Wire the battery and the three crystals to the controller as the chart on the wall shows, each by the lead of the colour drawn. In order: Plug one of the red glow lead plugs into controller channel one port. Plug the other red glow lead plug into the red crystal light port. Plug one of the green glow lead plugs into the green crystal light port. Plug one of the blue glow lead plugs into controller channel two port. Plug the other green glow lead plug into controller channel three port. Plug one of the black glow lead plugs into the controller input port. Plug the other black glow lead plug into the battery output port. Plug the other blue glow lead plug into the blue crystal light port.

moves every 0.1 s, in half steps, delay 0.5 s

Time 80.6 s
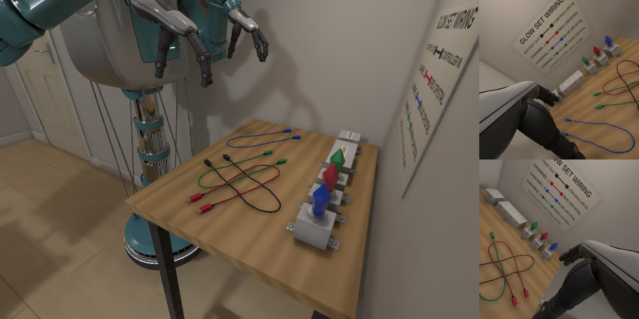C530 R470524371500600500590500457096t515488623i521606624m504606625e383508374 L504524460500600500410500543096t515512623i521394624m504394625e470527520

hold
B501497499
B504489498
B508479497
B511469495
B515460493
B517452492
B519446491
B521442490
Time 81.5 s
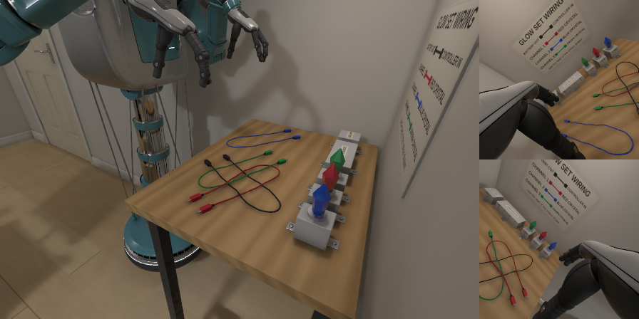C530 R469524367500600499590500457096t515488623i521606624m504606625e381508369 L503524455500600500410500543096t515512623i521394624m504394625e470527515

B522440489
B521440489
B521442490
B520445491
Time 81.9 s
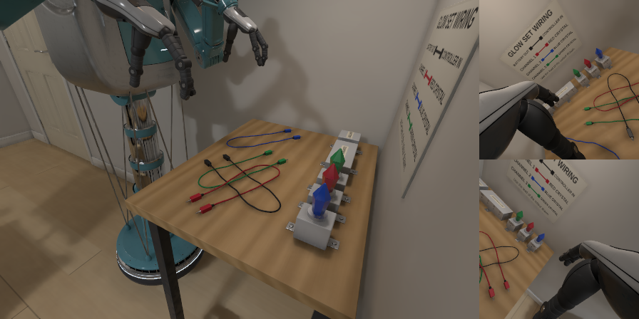C530 R463524343500600500589500455096t515488623i521606624m504606625e376508347 L500524430500600500411500545096t515512623i521394624m504394625e468527492

B518450491
B515457492
B513465494
B510474496
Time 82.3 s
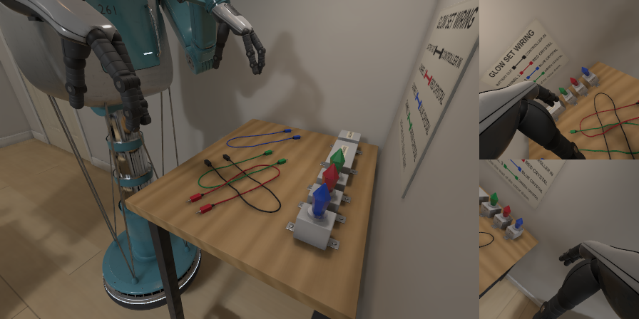C530 R455525312500600500588500452096t515488623i521606624m504606625e368508320 L495524398500600500412500548096t515512623i521394624m504394625e465527461

B506484497
B502493499
hold
hold
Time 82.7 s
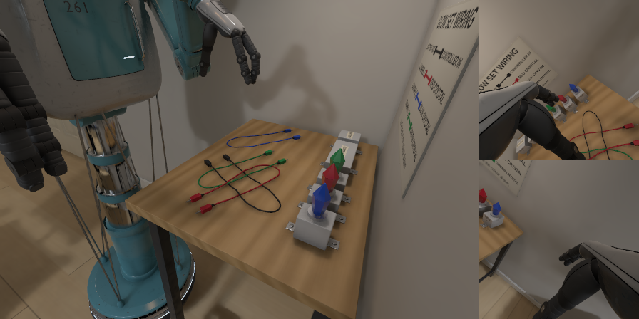C530 R449525289500600500586500450096t515488623i521606624m504606625e362508300 L490524375500600500414500550096t515512623i521394624m504394625e462527438

hold
hold
hold
hold
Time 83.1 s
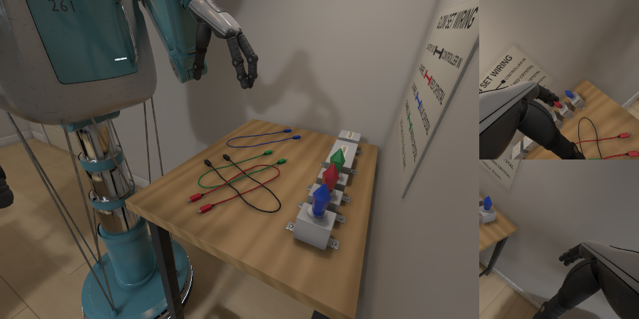C530 R447525285500600500586500449096t515488623i521606624m504606625e361508295 L489524370500600500414500551096t515512623i521394624m504394625e461527433

hold
Lm500501500
Li498500500m500515500
Li496500500m500547485
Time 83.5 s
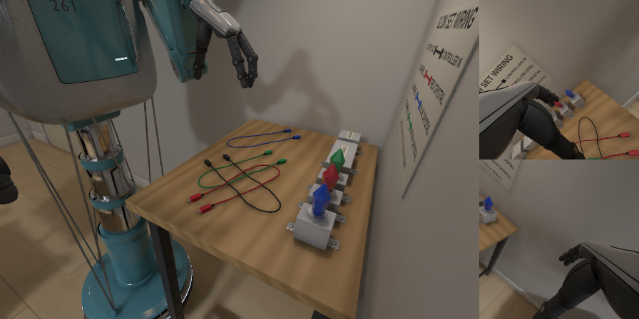C530 R447525285500600500586500449096t515488623i521606624m504606625e361508295 L489524370500600500414500551096t515512623i521394624m504394625e461527433

Li495500500m501555465
Lm502542453
Li498500500m502518464
hold
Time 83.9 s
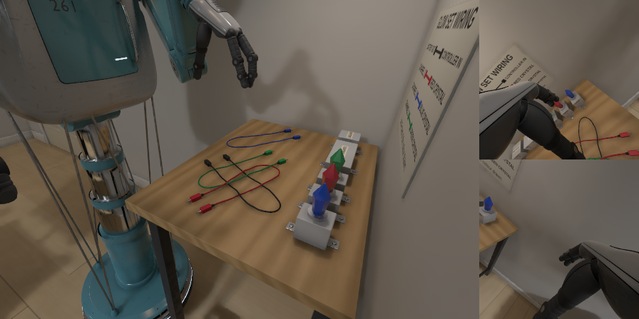C530 R447525285500600500586500449096t515488623i521606624m504606625e361508295 L489524370500600500414500551096t515512623i521394624m504397625e461527433

hold
Lm500501498
R498502503501498498500 L500504500499502502500t500495501i499505501
R494504508501496496500 L499512497496504502500t500489501i500511501e503506514
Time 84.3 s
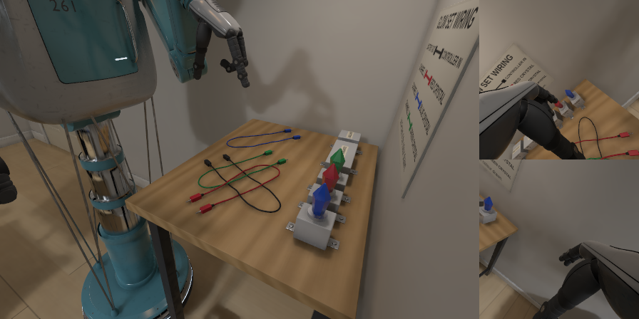C530 R447524285500600500586500449096t515488623i521606624m504606625e361508295 L489524370500600500414500551072t515512623i516396624m506455580e461527433

R490508518502490494500 L501524496489508505500t500488501i500512501e505512532
R485514526504484491500 L500540493483512510500t500489499i500513495e503518548
R478520536505478486500 L500552490480514515500t500489494i500513488e505518564
R476522542507474483500 L500560490477518516500t500488486i501513483e508514573
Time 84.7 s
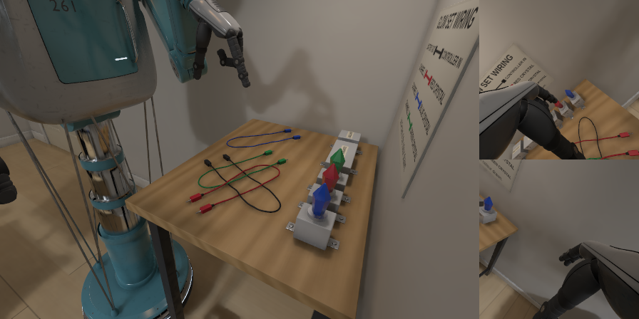C530 R447525285500600500586500450096t515488623i521606624m504606625e360508295 L489525370500600500414500551070t515511623i515396624m506457575e461528433

R475524543510472482500 L498562489476520517500t500489484i501510487e513510577
R475524543510472482500 L498564489476518520500t501491488i501510494e503510566
R475524543509470484500 L501564488476518520500t501489494i501510499
R474524545510470485500 L501562488476520520500t501490498i500505500
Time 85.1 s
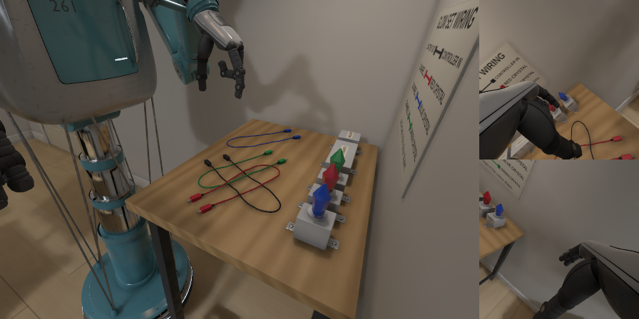C530 R444527290507600503591494460096t515488623i521606624m504606625e351509297 L489533368492599490418500558045t515496623i515415620m506457574e462531443

R475522543512472486500 L499562487479520520500t501490499i501505500
R478520539512474486500 L498558489482518519500t500499499i501503499m500500499
R482518529510480490500 L500548490484512516500t499504500i500502500m500499500
R488512521507486493500 L502532494489508512500t500501500i500501500
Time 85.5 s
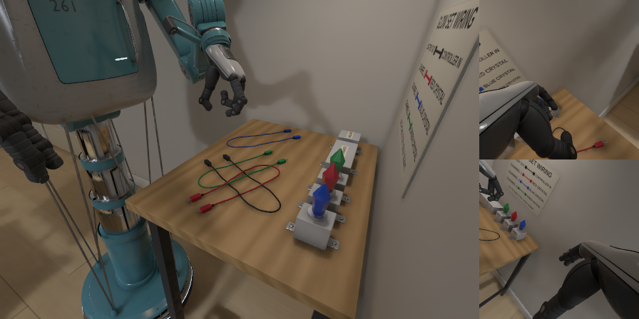C530 R439532300519598512597484479096t515488623i521606624m504606625e338509302 L488546365476594476427500569024t516482607i517429608m506457574e463533456

R492506512 L499516497494504505500t501497500m500500501
R498502503501496498500 L501506498t501496500i500501500
Lt500498499i500503499m500500499
Lt500493498i501508497m500500497
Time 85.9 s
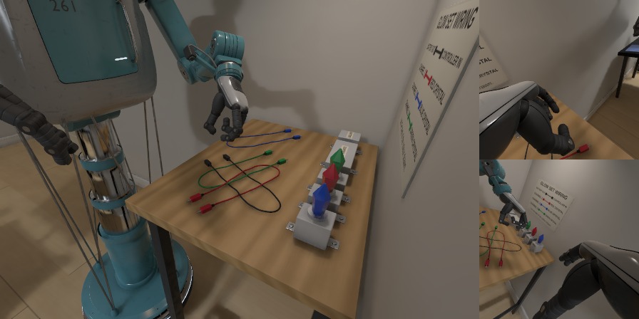C530 R435536309525594523597476496096t515488623i521606624m504606625e330509307 L487557362460586468437500578016t517476606i518433607m506457574e461534460

Lt500499500i500501500m500500499
R500504500 L500504500t500500501i499498501m500500501
R500516500e499506494 L500514500502502501500t500502501i499496502e504512501
R500530500502500501500e498518492 L497530501e508528503
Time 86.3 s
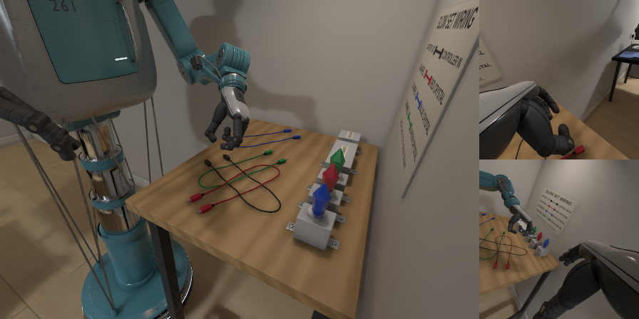C530 R434537311526593525596474499096t515488623i521606624m504606625e329510308 L487560362458584466438500579013t517474606i517434608m506457574e460534460

R500542500e498528492 L500544500i500499500e507540505
R500552500e498534496 L501552498e502544504
R500552500e498536496 L500550500e502544504
R500548500e498536496 L499548502e502544504
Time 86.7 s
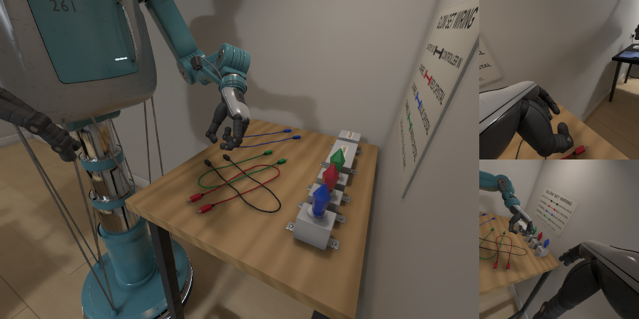C530 R434539311526593525596474499096t515488623i521606624m504606625e329510308 L487561362457584467439500579011t517472606i517435608m506456574e461535460

R500542500e498536496 L502544501e504544505
R500540500e501536496 L500540500e505544503
R500540500e501536496 L501540498e505544503
R500542500e499536497 L500542500499500502500e503544502
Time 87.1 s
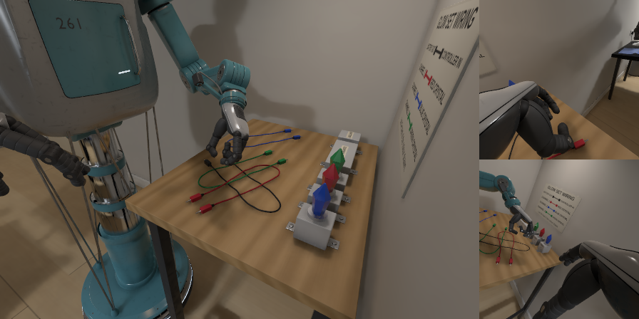C530 R434549311525593526597474499096t515488623i521606624m504606625e328517307 L487571362457584467439500579012t517472606i517434608m506456574e462544461

R500542500e499536497 L500540500e505544503
R500540500e499536497 L500540500e505544503
R500534500e499534494 L500534500e508542503
R500522500e499526494 L500522500e509534504
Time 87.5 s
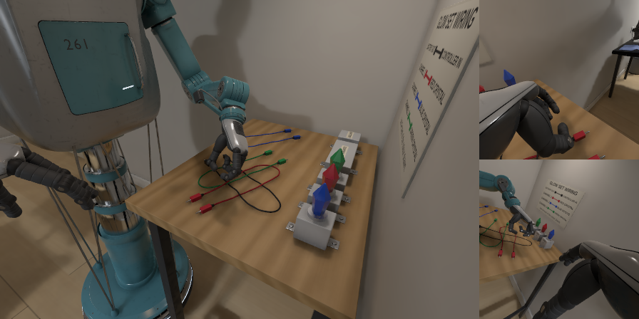C530 R434558311525593526597474499096t515488623i521606624m504606625e328525306 L487581362457584467439500579012t517472606i517434608m506456574e463553462

Re498510496
L500500500
hold
hold
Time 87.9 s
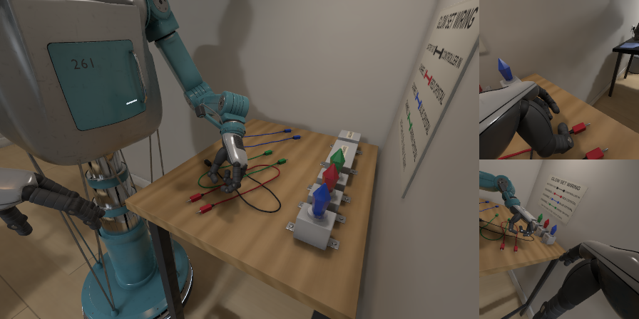C530 R434567311525593526597474499096t515488623i521606624m504606625e328533305 L487589362456584467439500579012t517472606i517434608m506456574e464563462

R500500500
R500500500 L497504498t500502500i500498500
L490510493
L480522486
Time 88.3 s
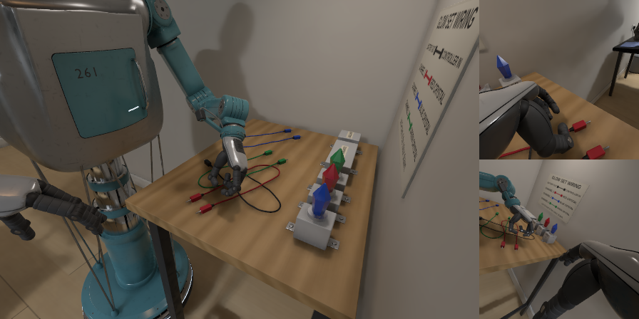C530 R434567311525593526597474499096t515488623i521606624m504606625e328534305 L487590362457584467439500579012t517472606i517434608m506456574e465565462

L473536479499498497500
L471542478
L479536485
L490524493
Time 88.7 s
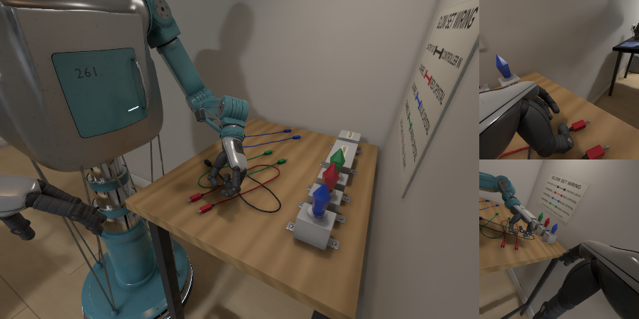C530 R434567311525593526597474499096t515488623i521606624m504606625e328534305 L486591361456584467439500579014t517473606i517432608m506456574e464565462

hold
L499506502
Lt499500500
hold
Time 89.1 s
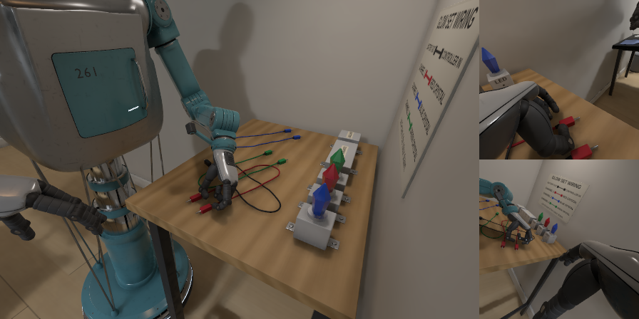C530 R434568311525593526597474499096t515488623i521606624m504606625e328534305 L481598357458584466438500579015t517474606i517432608m506456574e459567460

L499506502
L499508502t498500500
L499510502
L499512502
L500500500500500500500
Lt497500500
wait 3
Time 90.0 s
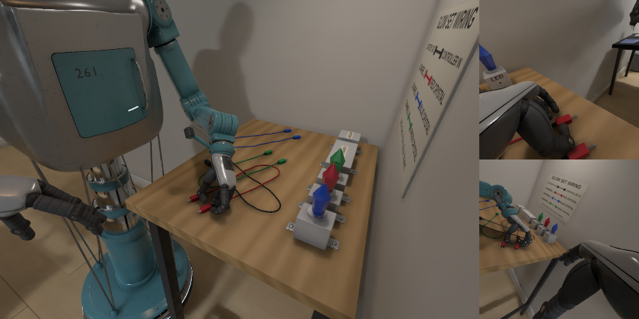C530 R434568311525593526597474499096t515488623i521606624m504606625e328534305 L481599357457584466438500579015t518474606i517432608m506456574e459567459

L499502502t499501501
L498500503t500497500i500504500
L498492503i500503499
L500484507t501492497i501508497m500500497
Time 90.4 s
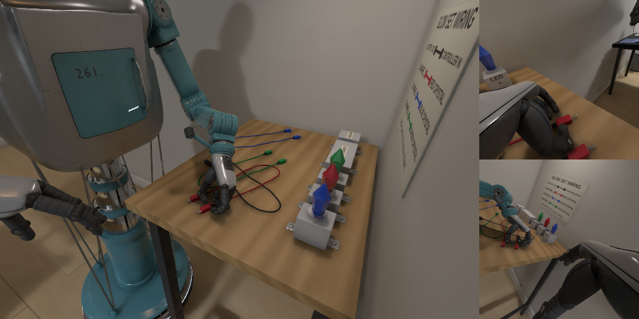C530 R434568311525593526597474499096t515488623i521606624m504606625e328534305 L481599357457584467438500579014t517474606i517432608m506456574e459567459

L500478522498502499500t502488495i502512494
L496478538i502510496m500500497
L494482554500504500500t500504503i499496503m500500503
L494486559t499508504m500500502
L497490547m500500502
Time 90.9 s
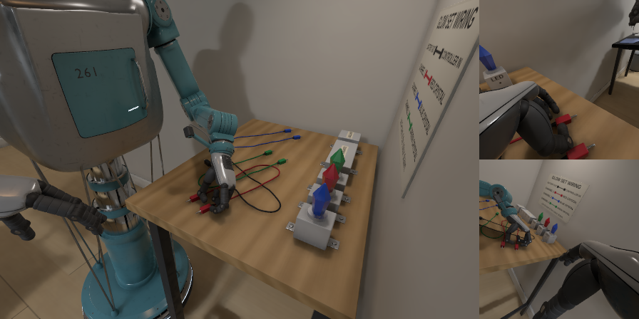C530 R434568311525593526597474499096t515488623i521606624m504606625e328534305 L480598357457584467438500579011t517471606i517435607m506456574e459567460

L498496528499502502500m500500501
L498498511
hold
L500500500
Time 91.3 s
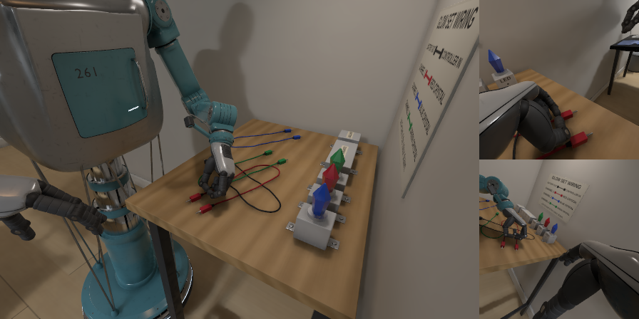C530 R434568311525593526597474499096t515488623i521606624m504606625e328534305 L480594367457584467440501580001t518464604i519441606m506457573e459566470

hold
L497504498
L490508493
L481516485
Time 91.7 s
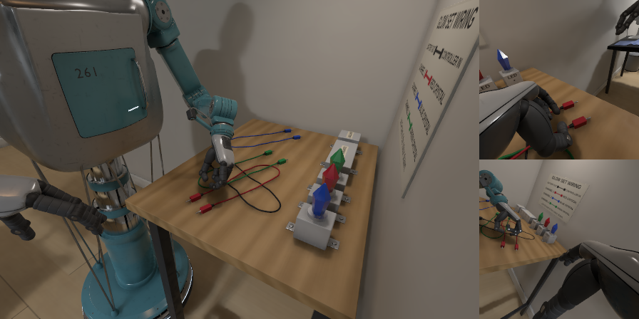C530 R434568311525593526597474499096t515488623i521606624m504606625e328534305 L479593372456584467441501580008t517470606i518436608m506457574e459566474

L473528479502500501500
L471532478
L480526486
L492516494
L498508499
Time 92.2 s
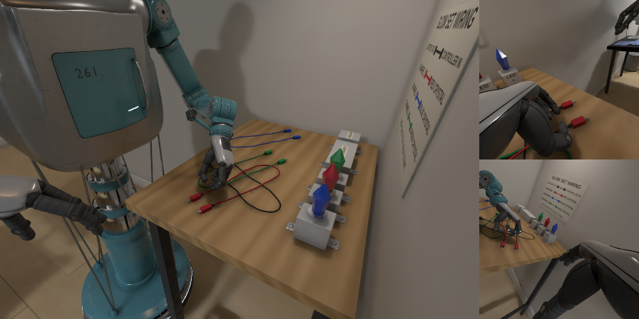C530 R434568311525593526597474499096t515488623i521606624m504606625e328534305 L478594371456584467441501580008t517470606i518436608m506457574e458567472

hold
hold
L500500500
L500502500
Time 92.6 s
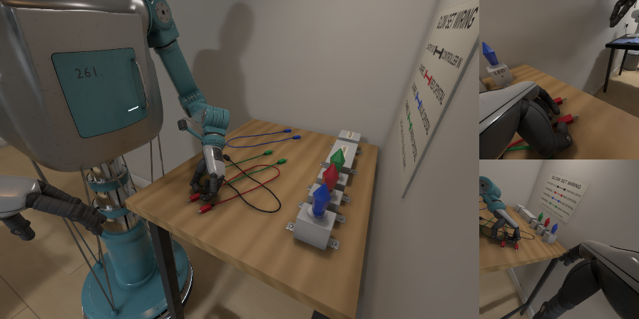C530 R434568311525593526597474499096t515488623i521606624m504606625e328534305 L473599367456584468441500581008t517470606i518436608m506457574e455568470

L500504500
L500504500
L500504500
L500504500
L500506500
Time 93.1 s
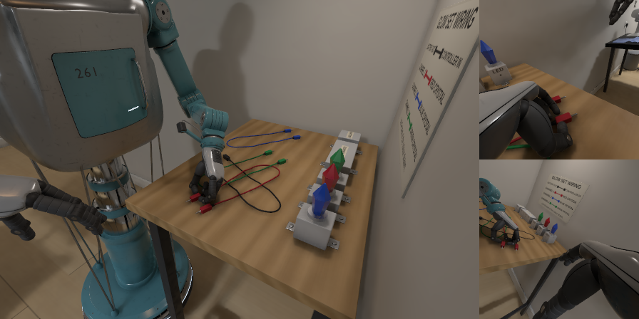C530 R434568311525593526597474499096t515488623i521606624m504606625e328534305 L473600367456584468441500580008t517470606i518436608m506457574e455568470

L500506500
L500506500
L500500500
hold
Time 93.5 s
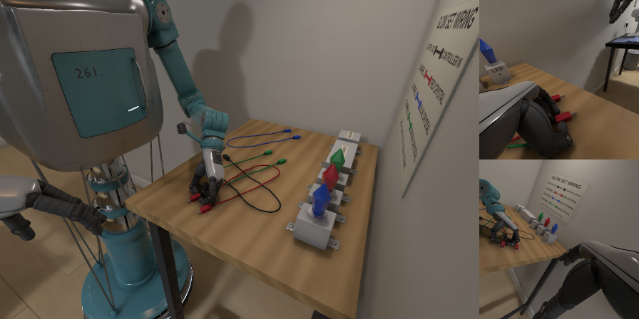C530 R434568311525593526597474499096t515488623i521606624m504606625e328534305 L473601367456584468441500580008t517470606i518436608m506457574e454568470

hold
hold
hold
hold
L500500500501504498500i500499500
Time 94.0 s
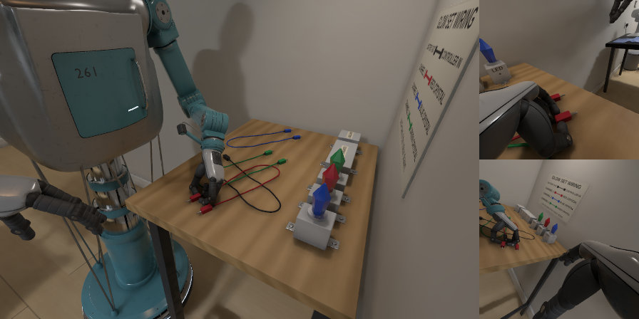C530 R434568311525593526597474499096t515488623i521606624m504606625e328534305 L473601367456584468441500580008t517470606i518436608m506457574e454568470

L500500500501506498500
L501500498500506500500
hold
L500500500500502500500i500501500
hold
Lt500495500i500505500
hold
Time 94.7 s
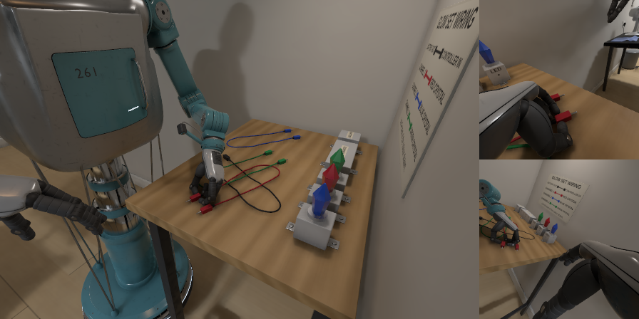C530 R434568311525593526597474499096t515488623i521606624m504606625e328534305 L473601367456584469443500582009t517470606i518435608m506457574e456568470

Li500505500
Li500505500
Lt501500499i501503499
Lt501493496i502509495m500500498
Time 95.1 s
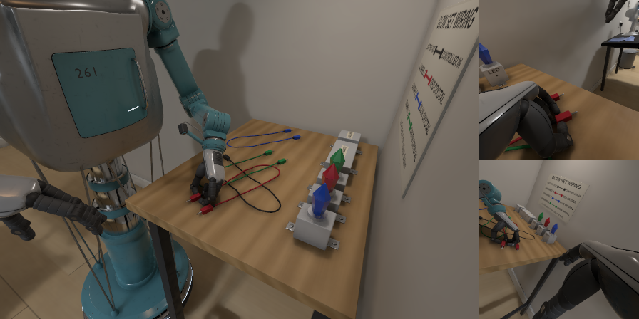C530 R434568311525593526597474499096t515488623i521606624m504606625e328534305 L473601367455584470444500583008t517470606i518436608m506457574e456568470

Lt502487492i503514491m500500497
Lt501488494i502512493m500500497
Lt501492497i501509496m500500497
Lt500493497i501508496m500500497
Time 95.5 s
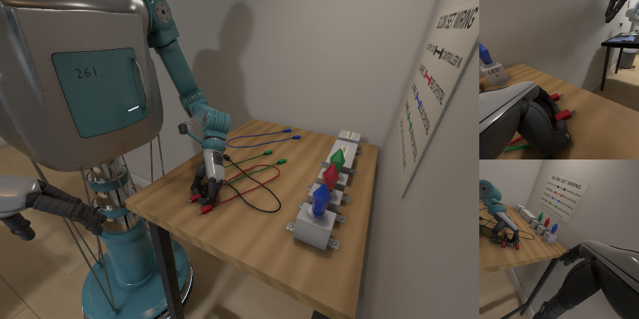C530 R434568311525593526597474499096t515488623i521606624m504606625e328534305 L473601367455584470444500583002t517466607i518441609m506457574e456568470

Lm500500497
Lm500500497
hold
Lm500500497
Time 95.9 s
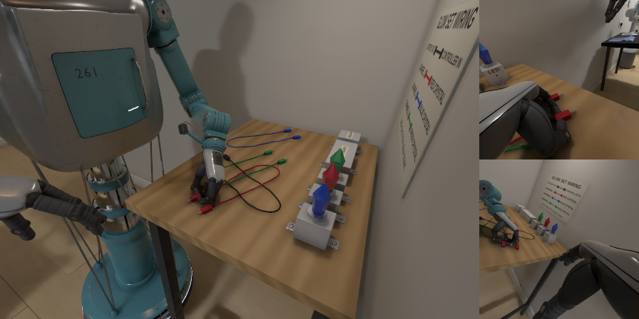C530 R434568311525593526597474499096t515488623i521606624m504606625e328534305 L473601367455584470444500583001t518466606i518442608m506457571e456568470

hold
Lm500500497
hold
L500494500
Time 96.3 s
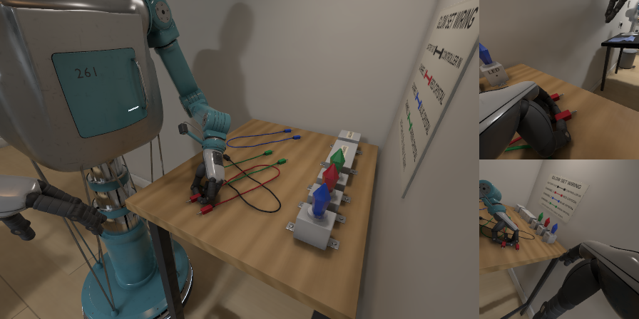C530 R434568311525593526597474499096t515488623i521606624m504606625e328534305 L473601367455584470444500583001t517466606i518442608m506456566e456568470

L500484500m500499499
L503466502500498500500
L512446508500492500500
L525442517500484500500
L537454528502474501500
L548472536502468501500
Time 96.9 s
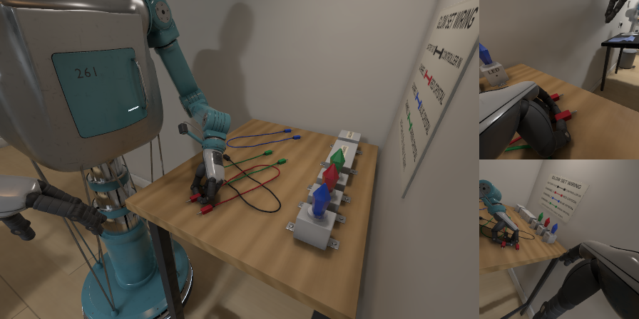C530 R434568311525593526597474499096t515488623i521606624m504606625e328534305 L473600367455584470444500583001t517466606i518442608m506456564e457568470

L556488539502464501500
L558498540502462501500
L555500540500462500500t502492496i502509495
L555502540500462500500
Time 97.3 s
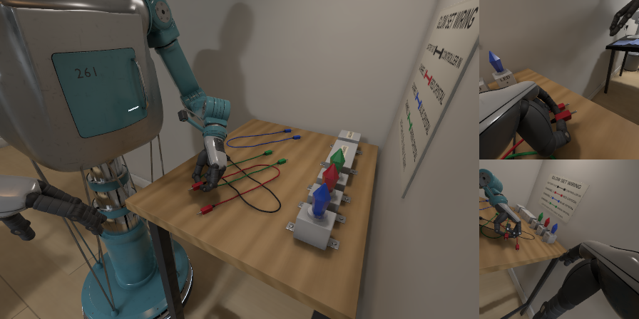C530 R434568311525593526597474499096t515488623i521606624m504606625e328534305 L477590369458584466437500578002t517466606i518442608m506455563e457567472

L555502540500462500500t501492496
L556500539502462501500
L556500539502462501500t500493497i501508496
L558502540502462501500t501492496i501509495
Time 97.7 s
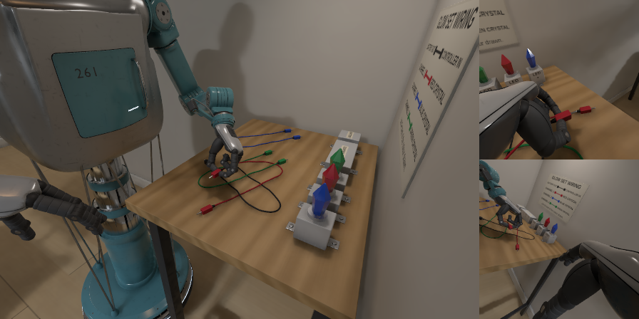C530 R434568311525593526597474499096t515488623i521606624m504606625e328534305 L489587377468584457419498558002t517466606i518442608m506455563e453567476

L557502541500462500500
L555500540500462500500
L555500540502460501500
L556500539502460501500
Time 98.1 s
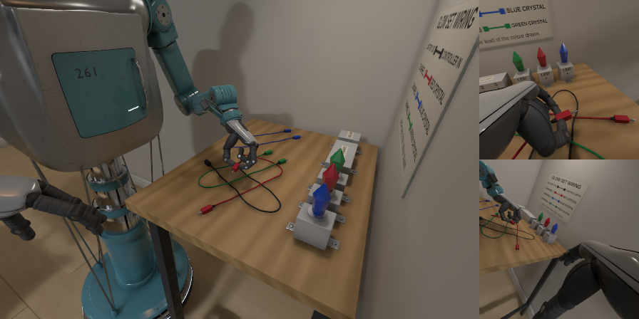C530 R434568311525593526597474499096t515488623i521606624m504606625e328534305 L501587385480584449406498533002t518466606i519442608m506455563e449569477

L554500537500462500500
L556500539500462500500t501493497i502508496
L556500539500462500500e511500476
L556500539502462501500t501492496i502509495e526496491
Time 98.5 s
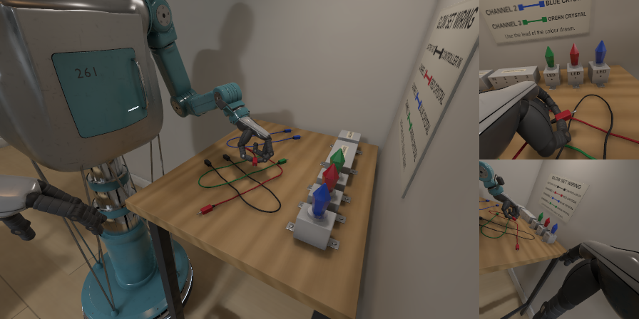C530 R434568311525593526597474499096t515488623i521606624m504606625e328534305 L514588394494584446400497506002t518466606i518442608m506455563e446570474

L556500539502462501500t500493496i501508495e528494490
L556500539500462500500e524496480
L554500537499462502500e529494483
L554500537499462502500e535490488
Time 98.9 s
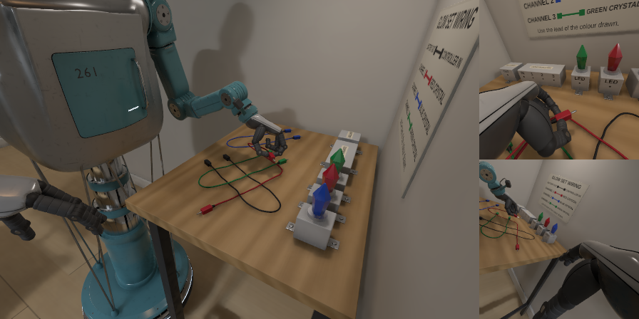C530 R434568311525593526597474499096t515488623i521606624m504606625e328534305 L527587402509584446403496477002t518466606i519442608m506455563e447571468

L556500539500460500500e535490481
L556500539500460500500
L556500536500462500500t501492496
L555504533500464500500e544480482
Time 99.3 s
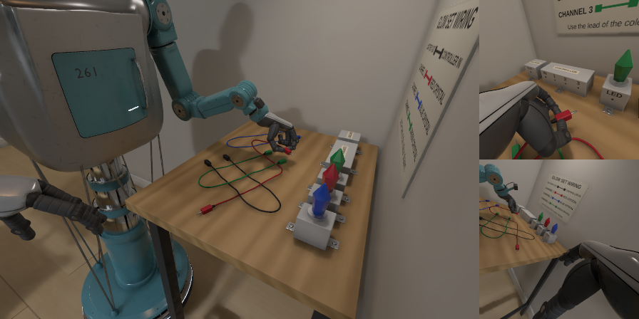C530 R434568311525593526597474499096t515488623i521606624m504606625e328534305 L539588411523584451413494451002t518466606i518442608m506455563e453569466

L556510529500466500500t501490495i502510494e550476488
L551518521500474500500t501488494i502511493
L543528505500484500500t501490495i502510494
L529528496500492500500t501488494i502511493
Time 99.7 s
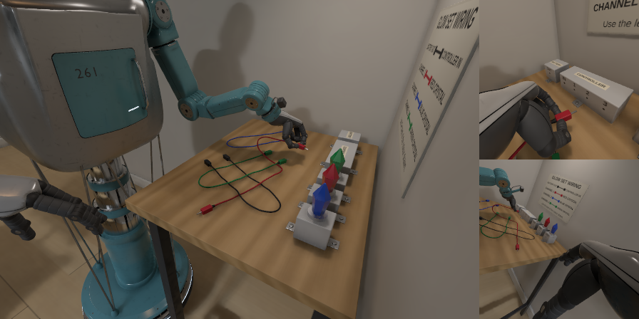C530 R434568311525593526597474499096t515488623i521606624m504606625e328534305 L552588419535584458431493428002t518466606i518442608m506455563e460567460

L517522492t502487493i503513492
L509512494t501488494
L504504498t501492496i502508495m500499499
Lt500493497i501507496
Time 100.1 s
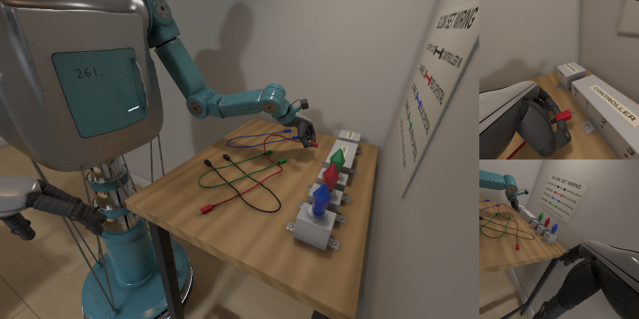C530 R434568311525593526597474499096t515488623i521606624m504606625e328534305 L564591425543584467448493415002t518466606i518442608m506455563e469563456

hold
hold
hold
L500500500501504498500
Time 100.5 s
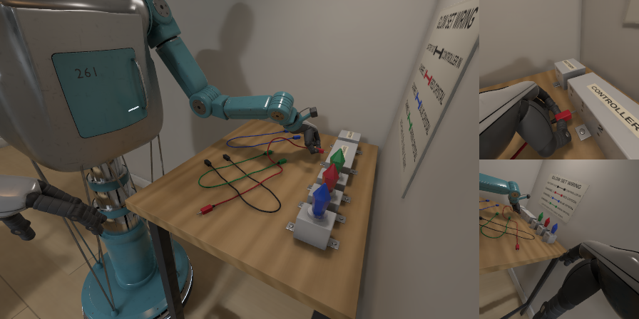C530 R434568311525593526597474499096t515488623i521606624m504606625e328534305 L567595423544584468450493414002t518466606i518442608m506455563e470561454

L501500498499506497500
L504500498498508496500
L505500496497510498500
L506500495498508499500
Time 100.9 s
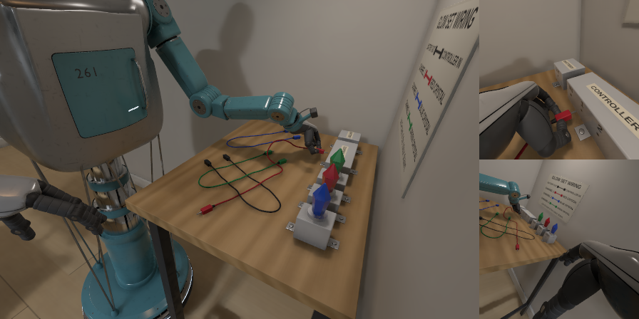C530 R434568311525593526597474499096t515488623i521606624m504606625e328534305 L567595423544584468450493414003t518466606i518442608m506455562e470561454

L508500496
L511500495
L509498494
L505498496
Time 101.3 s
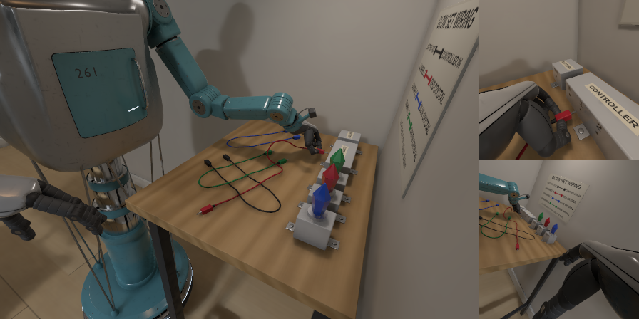C530 R434568311525593526597474499096t515488623i521606624m504606625e328534305 L568595423544583465446493416003t518466606i518442608m506455562e470562456

L504500498
hold
Lt501491496i502509495m500500501
Lt501489495i502511494
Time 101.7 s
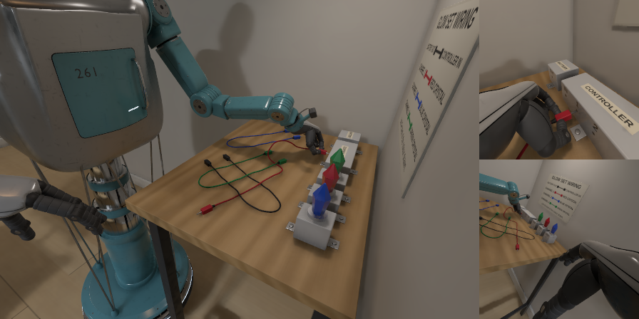C530 R434568311525593526597474499096t515488623i521606624m504606625e328534305 L569595422543583463444493418003t518466606i518442608m506454562e471561455

Lt502488494i503512493
Lt502485492i503514491
L505498493t502484491i502516489
L506498485
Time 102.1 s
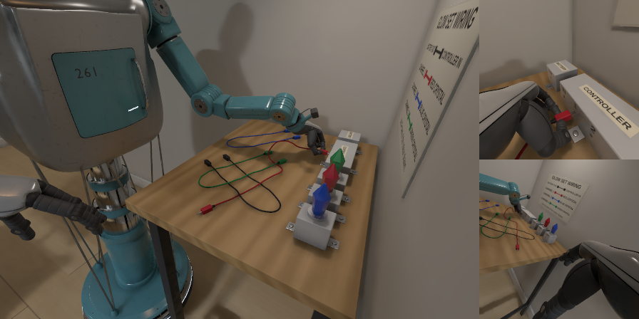C530 R434568311525593526597474499096t515488623i521606624m504606625e328534305 L570595422543583464444493418002t517466606i518442608m506454562e471561455

L506498487
Lt503488494i502513492
Lt501496498i501505498
L499500497t500500499i501500500
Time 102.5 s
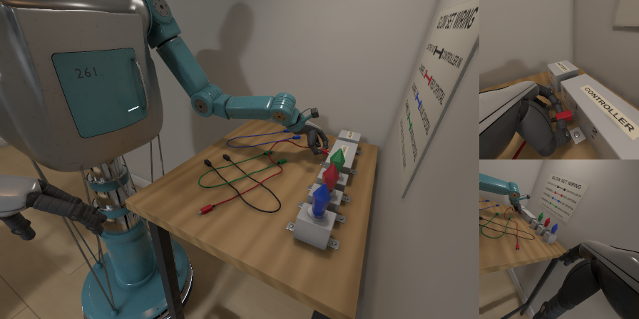C530 R434567311525593526597474499096t515488623i521606624m504606625e328534305 L570595422543582464444493417001t517465606i522442609m506454563e472561455

L496500499t500501500i501498500
L492500504t500502500i501498500
L485500511i500499500
L480500515t501498500i499503498m500502511
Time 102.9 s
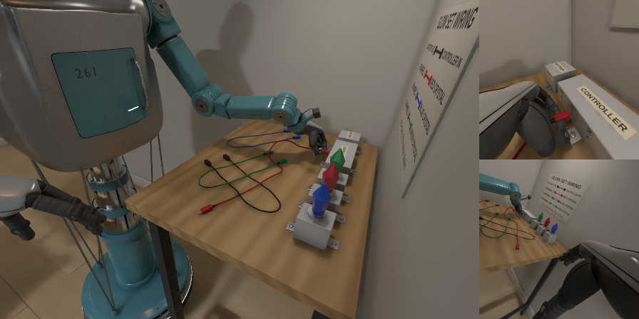C530 R434568311525593526597474499096t515488623i521606624m504606625e328534305 L571594421543583464444493418002t517465606i518442608m506454563e472560454

L482502512t502494498i500507496m500502509
L491502506t502490496i501510495m500501504
Lt500500501i500501501m500500504
Lt500502501i500499502m500500503
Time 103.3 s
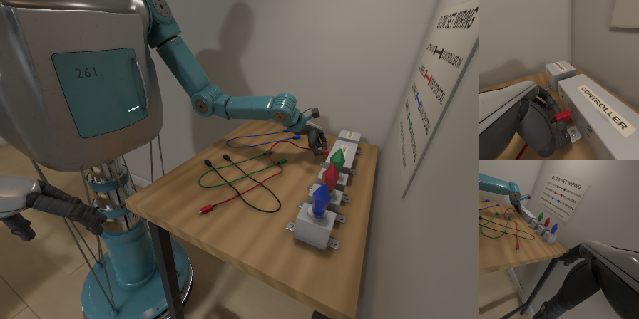C530 R434568311525593526597474499096t515488623i521606624m504606625e328534305 L570594421543582463443493418005t517467606i519439609m506454563e471561455

L504498498t500496498i500504498m500500501
L505498496t501489494i502511494m500500497
L507500493t501491496i502509496
L510500492t501493497i501507497m500500497
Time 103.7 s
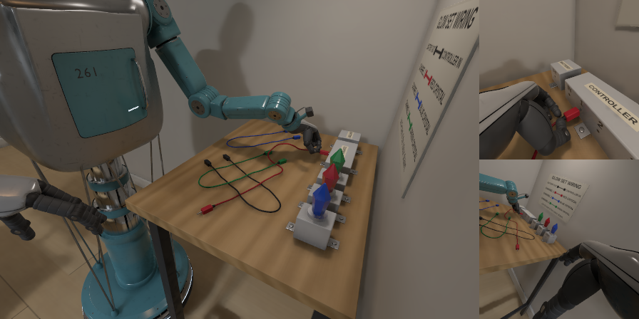C530 R434568311525593526597474499096t515488623i521606624m504606625e328534305 L567595423543582463443493418000t518462605i519445606m506457571e469563457

L515496489t501494497i500505498m500500497
L517496485t501496498i499502500m500500497
L517498485t501497499m500500497
L516498484t501499500i499499503m500500497
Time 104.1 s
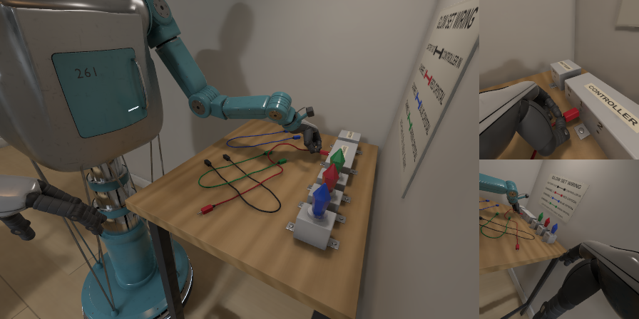C530 R434568311525593526597474499096t515488623i521606624m504606625e328534305 L567595423543583464444493418000t518463605i519446606m507457571e469562456

L513500487i499498503m500499498
Lt501500500m500499500
Lm500500502
Lm500500504
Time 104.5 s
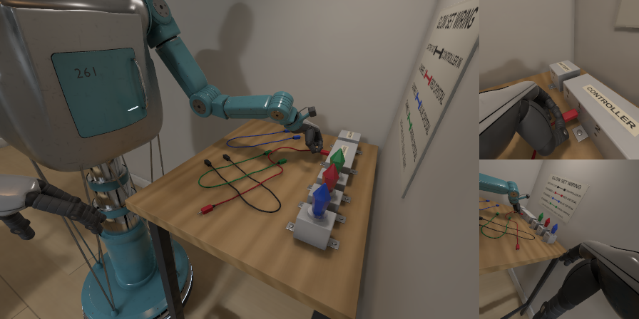C530 R434567311525593526597474499096t515488623i521606624m504606625e328534305 L569594423543583464444493417000t517462605i520449604m507457568e471561455

Lt501500501i499495503m500500504
hold
Lm500500502
Lt501501501m500500502
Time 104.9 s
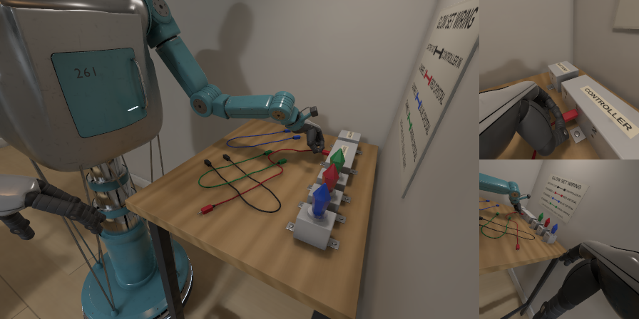C530 R434567311525593526597474499096t515488623i521606624m504606625e328534305 L569594422543583464444493417000t517462605i520449604m507456566e471561455

hold
hold
Lm499500501
hold
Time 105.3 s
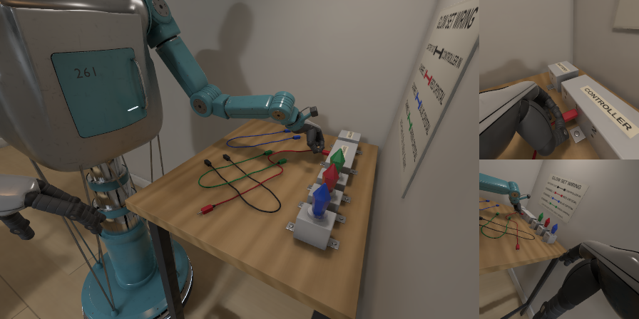C530 R434567311525593526597474499096t515488623i521606624m504606625e328534305 L569594422543583464444493417000t517461605i520448604m507456571e471561454

hold
Lm500500501
hold
L507502493t501503501i499495504m500500501
L503502495t501505502i499492504m500500501
L500500500t501506501i499491503m500500502
L495494504i498491503
L490478510i498492503e498502518
L483458510500502500500i499497501
L474454502500510500500
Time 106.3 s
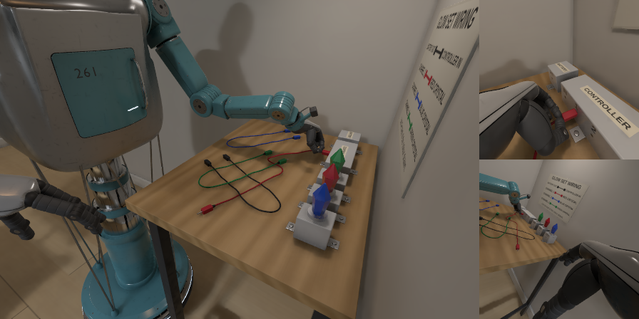C530 R434567311525593526597474499096t515488623i521606624m504606625e328534305 L569594422543582464444493418000t517463606i520447605m506457573e471561455

L465464491502518501500t500503500i500498500
L457480475502526501500t500505500i500497500
L448494462502534501500
L446502458501538498500
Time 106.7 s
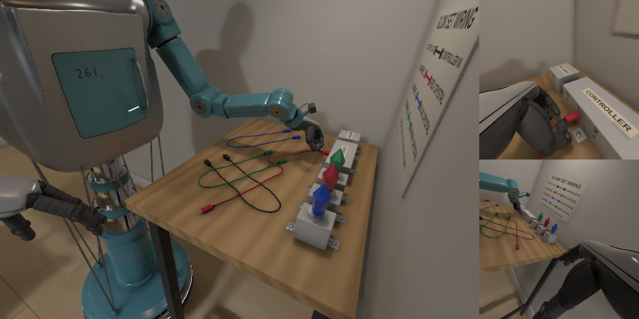C530 R434568311525593526597474499096t515488623i521606624m504606625e328534305 L567589423543582463443493418005t518467606i518437608m506457575e470562458

L446504455501540498500e476508535
L447506454500540500500e482504534
L447506454500540500500e484504530
L447506454500540500500e486502527
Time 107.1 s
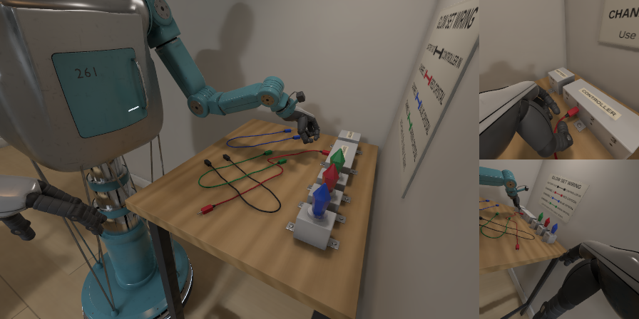C530 R434568311525593526597474499096t515488623i521606624m504606625e328534305 L558584418536583457429494430011t518471606i518435608m506457575e465564462

L447506454500540500500e490500525
L447504454500538500500e494498523
L446506455500538500500
L447504454501540498500
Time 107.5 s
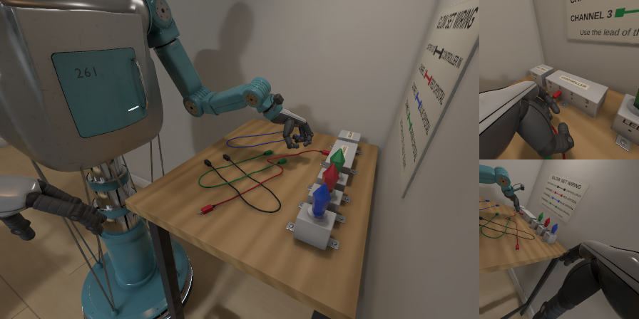C530 R434568311525593526597474499096t515488623i521606624m504606625e328534305 L545585408523583449412495453012t518472606i518434608m506457575e461566469

L447506454501540498500
L447504454498540499500
L447506454498540499500
L447506454500540500500
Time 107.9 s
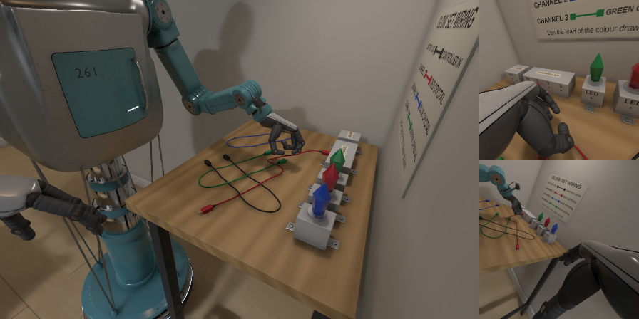C530 R434568311525593526597474499096t515488623i521606624m504606625e328534305 L533586398508583445402496480012t518472606i518434608m506457575e459566474

L447504454500540500500
L447504454498538499500
L447504454498538499500
L445506453500540500500
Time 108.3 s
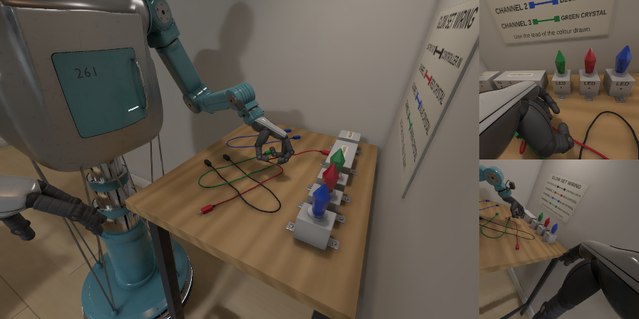C530 R434568311525593526597474499096t515488623i521606624m504606625e328534305 L521587388493583445400498510012t518472606i518434608m506457575e460565476

L446504451500540500500
L446504451498540499500
L447504454498538499500
L449504455498538499500
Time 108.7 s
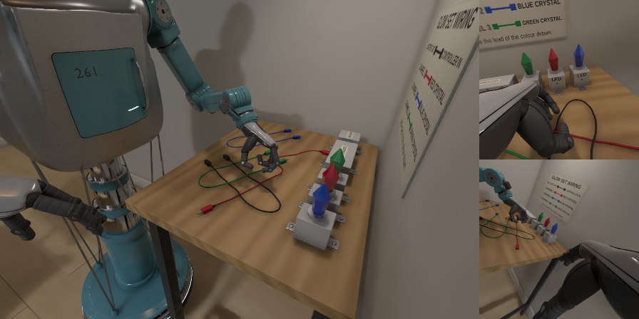C530 R434568311525593526597474499096t515488623i521606624m504606625e328534305 L509588379478584450407498537012t518472606i518434608m506457575e463564476

L450504456498536499500
L462504467500528500500
L476502479500518500500
L488500489
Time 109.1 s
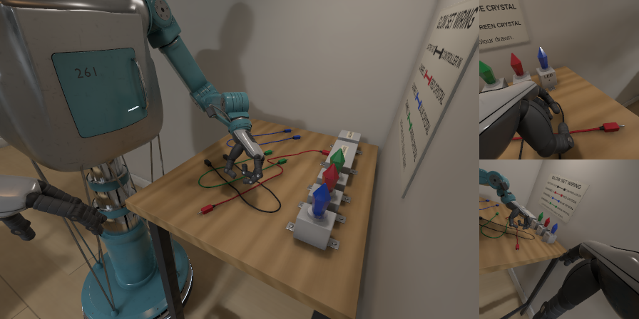C530 R434568311525593526597474499096t515488623i521606624m504606625e328534305 L497589369465584458422499563012t518472606i518434608m506457575e468562471

hold
L500500500500500500500
hold
hold
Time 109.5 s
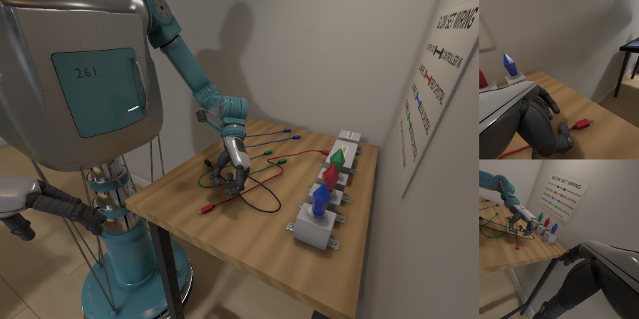C530 R434568311525593526597474499096t515488623i521606624m504606625e328534305 L488590362458584466437500578012t518472606i518434608m506457575e471561466

L497504498
L493508495500502500500
L486516488
L481522482
L478528482
L479530485
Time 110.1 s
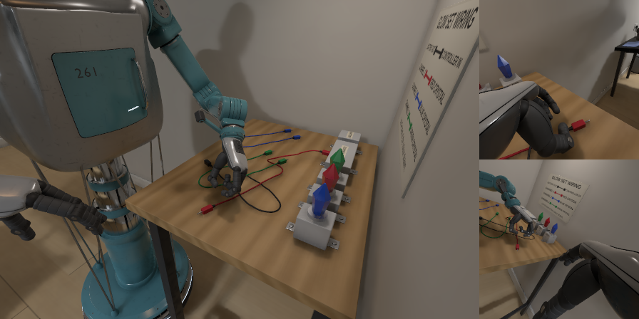C530 R434568311525593526597474499096t515488623i521606624m504606625e328534305 L487590361457584466438500578012t518472606i518434608m506457575e471561465

L485530490
L492526494t500498500i500503500
L497520498t500495500i501505500
L500514500i501505500
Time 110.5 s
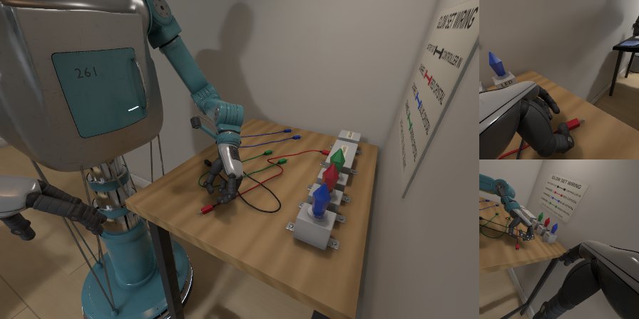C530 R434568311525593526597474499096t515488623i521606624m504606625e328534305 L484595358457584466439500579012t518472606i518434608m506457575e468563463

Li501505500
L500502500t500498500i500505500
Lt500498500i500505500
Lt500501500i500501499
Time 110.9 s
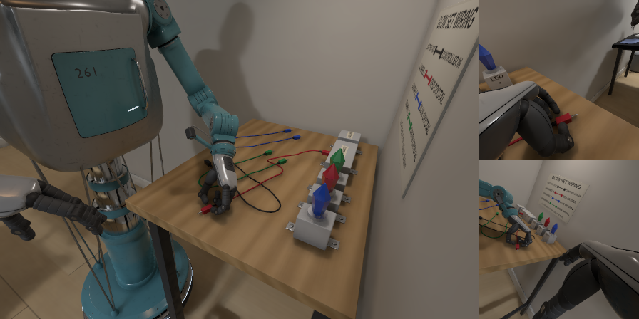C530 R434568311525593526597474499096t515488623i521606624m504606625e328534305 L481600357457584466438500579009t518471606i518437608m506457575e466564462

Lt500496497i501505496m500500498
Lt501490494i502511493m500500497
Lt502484492i503515491m500500497
Lt502486492m500500497
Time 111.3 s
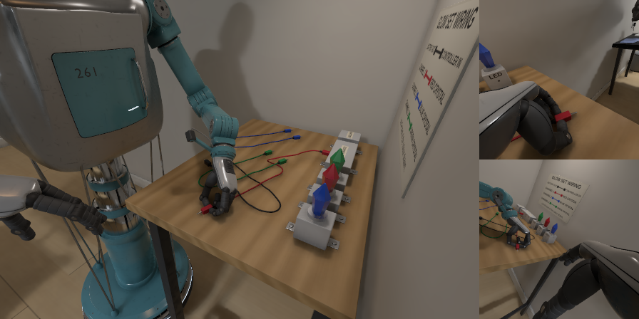C530 R434568311525593526597474499096t515488623i521606624m504606625e328534305 L481601357457584466438500579003t518467607i518442609m506457575e466564462

L500498500t502484491i504517490m500500497
L500490500m500500497
L500476500t501484491m500500497
L504454501500496500500
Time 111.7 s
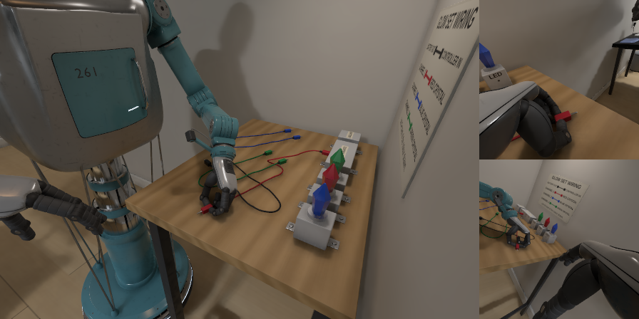C530 R434568311525593526597474499096t515488623i521606624m504606625e328534305 L481601357457584466438500579002t518466606i518442608m506456572e466564462

L511440502500490500500m500500497
L518446505502478501500
L523462509502470501500m500500497e492504502
L529480510502464501500e482510502
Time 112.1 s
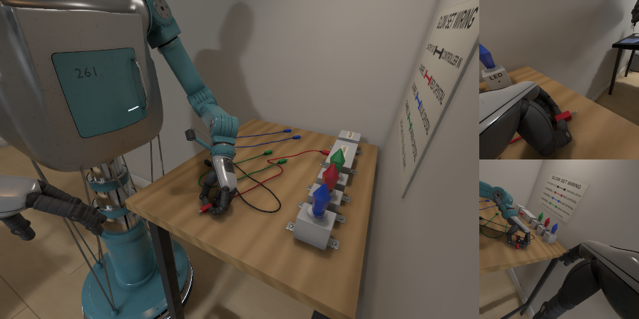C530 R434568311525593526597474499096t515488623i521606624m504606625e328534305 L481599357457584466438500579002t518466606i518443608m506456568e466564462

L531494512502462501500e472514498
L530500509500460500500m500499498e467516492
L530502509500460500500
L532500510500460500500
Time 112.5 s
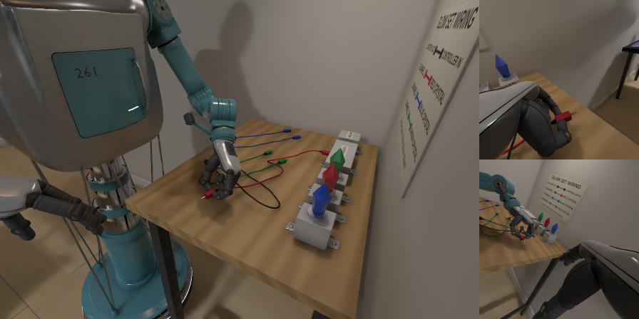C530 R434568311525593526597474499096t515488623i521606624m504606625e328534305 L485588357462584461428499569002t518466607i518443608m506456565e466564462

L531502512502460501500e480508486
L530502509502460501500e494502488
L530502509502462501500e501500488
L530500509502462501500e510496490
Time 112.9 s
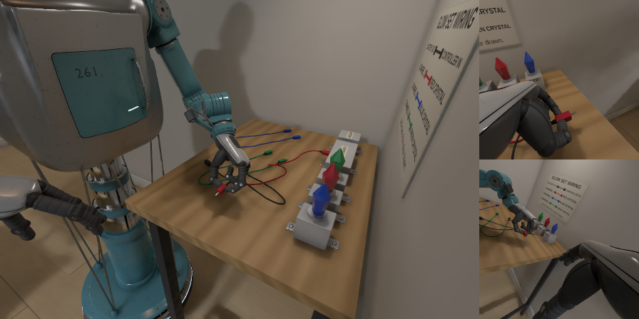C530 R434568311525593526597474499096t515488623i521606624m504606625e328534305 L492587359474584452411499545002t518466607i518443608m506456563e460567461

L530500509500460500500e518494488
L532500510500460500500e516494484
L529502510501460503500e517492482
L529500508501460503500e524486480
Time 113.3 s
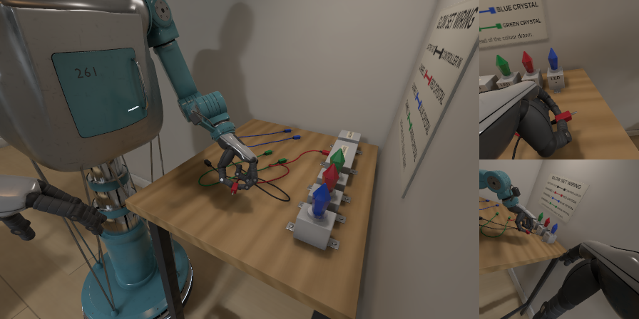C530 R434568311525593526597474499096t515488623i521606624m504606625e328534305 L500588361488584447402497518002t518466607i518443608m506455562e457568458

L530500509500460500500e529484479
L532500510500462500500e527486475
L532500510500462500500e513490467
L532500507499460502500e498494460
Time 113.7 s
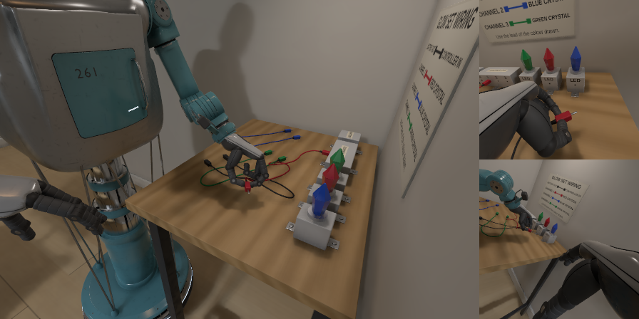C530 R434568311525593526597474499096t515488623i521606624m504606625e328534305 L507588363503584445401496488002t518466607i518443608m506455562e461567455

L530500506499460502500e495494455
L529502508501462503500
L530500509500462500500
L530500509500460500500
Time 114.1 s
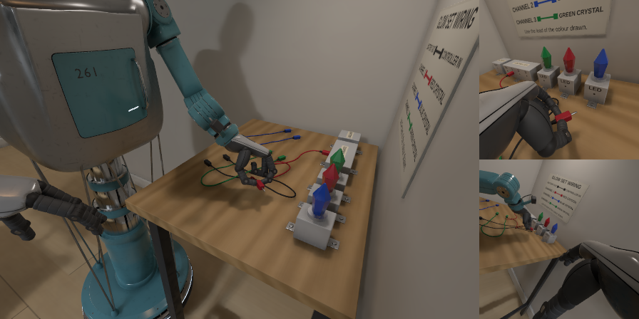C530 R434568311525593526597474499096t515488623i521606624m504606625e328534305 L514588365518584448408495460002t518466607i518443608m506455562e465564450

L532502507500460500500
L534506504499464502500e515474457
L535512502499466502500e526468462
L534520497500476500500e529468469
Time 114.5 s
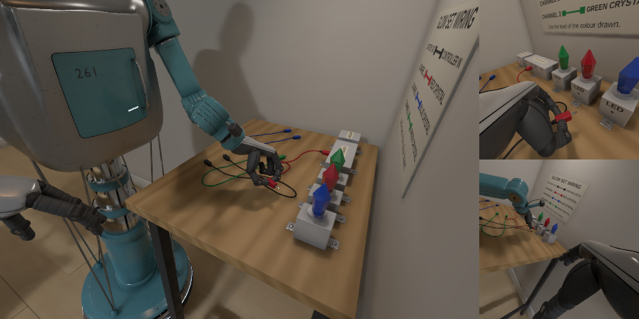C530 R434568311525593526597474499096t515488623i521606624m504606625e328534305 L521588367531584455424494436002t518466607i518443608m506455562e464562440

L530530492500486500500e524472475
L521526490e519478484
L515518493e513486492
L507508497500500500500e508494496
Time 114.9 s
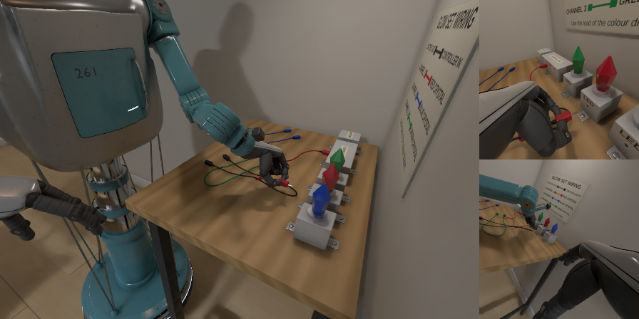C530 R434568311525593526597474499096t515488623i521606624m504606625e328534305 L529589369542584465444493417002t518466607i518443608m506455562e467557431

hold
L500500500
hold
hold
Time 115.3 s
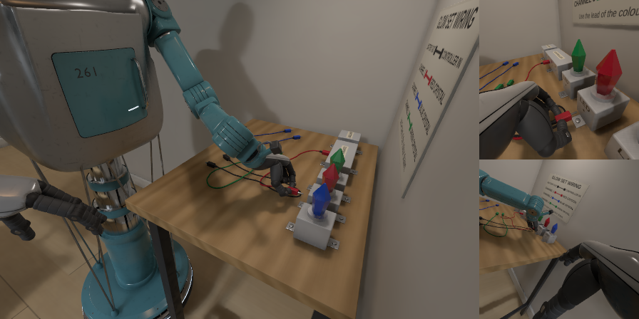C530 R434568311525593526597474499096t515488623i521606624m504606625e328534305 L534594367544584467450493414002t518466607i518443608m506455562e471552427

L503500499500504500500
L504498498502508501500
L508498496
L512498494499504502500
L512498494
L512498494t500484490e512486494
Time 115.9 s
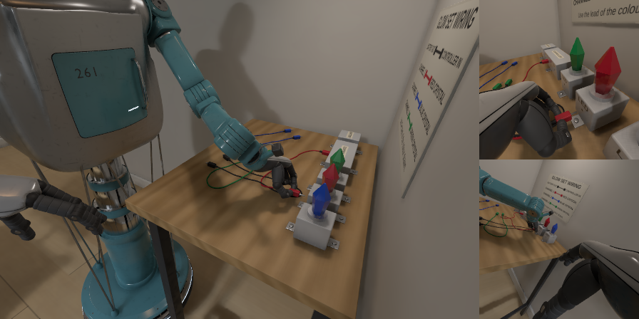C530 R434568311525593526597474499096t515488623i521606624m504606625e328534305 L534595367544584467449493414002t518466607i518443608m506455562e471552427

L509500494e513486495
L508500496e512490496
hold
hold
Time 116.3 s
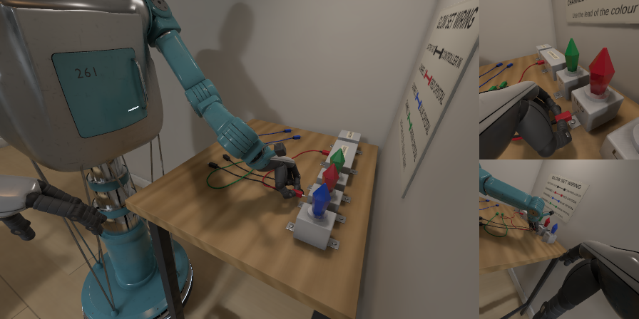C530 R434568311525593526597474499096t515488623i521606624m504606625e328534305 L536595366542584466446493416002t518466607i518443608m506455562e472551427

hold
L503498495
L507496493
L508496491
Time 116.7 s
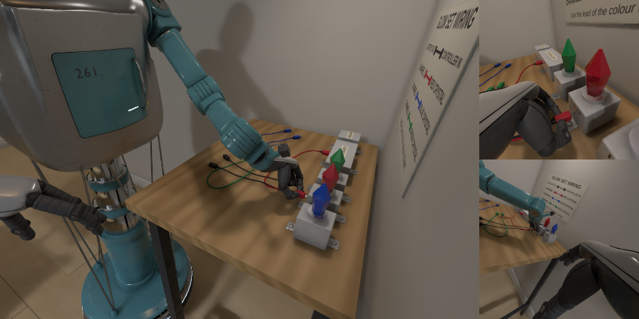C530 R434568311525593526597474499096t515488623i521606624m504606625e328534305 L537595365542584466446493416002t518466606i518443608m506455562e474549426

Lt500488494i503513492e507488493
Lt500496498i501505498
L501498498t500501500i500499500
L494500501t501502500
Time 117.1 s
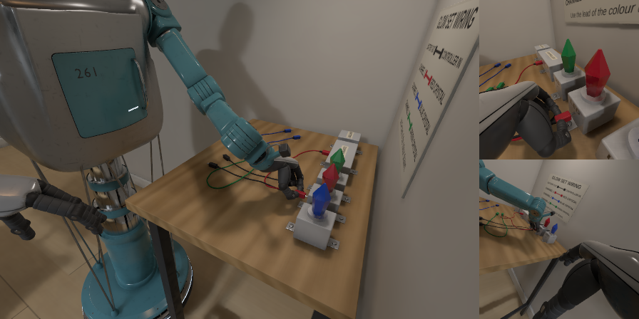C530 R434568311525593526597474499096t515488623i521606624m504606625e328534305 L538594365542584466446493416002t518466606i518443609m506455562e475549426

L489502505t501503500i500498500
L483502510t500503500
L478502514t499497500i500502499m500501512
L482502512t499495500i500502499
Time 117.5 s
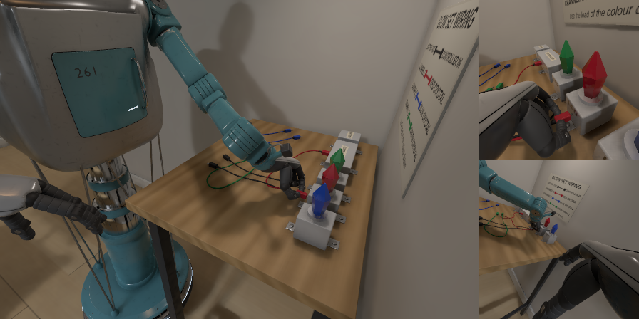C530 R434568311525593526597474499096t515488623i521606624m504606625e328534305 L538594364542584466446492416002t517466606i518442609m506455562e475548425

L488502506t500495500
L496500502t500496500
L501500498t501500499i501503499
L506500499t501496497i501507497m500500498
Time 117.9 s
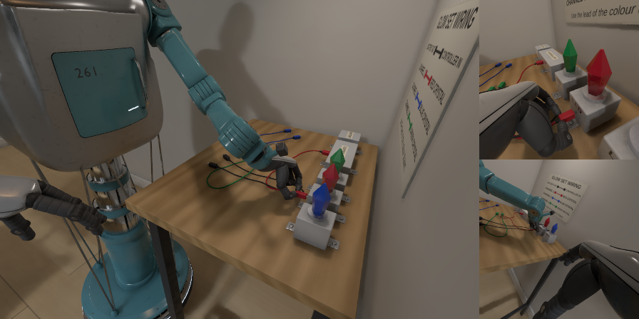C530 R434568311525593526597474499096t515488623i521606624m504606625e328534305 L535594366542584466446492416005t518469606i518441609m507456565e475550428

L507500497t500499500i500501500m499500500
L508500496t500498499i500503499m500500499
L509498494t501494497i501505497m500500497
L512498494
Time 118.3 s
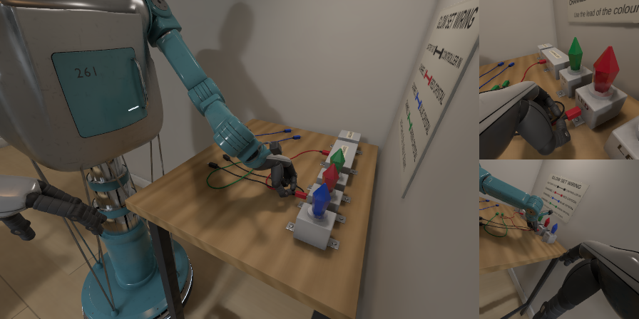C530 R434568311525593526597474499096t515488623i521606624m504606625e328534305 L534595367542584466446493416000t517464606i518443608m506456574e474551429

L517496490t501495498i501505498m500500497
L518496488t501497499i501504499m500500497
L518494488i501503499m500500497
Lt500498499i500502499m500500497
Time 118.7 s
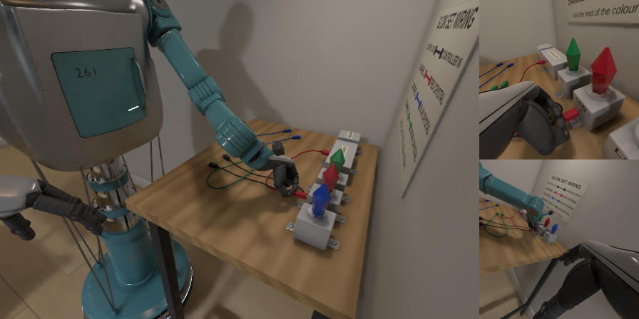C530 R434568311525593526597474499096t515488623i521606624m504606625e328534305 L535595366542584466446493416000t518463605i519445607m506456573e474550428

Li500502500m500500497
Lm500499498
Lt500499500
Li500501500m500500501
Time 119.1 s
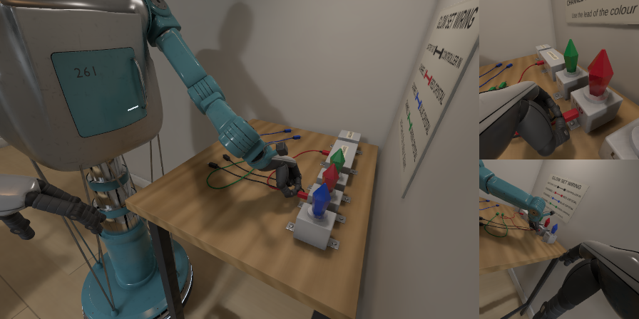C530 R434567311525593526597474499096t515488623i521606624m504606625e328534305 L536594366542584466447493416000t518463606i519446607m506456568e475549427

L506498495t501500500i500499501m500500502
L502498497t500503501i499496501m500501505
L498496499t500505501i499493501m500500505
L494490505t500505501i499493501m500499504
L489474509502500501500i499494501m500500502
L487458513502502501500i500498500m500500502
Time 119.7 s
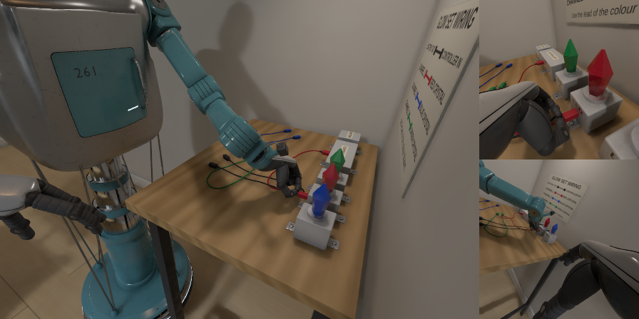C530 R434567311525593526597474499096t515488623i521606624m504606625e328534305 L536594366542584466446493416000t517463606i519445607m507456566e475549427

L488454518503508502500e517502531
L489464526505516506500t500503500i500498500m500500502e522504542
L495478533508524510500t500504500i500497500e522504549
L498494535511530512500t500504500
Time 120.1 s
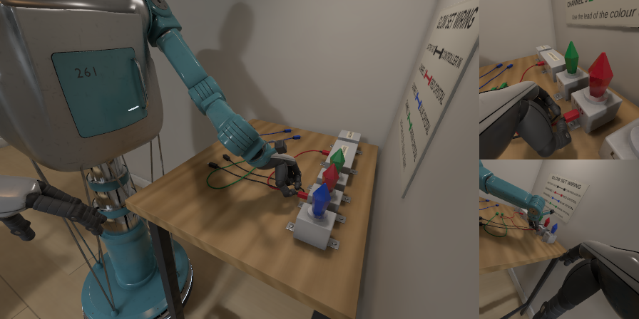C530 R434568311525593526597474499096t515488623i521606624m504606625e328534305 L535592366542584466446493416006t517468606i518438608m507456572e475550429

L501502534514534512500
L502504536515534513500
L504502537515534513500
L503504538515536510500
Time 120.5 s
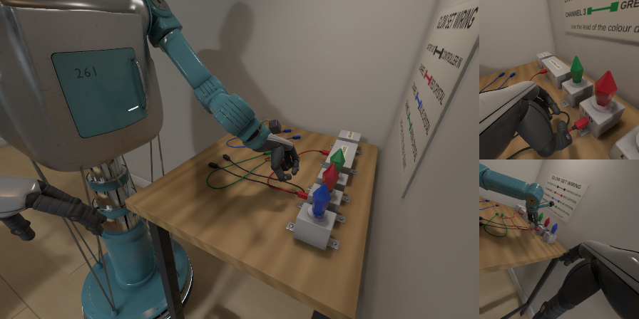C530 R434568311525593526597474499096t515488623i521606624m504606625e328534305 L533584372535587465437493422009t518470606i518436608m507456574e479551437

L501504537516536509500
L502504536518534510500
L502504536519534508500
L502504536517534507500e519482547
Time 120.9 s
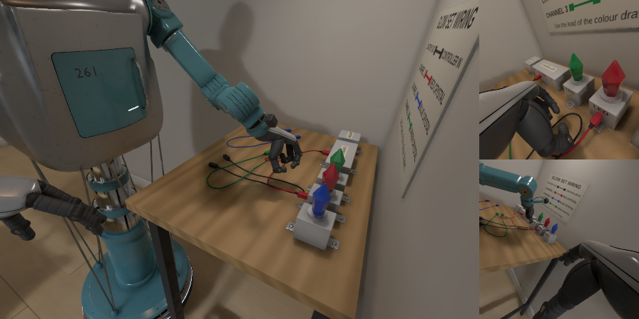C530 R434568311525593526597474499096t515488623i521606624m504606625e328534305 L532584379518593468421494440012t518472606i518434608m507456574e483551449

L499504536517534504500
L502502536518534502500
L501502534519534504500
L502502536518534502500
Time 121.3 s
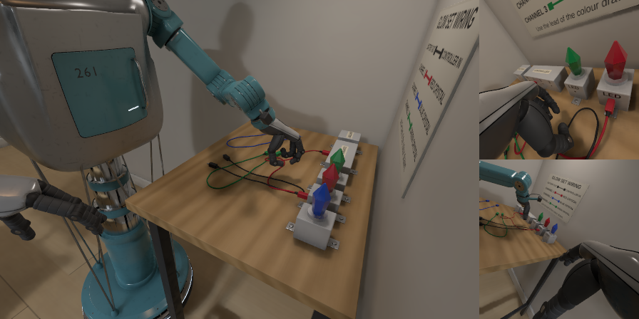C530 R434568311525593526597474499096t515488623i521606624m504606625e328534305 L532585388505597477408496462012t518472606i518434608m507456574e486549459

L502504536519534501500
L501506534517534500500
L501504534518534498500
L501504534518534498500
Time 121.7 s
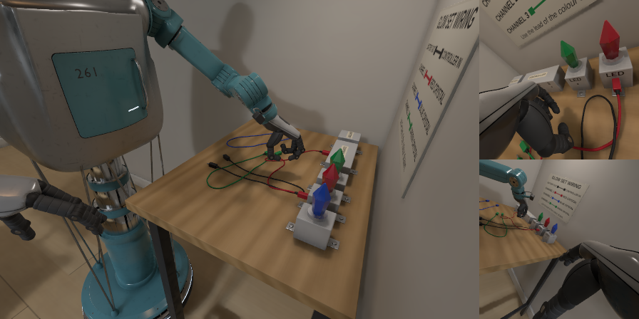C530 R434568311525593526597474499096t515488623i521606624m504606625e328534305 L532586396498600490401497486012t518472606i518434608m507456574e489545468

L501502534518534495500
L501504534518534495500
L499504536516534494500
L499504536517534492500e500474542
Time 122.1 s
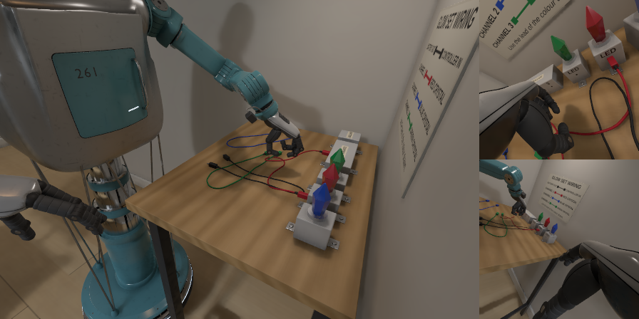C530 R434568311525593526597474499096t515488623i521606624m504606625e328534305 L532587404498600505401498511012t518472606i518434608m507456574e490542476

L499504536516534491500
L499504533516534491500
L498506535515534489500
L501504534513534487500
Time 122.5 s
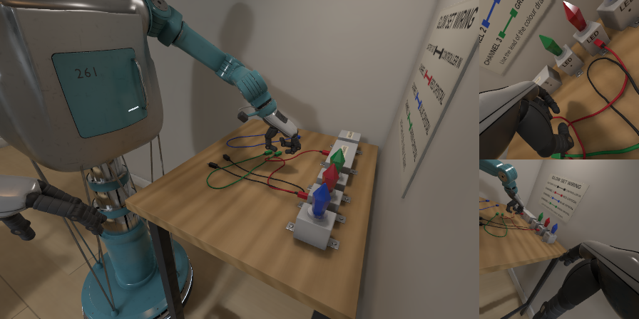C530 R434568311525593526597474499096t515488623i521606624m504606625e328534305 L533588412505598517407498536012t518472606i518434608m507456574e490538484

L499504533512532489500
L497504532512530489500
L497504525508522491500
L501502516505514493500
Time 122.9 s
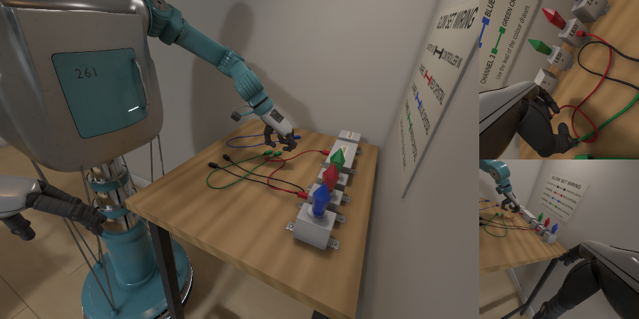C530 R434568311525593526597474499096t515488623i521606624m504606625e328534305 L533589420518595526419499558012t518472606i518434608m507456574e489533493

hold
L501500503
hold
hold
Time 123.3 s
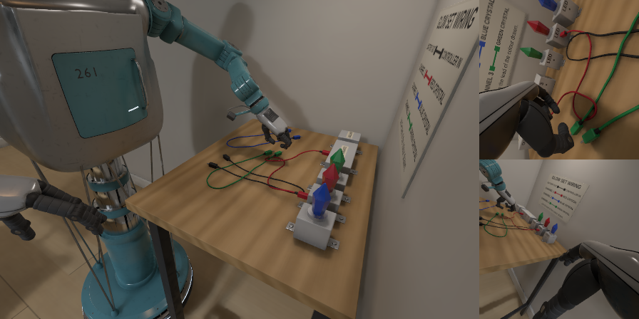C530 R434568311525593526597474499096t515488623i521606624m504606625e328534305 L533589426532590529433500574012t518472606i518434608m507456574e487528500

L503504502t500497500i500503500
L507510507t500497499i500503499
L514520515500498500500t500498500i500502500
L522528520t500498499i500502499
L522532520t501495498i501505498m500500497
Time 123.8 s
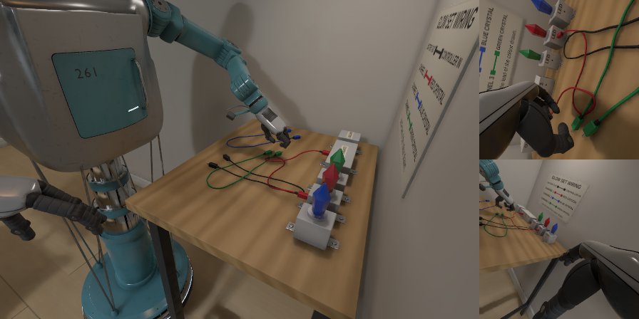C530 R434568311525593526597474499096t515488623i521606624m504606625e328534305 L534589427533590529435500576012t518472606i518434608m507456574e486527501

L519532518t500501500i500501500m499500500
L512530511t500501501i500498501
L505524503m500500502
L497516498
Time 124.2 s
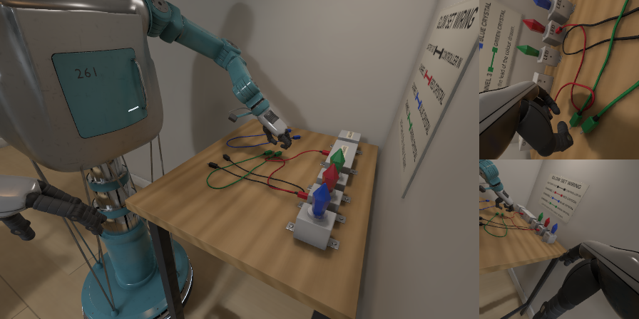C530 R434568311525593526597474499096t515488623i521606624m504606625e328534305 L537593430533590529434500575008t518470606i518437607m507456574e486528502

L491508492
L485502487
L482500483
L485500487
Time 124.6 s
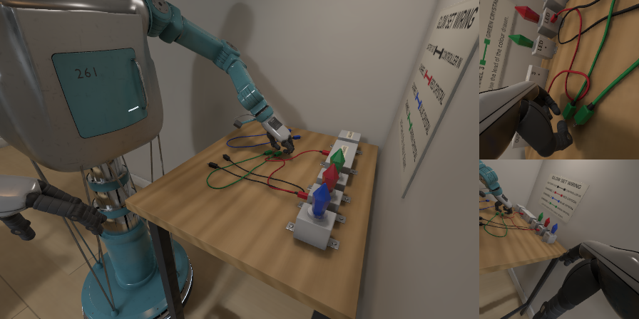C530 R434568311525593526597474499096t515488623i521606624m504606625e328534305 L539599433533590529434500575007t518469606i518437607m506456574e485530501

L490502490
hold
hold
hold
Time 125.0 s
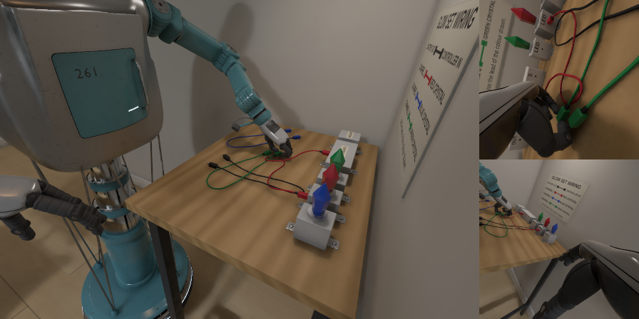C530 R434568311525593526597474499096t515488623i521606624m504606625e328534305 L537600430533590529434500575008t518469606i518437608m506456574e485531500

Lt500495500i500505500
hold
Li500505500
Lt500502500i500501500
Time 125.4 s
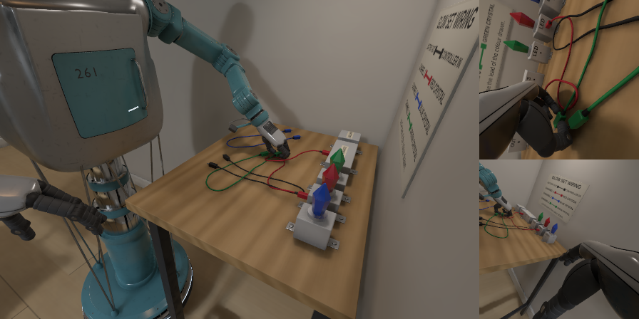C530 R434568311525593526597474499096t515488623i521606624m504606625e328534305 L535601429533590529434500575008t518469606i518437608m506456574e485532500

Lt500497497i501506497m500500499
Lt501490493i502511493m500500497
Lt502484491i503514491
Lt502485492m500500497
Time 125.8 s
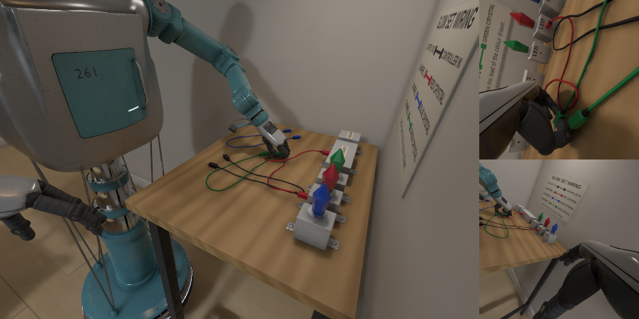C530 R434568311525593526597474499096t515488623i521606624m504606625e328534305 L535601429533590529434500575002t518466607i518440608m506456574e485532500

Lt502484491i503515491m500500497
Lm500500497
Lm500500497
Lt502484491m500500497
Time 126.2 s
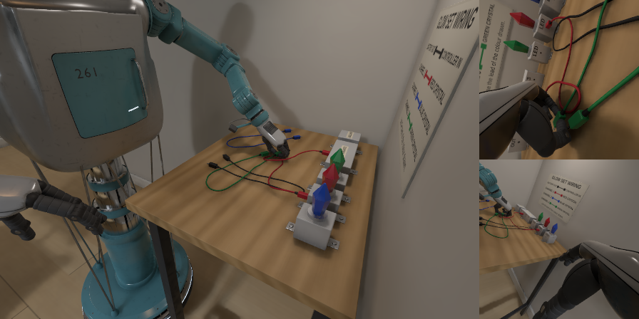C530 R434568311525593526597474499096t515488623i521606624m504606625e328534305 L535601429533590529434500575002t518466606i518442607m507456572e485532500

hold
Lm500500497
hold
hold
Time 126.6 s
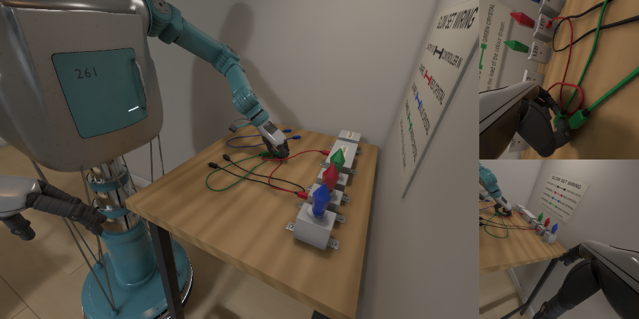C530 R434568311525593526597474499096t515488623i521606624m504606625e328534305 L535601429533590529434500575001t518465606i519442608m507456568e485532500

L498488499m500499498
L498472499
L502450494502506501500e512470508
L503438485502512501500
L505448472502524501500
L506466463502532501500
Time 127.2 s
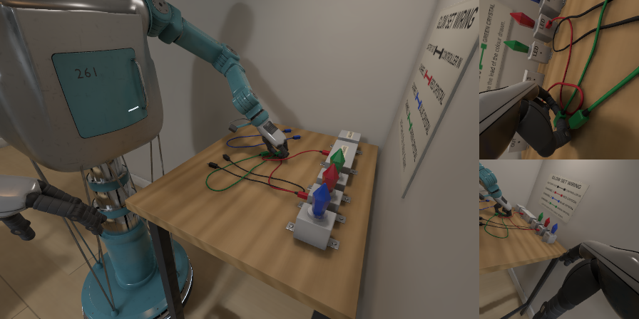C530 R434568311525593526597474499096t515488623i521606624m504606625e328534305 L535600429533590529434500575001t518465606i519442608m507456564e485532500

L508484457502538501500
L509496455501540503500
L507500454502540501500
L506500456502540501500
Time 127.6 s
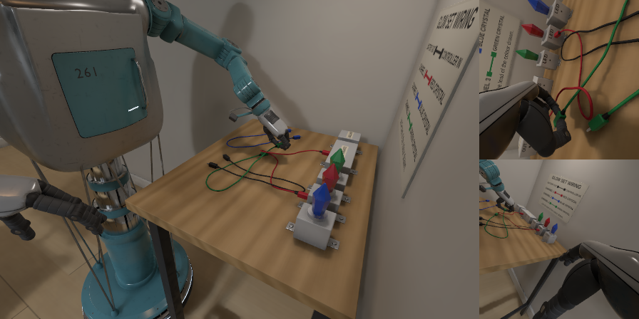C530 R434568311525593526597474499096t515488623i521606624m504606625e328534305 L536589425535590526442499581002t518465606i519442608m507455563e487526501

L506500456502540501500
L509500455502540501500
L507502454502540501500
L506502456502540501500
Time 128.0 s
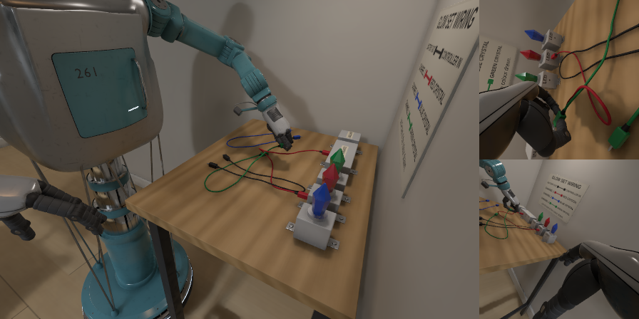C530 R434568311525593526597474499096t515488623i521606624m504606625e328534305 L537587416541590517467497594002t518465606i519442608m507455563e490525498

L506500456503540499500
L507500454501540498500
L507500454501540498500
L508502457503540499500
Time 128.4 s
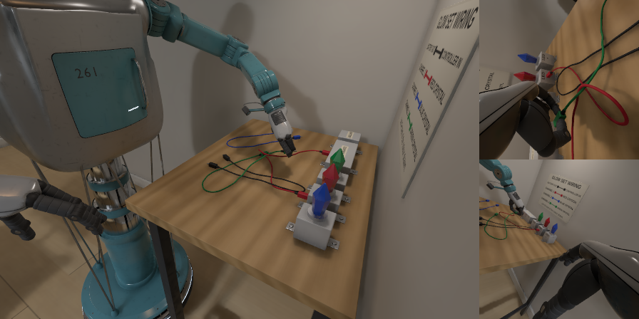C530 R434568311525593526597474499096t515488623i521606624m504606625e328534305 L539587406543590506496496600002t518465606i519442608m507455563e494524492

L511506456503538499500
L513512456501534498500
L518522464500526500500
L523530474500514500500
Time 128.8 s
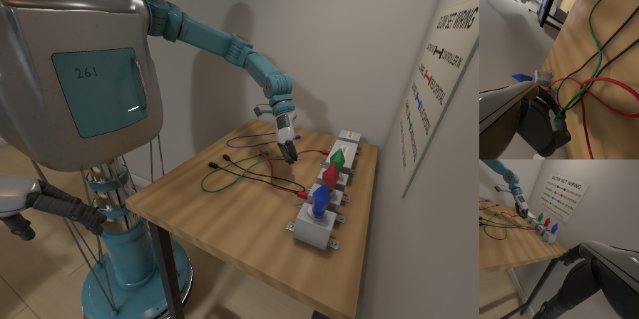C530 R434568311525593526597474499096t515488623i521606624m504606625e328534305 L540587395544590494525494597002t518465606i519442608m507455563e498523483

L519528484501506498500
L511520491
L507508497
hold
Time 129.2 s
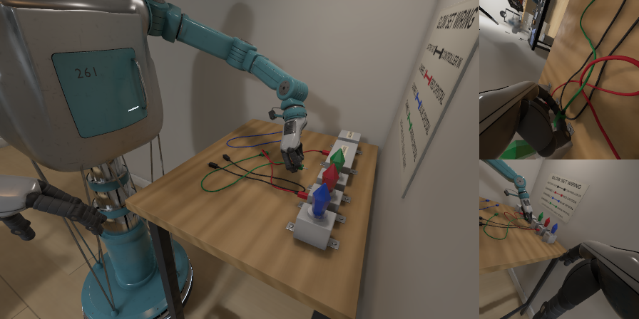C530 R434568311525593526597474499096t515488623i521606624m504606625e328534305 L543590386541590484548493588002t518465606i519442608m507455563e500526471

L500500500
hold
hold
L503500499501504503500
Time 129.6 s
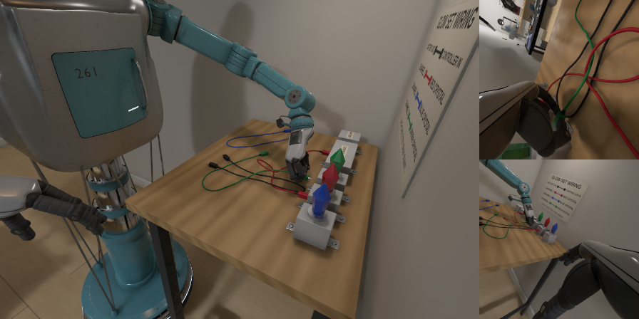C530 R434568311525593526597474499096t515488623i521606624m504606625e328534305 L546594384541590484550493586002t518465606i519442608m507455563e500528465

L506500499502508504500
L509500497502508504500
L513500495502504504500
L513500492
L512500494
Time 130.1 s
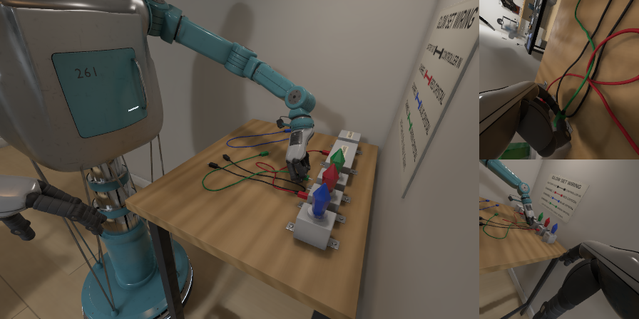C530 R434568311525593526597474499096t515488623i521606624m504606625e328534305 L546594384541590484551493586002t518465606i519442608m507455563e500528464

L509500494
L512498494
hold
hold
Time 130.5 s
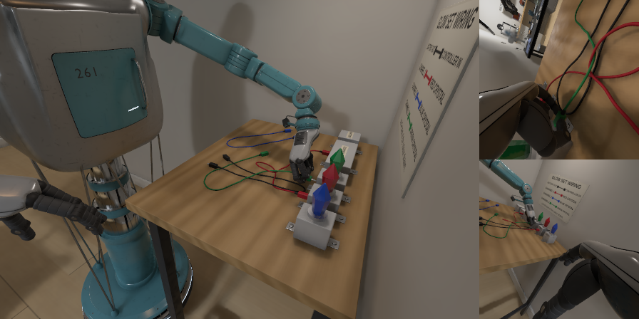C530 R434568311525593526597474499096t515488623i521606624m504606625e328534305 L548595383537591483554493584002t518465606i519442608m507455563e500528459

hold
hold
hold
L506498499
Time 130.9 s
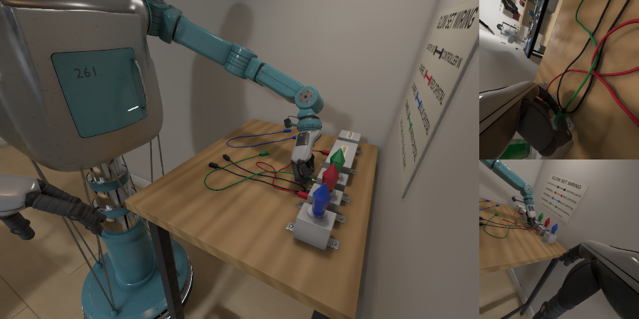C530 R434567311525593526597474499096t515488623i521606624m504606625e328534305 L549595382537591483555493583002t520465606i519442608m507455563e500528457

L502498501
L495500504
L490500508500500500500e504494519
L487500508
L491500506t501485492i503516489
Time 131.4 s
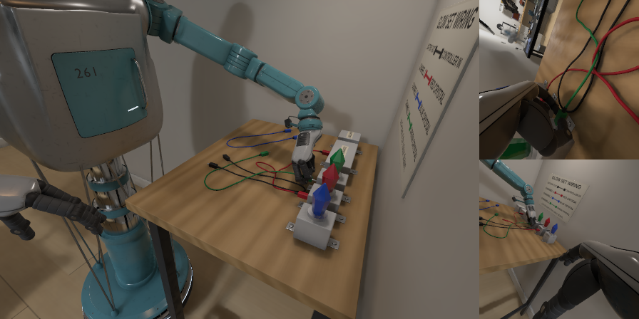C530 R434568311525593526597474499096t515488623i521606624m504606625e328534305 L549595382537591483555493583001t520465606i519442608m507455563e500528457

hold
hold
hold
L501498498498504499500
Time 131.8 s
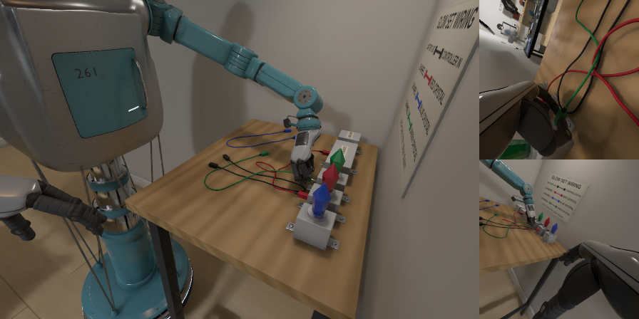C530 R434568311525593526597474499096t515488623i521606624m504606625e328534305 L548594383538591483555493583002t520465606i519441608m507455563e500527460

L502498497498508499500
L506498495499506497500
L509498494
L512500494500502500500
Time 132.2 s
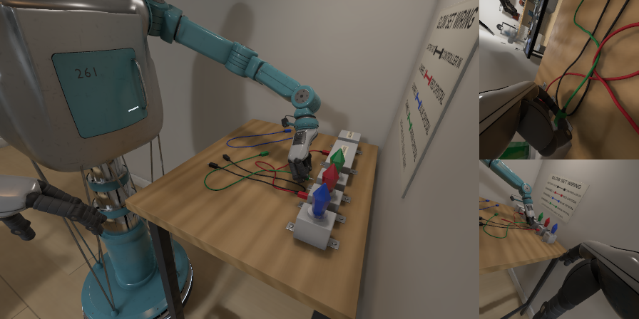C530 R434568311525593526597474499096t515488623i521606624m504606625e328534305 L547595384538591483555493583002t520465606i518442608m507455563e500528461

L512500494
L511500495
L506498495
hold
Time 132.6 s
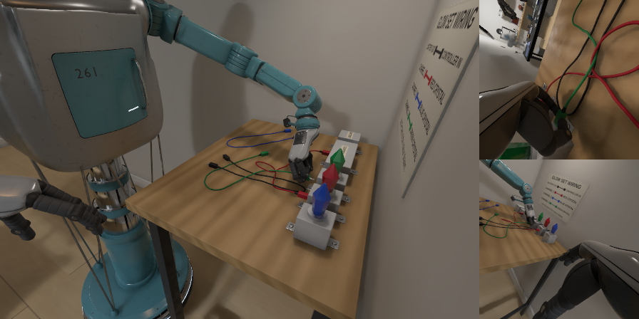C530 R434568311525593526597474499096t515488623i521606624m504606625e328534305 L548594383538590481558493581002t520465606i518442608m507455563e500528459

hold
L508500496
L511500495
L510498492
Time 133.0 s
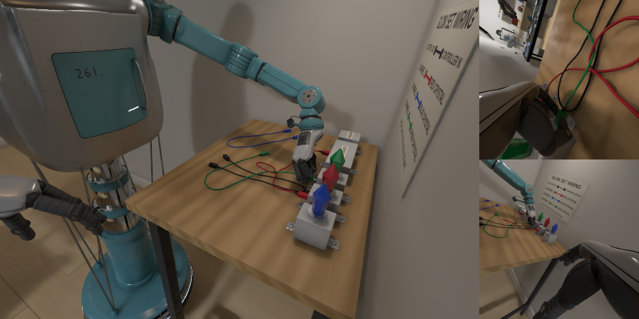C530 R434568311525593526597474499096t515488623i521606624m504606625e328534305 L550594382538591481558493581002t520465606i518442608m507455563e500528455

L508498496t499488494i503512493
Lt499496498i501504498
L499500497t499500500i499500500
L492502502t500501500i496499500
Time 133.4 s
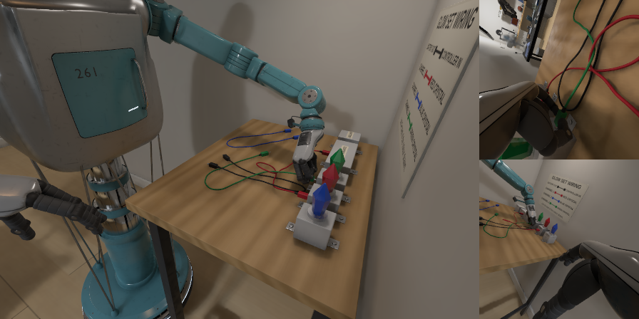C530 R434568311525593526597474499096t515488623i521606624m504606625e328534305 L551594381538591481558493581002t520465606i518442608m507455563e500528454

L485502507t500502500i499498500
L477500513i499498499
L470498516t497497499i499502499m500501511
L474498513t498491497i501508497m500501509
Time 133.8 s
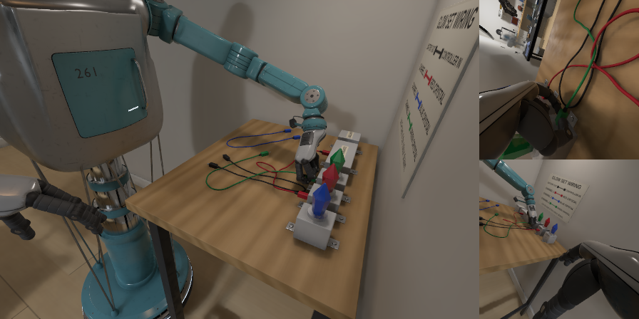C530 R434568311525593526597474499096t515488623i521606624m504606625e328534305 L552594381538591481558493581002t521466606i522442608m507455563e500528453

L482500509t499486494i502513494m500501504
L493500503t501485492i503514492m500500497
Lt501490495i502508495
L505500496t501493496i501506497m500500497
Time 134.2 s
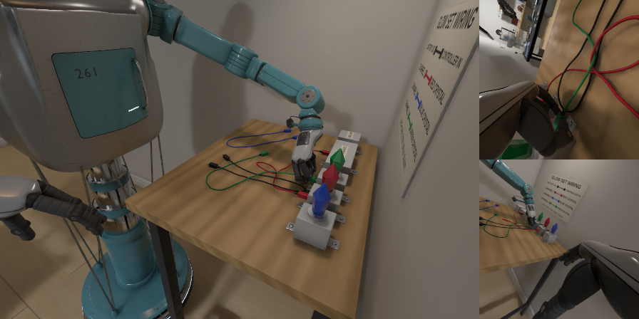C530 R434568311525593526597474499096t515488623i521606624m504606625e328534305 L548594383538590481558493581005t520468606i519440607m507455563e500528461

L508500496t499506502i499497503m499500506
L509498494t499505503i499496503m500500504
L511498495t499504503m500500503
L515500493m500500502
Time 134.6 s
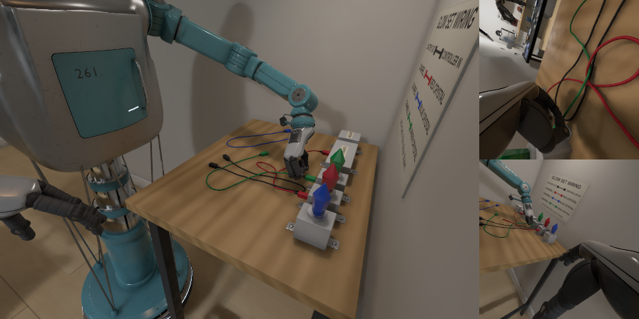C530 R434568311525593526597474499096t515488623i521606624m504606625e328534305 L545594384538591481558493581000t518459604i520448604m507456569e500528464

L517498490
L520498489m500500502
L521498490t496503503
hold
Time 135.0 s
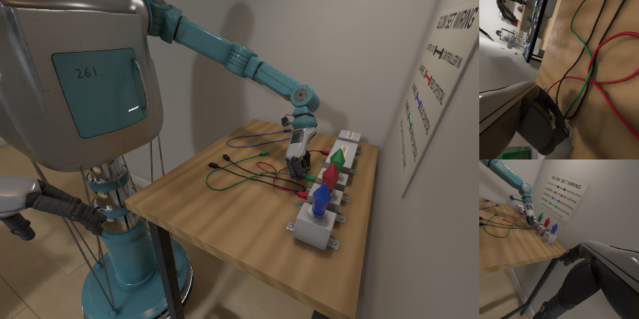C530 R434568311525593526597474499096t515488623i521606624m504606625e328534305 L546594384538591481558493581000t518461605i519445607m506457572e500528461

Lt495503504
Lt494503503i499499502
hold
Lt493507503i499495502
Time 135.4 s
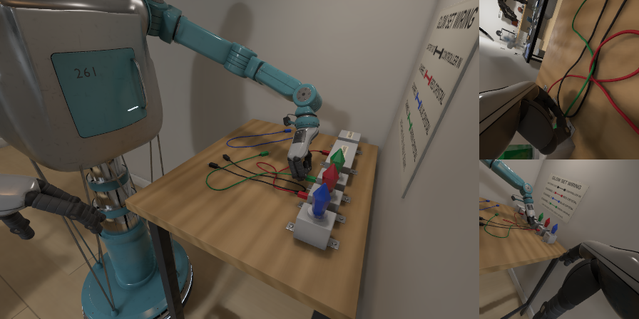C530 R434567311525593526597474499096t515488623i521606624m504606625e328534305 L547593383537591481559493581000t520461605i519444607m506457573e500528459

L508502496t493511504i499492502
L504502498t492512504i498491502
L499500502t492511503i499496500
L497492505t492509502i500500499
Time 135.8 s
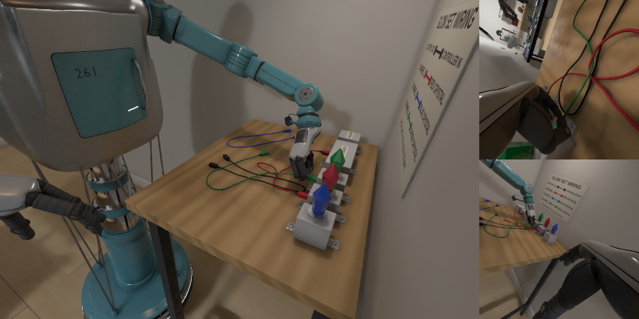C530 R434567311525593526597474499096t515488623i521606624m504606625e328534305 L548593383537591481559493581000t520461606i519444607m507457574e500528459

L493474507t494507501i501502499e506480526
L489458512500498500500t500500499i500502499
L490456532500490500500t504495498
L496466555499482502500t505499498i499496499
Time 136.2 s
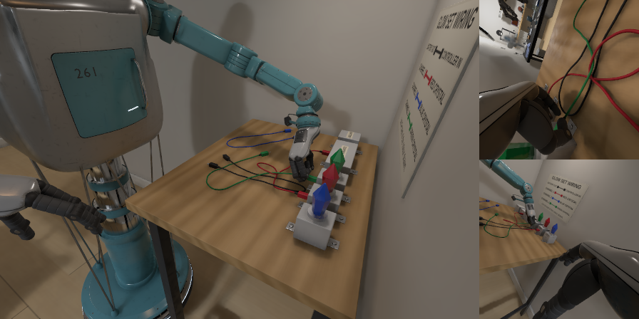C530 R434568311525593526597474499096t515488623i521606624m504606625e328534305 L547593383538591481558493581005t518467607i517436609m507457574e500528460

L506484579497472501500t503500499
L514500597497466501500
L515508605496462502500i500499500
L517510606496462502500
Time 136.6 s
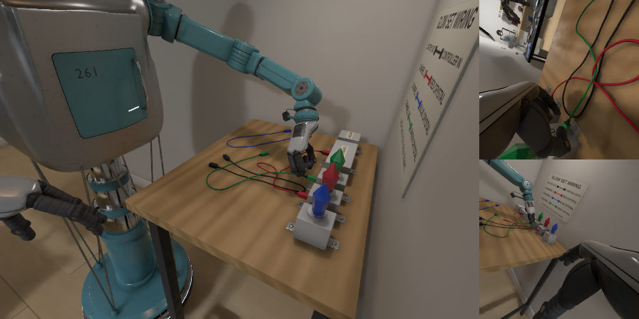C530 R434568311525593526597474499096t515488623i521606624m504606625e328534305 L546587385539590481557492582011t513473608i518438608m507457574e501523468

L517510606497462501500e469476576
L517510606497462501500e470470569
L515508605496462499500
L514510607498462499500
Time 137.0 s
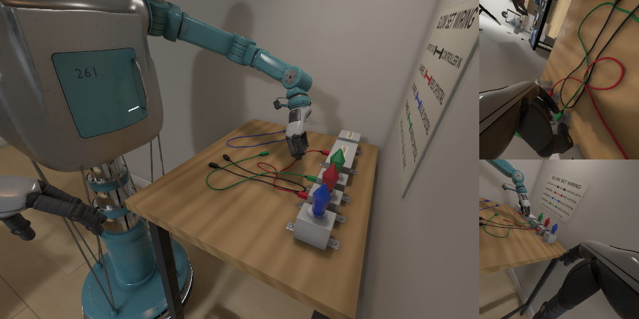C530 R434568311525593526597474499096t515488623i521606624m504606625e328534305 L547584403542590489538494592011t517472607i517434607m507457574e497520487

L516510608498462499500
L517510606498462499500
L517510602498462499500
L515508595498464499500
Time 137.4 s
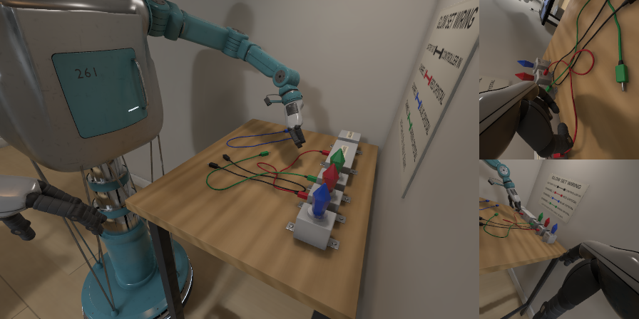C530 R434568311525593526597474499096t515488623i521606624m504606625e328534305 L551586426543590499510497599011t517472607i518434607m507457574e491515503

L511506573498474499500
L507504546498484499500
L504504522500492500500
hold
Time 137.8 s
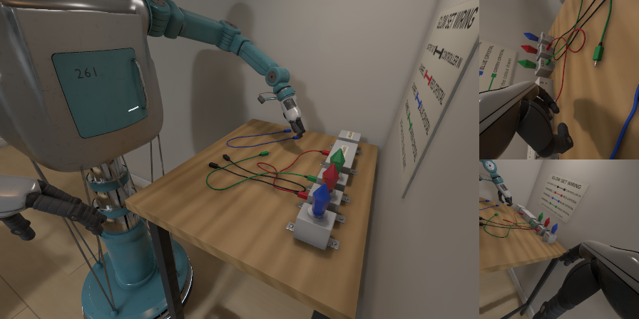C530 R434568311525593526597474499096t515488623i521606624m504606625e328534305 L554588450543590509481499598011t517472607i518434607m507457574e484510512

hold
hold
L501504498500502500500
L503508499501504498500
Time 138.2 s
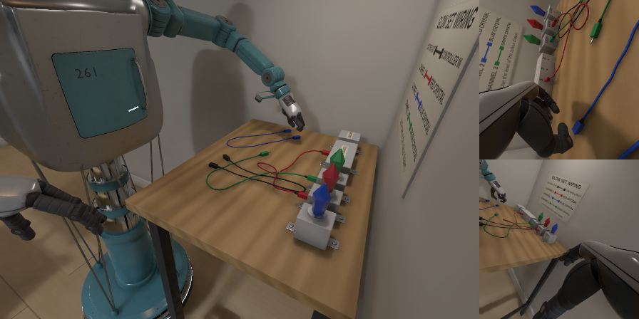C530 R434568311525593526597474499096t515488623i521606624m504606625e328534305 L557589463541590515465500594011t517472607i518434607m507457574e481508515

L506518502
L508526503500502500500
L508530503
L506530502
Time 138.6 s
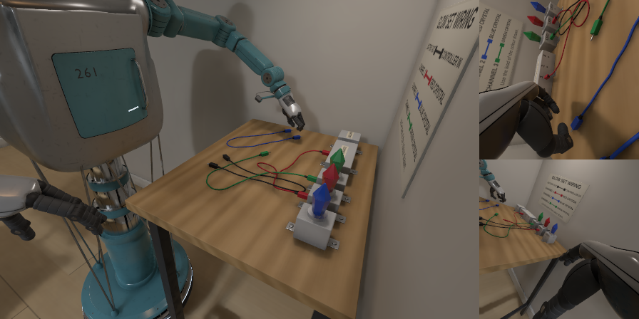C530 R434568311525593526597474499096t515488623i521606624m504606625e328534305 L557590463541590515465500594011t517472607i518434607m507457574e481508515

L503528502
L502526501t501497500i500502501
L502520501t501495500i501504501
L502514501i501505500
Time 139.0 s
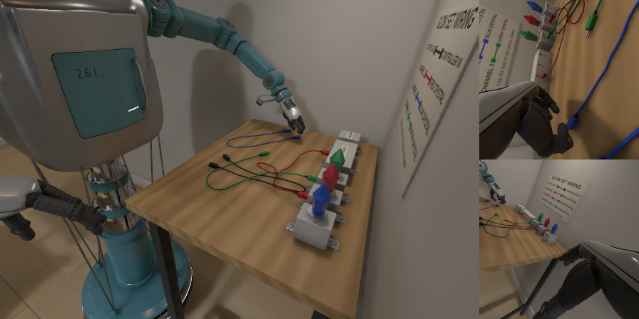C530 R434568311525593526597474499096t515488623i521606624m504606625e328534305 L558594464541590515467500594011t517472607i518434607m507457574e482511513

Li500506500
L500502500i500505500
Lt500499500i500505500
Lt500500499i500501500
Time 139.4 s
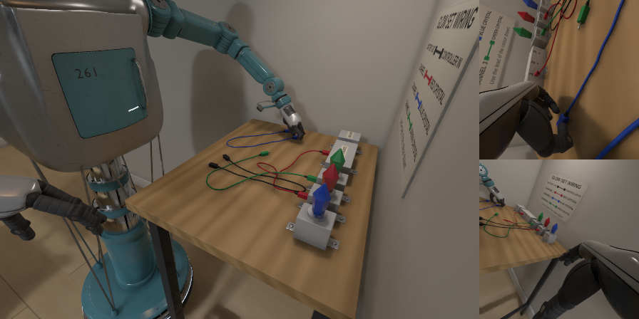C530 R434568311525593526597474499096t515488623i521606624m504606625e328534305 L559600464542590515467500594008t517470607i518436608m507457574e483514511

Lt500496497i501506497m500500499
Lt501489494i502511493m500500497
Lt502485492i503515490
Lt502487493i503513492m500500497
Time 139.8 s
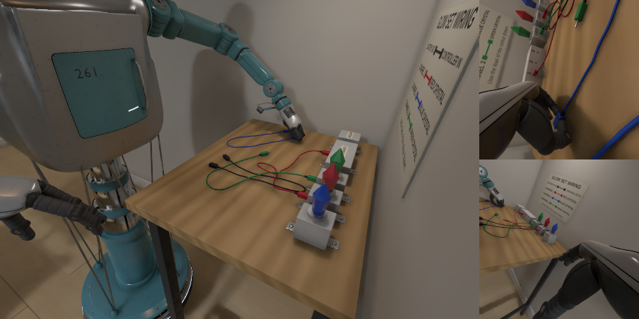C530 R434568311525593526597474499096t515488623i521606624m504606625e328534305 L559601464542590515467500594003t518467607i518441608m507457574e483515511

L500498500t501489495i502511494m500500497
L500488500t500493497i501508496m500500497
L501474498500502500500m500500497
L500454490500506500500m500500497
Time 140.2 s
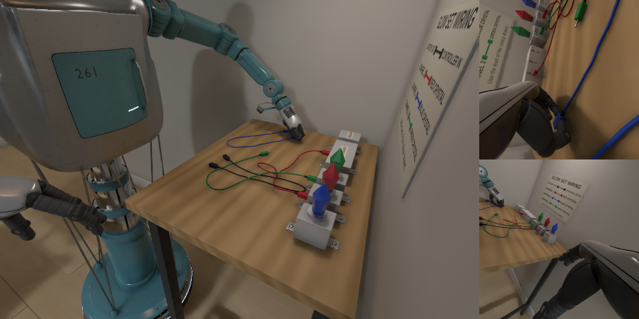C530 R434568311525593526597474499096t515488623i521606624m504606625e328534305 L559601464542590515467500594002t518466606i518442608m507457571e483515511

L500440478502510501500
L498446460506520502500m500500497
L498464443509530501500
L499482431511534502500e524506473
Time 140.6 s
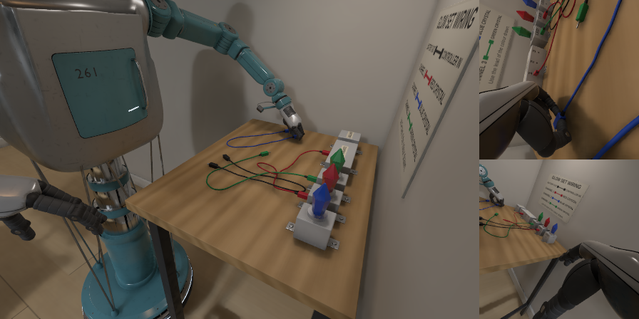C530 R434568311525593526597474499096t515488623i521606624m504606625e328534305 L559598464542590515467500594002t518466606i518442608m507457568e483514512

L498494428511536502500m500499498
L500500430512538501500
L498502428512538501500t501492496i502509495m500499499
L498500428510536500500t501490495i502511494
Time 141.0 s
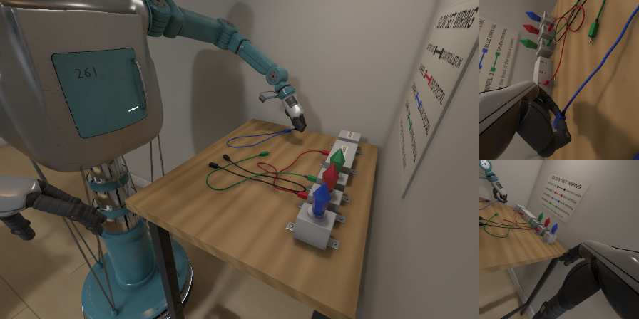C530 R434568311525593526597474499096t515488623i521606624m504606625e328534305 L559588456543589512481496598002t518466606i518442608m507457564e484511512

L498500428511536498500t501491496i502510495m500499500
L497502430511536498500t501492496i502509495
L500502430509536497500t501493496i502508495
L502508433509534497500t501492496i502509495
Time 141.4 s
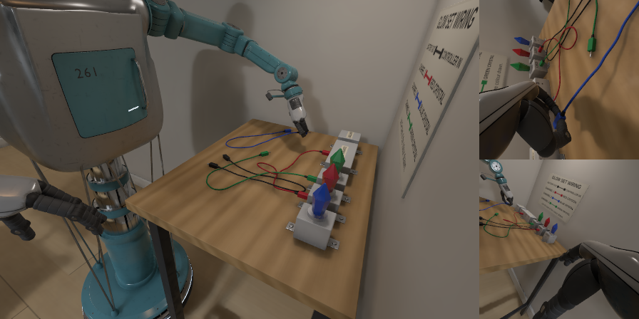C530 R434568311525593526597474499096t515488623i521606624m504606625e328534305 L558587441545589508508487599002t518466606i518442608m507456563e490515503

L507514437509530497500
L515524450507520497500t500490495i501511493
L521530466502510497500t500493497i500508495
L517526482501504498500i502508495
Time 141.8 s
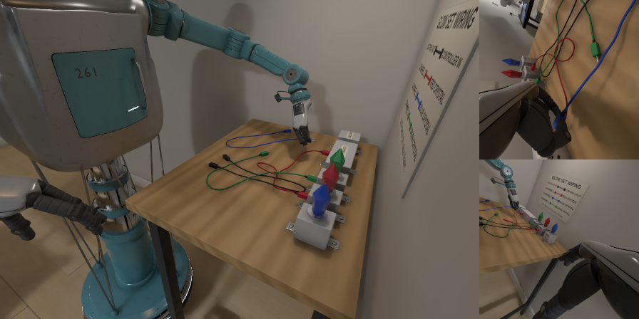C530 R434568311525593526597474499096t515488623i521606624m504606625e328534305 L558587425548588502534480592002t518466606i519443608m507455563e496518491

L511516491
L507508497
hold
hold
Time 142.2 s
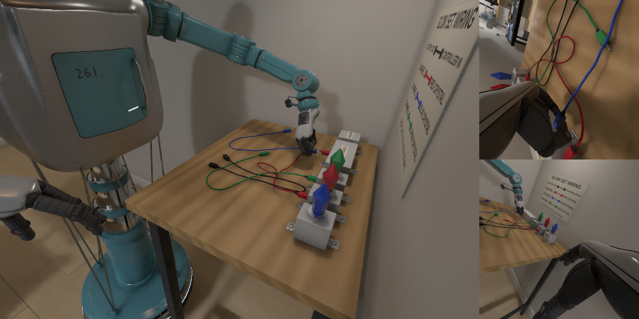C530 R434568311525593526597474499096t515488623i521606624m504606625e328534305 L561592414549587498548475584002t518466606i518443608m507455563e500523478

hold
L501500498500504500500
L504502498500506500500
L508500496
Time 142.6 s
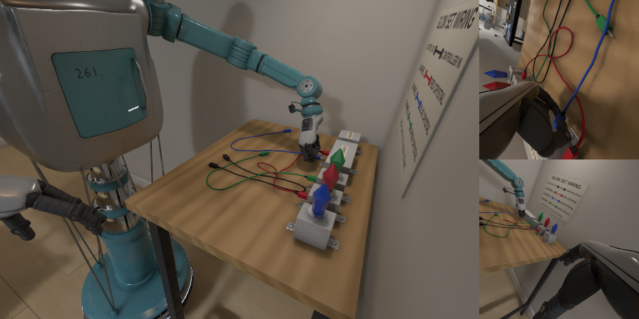C530 R434568311525593526597474499096t515488623i521606624m504606625e328534305 L562594413550587498548474584002t518466606i519443608m507455563e500524474

L511500495
L513500492
L513500492
L509498494
L505498496
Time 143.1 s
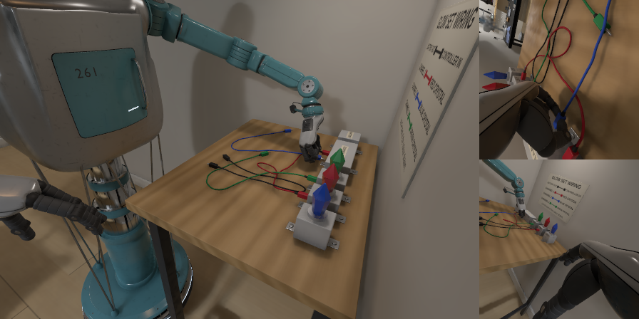C530 R434568311525593526597474499096t515488623i521606624m504606625e328534305 L563594413550587497550474582002t518466606i519443608m507455563e500524473

L504500498t500491496i501510495
Lt501489495i502511494
Lt501488493i503513492
Lt501486493i503514491
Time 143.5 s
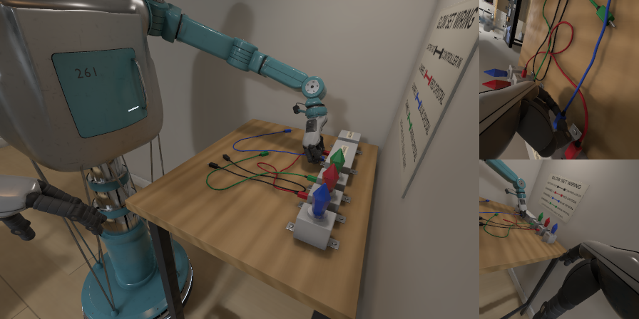C530 R434568311525593526597474499096t515488623i521606624m504606625e328534305 L565594411549587497550474583003t519466606i519443608m507455563e501524469

Lt500484492i502515490
L506500499t501483491i504516489
L508500496
L510498492
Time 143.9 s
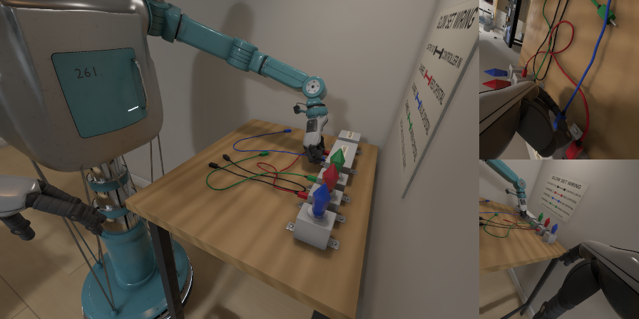C530 R434568311525593526597474499096t515488623i521606624m504606625e328534305 L566594411550587497550474583002t519466606i519443608m507455563e501524469

L511500495
Lt500490495i502509494
L506500499t499499500i500501500
L502500501t500501500i500499500
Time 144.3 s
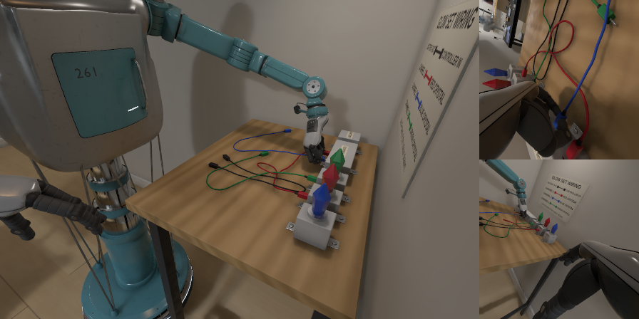C530 R434568311525593526597474499096t515488623i521606624m504606625e328534305 L566594411550587497550474582002t519466607i518443608m507455563e501524468

L497500505500500500500t500502500i500498500e501492513
L489500509t500503500i500498500
L478500514
L477498513t498495498i500504498m500502511
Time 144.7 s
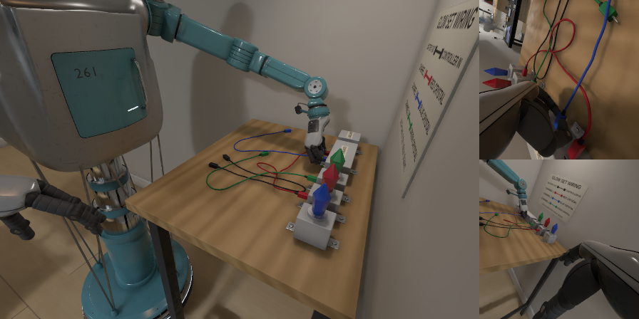C530 R434568311525593526597474499096t515488623i521606624m504606625e328534305 L567594410549587497551474582003t520466606i518443608m507455563e501524466

L483498510t499490496i502508496m500502508
L491500506t498499500i500501500m499501510
Lt499498501i499499501
L501500498t499502501i499500501m500500502
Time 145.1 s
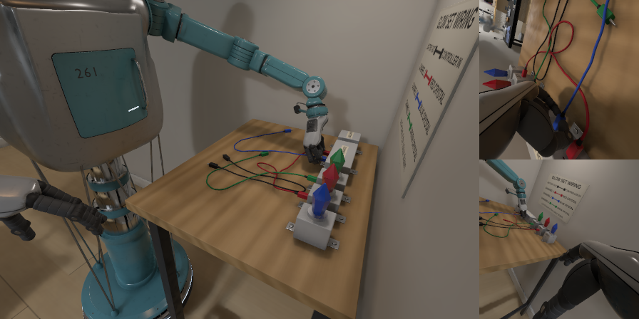C530 R434568311525593526597474499096t515488623i521606624m504606625e328534305 L564594412550587497551474582007t520469607i518441608m507455563e501523471

L505500496t500494497i501507497m500500498
L506500495t500500501i500500501m500499500
L509500494t500499500i500501500m500500501
L512498494t500499500m500500499
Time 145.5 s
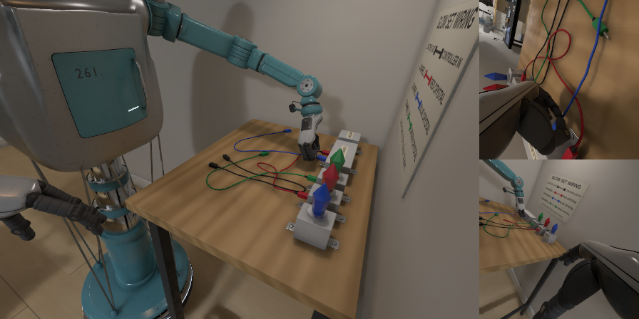C530 R434568311525593526597474499096t515488623i521606624m504606625e328534305 L562594414550587497551474582000t518465605i519444607m506457574e500523475

L514498490t500500502i500498501m500500501
L516496487t499500502
L519496486t498500502i499497501
L520498489t497501502
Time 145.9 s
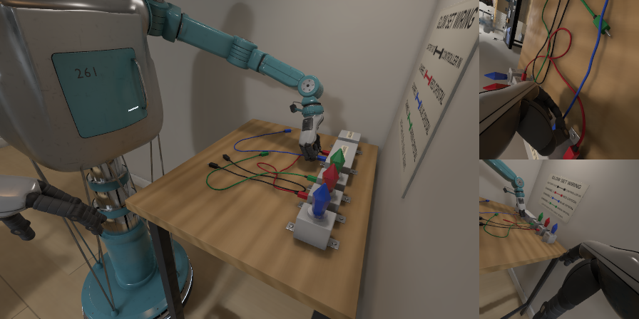C530 R434568311525593526597474499096t515488623i521606624m504606625e328534305 L563594413549587497551474582000t518462605i519446607m506456573e501523473

L517498490i499498502
Lt496502502
Li499497503
Lt495502502
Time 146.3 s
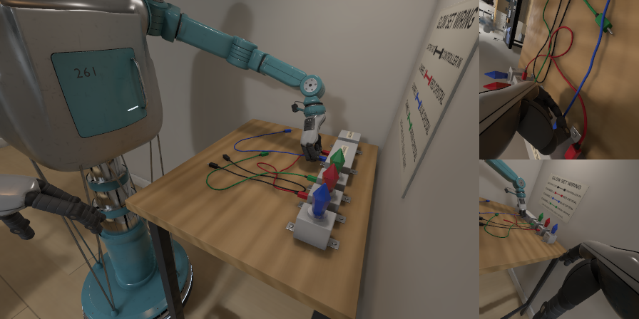C530 R434567311525593526597474499096t515488623i521606624m504606625e328534305 L564593412549587497551474582000t520462605i519445607m506457574e501523470

L510500492t495508504i498491503
L506502495t495509504i498490503
L502502497t494510503i498489503
L499500502t494509502i500498500
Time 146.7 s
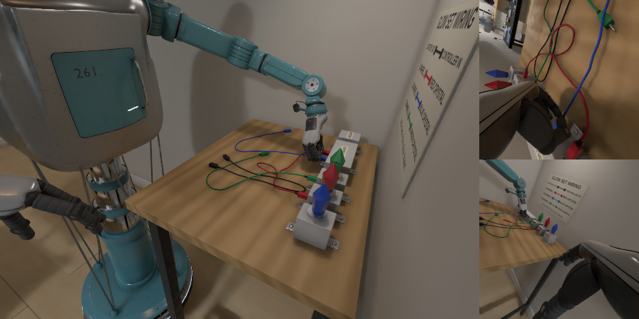C530 R434567311525593526597474499096t515488623i521606624m504606625e328534305 L565593412549587497551474582000t520462606i519445607m506457574e501523470

L494488505t494508501i501502498
L489468505i501504498
L482458502500496500500t500500499
L475456505499490502500t503496499
L464468509496484502500t503500499i499496500
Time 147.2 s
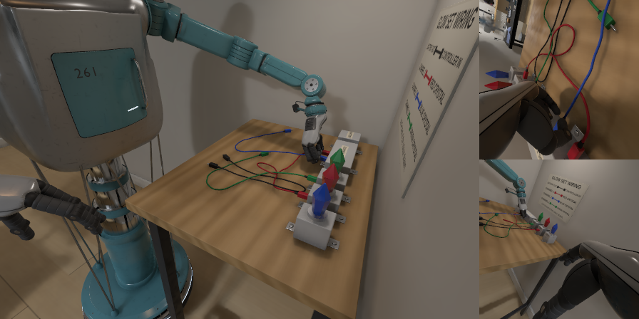C530 R434568311525593526597474499096t515488623i521606624m504606625e328534305 L564593412549587497551474582006t518467607i517434610m506456574e501523471

L457486514493474503500t502501499i499496500e488480557
L453500516492468504500
L453506516492466504500t501501500
L451510515491464503500t501500500
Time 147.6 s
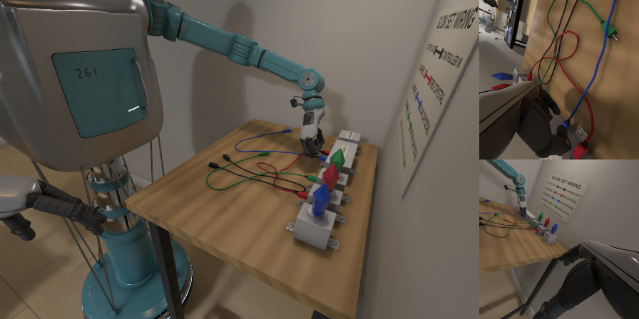C530 R434568311525593526597474499096t515488623i521606624m504606625e328534305 L561587412550587498549474583010t514472607i518438608m506456574e501519479

L451510515491462503500
L450508516491464503500
L450508516489464502500
L451508515490464500500
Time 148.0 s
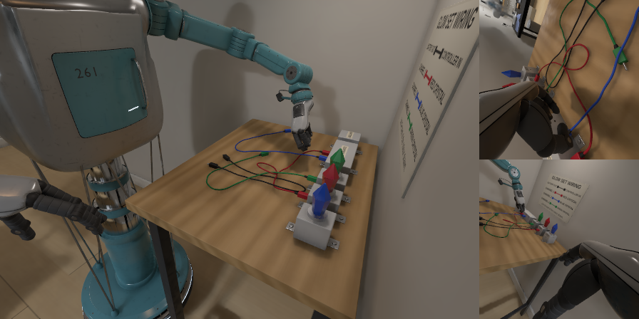C530 R434568311525593526597474499096t515488623i521606624m504606625e328534305 L552584416548588504532479592012t517472606i517434608m506456574e497516491

L451510515490464500500
L451510515491462499500
L450508516491462499500
L453508516491464499500
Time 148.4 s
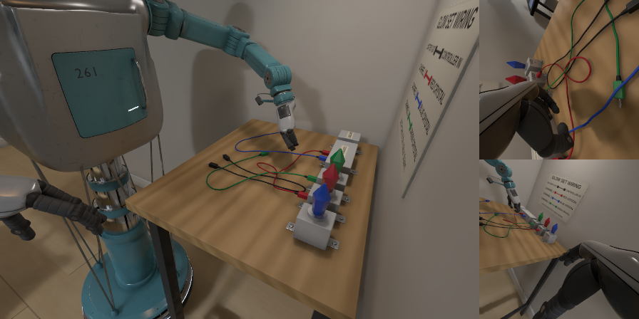C530 R434568311525593526597474499096t515488623i521606624m504606625e328534305 L541586419545589510506486599012t517472606i517434608m506456574e492516500

L455508515492466497500
L462506513493470495500
L473504508495478497500
L485502504496488499500
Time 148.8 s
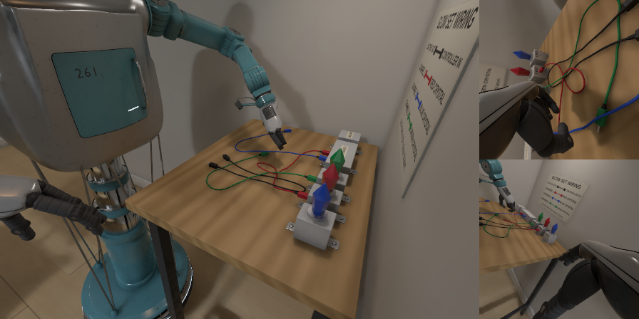C530 R434568311525593526597474499096t515488623i521606624m504606625e328534305 L530588423542590516479493598012t517472606i517434608m506456574e487518505

hold
L499502502
hold
hold
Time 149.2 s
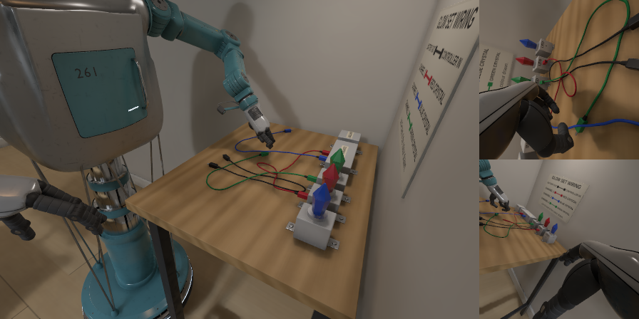C530 R434568311525593526597474499096t515488623i521606624m504606625e328534305 L521589426540590520457499590012t517472606i517434608m506456574e485521507

L495500497
L487502494
L476510489
L467520485
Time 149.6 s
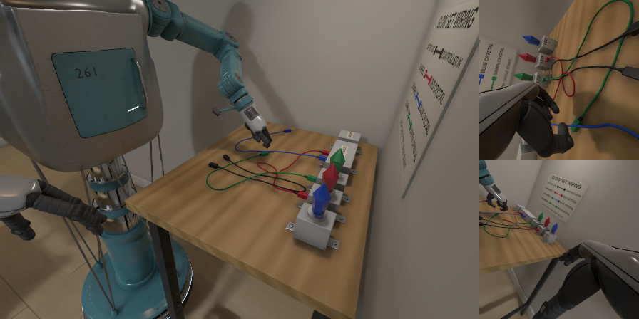C530 R434568311525593526597474499096t515488623i521606624m504606625e328534305 L520589427539590520454500589012t517472606i517434608m506456574e484522507

L465526483e502522482
L470528484
L481530489
L491532496
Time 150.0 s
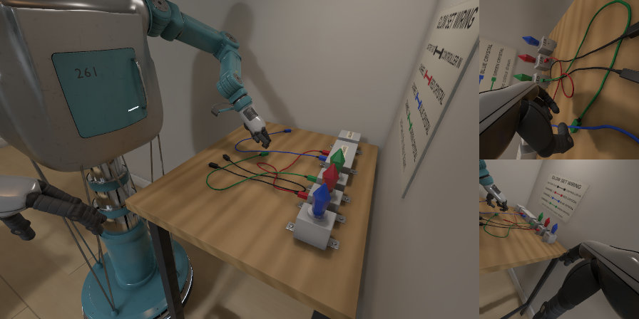C530 R434568311525593526597474499096t515488623i521606624m504606625e328534305 L518590426539590520454500589012t517472606i517434608m506456574e484523507

L497526501
L505518503
L513510506
L522504510
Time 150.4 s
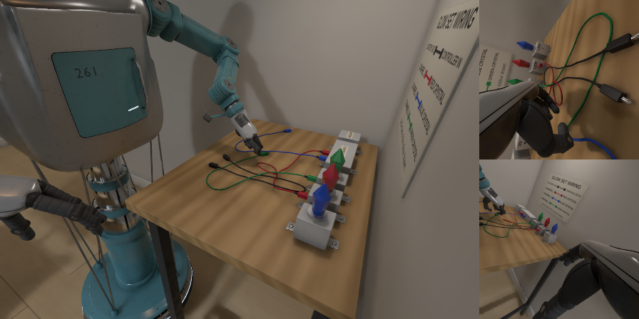C530 R434568311525593526597474499096t515488623i521606624m504606625e328534305 L512595422539590520454500589012t517472606i517434608m506456574e484528503

L529500515
L534500518
L534500518501500498500
L531500514
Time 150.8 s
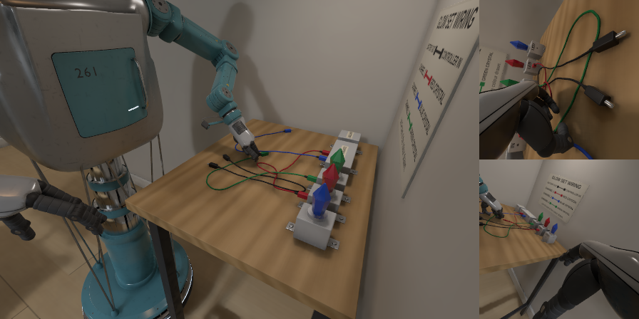C530 R434568311525593526597474499096t515488623i521606624m504606625e328534305 L512600423539590520454500589012t517472606i517434608m506456574e484529503

L524500511
L516500509
L507500505
hold
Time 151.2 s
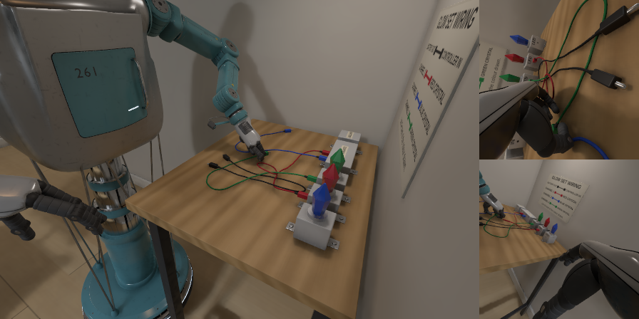C530 R434568311525593526597474499096t515488623i521606624m504606625e328534305 L518601426539590520454500589012t517472606i517434608m506456574e484527505

hold
hold
Lt500495500i501505500
hold
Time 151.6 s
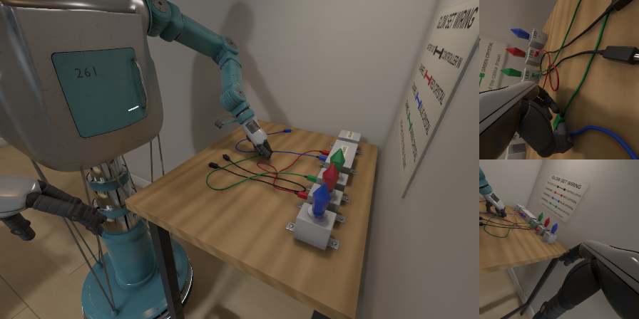C530 R434568311525593526597474499096t515488623i521606624m504606625e328534305 L523601428539590520454500589012t517472606i517434608m506456574e484526505

Li501505500
Li500505500
Lt500499500i500505500
Lt500499500i500505500
Lt500500499i500503499
Lt501493496i502508495m500500497
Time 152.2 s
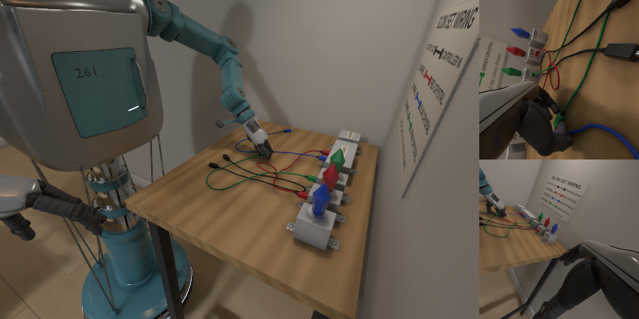C530 R434568311525593526597474499096t515488623i521606624m504606625e328534305 L523601428539590521454500589006t517468606i518438608m506456574e484526505

Lt502486492i503513491
Lt502485492i503514491m500500497
Lt502483491i503516490m500500497
Lm500500497
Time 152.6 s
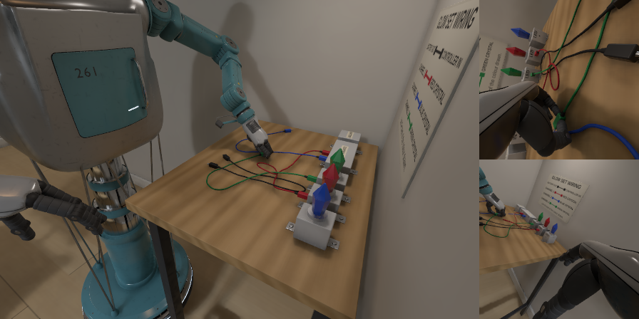C530 R434568311525593526597474499096t515488623i521606624m504606625e328534305 L523600428539590520454500589003t517467607i518442609m506457574e484526505

Lm500500497
Lm500500497
hold
Lm500500497
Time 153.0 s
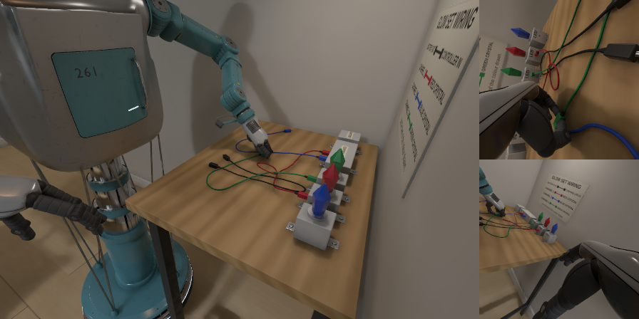C530 R434568311525593526597474499096t515488623i521606624m504606625e328534305 L523601428539590520454500589002t518466606i519443608m506456571e484526505

hold
Lm500500497
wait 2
L497502498m500499499
L493502495
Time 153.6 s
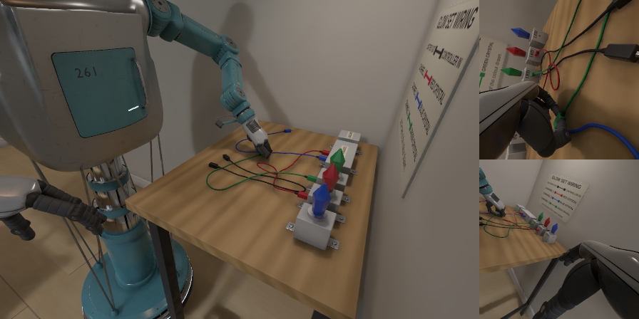C530 R434568311525593526597474499096t515488623i521606624m504606625e328534305 L523600428539590520454500589001t518466606i519442608m506456565e484526505

L487502494
L484500491
L486490493
L491478496502502501500
L502456494502506501500
L510442492502510501500
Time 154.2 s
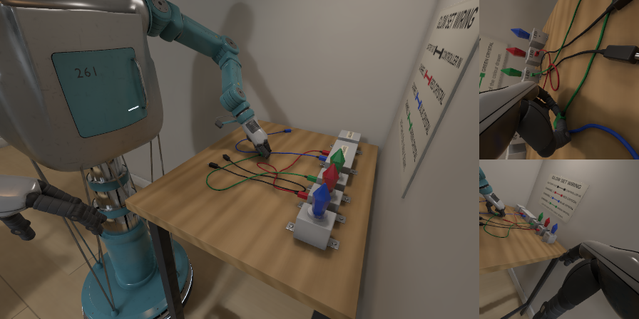C530 R434568311525593526597474499096t515488623i521606624m504606625e328534305 L522600428540590521454500589002t518466606i519442608m506455563e484526505

L523446487503518502500
L534460482508528503500
L540480477509534504500
L541494475509536504500
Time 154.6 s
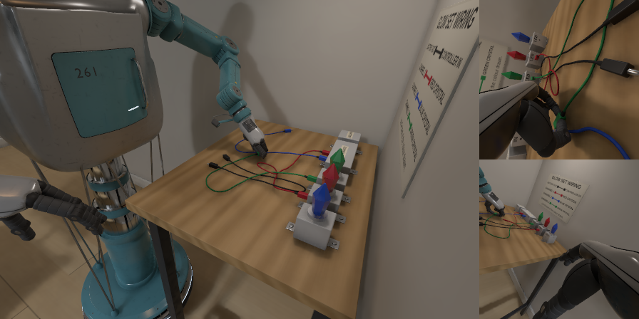C530 R434568311525593526597474499096t515488623i521606624m504606625e328534305 L519597426539590521455499589002t518466606i519443608m506455563e484524506

L543500476509538501500
L543500476509538501500
L543500476509538501500
L541500475510538500500e529486462
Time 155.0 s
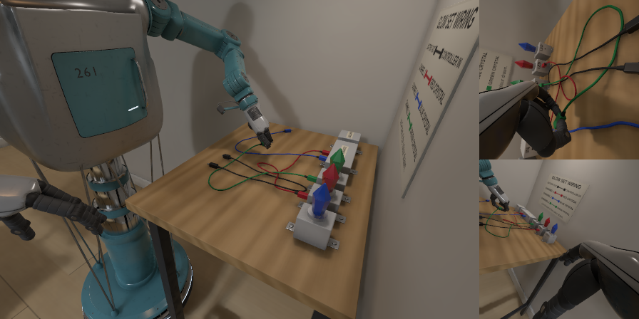C530 R434568311525593526597474499096t515488623i521606624m504606625e328534305 L525587423541589518470495595002t518466606i519443608m506455563e487519505

L541500475508538498500
L543500476509538497500
L543502476509538497500
L541502475509536497500
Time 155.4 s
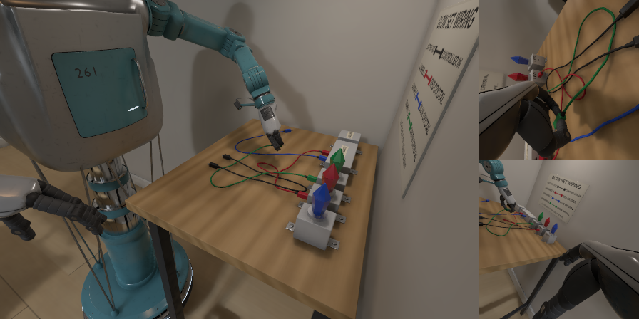C530 R434568311525593526597474499096t515488623i521606624m504606625e328534305 L534587418543589512497488599002t518466606i519443608m506455563e492517499

L543506473509534497500
L543514476508530496500
L539524478505522496500
L532530481503512499500
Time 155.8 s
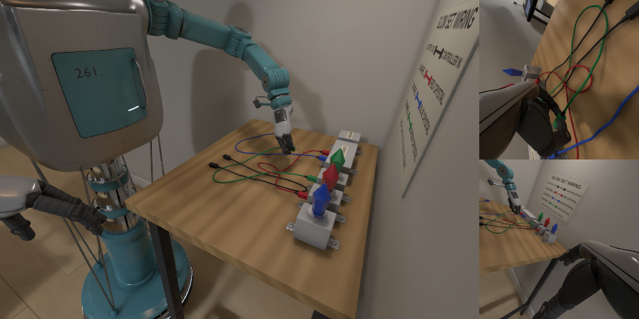C530 R434568311525593526597474499096t515488623i521606624m504606625e328534305 L543587412547588506524481595002t518466606i519443608m506455563e498516489

L522526486501506498500
L513518492
L507508497
hold
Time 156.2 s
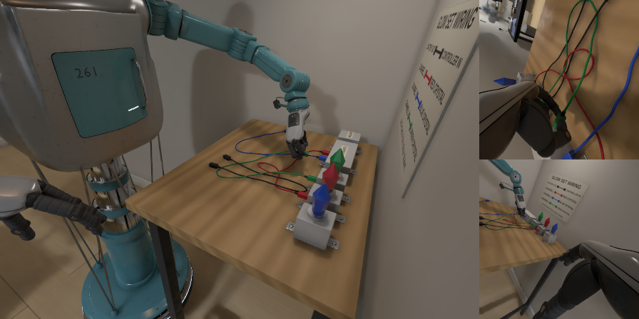C530 R434568311525593526597474499096t515488623i521606624m504606625e328534305 L553589407550587500545475586002t518466606i519443608m506455563e501519478

hold
hold
L503500499502502501500
L504500498501506503500
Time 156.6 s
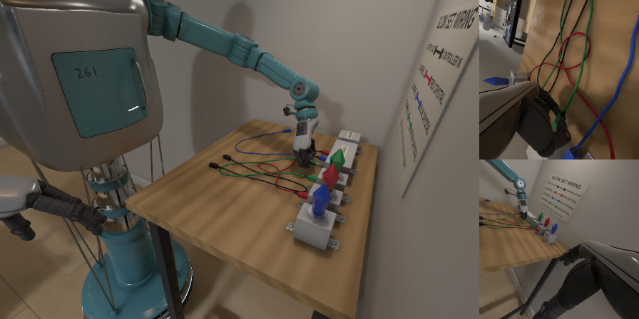C530 R434568311525593526597474499096t515488623i521606624m504606625e328534305 L557594404550586498549474583002t518466606i519443608m506455563e501522472

L506498495501506503500
L511500495
L512500494502502501500
L512500494
L511500495
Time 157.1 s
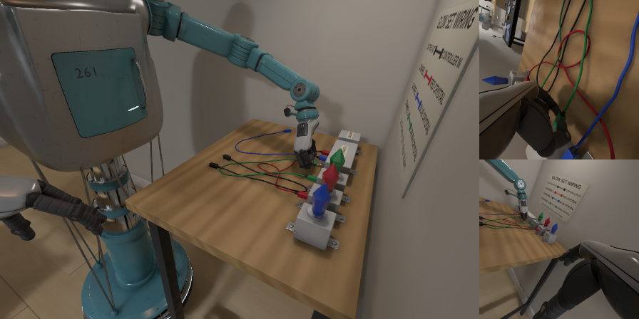C530 R434568311525593526597474499096t515488623i521606624m504606625e328534305 L557594404550587498550473583002t518466606i519443608m506455563e501522471

L508500496
hold
hold
hold
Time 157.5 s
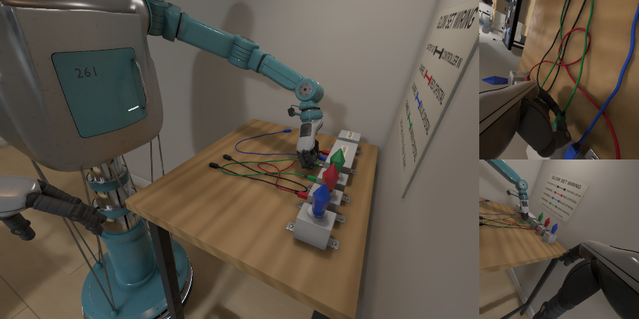C530 R434568311525593526597474499096t515488623i521606624m504606625e328534305 L559594402549587497552474581002t518466606i519443608m506455563e502523467

L507498497
L509498494
L512498494
L509500494t501488494i502513492
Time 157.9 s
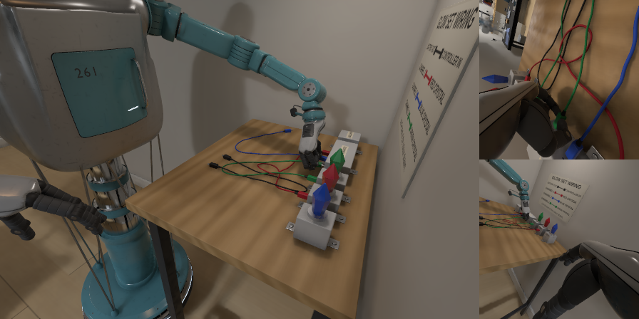C530 R434568311525593526597474499096t515488623i521606624m504606625e328534305 L560594402548587497552474581002t519466606i519443608m506455563e502523466

L507498497t500496498i501505498
L503500499t499501500i500499500
L496500502t499502500
L490502508t499503501i499498500
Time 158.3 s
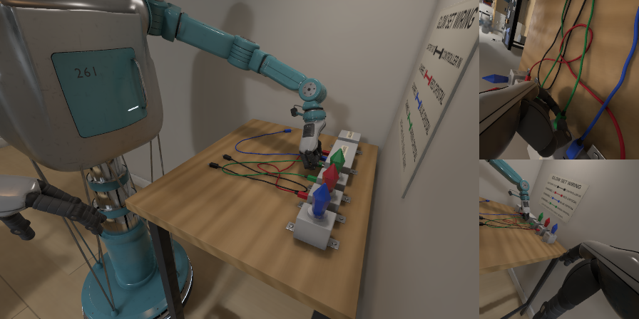C530 R434568311525593526597474499096t515488623i521606624m504606625e328534305 L561594402548587497552474581002t519466606i519443608m506455563e502523464

L482502512t500502500i500498500
L477500513t499497499i500503498m500501511
L480498511t500491497i501509496m500501509
L487500508t501486494i502514493m500500504
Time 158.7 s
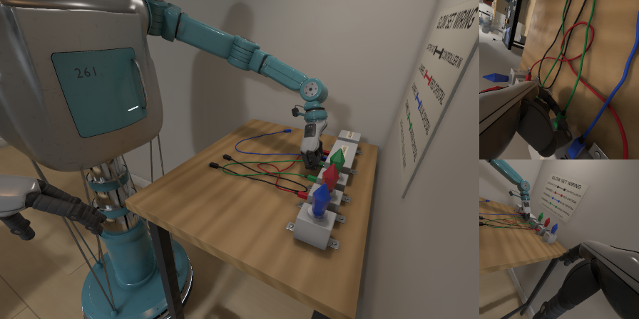C530 R434568311525593526597474499096t515488623i521606624m504606625e328534305 L561594401549587497552474581003t519467606i519442608m506455563e502523465

Lt499498501i499500501m500500504
L500500500t499501501i499499501m500500503
L505500496i500500501m500500501
L508500496t500501501i499496502m500500501
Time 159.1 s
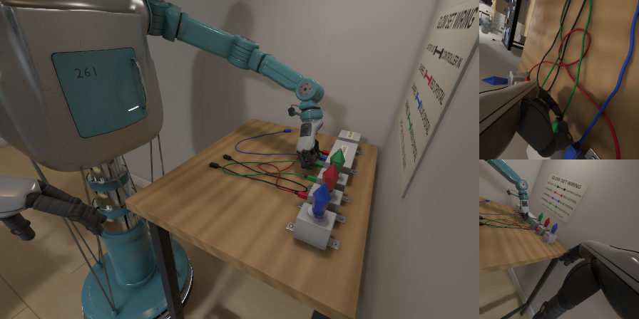C530 R434568311525593526597474499096t515488623i521606624m504606625e328534305 L557594404549587497552473581003t518467606i519442607m506457568e501522471

L511500495
L512498494i499494503
L511498491
L515496489i500499500
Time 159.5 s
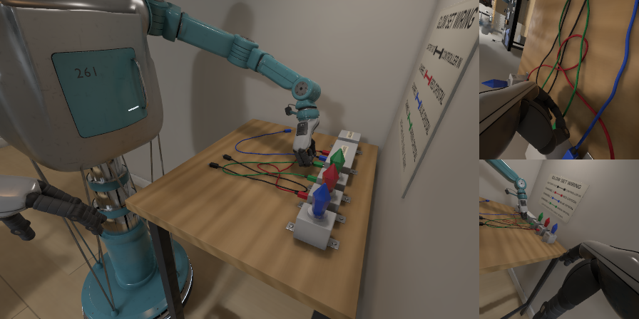C530 R434568311525593526597474499096t515488623i521606624m504606625e328534305 L556594404549587497552474581000t518462605i519447606m507457573e501522471

L518496488t498500501
L520496489i499500501
Lt496501502
hold
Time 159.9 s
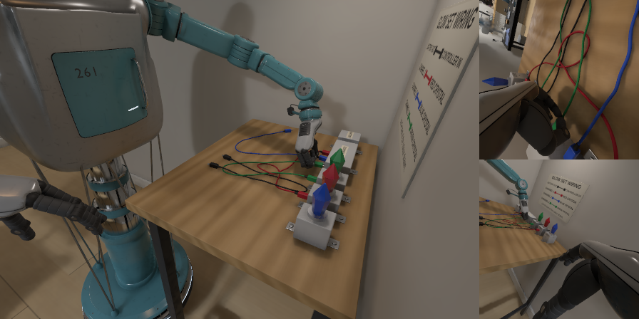C530 R434568311525593526597474499096t515488623i521606624m504606625e328534305 L558594403548588497552474581000t519462606i519443608m507457574e501523468

Lt495501502i499500502
hold
Lt494501502i499499503
L506500495
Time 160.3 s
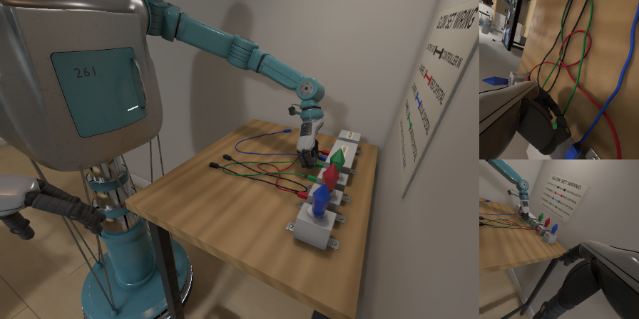C530 R434567311525593526597474499096t515488623i521606624m504606625e328534305 L558594403548588498553474581000t520462606i519443607m507457574e502523467

L501502498t494500501e501494506
L500504500e503494507
Le500500500
L505500493i500500498
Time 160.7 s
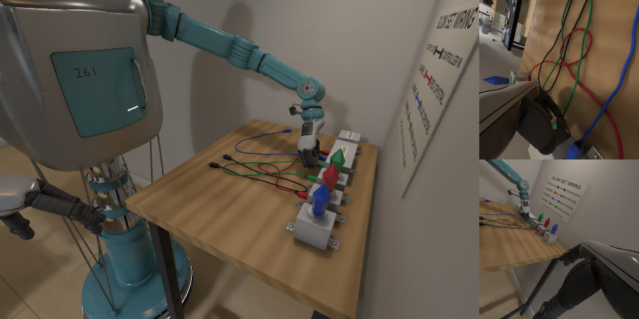C530 R434567311525593526597474499096t515488623i521606624m504606625e328534305 L559593402548588498552474581000t519463606i519444607m507457574e502523466

L508498491
L512498489
L515496486t496501500
L515496486i500501500
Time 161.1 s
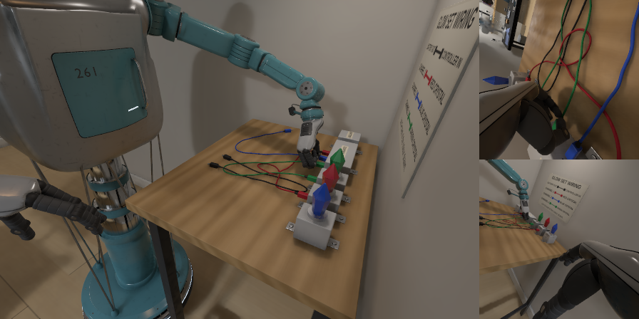C530 R434568311525593526597474499096t515488623i521606624m504606625e328534305 L559594403549587497552474581000t517462607i518443610m507457574e502522468

L513498485
hold
L513496487t494501501
L515494489
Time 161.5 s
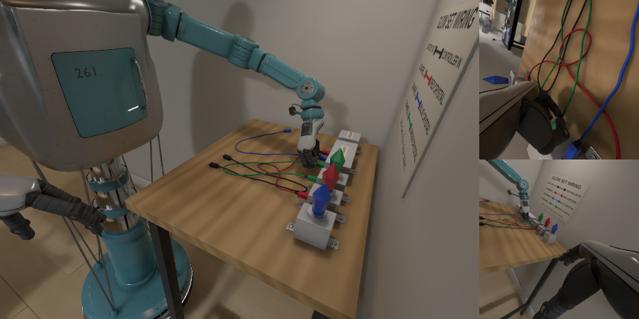C530 R434567311525593526597474499096t515488623i521606624m504606625e328534305 L559594403548588498552473581000t519462606i518443608m507457574e502522466

Lt493501501
L516494491
L516496491i500499501
hold
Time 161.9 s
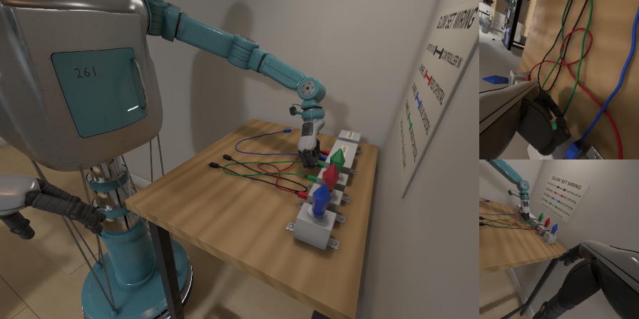C530 R434567311525593526597474499096t515488623i521606624m504606625e328534305 L559594403548588498552473581000t519463606i519444607m507457574e502522466

L515498489t492501502
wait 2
Lt491501502i499499502
L513498487
hold
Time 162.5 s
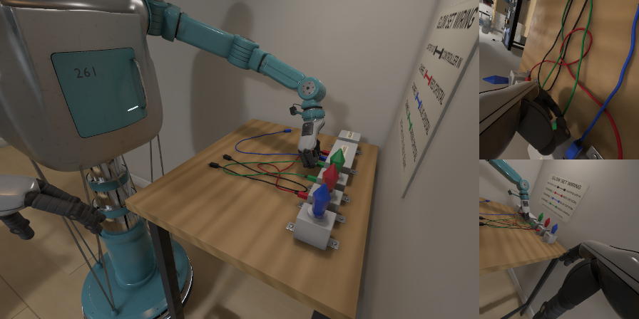C530 R434567311525593526597474499096t515488623i521606624m504606625e328534305 L559593403548588498552473581000t519462606i519444608m507457574e502522466

Lt490501501
Li499499501
hold
Lt490504501i499496501
L511498491t490507502i498493501
L505500493t489509502i498492501
L499498497t490509502
L494492501t491508502i500500499
L493474503t493507501
L487460501t496504500
L471458504501500506500t506498499e504470529
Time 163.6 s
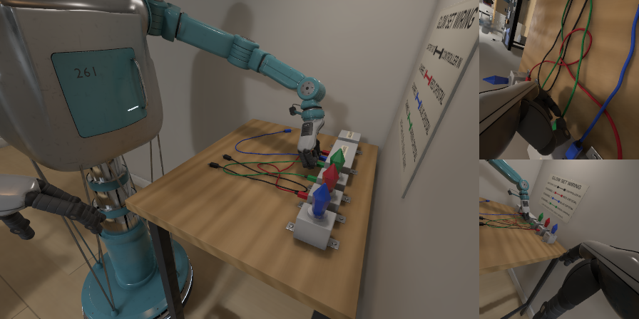C530 R434567311525593526597474499096t515488623i521606624m504606625e328534305 L559594403548588498552474581002t517465606i518438609m507457574e502522467

L457462507503500514500t508500499i500497500
L443476509506500523500
L432494511508500530500
L424504511509500533500
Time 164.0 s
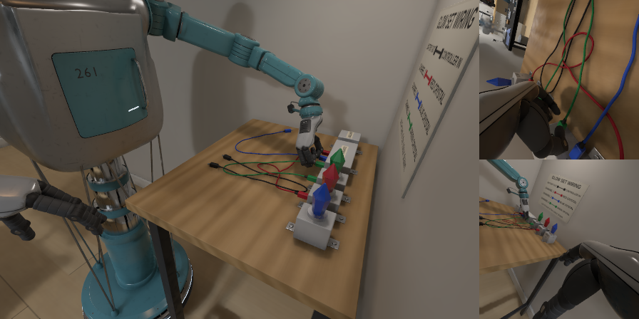C530 R434568311525593526597474499096t515488623i521606624m504606625e328534305 L557589403549587497552474581010t509473608i518437608m507457574e502520472

L422510514511500534500
L422512514512500535500
L423512513512502535500
L422510512512502535500e499504497
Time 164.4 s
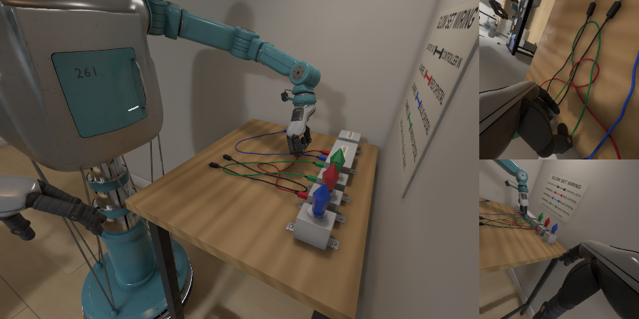C530 R434568311525593526597474499096t515488623i521606624m504606625e328534305 L545584405536593501555478580011t517472607i518435608m507457574e502516477

L420510513512502535500e499504497
L422510512513504533500e499510494
L422512512513506533500e498516492
L426512512513506533500e497518491
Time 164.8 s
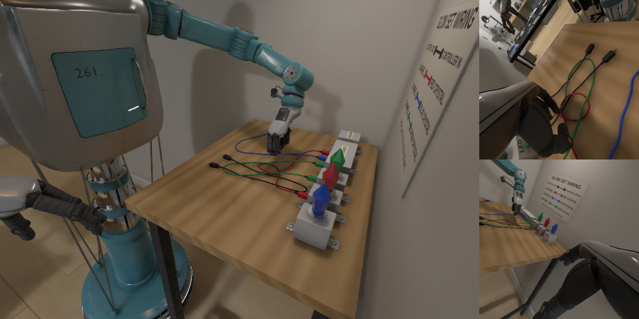C530 R434568311525593526597474499096t515488623i521606624m504606625e328534305 L527586408512599509560486579012t517472607i518434608m507457574e501517478

L432510511513504531500e497516491
L448508508510504524500
L468504505507502515500
L485502504
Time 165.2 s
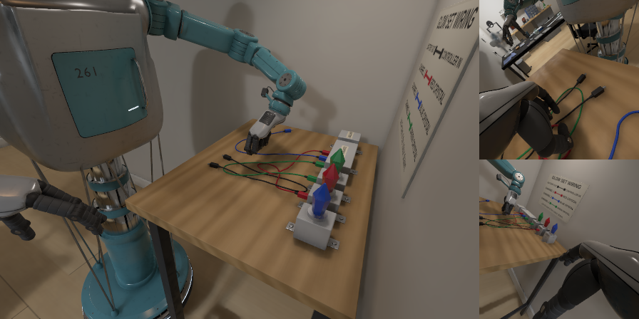C530 R434568311525593526597474499096t515488623i521606624m504606625e328534305 L509589411488597518565494576012t517472607i518434608m507457574e501519477

L496500502501500503500
L500500500
hold
L500502500
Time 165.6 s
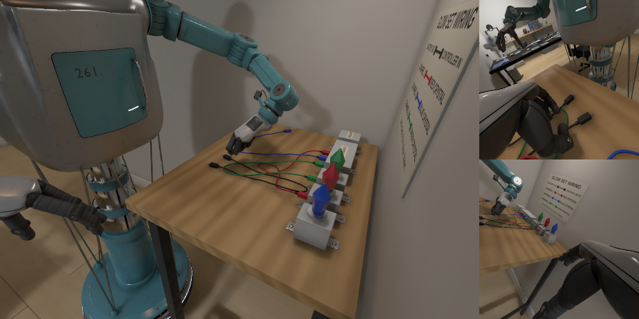C530 R434568311525593526597474499096t515488623i521606624m504606625e328534305 L497590414472592526567500574012t517472607i518434608m507457574e500522476

L498504503500498500500
L494510508499494497500
L487518515499494497500
L482524519500496500500
L479528520
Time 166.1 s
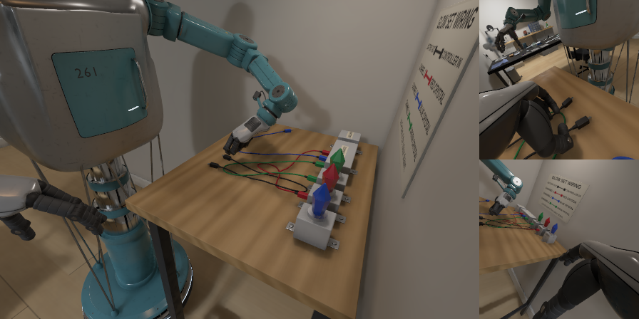C530 R434568311525593526597474499096t515488623i521606624m504606625e328534305 L496590414471592526567500574012t517472607i518434608m507457574e500522476

L480530515
L485528511
L493526507t501497500i500503500
L498520503t501495500i501506500
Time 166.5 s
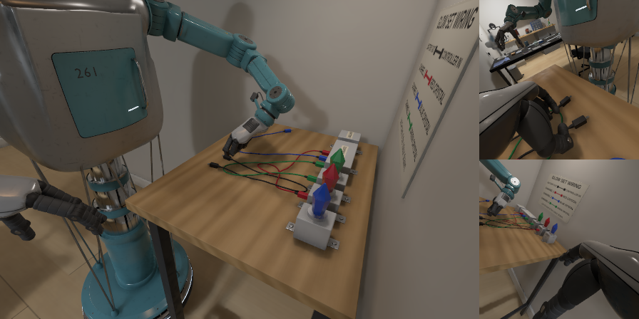C530 R434568311525593526597474499096t515488623i521606624m504606625e328534305 L494593416471592525565500576012t517472607i518434608m507457574e499523480

L500514500
Lt500497500i500506500
Lt500498500i500506500
Lt500498500i501506500
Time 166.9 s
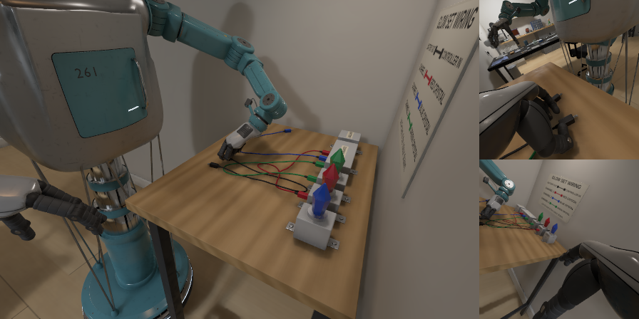C530 R434568311525593526597474499096t515488623i521606624m504606625e328534305 L491599419470592525564500576012t517472607i518434608m507457574e497526481

Lt500499498i501503498
Lt501492495i502508494m500500498
Lt502486491i503513490m500500497
Lt502485492i503514490m500500497
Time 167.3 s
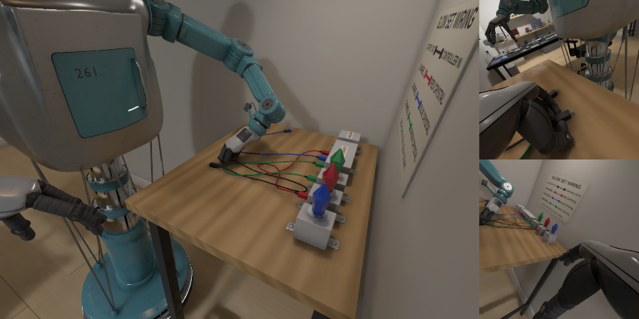C530 R434568311525593526597474499096t515488623i521606624m504606625e328534305 L491601419470592525565500576003t518468607i518441608m507457574e497527481

Lt501487493i503514492m500500497
Lt500491496i502510495m500500497
L500496500t500493497i502509496m500500497
L500486500t500493496m500500497
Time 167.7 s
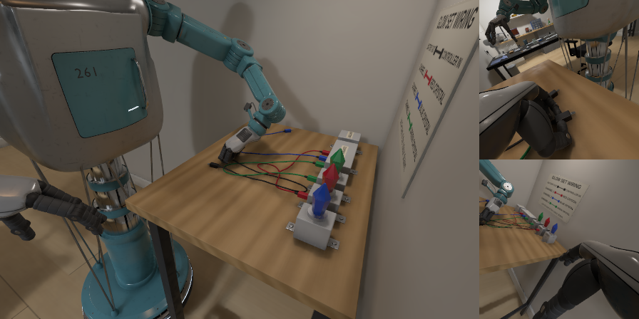C530 R434568311525593526597474499096t515488623i521606624m504606625e328534305 L491601419470592525565500576002t518467606i519443608m507457573e497527481

L503470499500498500500m500500497
L504450501500494500500
L512440504501486498500m500500497e504464529
L521450505501476498500e500466532
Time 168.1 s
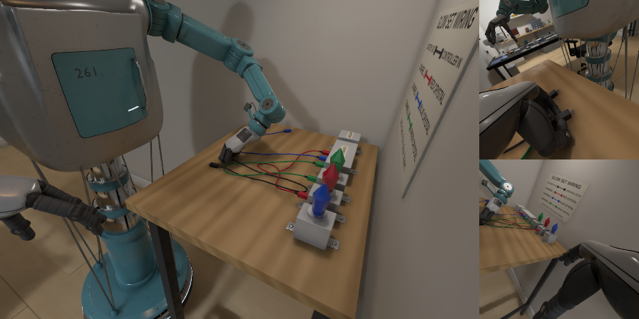C530 R434568311525593526597474499096t515488623i521606624m504606625e328534305 L491601419470592525565500576002t519467606i518443608m507457569e497527481

L527468507503468499500
L529486508503464499500i501509495m500499499
L532496507503462499500
L533500508503462499500
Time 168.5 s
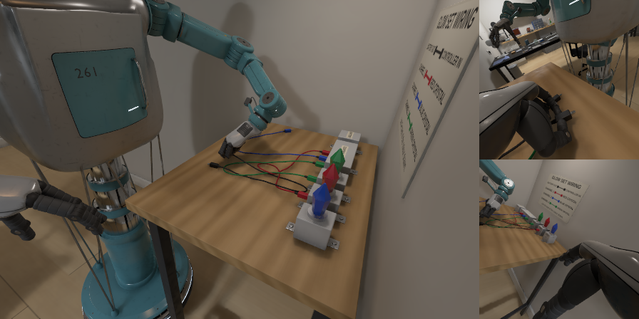C530 R434568311525593526597474499096t515488623i521606624m504606625e328534305 L491593419470592524562500579001t518467606i519443609m507457566e498522485

L533502508501462498500
L530502509501462498500
L530500509503462499500
L532500507503462499500
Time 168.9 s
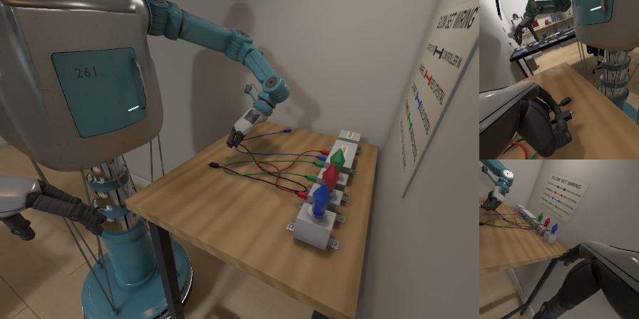C530 R434568311525593526597474499096t515488623i521606624m504606625e328534305 L497587420466592518542497591002t518466606i519443609m507456563e496518492

L533500508503462499500
L532500510503462499500
L530500509503462499500
L530500509503460499500
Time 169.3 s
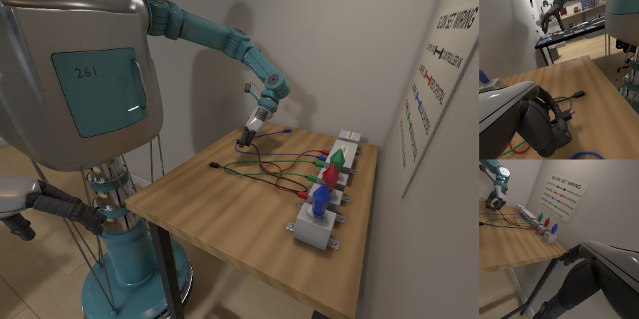C530 R434568311525593526597474499096t515488623i521606624m504606625e328534305 L504588422462592510514496599002t518467606i519443609m507456563e494516497

L530502509503462499500e494484515
L530502509502462501500
L532500507502462501500
L530500509503462502500
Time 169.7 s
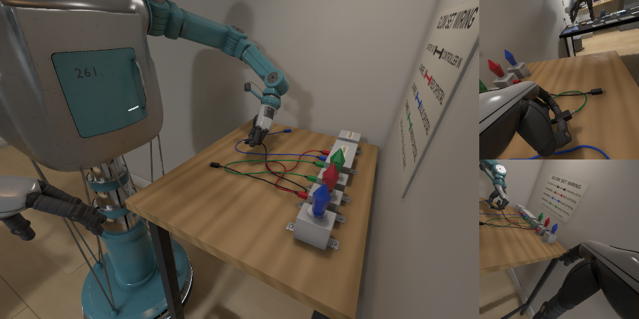C530 R434568311525593526597474499096t515488623i521606624m504606625e328534305 L511588423461592501486493599002t518467606i519443609m507456563e491515501

L530498509503462502500
L530500509502462501500
L530500509503462499500
L529500508502462501500
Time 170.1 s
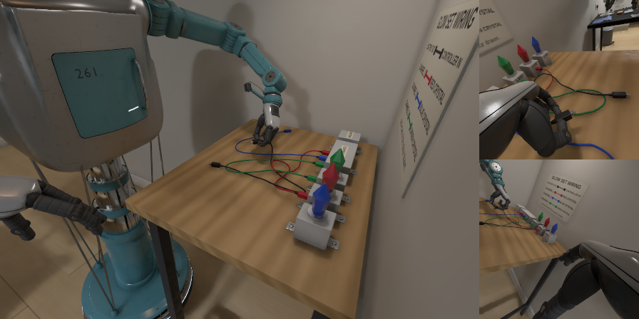C530 R434568311525593526597474499096t515488623i521606624m504606625e328534305 L517588424461592491459491591002t518466606i519443609m507456563e490512504

L529500508502462501500
L530502509503460502500
L530500509502460504500
L530500509501462503500
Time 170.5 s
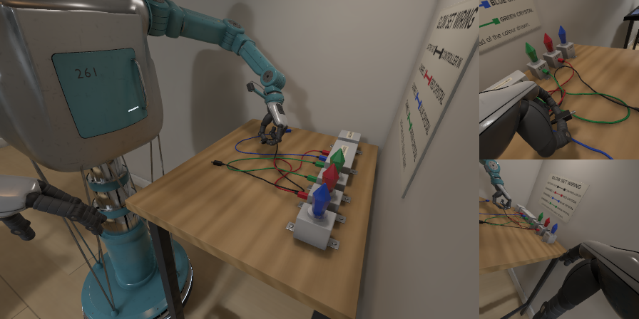C530 R434568311525593526597474499096t515488623i521606624m504606625e328534305 L524588426464591482435489575002t518466606i519443609m507456563e489510506

L530500509502462501500
L530500506501460503500
L530500506501460503500
L529500508501462503500
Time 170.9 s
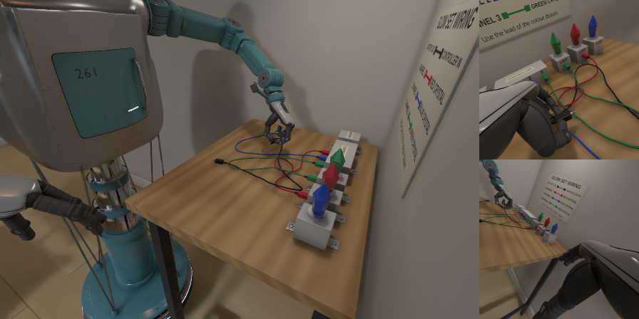C530 R434568311525593526597474499096t515488623i521606624m504606625e328534305 L531588427469591474417486554002t518466606i519443609m507456563e489510507

L529500508501462503500
L529500508501460503500e508502488
L529500508501460503500
L530500506501462503500
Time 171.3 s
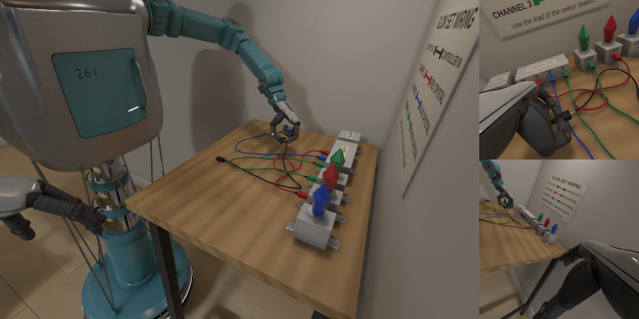C530 R434568311525593526597474499096t515488623i521606624m504606625e328534305 L537588428475591466405484528002t518466606i519443609m507456563e489510506

L529502508501462503500
L530500506501462503500
L529500508501462503500
L529500508499462502500
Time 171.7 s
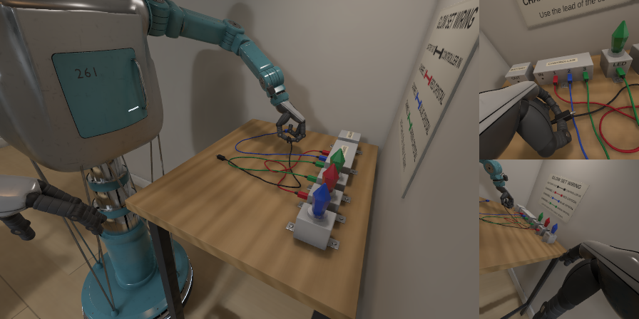C530 R434568311525593526597474499096t515488623i521606624m504606625e328534305 L544588430484590461402482500002t518466606i519443609m507456563e490511504

L529502508499460502500
L528502505498462503500
L530500506499462502500
L530500506499462502500e516504470
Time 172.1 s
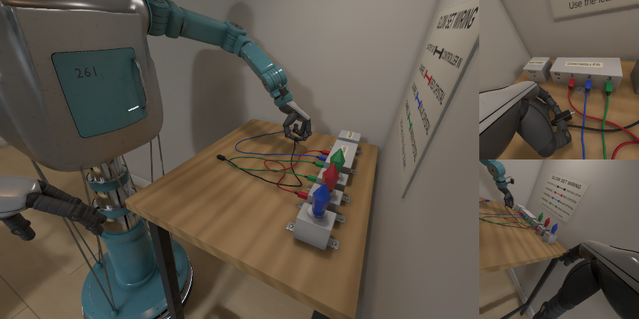C530 R434568311525593526597474499096t515488623i521606624m504606625e328534305 L550588431493590457406480473002t518466606i519443609m507456563e492513501

L528500505499462502500t501493497i501509494m500499499
L530500506499462502500
L530502506499462502500t501492496i502511493
L530508502499466502500t501490495i503512492
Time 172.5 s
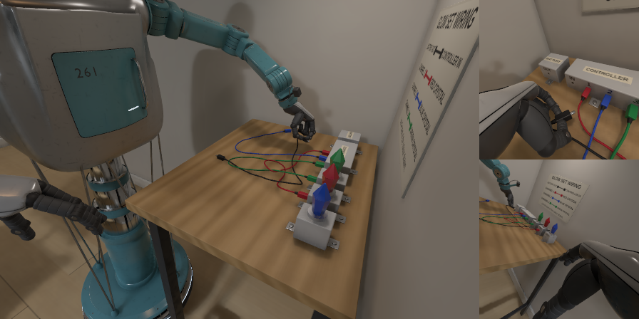C530 R434568311525593526597474499096t515488623i521606624m504606625e328534305 L557588433504590456418477447002t518466606i519443609m507456563e494516496

L532516495499472502500t501488494i503514491
L533528491499482502500t501486493i504515490
L527530489500490500500t501484492i504516489
L518524491t501484491i504517488
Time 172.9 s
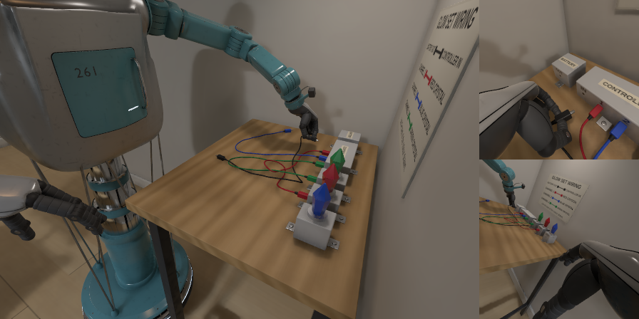C530 R434568311525593526597474499096t515488623i521606624m504606625e328533305 L564588434515589457436475427003t519467607i518443609m507455562e497517489

L511514495i504516488
Lt500489494i503513491
Lt500493496i502509494
hold
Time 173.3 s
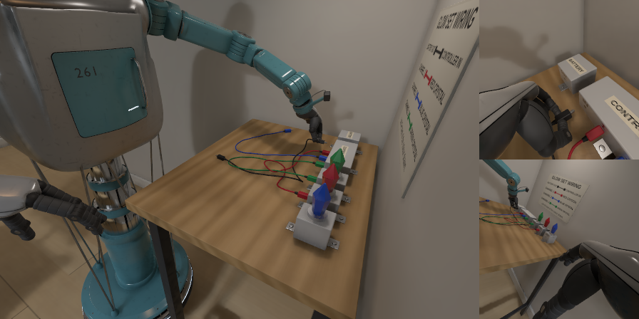C530 R434568311525593526597474499096t515488623i521606624m504606625e328533305 L571593433521589460451474417003t519467607i518443609m507455562e500521480

hold
L503502499498504499500t499493497
L506502499498508496500
L508500498498508496500
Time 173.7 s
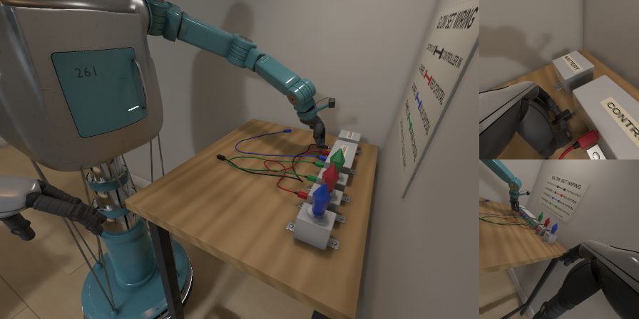C530 R434568311525593526597474499096t515488623i521606624m504606625e328533305 L573595432521589460452474416003t519467607i518443608m507455562e500522477

L509500497
L512500494500502500500
L513500492
L509500494
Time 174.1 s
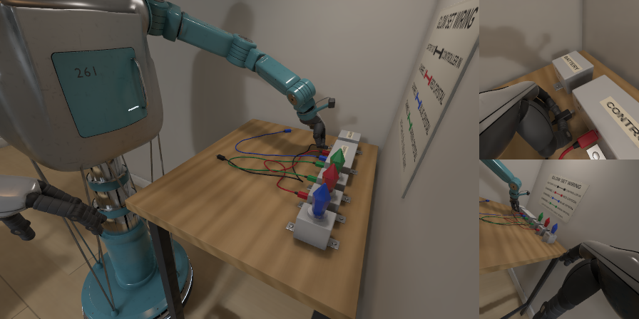C530 R434568311525593526597474499096t515488623i521606624m504606625e328533305 L573595432521589459450474418003t519467607i519443608m507455562e500522478

L508498496t500492496i502510494
Lt501490495i502511493
Lt502489494i503513492
Lt502487493i503514490
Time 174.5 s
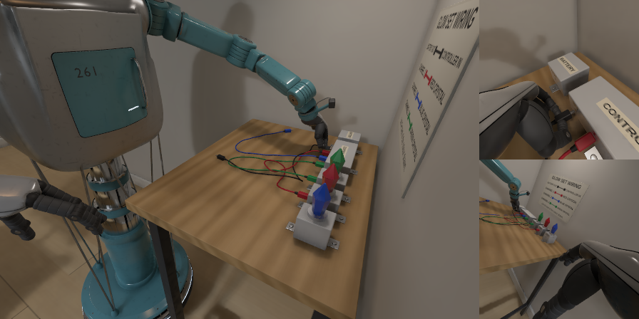C530 R434568311525593526597474499096t515488623i521606624m504606625e328533305 L575595431521588458447474419003t518467607i519443608m507455562e500523476

Lt502485492i504516489
Lt502484491i504517488
L505498493
hold
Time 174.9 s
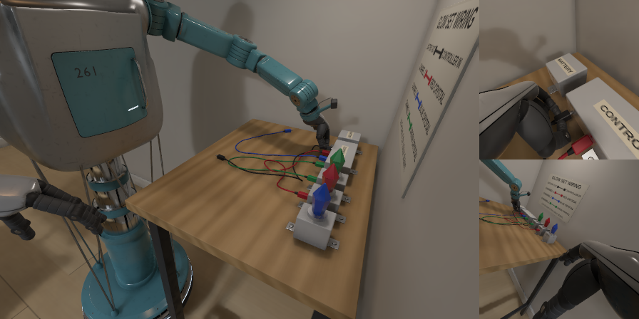C530 R434568311525593526597474499096t515488623i521606624m504606625e328533305 L576595431521588458447474419003t517467607i518443608m507455562e500523475

L507496493
L508496491
L511496488
L512494486
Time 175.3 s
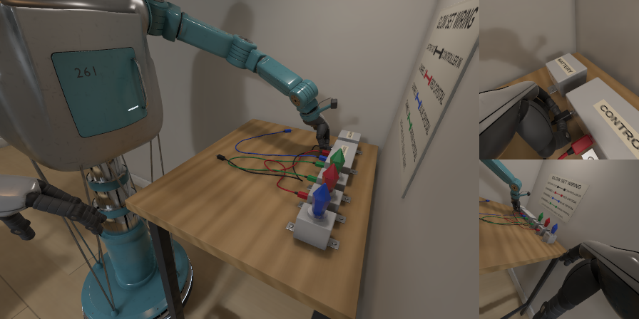C530 R434568311525593526597474499096t515488623i521606624m504606625e328533305 L576595431521588458447474419002t518467607i518443608m507455562e500523475

L512494486
hold
hold
hold
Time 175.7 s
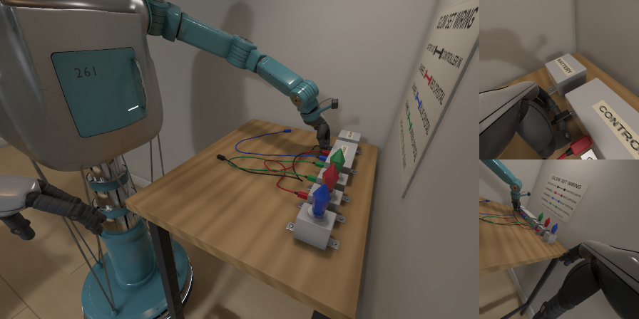C530 R434567311525593526597474499096t515488623i521606624m504606625e328533305 L577595431521588458447474419002t517467607i518443608m507455562e500523474

L506496492t502491496i502509495
L505496493t499500500i500501500
L501498496t500501500i500499500
L498498499t500502500i499498500
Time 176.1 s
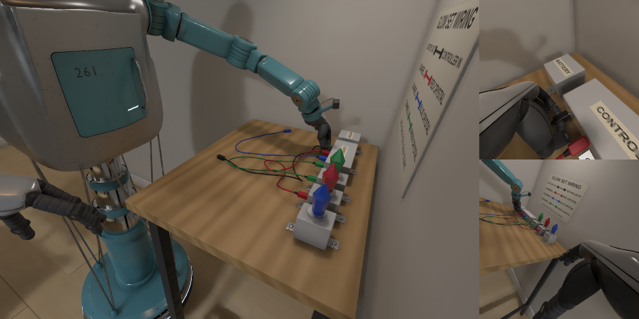C530 R434567311525593526597474499096t515488623i521606624m504606625e328533305 L577595430521588458447474419002t516466607i518443608m507455562e500523474

L493500503t501503501i500498499
L488500506
L482500512t500502500e499490523
L478498514t502496499i501503500m500502512
L480498511t502494499
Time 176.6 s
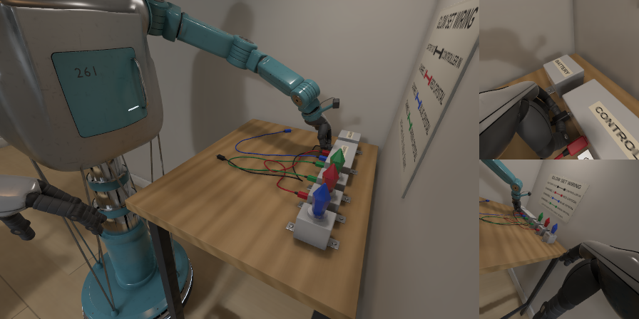C530 R434568311525593526597474499096t515488623i521606624m504606625e328533305 L577595430521588458447474419004t515468607i518441609m507455562e500523474

L488500506i500503500
hold
Lt500498500
L501500498t500502499i500501499
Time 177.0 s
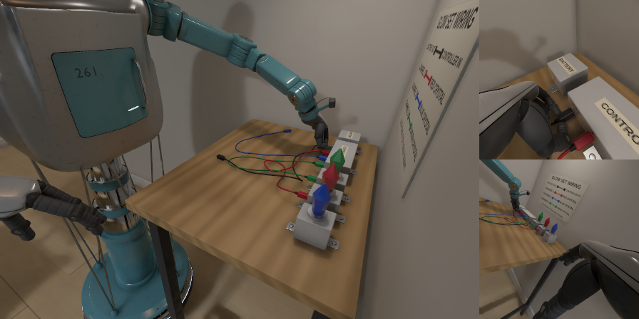C530 R434568311525593526597474499096t515488623i521606624m504606625e328534305 L574595432521588458447474419006t516469607i518441608m507456565e500522479

L504498498t500499498i501505498m500500499
L505498496t500501500i500501500m499500500
L507498493t500498499i500502499m500500499
L510498490t500499501i500498501m500500501
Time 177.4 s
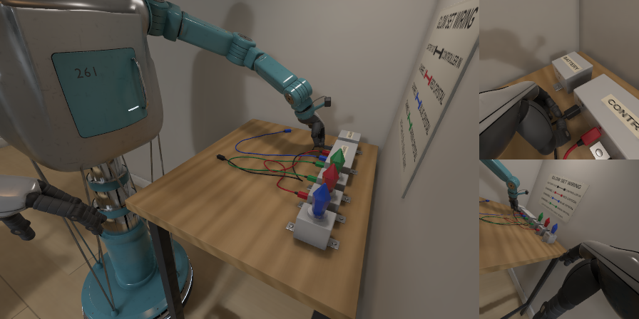C530 R434568311525593526597474499096t515488623i521606624m504606625e328534305 L572595433521588458447474419000t518464607i518443608m507457574e499521481

L513496487i500498501
L516494484t500499501
L516492484i499498501
L511496488
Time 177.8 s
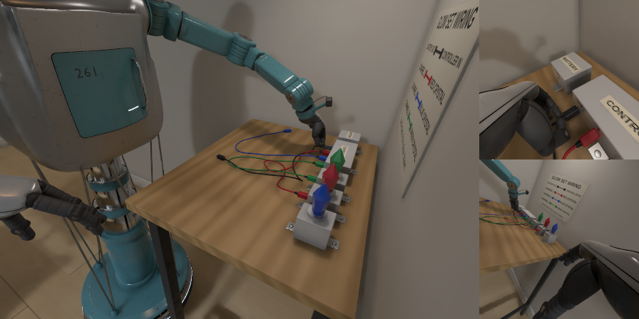C530 R434568311525593526597474499096t515488623i521606624m504606625e328534305 L573595432521588458447474419000t518464606i519445607m506457574e500521479

Li500499501
hold
hold
L507496493t501506501i499494501
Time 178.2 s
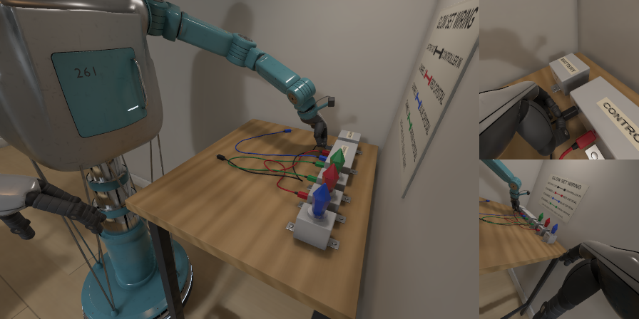C530 R434567311525593526597474499096t515488623i521606624m504606625e328534305 L574594431521589458447474419000t517463606i519444607m507457575e500522477

L503496495t501507501i499493501
L502494501i499493501
L497488508t500502500i499494501
L494472513500502500500
L490458515500504500500i500501499
L487454513500510500500i501503499
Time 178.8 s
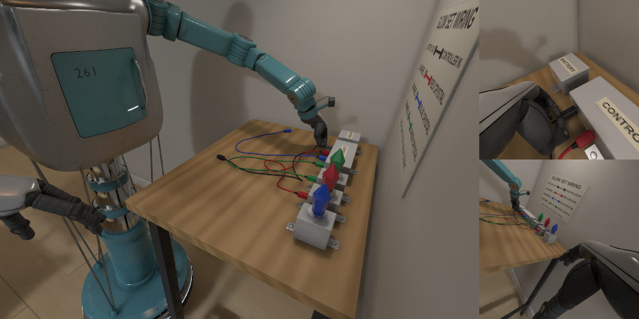C530 R434567311525593526597474499096t515488623i521606624m504606625e328534305 L574594431521588458447474419001t518465607i518441607m507457575e500522478

L481462506500516500500t499504500i500499499
L476480500503526499500
L472494495503534499500
L468502493501538498500
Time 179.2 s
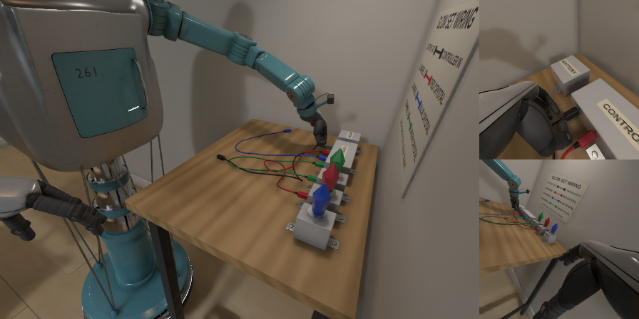C530 R434568311525593526597474499096t515488623i521606624m504606625e328534305 L573590433521588458446474420008t518468607i517435608m507457575e499519483

L468502493501540498500e488486531
L468504493501540498500
L470502491501540498500
L470504491501538498500
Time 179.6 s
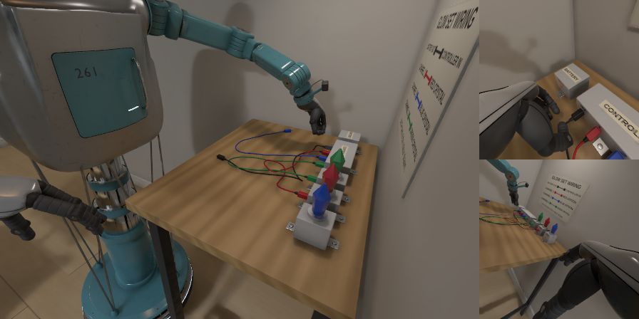C530 R434568311525593526597474499096t515488623i521606624m504606625e328534305 L568583434515589456435476428011t517472607i518434607m507457575e497516491

L470504491502538497500
L470504491502540497500
L468502490501540498500
L468502490499538497500
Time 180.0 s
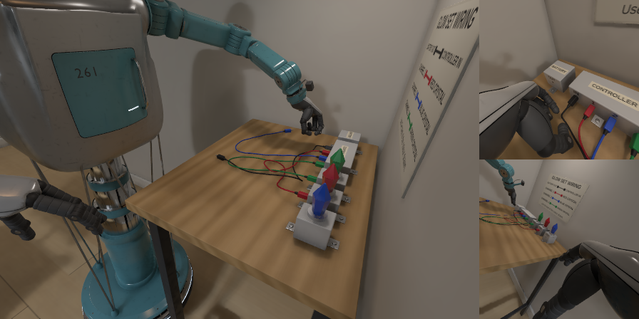C530 R434568311525593526597474499096t515488623i521606624m504606625e328534305 L561584432503589454416478450012t517472607i517434607m507457575e495514497

L470502491499538497500
L470502491499538497500
L471502490499540497500
L470504491499540497500
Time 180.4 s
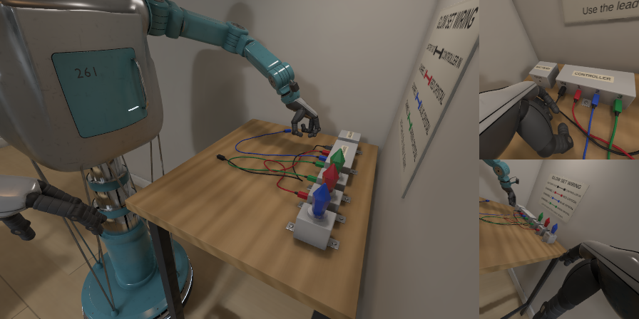C530 R434568311525593526597474499096t515488623i521606624m504606625e328534305 L554585430492590457405480476012t517472607i517434607m507457575e492512501

L471502490499538497500
L468502490499538497500
L468502490499540497500
L468504490498540499500
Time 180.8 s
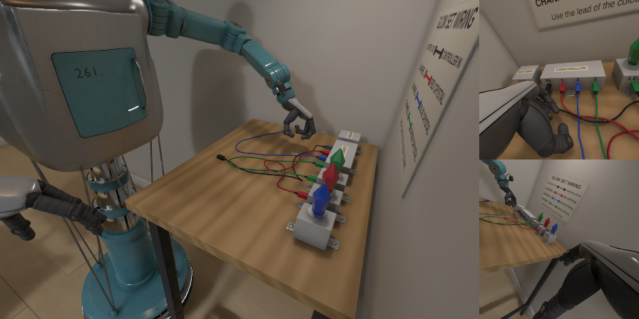C530 R434568311525593526597474499096t515488623i521606624m504606625e328534305 L547585428482590460402482504012t517472607i517434607m507457575e491511504

L469504488498538499500e505494496
L469504488499538497500
L469502488499540497500
L468502490498540499500
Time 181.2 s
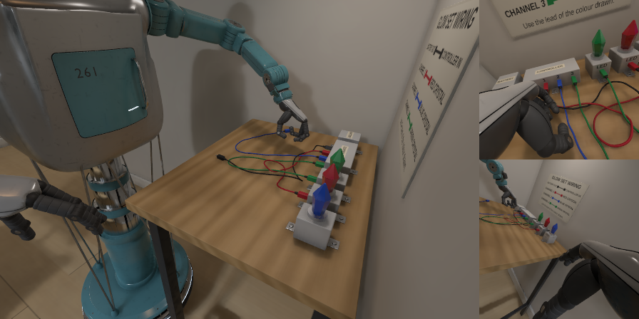C530 R434568311525593526597474499096t515488623i521606624m504606625e328534305 L540586426474591467406485532012t517472607i517434607m507457575e490511505

L468502490497540498500
L466504489497540498500
L467504487498540499500
L468504490498540499500
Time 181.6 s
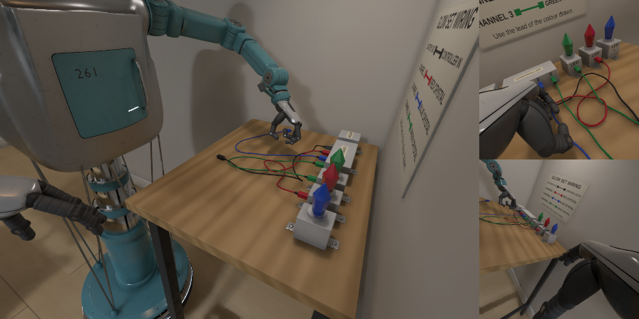C530 R434568311525593526597474499096t515488623i521606624m504606625e328534305 L533587424467591474419487557012t517472607i517434607m507457575e491510504

L468502490497538498500
L468504490497538498500
L468504490498540499500
L466504489498540499500
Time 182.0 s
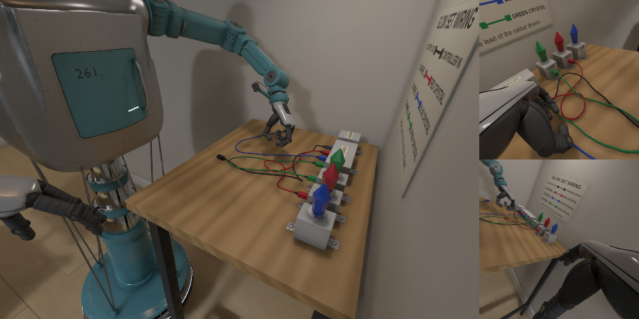C530 R434568311525593526597474499096t515488623i521606624m504606625e328534305 L526587422462591483439489578012t517472607i517434607m507457575e491513503

L467502487498538499500
L468502490497538501500
L468502490497538501500
L467504487497540501500
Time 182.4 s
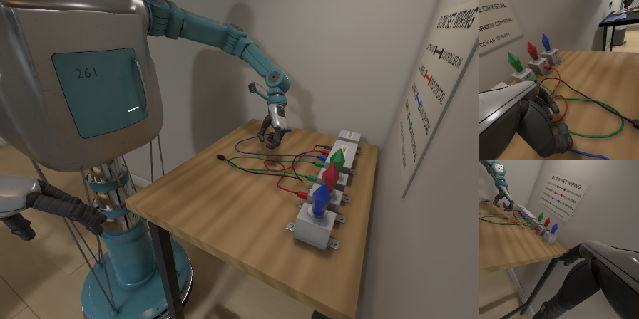C530 R434568311525593526597474499096t515488623i521606624m504606625e328534305 L519588421460591493464491593012t517472607i517434607m507457575e492515500

L466504489497540501500e512504472
L466504489497538501500
L466502489497538501500
L465504491497538501500
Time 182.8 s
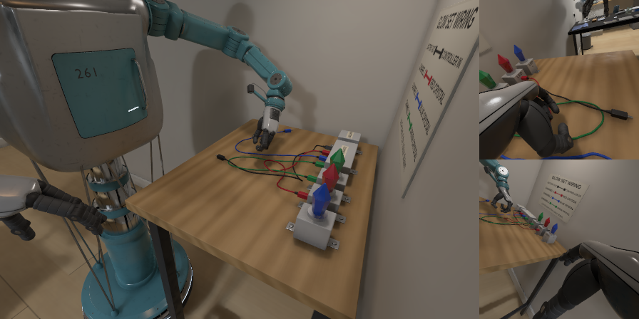C530 R434568311525593526597474499096t515488623i521606624m504606625e328534305 L512588419460592503492493599012t517472607i517434607m507457575e494518496

L468502490497538501500
L466502489497538501500
L466504489497538501500
L468504490498538503500
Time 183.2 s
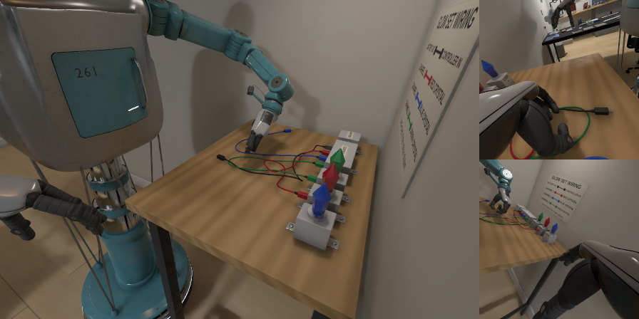C530 R434568311525593526597474499096t515488623i521606624m504606625e328533305 L504589417462592512521496598012t517472607i517434607m507457575e497519490

L470502491499536502500
L476500493499526502500
L486500495499516502500
L494500498500508500500
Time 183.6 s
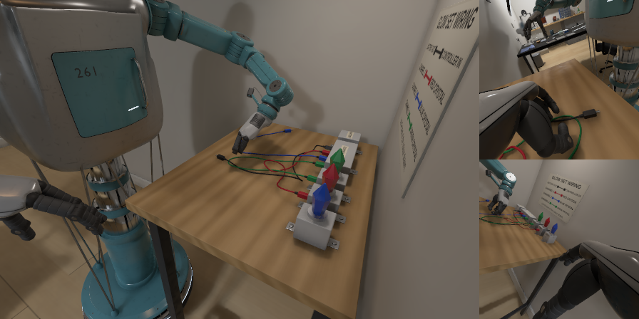C530 R434568311525593526597474499096t515488623i521606624m504606625e328534305 L497590415467592520547498588012t517472607i517434607m507457575e498522483

hold
hold
hold
L498504503499496502500
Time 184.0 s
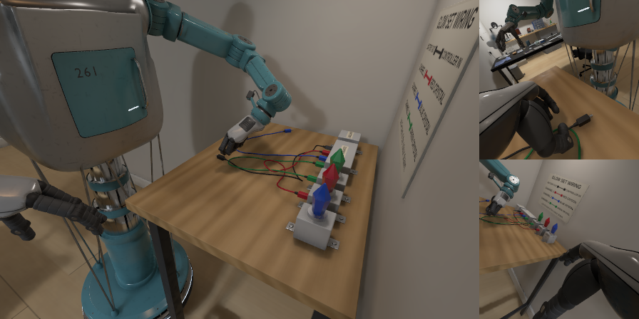C530 R434568311525593526597474499096t515488623i521606624m504606625e328533305 L492590413471592526566500575012t517472607i517434607m507457575e499523478

L494510508499492502500
L487518515500490500500e494498523
L481524521500492500500
L478528521
L480530518498498499500
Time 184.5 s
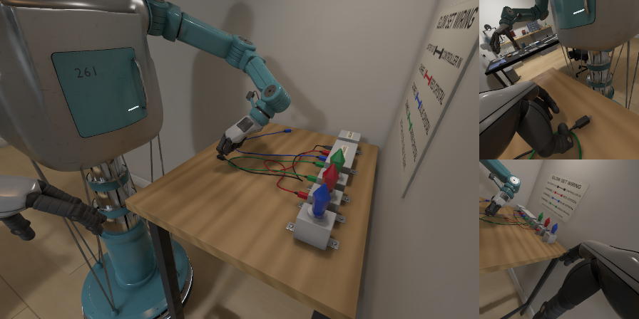C530 R434568311525593526597474499096t515488623i521606624m504606625e328533305 L491590413471592527568500574012t517472607i517434607m507457575e499524478

L487528513
L493526507t500497499i500502500
L498520503t500495499i500505500
L500512500
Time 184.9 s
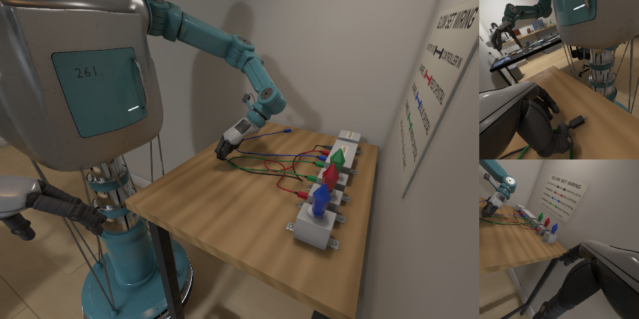C530 R434568311525593526597474499096t515488623i521606624m504606625e328534305 L488594417469592525563500578012t517472607i517434607m507457575e497524483

L501506498i501505500
Li501505500
Lt500499500
Lt500498500i500505500
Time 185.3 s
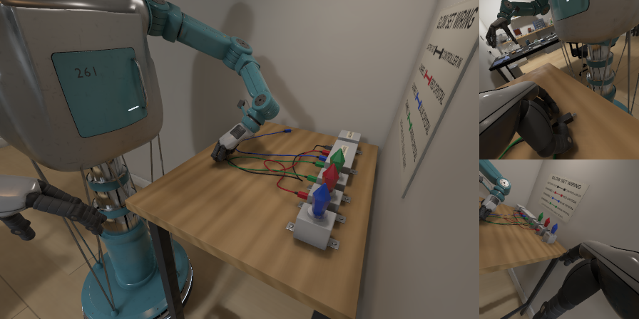C530 R434568311525593526597474499096t515488623i521606624m504606625e328534305 L486600419470592524563500578010t517471607i517435607m507457575e496526484

Lt501499499i500502499m500500499
Lt501492496i501508495m500500497
Lt502486492i503513491
Lt502485492i503514491m500500497
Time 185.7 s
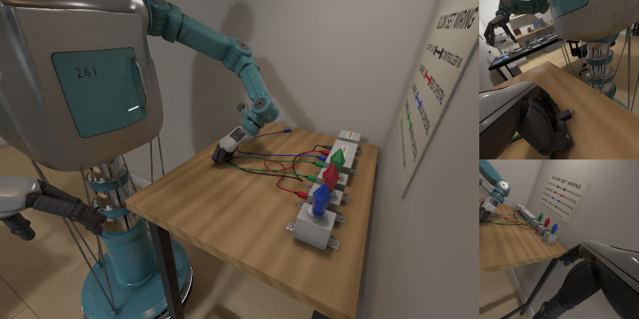C530 R434568311525593526597474499096t515488623i521606624m504606625e328534305 L486601419470592524563500578003t517467606i519441608m507457575e496527484

L500498500t502483491i503516490m500500497
L500488500m500500497
L500474500i503516490m500500497
L505456503500494500500m500500497
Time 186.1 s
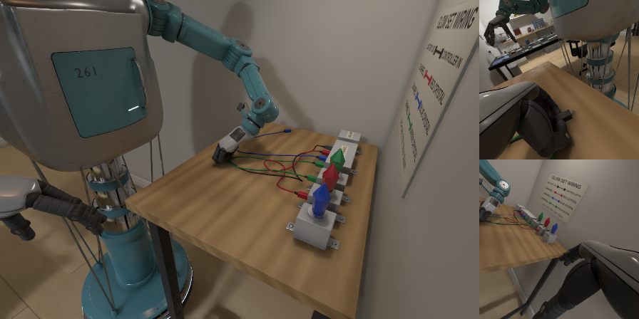C530 R434568311525593526597474499096t515488623i521606624m504606625e328534305 L486601419470592524563500578002t518467606i518442607m507457573e496527484

L511442505502488501500
L520446509503480499500m500500497
L531462512503472499500
L536480515503464499500e493474534
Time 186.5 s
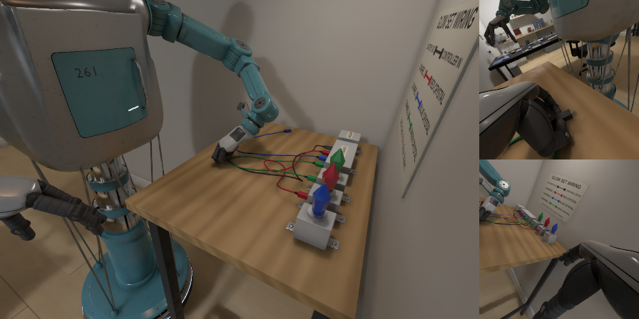C530 R434568311525593526597474499096t515488623i521606624m504606625e328534305 L486600419470592524563500578001t518466606i520442608m507457569e496526484

L537494516503462499500m500499498
L539500514504462498500
L539502514504462498500
L539502517504462498500
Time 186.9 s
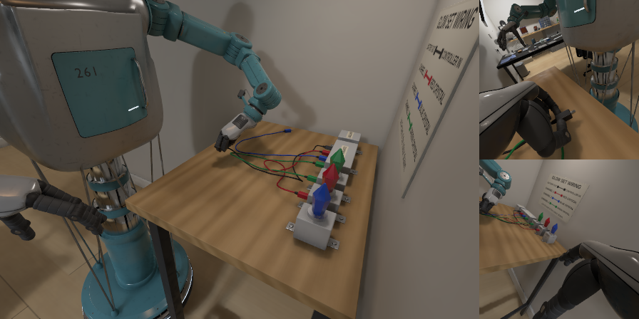C530 R434568311525593526597474499096t515488623i521606624m504606625e328534305 L489589420468592521553499585001t518466606i518442608m507457566e496520491

L537500516503462499500
L537500516503462499500
L537500516504462501500
L537500516504462501500
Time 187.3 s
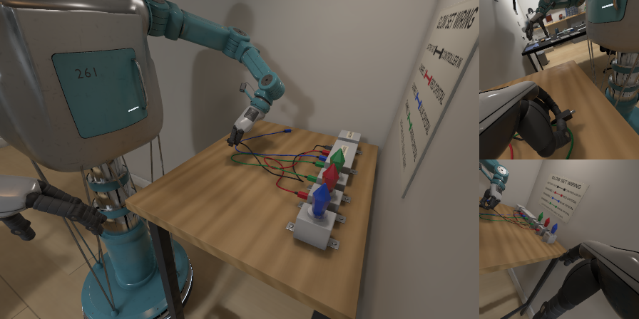C530 R434568311525593526597474499096t515488623i521606624m504606625e328534305 L497587423463592514528496596002t518466606i518442608m507456563e493517498

L537500516504462501500
L537500516504462501500
L537500516503462499500
L537502516503462499500
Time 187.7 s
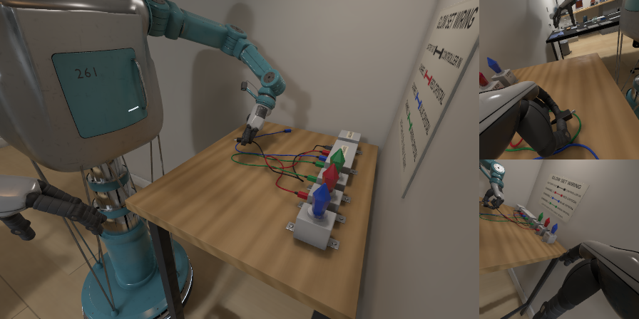C530 R434568311525593526597474499096t515488623i521606624m504606625e328534305 L505588426461592506500494600002t518466606i518442608m507456563e491514503

L537500516504462501500
L537500516504462501500
L537500516504462501500
L536500515503462502500
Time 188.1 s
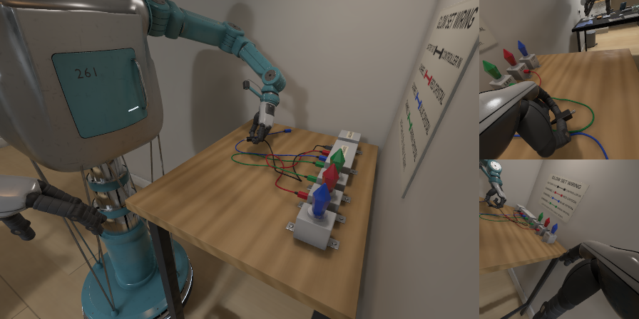C530 R434568311525593526597474499096t515488623i521606624m504606625e328534305 L513588429459591498472490596002t518466606i518442608m507456563e488513506

L537500516503462502500
L536500518503462502500
L535500517503462502500
L536500515502462501500e502490501
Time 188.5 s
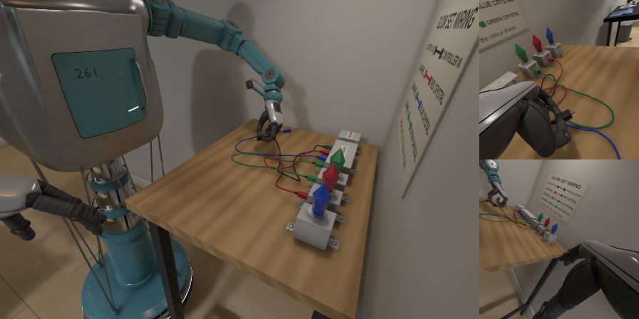C530 R434568311525593526597474499096t515488623i521606624m504606625e328534305 L521588432461591489446487584002t518466606i518442608m507456563e487511509

L537500516501462503500
L537500516502462504500
L536502515502462504500
L536500515503462502500
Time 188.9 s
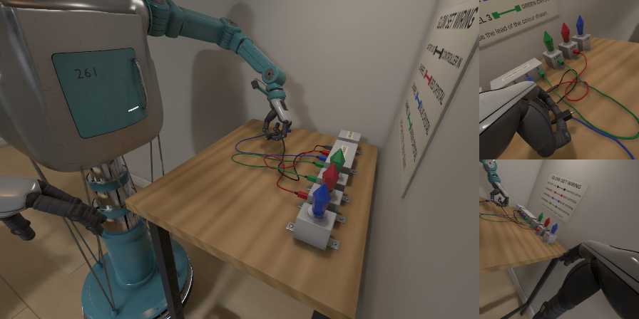C530 R434568311525593526597474499096t515488623i521606624m504606625e328534305 L529588436463591480426484565002t518466606i518442608m507456563e486510510

L536500515502462504500
L536500515501462503500
L536502515501462503500
L535502517501462503500
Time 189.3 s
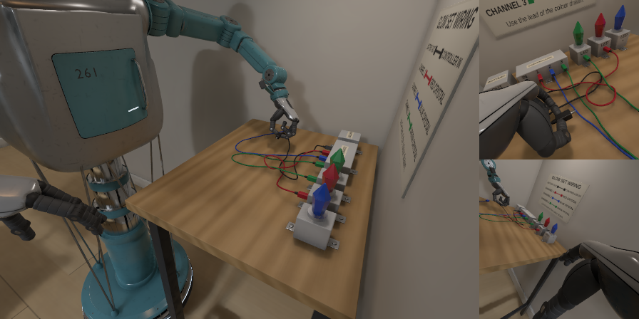C530 R434568311525593526597474499096t515488623i521606624m504606625e328534305 L537588438468590472411481542002t518466606i518442608m507456563e486508510

L536500515499462504500
L536500515499462504500
L536500515501460503500
L536500515501460503500
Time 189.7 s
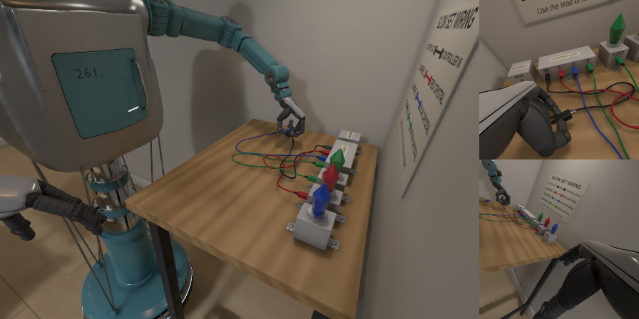C530 R434568311525593526597474499096t515488623i521606624m504606625e328534305 L545588441474590464404479515002t518466606i518442608m507456563e487509509

L536500515499462504500
L536500515499462504500
L536500515499462504500e514500480
L536500515499462502500
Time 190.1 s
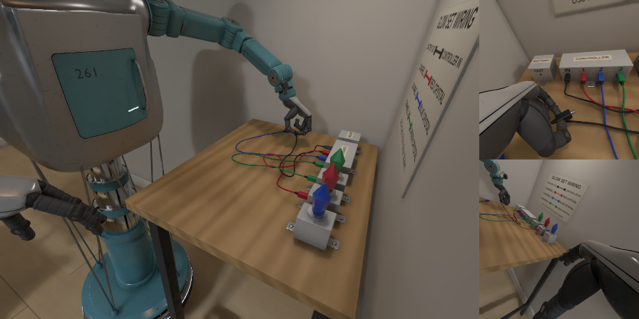C530 R434568311525593526597474499096t515488623i521606624m504606625e328534305 L553588444482589458404475488002t518466606i518442608m507456563e489510507

L534500514499462502500
L534502514498462503500
L536500515498462503500
L536500515498462503500
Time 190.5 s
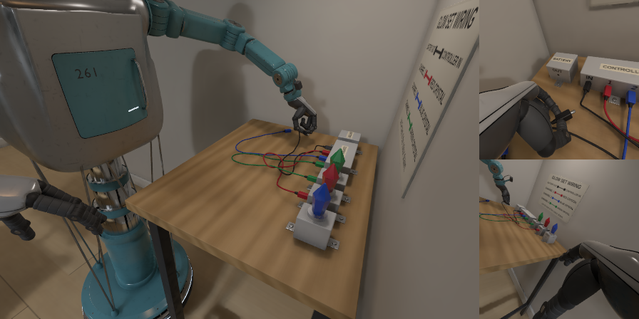C530 R434568311525593526597474499096t515488623i521606624m504606625e328534305 L561588447492588454412472461002t518466606i518442608m507456563e491511503

L535502512499462502500
L536508508499466502500
L538514504499470502500
L537524499497478501500t501484491i504517489m500499499
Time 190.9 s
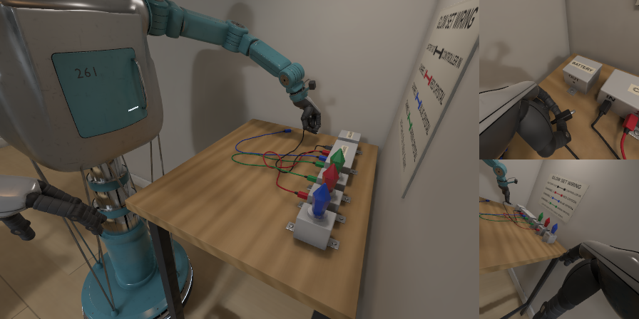C530 R434568311525593526597474499096t515488623i521606624m504606625e328534305 L569588450504588452427469439002t518466606i518442608m507456563e494513498

L532530493500488500500
L521526490
L512516494
L506508499
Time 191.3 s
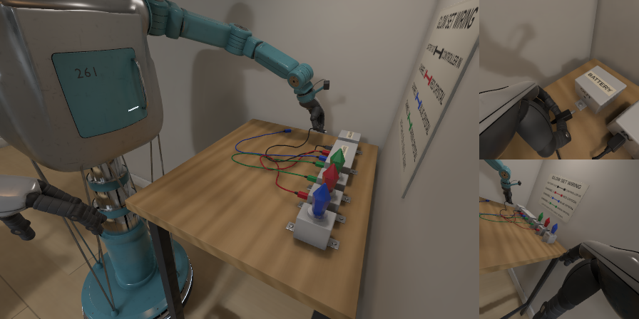C530 R434568311525593526597474499096t515488623i521606624m504606625e328534305 L577589453515587453446467422002t518466606i518442608m507456563e498515490

hold
hold
hold
L503498499498496499500
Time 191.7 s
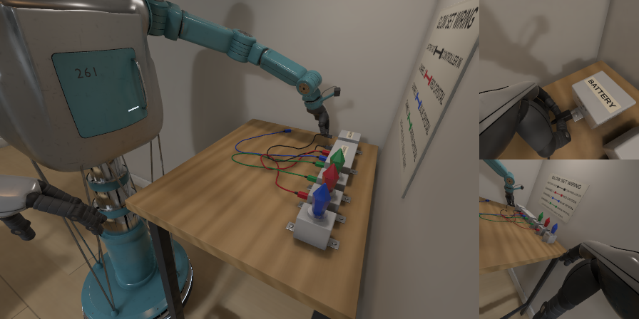C530 R434568311525593526597474499096t515488623i521606624m504606625e328534305 L583594451518587454453466419002t517466606i518443608m507455562e500519481

L506498499498494499500
L508498496
L511498495
L512500494
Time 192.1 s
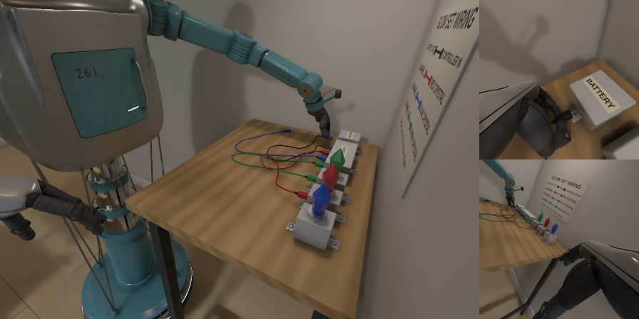C530 R434568311525593526597474499096t515488623i521606624m504606625e328534305 L584595451518587454453466419002t517466606i518443608m507455562e500520480

L510500492
L509498494
L509498494
hold
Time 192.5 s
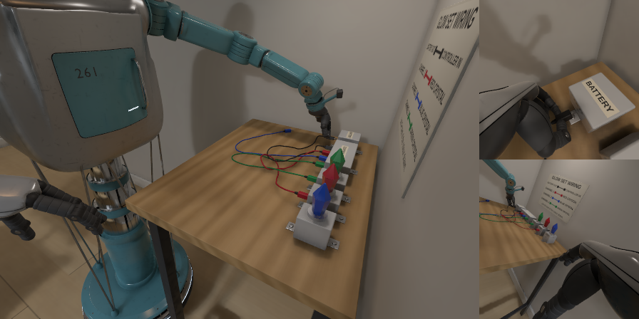C530 R434568311525593526597474499096t515488623i521606624m504606625e328534305 L585595451520586454455466417002t517466606i518443608m507455562e501520478

hold
L503498492499500497500
hold
hold
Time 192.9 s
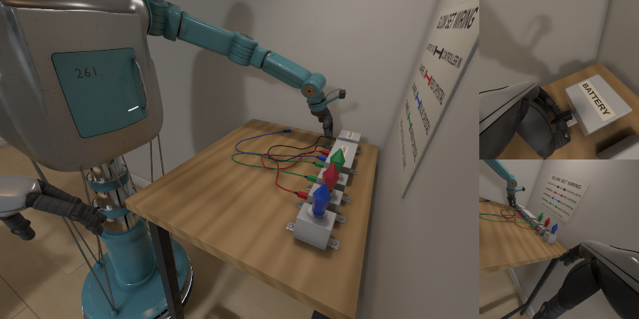C530 R434568311525593526597474499096t515488623i521606624m504606625e328534305 L587595450519587454455466417002t516466606i518442608m507455562e501521475

hold
L503496492
L505496489
L506494487
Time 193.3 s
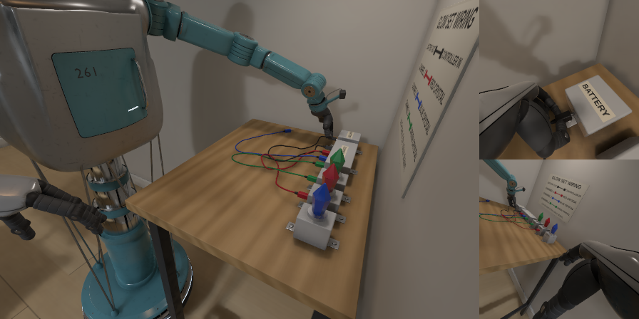C530 R434568311525593526597474499096t515488623i521606624m504606625e328534305 L587595450521586454455467417002t516466606i518442609m507455562e501521475

L509494484
L510496485
L509496484
L509496484
hold
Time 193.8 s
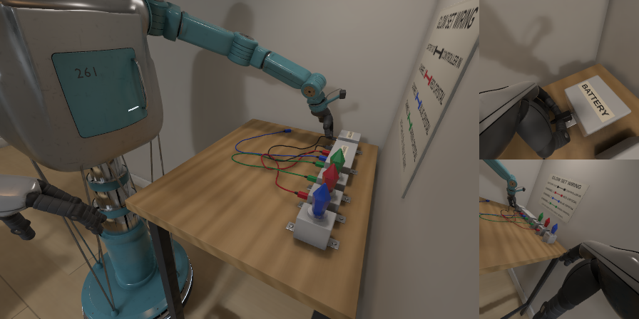C530 R434567311525593526597474499096t515488623i521606624m504606625e328534305 L587595450520587454455467417002t516466606i518442609m507455562e501521475

hold
hold
L502498489t503488494i503513491
L501498491t501496498i501505497
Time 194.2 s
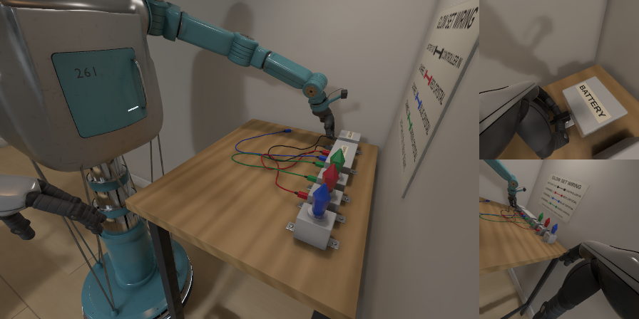C530 R434567311525593526597474499096t515488623i521606624m504606625e328534305 L588594449521587454455467417002t515466606i518442609m507455562e501521473

L499500494t500501500i500499500
L497500498t500502500
L494502501t500503500i500498500
L489502505
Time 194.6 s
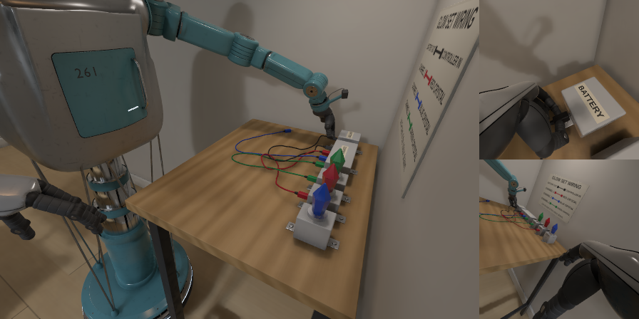C530 R434567311525593526597474499096t515488623i521606624m504606625e328534305 L588594449521587454455467417002t515466606i518442609m507455562e502521473

L483502510
L480502515t503498500i500501499m500502512e495488535
L481502514499500502500t503496500
L487500508
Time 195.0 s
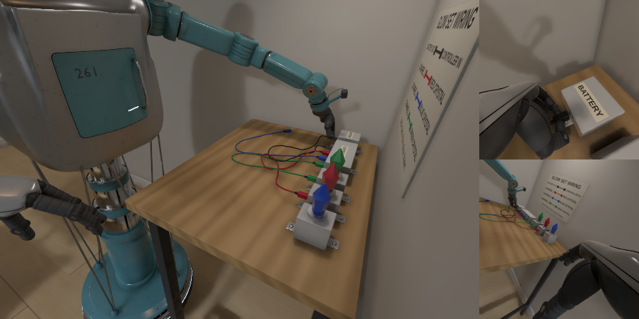C530 R434568311525593526597474499096t515488623i521606624m504606625e328534305 L588594449521586454455467417004t515467606i518440609m507455562e501521475

L495500504t501496501
L500500500
L503500499t500501500
L504500498t501499498i501505498m500500499
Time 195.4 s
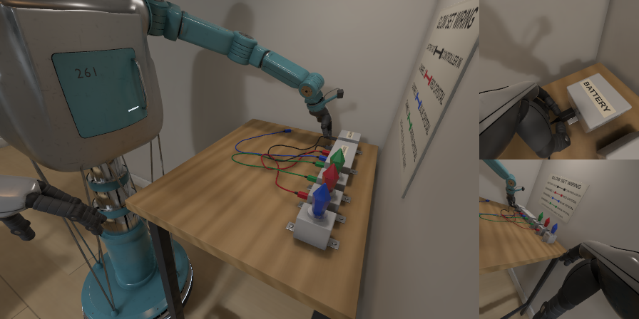C530 R434568311525593526597474499096t515488623i521606624m504606625e328534305 L584595451521586454455467417004t516468606i518440608m507457568e500519481

L506500495t501493495i502510495m500500497
L508498491t502488493i503513493
L511498488t499503502i499498502m499500501
L516494484t500500501i498501500m500500502
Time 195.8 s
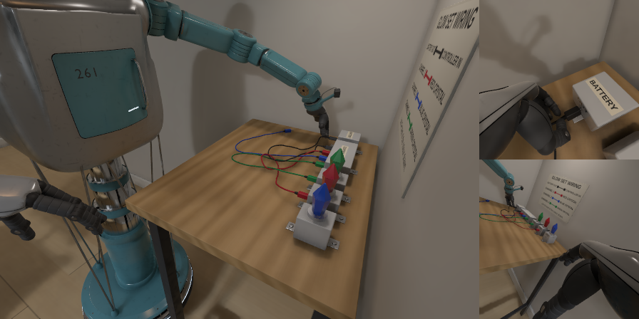C530 R434568311525593526597474499096t515488623i521606624m504606625e328534305 L583595452520586453455466417000t518464607i518440608m507457574e500519482

L517494475t500496498i497504499m500500498
L515496479t501494497i500505498
Lt502495497
Lt502495498i501505499m500500497
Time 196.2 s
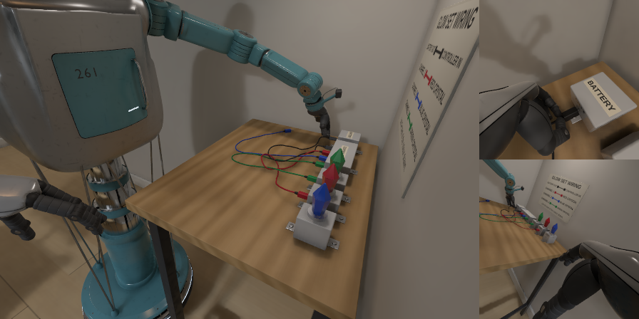C530 R434568311525593526597474499096t515488623i521606624m504606625e328534305 L584595452520587454456466417000t518462605i522445606m507457572e500519480

Lt502496498m500500497
Li501504499m500500497
Lt501497499i500503500
L507498486t500499500i500501500m500500501
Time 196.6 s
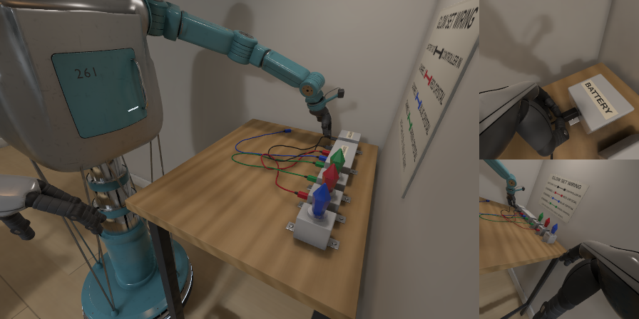C530 R434567311525593526597474499096t515488623i521606624m504606625e328534305 L585594451520587454456466417000t517462605i519445606m507457570e501520477

L504498491t500501500i500499500m500500502
L498496496t500502500
L494492501t500503500i500498500
L493480507t500503500i500498500
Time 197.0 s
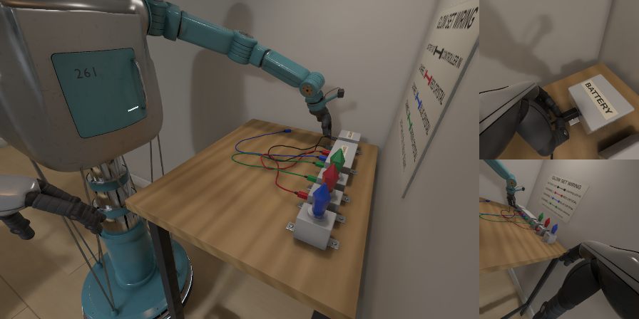C530 R434567311525593526597474499096t515488623i521606624m504606625e328534305 L585594451520587454456466417000t517462605i519445606m507457567e501519478

L493464514t500503500i500498499
L490456518502506501500i499497500m500500502
L489458519505512503500t501503501i499496501m500500504
L488472518508522506500t501506501i499494501m500500502
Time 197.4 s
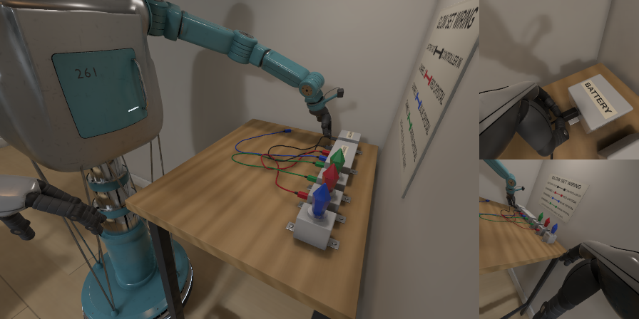C530 R434568311525593526597474499096t515488623i521606624m504606625e328534305 L585594450520586453455466417000t517463605i519443607m507457569e501519480

L485486514510530507500i499495501m500500502
L484496513510536507500m500500502
L487500513512538508500
L485504514512536508500
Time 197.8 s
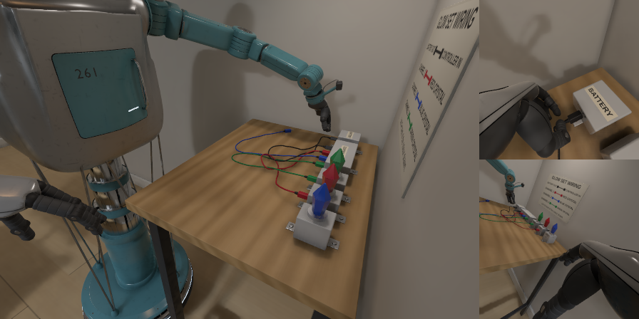C530 R434568311525593526597474499096t515488623i521606624m504606625e328534305 L583586453519587454453467418003t517466605i518440606m507457570e499514487

L485504511513536506500
L485504511514538505500e496490509
L484502513514538505500
L484502513515536503500
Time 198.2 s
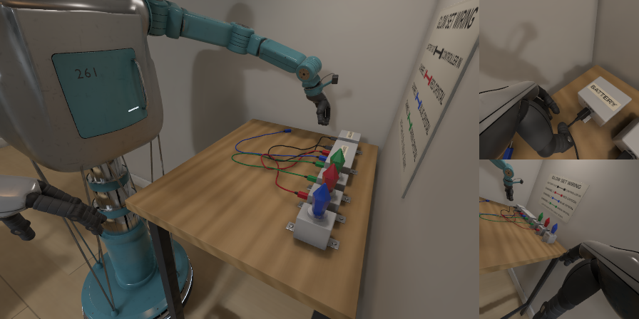C530 R434568311525593526597474499096t515488623i521606624m504606625e328534305 L579584457505591458437470429011t518472606i517435607m507457573e498513491

L485504511515536503500
L485504511513536502500
L485502511514536500500
L485502511514536500500
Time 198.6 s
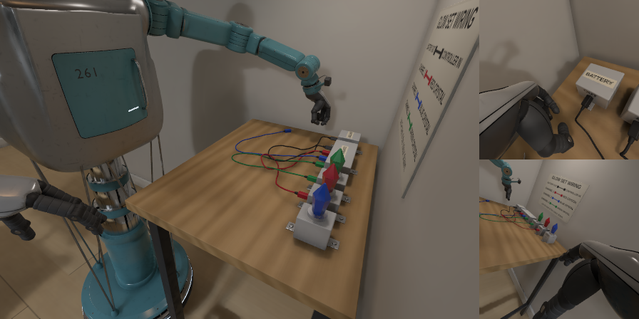C530 R434568311525593526597474499096t515488623i521606624m504606625e328534305 L576585460490594468420473446011t518472606i517434607m507457574e497511493

L483504510514536500500
L483504510514536497500
L483504510514536497500
L484502513515534496500
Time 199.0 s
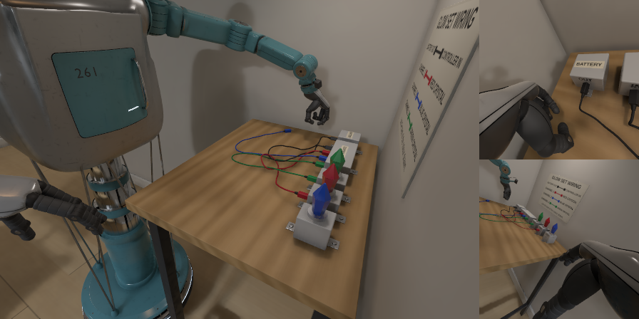C530 R434568311525593526597474499096t515488623i521606624m504606625e328534305 L572585463482597482409477466011t518472606i517434607m507457574e496510496

L483502510513534495500
L483504510513536495500
L483504510512536494500
L484502513512534494500
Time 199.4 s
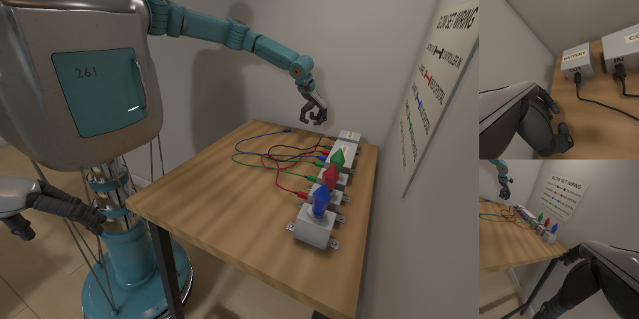C530 R434568311525593526597474499096t515488623i521606624m504606625e328534305 L568586466481598498402480490011t518472606i517434607m507457574e494510500

L482504512512534494500
L483504510513536492500
L482504512511534491500
L482502512510534490500
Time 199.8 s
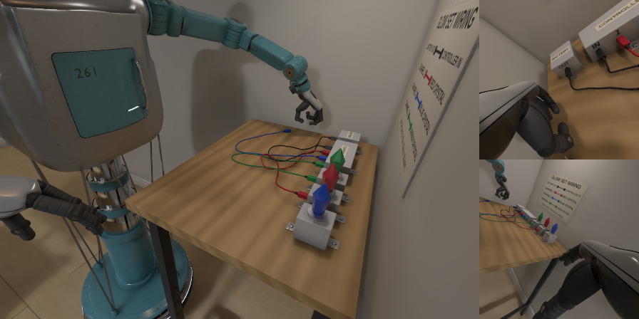C530 R434568311525593526597474499096t515488623i521606624m504606625e328534305 L565587469486598513402484514011t518472606i517434607m507457574e491509504

L482502512510534490500
L480504511510534490500
L482504509508534488500
L483504510506534487500
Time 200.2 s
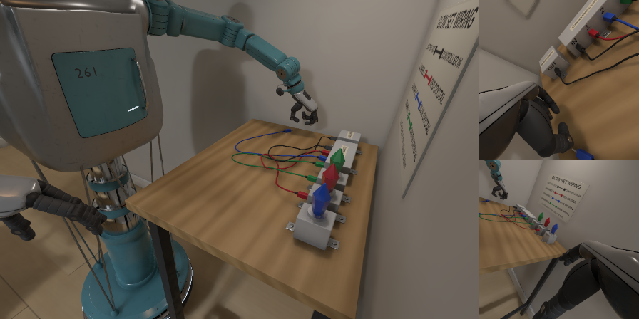C530 R434568311525593526597474499096t515488623i521606624m504606625e328534305 L562587472497597524408488537011t518472606i517434607m507457574e487507509

L482504512506534487500
L481504514506534487500
L480504511505534486500
L482504512505532486500
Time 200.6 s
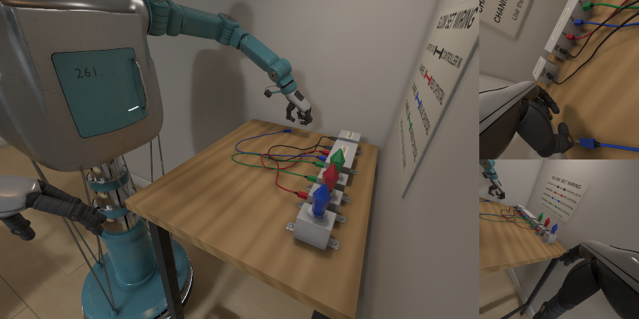C530 R434568311525593526597474499096t515488623i521606624m504606625e328534305 L559588474512595530420491559011t518472606i517434607m507457574e483506514

L482504512505532486500
L482504512502532487500
L483502510501528488500
L487504508501520491500
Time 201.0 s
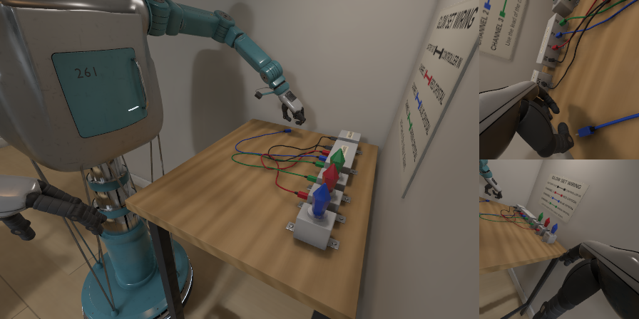C530 R434568311525593526597474499096t515488623i521606624m504606625e328534305 L555588477529591529436495577011t518472606i517434607m507457574e478503518

L492504504502514494500
L496502502
L499500502
hold
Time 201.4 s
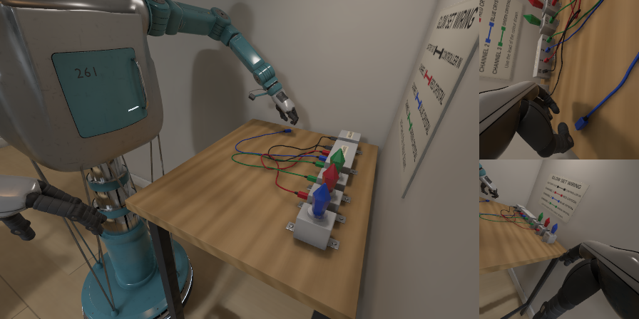C530 R434568311525593526597474499096t515488623i521606624m504606625e328534305 L552589479544587523456499590011t518472606i517434607m507457574e474502522

hold
L502504501498502499500
L503510502
L504518501
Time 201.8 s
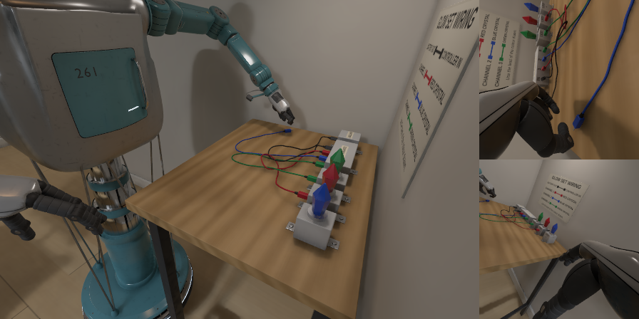C530 R434568311525593526597474499096t515488623i521606624m504606625e328534305 L551589480549585520464500593011t518472606i517434607m507457574e473501522

L504524501
L506528502
L506528502500500500500
L504526501
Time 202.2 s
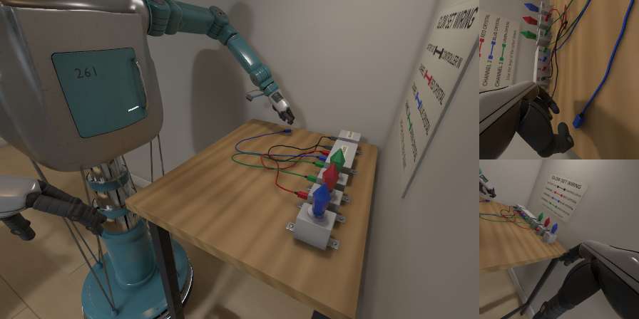C530 R434568311525593526597474499096t515488623i521606624m504606625e328534305 L551590480550585519464500593011t518472606i517434607m507457574e474502522

Re502500501 L502526501t500498500i500502500e501524496
Re501502498 L500522500t500495500i501505500e498522499
Re501502498 L499514502e498516499
L502504501i501505500e499504497
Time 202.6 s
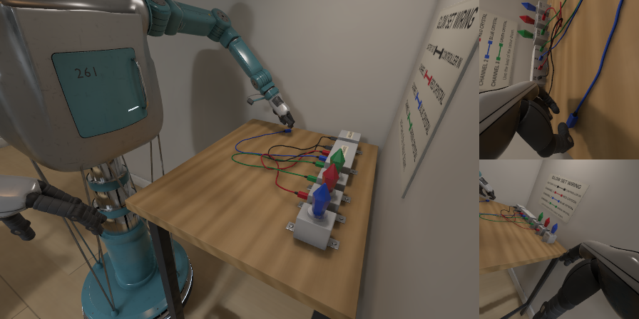C530 R434568311525593526597474499096t515488623i521606624m504606625e328534305 L552595480549585518465500594011t518472606i517434607m507457574e476505520

Lt500498500i500505500e499502497
Li500505500
L500502500t500501500i499500500
Lt501496497i501504497m500500499
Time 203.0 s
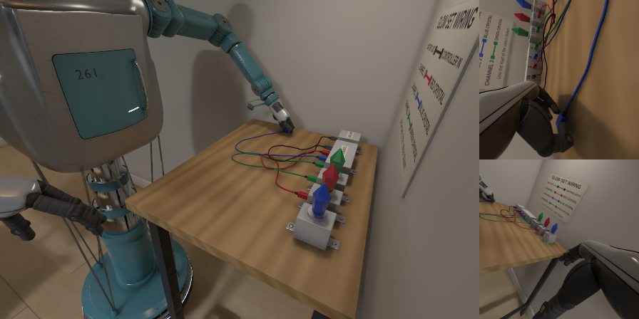C530 R434568311525593526597474499096t515488623i521606624m504606625e328534304 L553600481549585518465500594007t518469606i518437608m507457574e477509519

Lt501490494i502510494m500500497
Lt502485491i503514491
Lt501486493m500500497
Lt501484492i503516491m500500497
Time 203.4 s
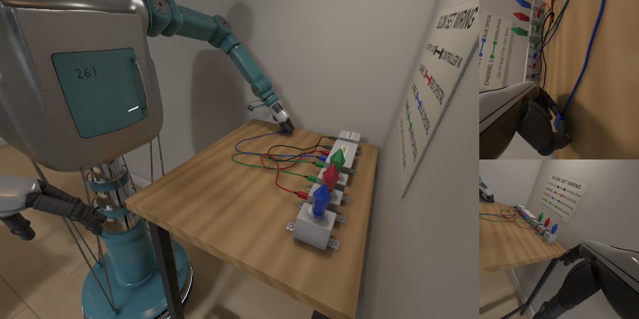C530 R434568311525593526597474499096t515488623i521606624m504606625e328534304 L553600481550585518465501594003t518467607i518442608m507457574e477509519

L500492500m500500497
L498482499m500500497
L499472494m500500497
L498468489500502500500
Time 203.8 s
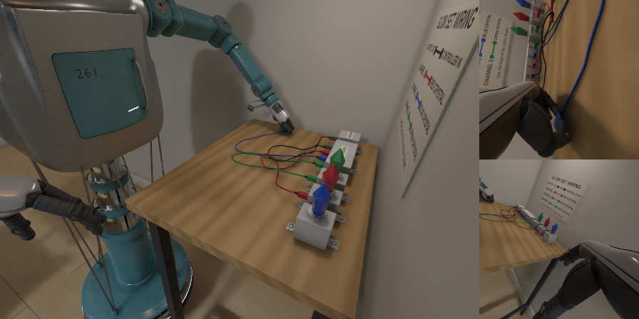C530 R434568311525593526597474499096t515488623i521606624m504606625e328534304 L553600481550585518465500594002t518466605i519442607m507457571e477509519

Re501500498 L497466486500504500500t502484491m500500497e498474503
L495466482e494480505
L490454459499508502500
L481444429501516503500m500499499
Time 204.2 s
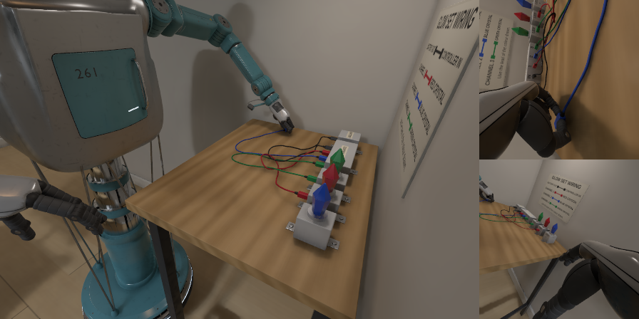C530 R434568311525593526597474499096t515488623i521606624m504606625e328534304 L553598481550585518465500594001t518466606i519443608m507457567e476507520

L476450408502520501500
L475464403502520501500
L474484400502520501500e523518484
L474498400500520500500e534514475
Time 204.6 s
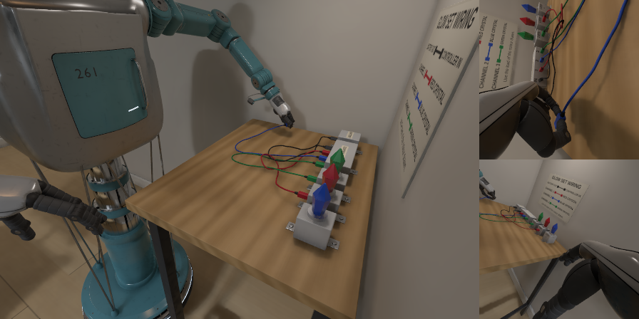C530 R434567311525593526597474499096t515488623i521606624m504606625e328533305 L552590477550585518467500594001t518466606i519443608m507457564e475502521

L477504399500520500500e542512463
L475504398500520500500e543514459
L473506399502520501500e543518455
L474506400502520501500e543518452
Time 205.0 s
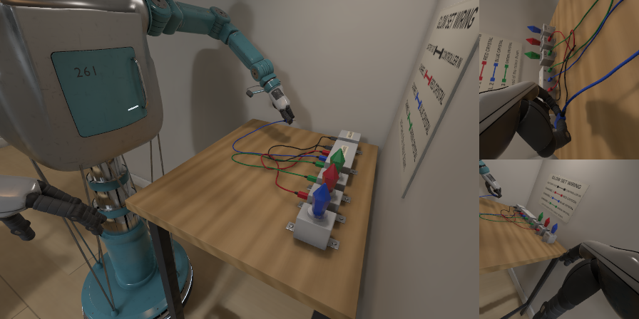C530 R434568311525593526597474499096t515488623i521606624m504606625e328533305 L547581458551585511480499598002t518466606i519443608m507456563e477503519

L476506401501520498500e542520446
L476506401501518498500
L476506401500520500500
L476506401500520500500
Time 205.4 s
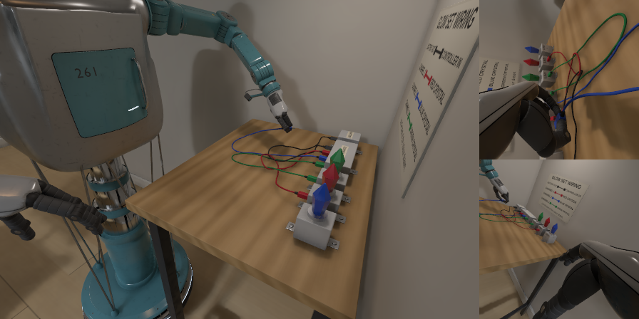C530 R434568311525593526597474499096t515488623i521606624m504606625e328533304 L541582436552585504495498600002t518466606i519443608m507456563e486506511

L476504401500520500500
L473504401502520501500
L473506401503520499500
L474506400501520498500
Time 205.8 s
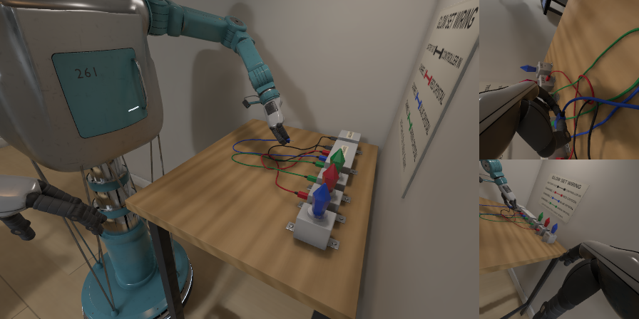C530 R434568311525593526597474499096t515488623i521606624m504606625e328533304 L536583414553585498509497600002t518466606i519443608m507456563e494511499

L476506401500518500500e521502413
L476506401500518500500
L476504401501520498500
L475506403501520498500
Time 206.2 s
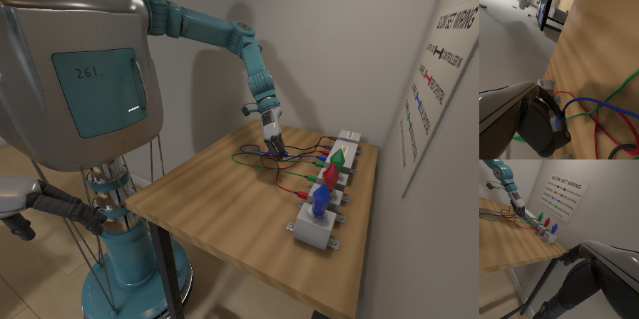C530 R434568311525593526597474499096t515488623i521606624m504606625e328533304 L531585393552585491524496597002t518466606i519443608m507456563e501514482

L481510407501518498500
L487520416500516500500
L503526436500512500500
L514530459
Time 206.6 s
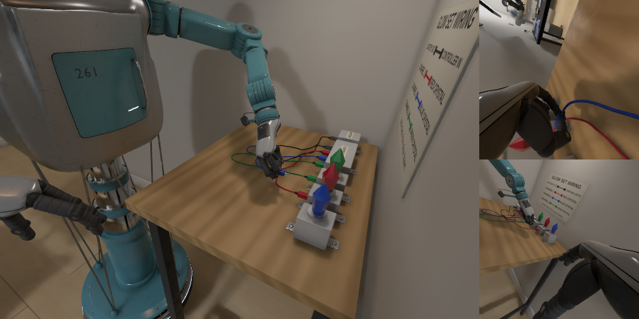C530 R434568311525593526597474499096t515488623i521606624m504606625e328533304 L525586371550585484537495593002t518466606i519443608m507456563e504514463

L515526479
L510518490
L508508496
hold
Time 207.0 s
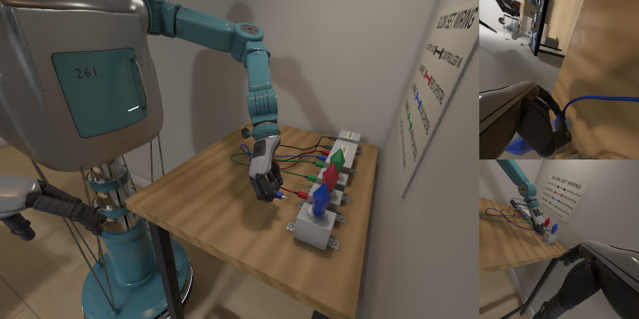C530 R434568311525593526597474499096t515488623i521606624m504606625e328533304 L522589352548585479549494587002t518466606i519443608m507456563e503515444

hold
hold
L502500501
L504498498t503484492i503516489m500499499
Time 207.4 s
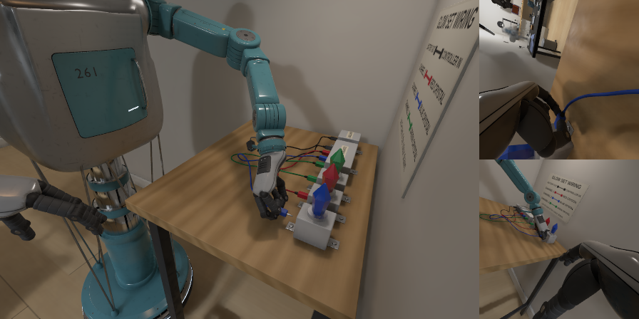C530 R434568311525593526597474499096t515488623i521606624m504606625e328533304 L524594347548585478550494586002t518466606i519443608m507456563e501519440

L508498496
L511500495
L512500494
L510500492
L509500494
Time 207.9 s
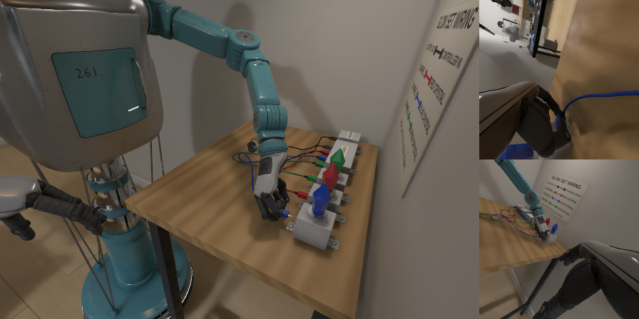C530 R434568311525593526597474499096t515488623i521606624m504606625e328533304 L525594347548585478550494586002t518466606i519443608m507455563e501519440

hold
L509498497
hold
hold
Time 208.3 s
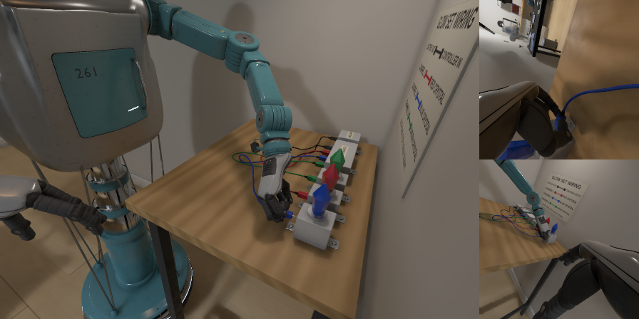C530 R434568311525593526597474499096t515488623i521606624m504606625e328533304 L527594346548585478550494586002t519466607i518443608m507455562e500520438

L506500499
L502500501
L497498505
L491498506e507484505
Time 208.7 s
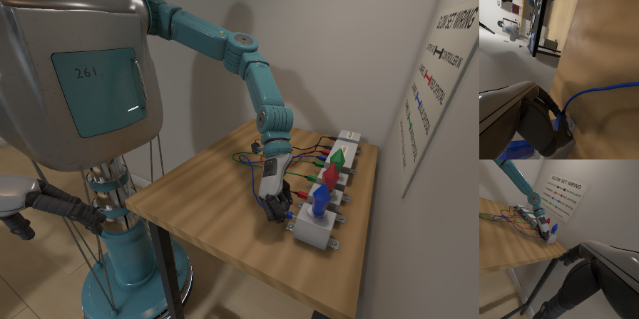C530 R434567311525593526597474499096t515488623i521606624m504606625e328533304 L527594346548585478550494586002t521466607i518443608m507455562e499521438

L487500505
L489500505t499484491
hold
hold
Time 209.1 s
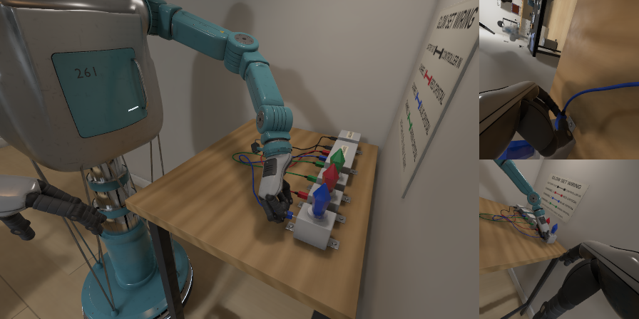C530 R434568311525593526597474499096t515488623i521606624m504606625e328533304 L527594346549585478550494587002t520466607i518443608m507455562e500520438

hold
L500500500502502501500
L501500498502506501500
L504500498502510501500
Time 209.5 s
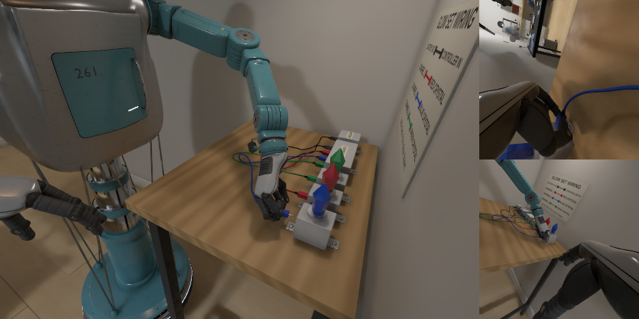C530 R434568311525593526597474499096t515488623i521606624m504606625e328533304 L525594347548585478550494586002t520466607i518443608m507455562e501518439

L505500496502512501500
L509498494
L509500494
L509500494
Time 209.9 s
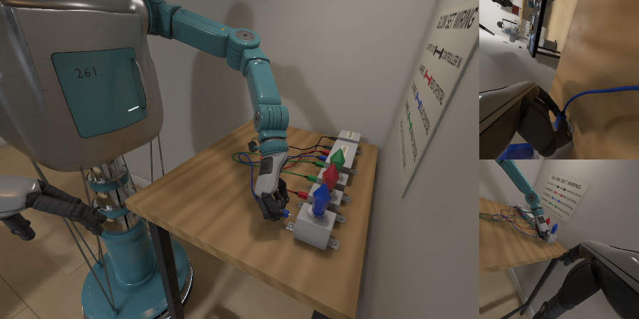C530 R434568311525593526597474499096t515488623i521606624m504606625e328533304 L525594347548585478552493585002t520466607i518443608m507455562e500519439

L509500494
L508500496
L505500496
hold
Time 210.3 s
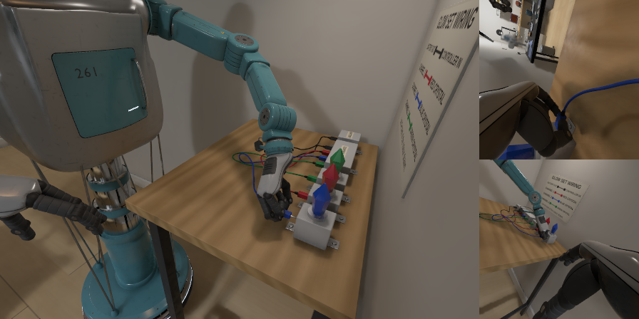C530 R434568311525593526597474499096t515488623i521606624m504606625e328533304 L526594346546586476556493583002t520466607i518443608m507455562e499521438

L504500498
hold
hold
L508498496
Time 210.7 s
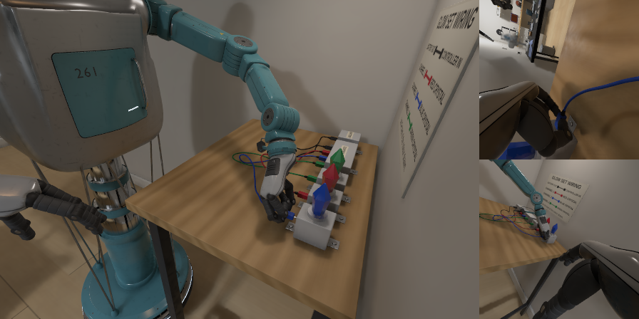C530 R434568311525593526597474499096t515488623i521606624m504606625e328533304 L527594345546586476556493583002t520466607i518443608m507455562e499522437

L512498494
L512498494
L509500494t499488494i503512492
L508500496t499496498i501504498
L504500498t500501500i500499500
L499500502t500501500
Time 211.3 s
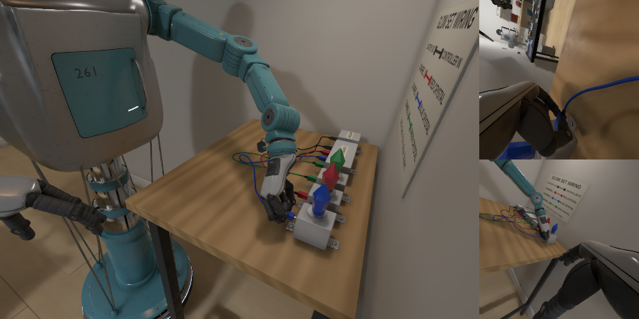C530 R434568311525593526597474499096t515488623i521606624m504606625e328533304 L528594345546586476556493583002t520466607i518443608m507455562e498522436

L491500506t500502500i500498500
L482500512t500502500i500498500
L475500515499502502500t497497499i500502499m499502512
L480500515t498491497i501508497m500502510e510484517
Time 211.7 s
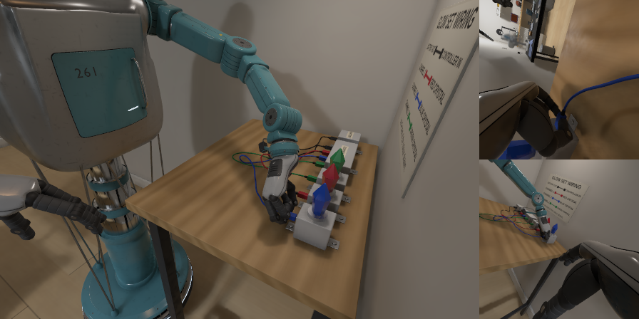C530 R434567311525593526597474499096t515488623i521606624m504606625e328533304 L529594345546586476556493583003t520467606i518443608m507455562e498523435

L487500508500500500500t499485493i502513493m500501505e508484510
Lt499500501i500500501m500499504
L500500500t499504502i499498502m500499503
L504498498t500502501i500500502m500499500
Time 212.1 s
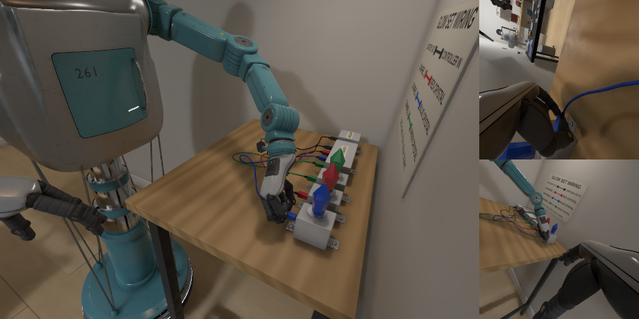C530 R434568311525593526597474499096t515488623i521606624m504606625e328533304 L526594346546585476556493583006t520469607i518441608m507455563e500521439

L508500496t500499499i500503499m500500497
L509500494t500499501i500498501m500500501
L512498496i500496501m500500502
L515500496i499496501
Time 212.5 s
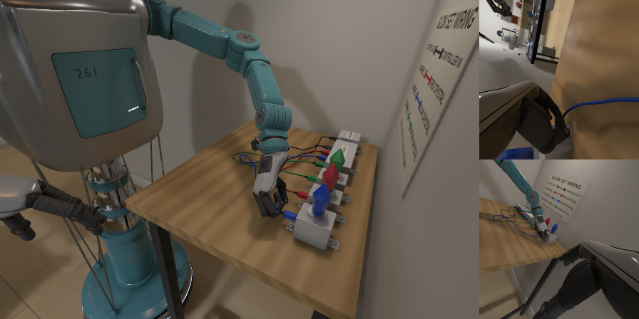C530 R434568311525593526597474499096t515488623i521606624m504606625e328533304 L524594348546585475556493582000t518461604i519447606m506457572e501519440

L519498494t499501502
L520496492
L521498490t497502503
L520498492t498501501i500500501
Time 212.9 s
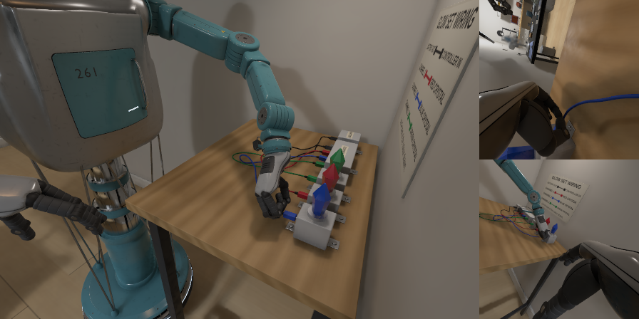C530 R434568311525593526597474499096t515488623i521606624m504606625e328533304 L525593347546586476556493582000t518462605i519446607m507456573e500520439

Lt498499500i500502500m500500498
Lm500500497
Lm500500497
L512500496i500501500
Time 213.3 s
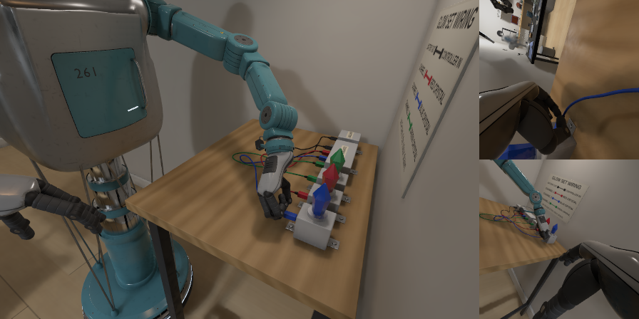C530 R434567311525593526597474499096t515488623i521606624m504606625e328533304 L526593346545586476557493582000t520461605i519444607m507456574e499521438

L509500497t499499500m500500501
L506502499t500501500i500499500m500500502
L499500502i500498500
L493494503t500503500i500497500
L487478505t500504500i500497500
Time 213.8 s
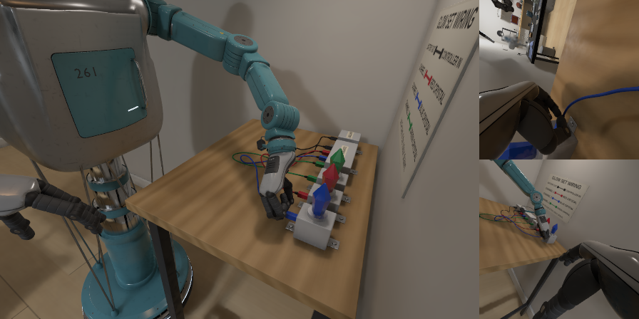C530 R434567311525593526597474499096t515488623i521606624m504606625e328533304 L527593346545586476557494582000t520461605i519444606m507456571e499522438

L483460510t499504501i499497501m500500501
L474446516t498503501i499497501e521444526
L461440522t498504501i499496501e522432532
L444442532t498506501i499494501m499500501
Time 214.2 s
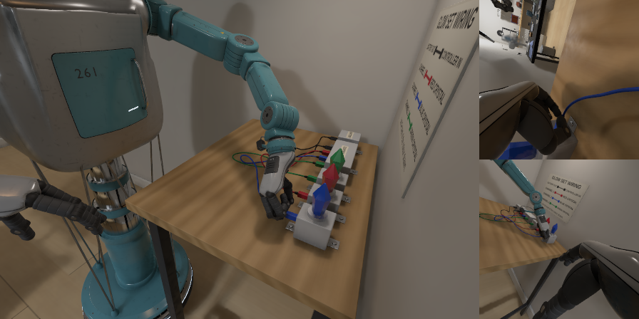C530 R434568311525593526597474499096t515488623i521606624m504606625e328533304 L527593346546585476556493582000t520462605i519443606m507456572e500520439

L432446538
L430450542
L435456538t500502500i500498500
L450468526t499507501i499493500
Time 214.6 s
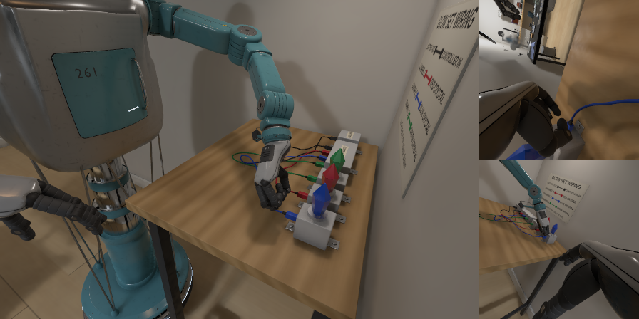C530 R434568311525593526597474499096t515488623i521606624m504606625e328533304 L522584349546585475556493582003t519466606i518440607m507456573e504509444

L469480517t498510501i498488499
L484490509t498511502i498488501
Lt499508501i499493501
hold
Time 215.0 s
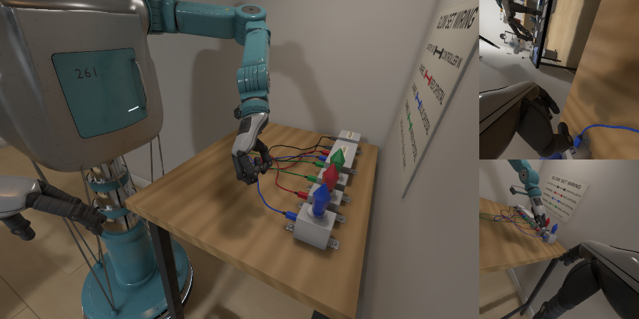C530 R434568311525593526597474499096t515488623i521606624m504606625e328533304 L508572357546585475556493582011t517472607i517434608m506456574e506501455

hold
Lt500501500
hold
hold
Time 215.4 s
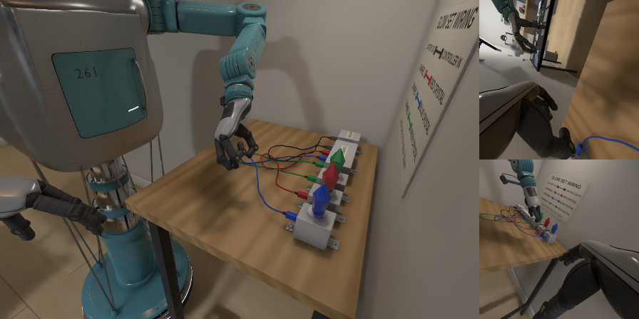C530 R434568311525593526597474499096t515488623i521606624m504606625e328533304 L503568360546585475556493582028t516482608i516422608m506456574e506500458

hold
hold
hold
hold
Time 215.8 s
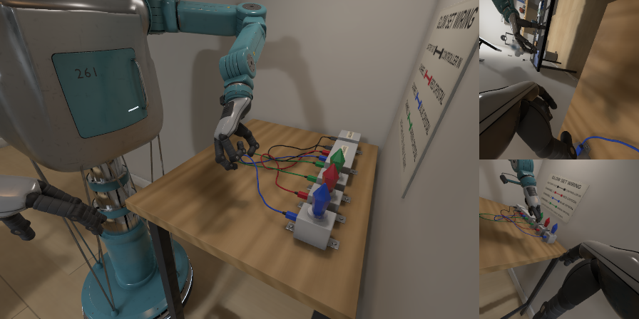C530 R434568311525593526597474499096t515488623i521606624m504606625e328533304 L503568360546586476556493582031t516485608i516421609m506456574e506500457

hold
hold
hold
hold
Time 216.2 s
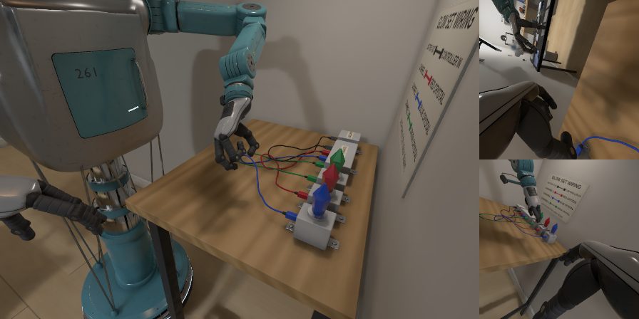C530 R434568311525593526597474499096t515488623i521606624m504606625e328533304 L503568360546586476556493582032t516485608i516421609m506456574e506500457

done
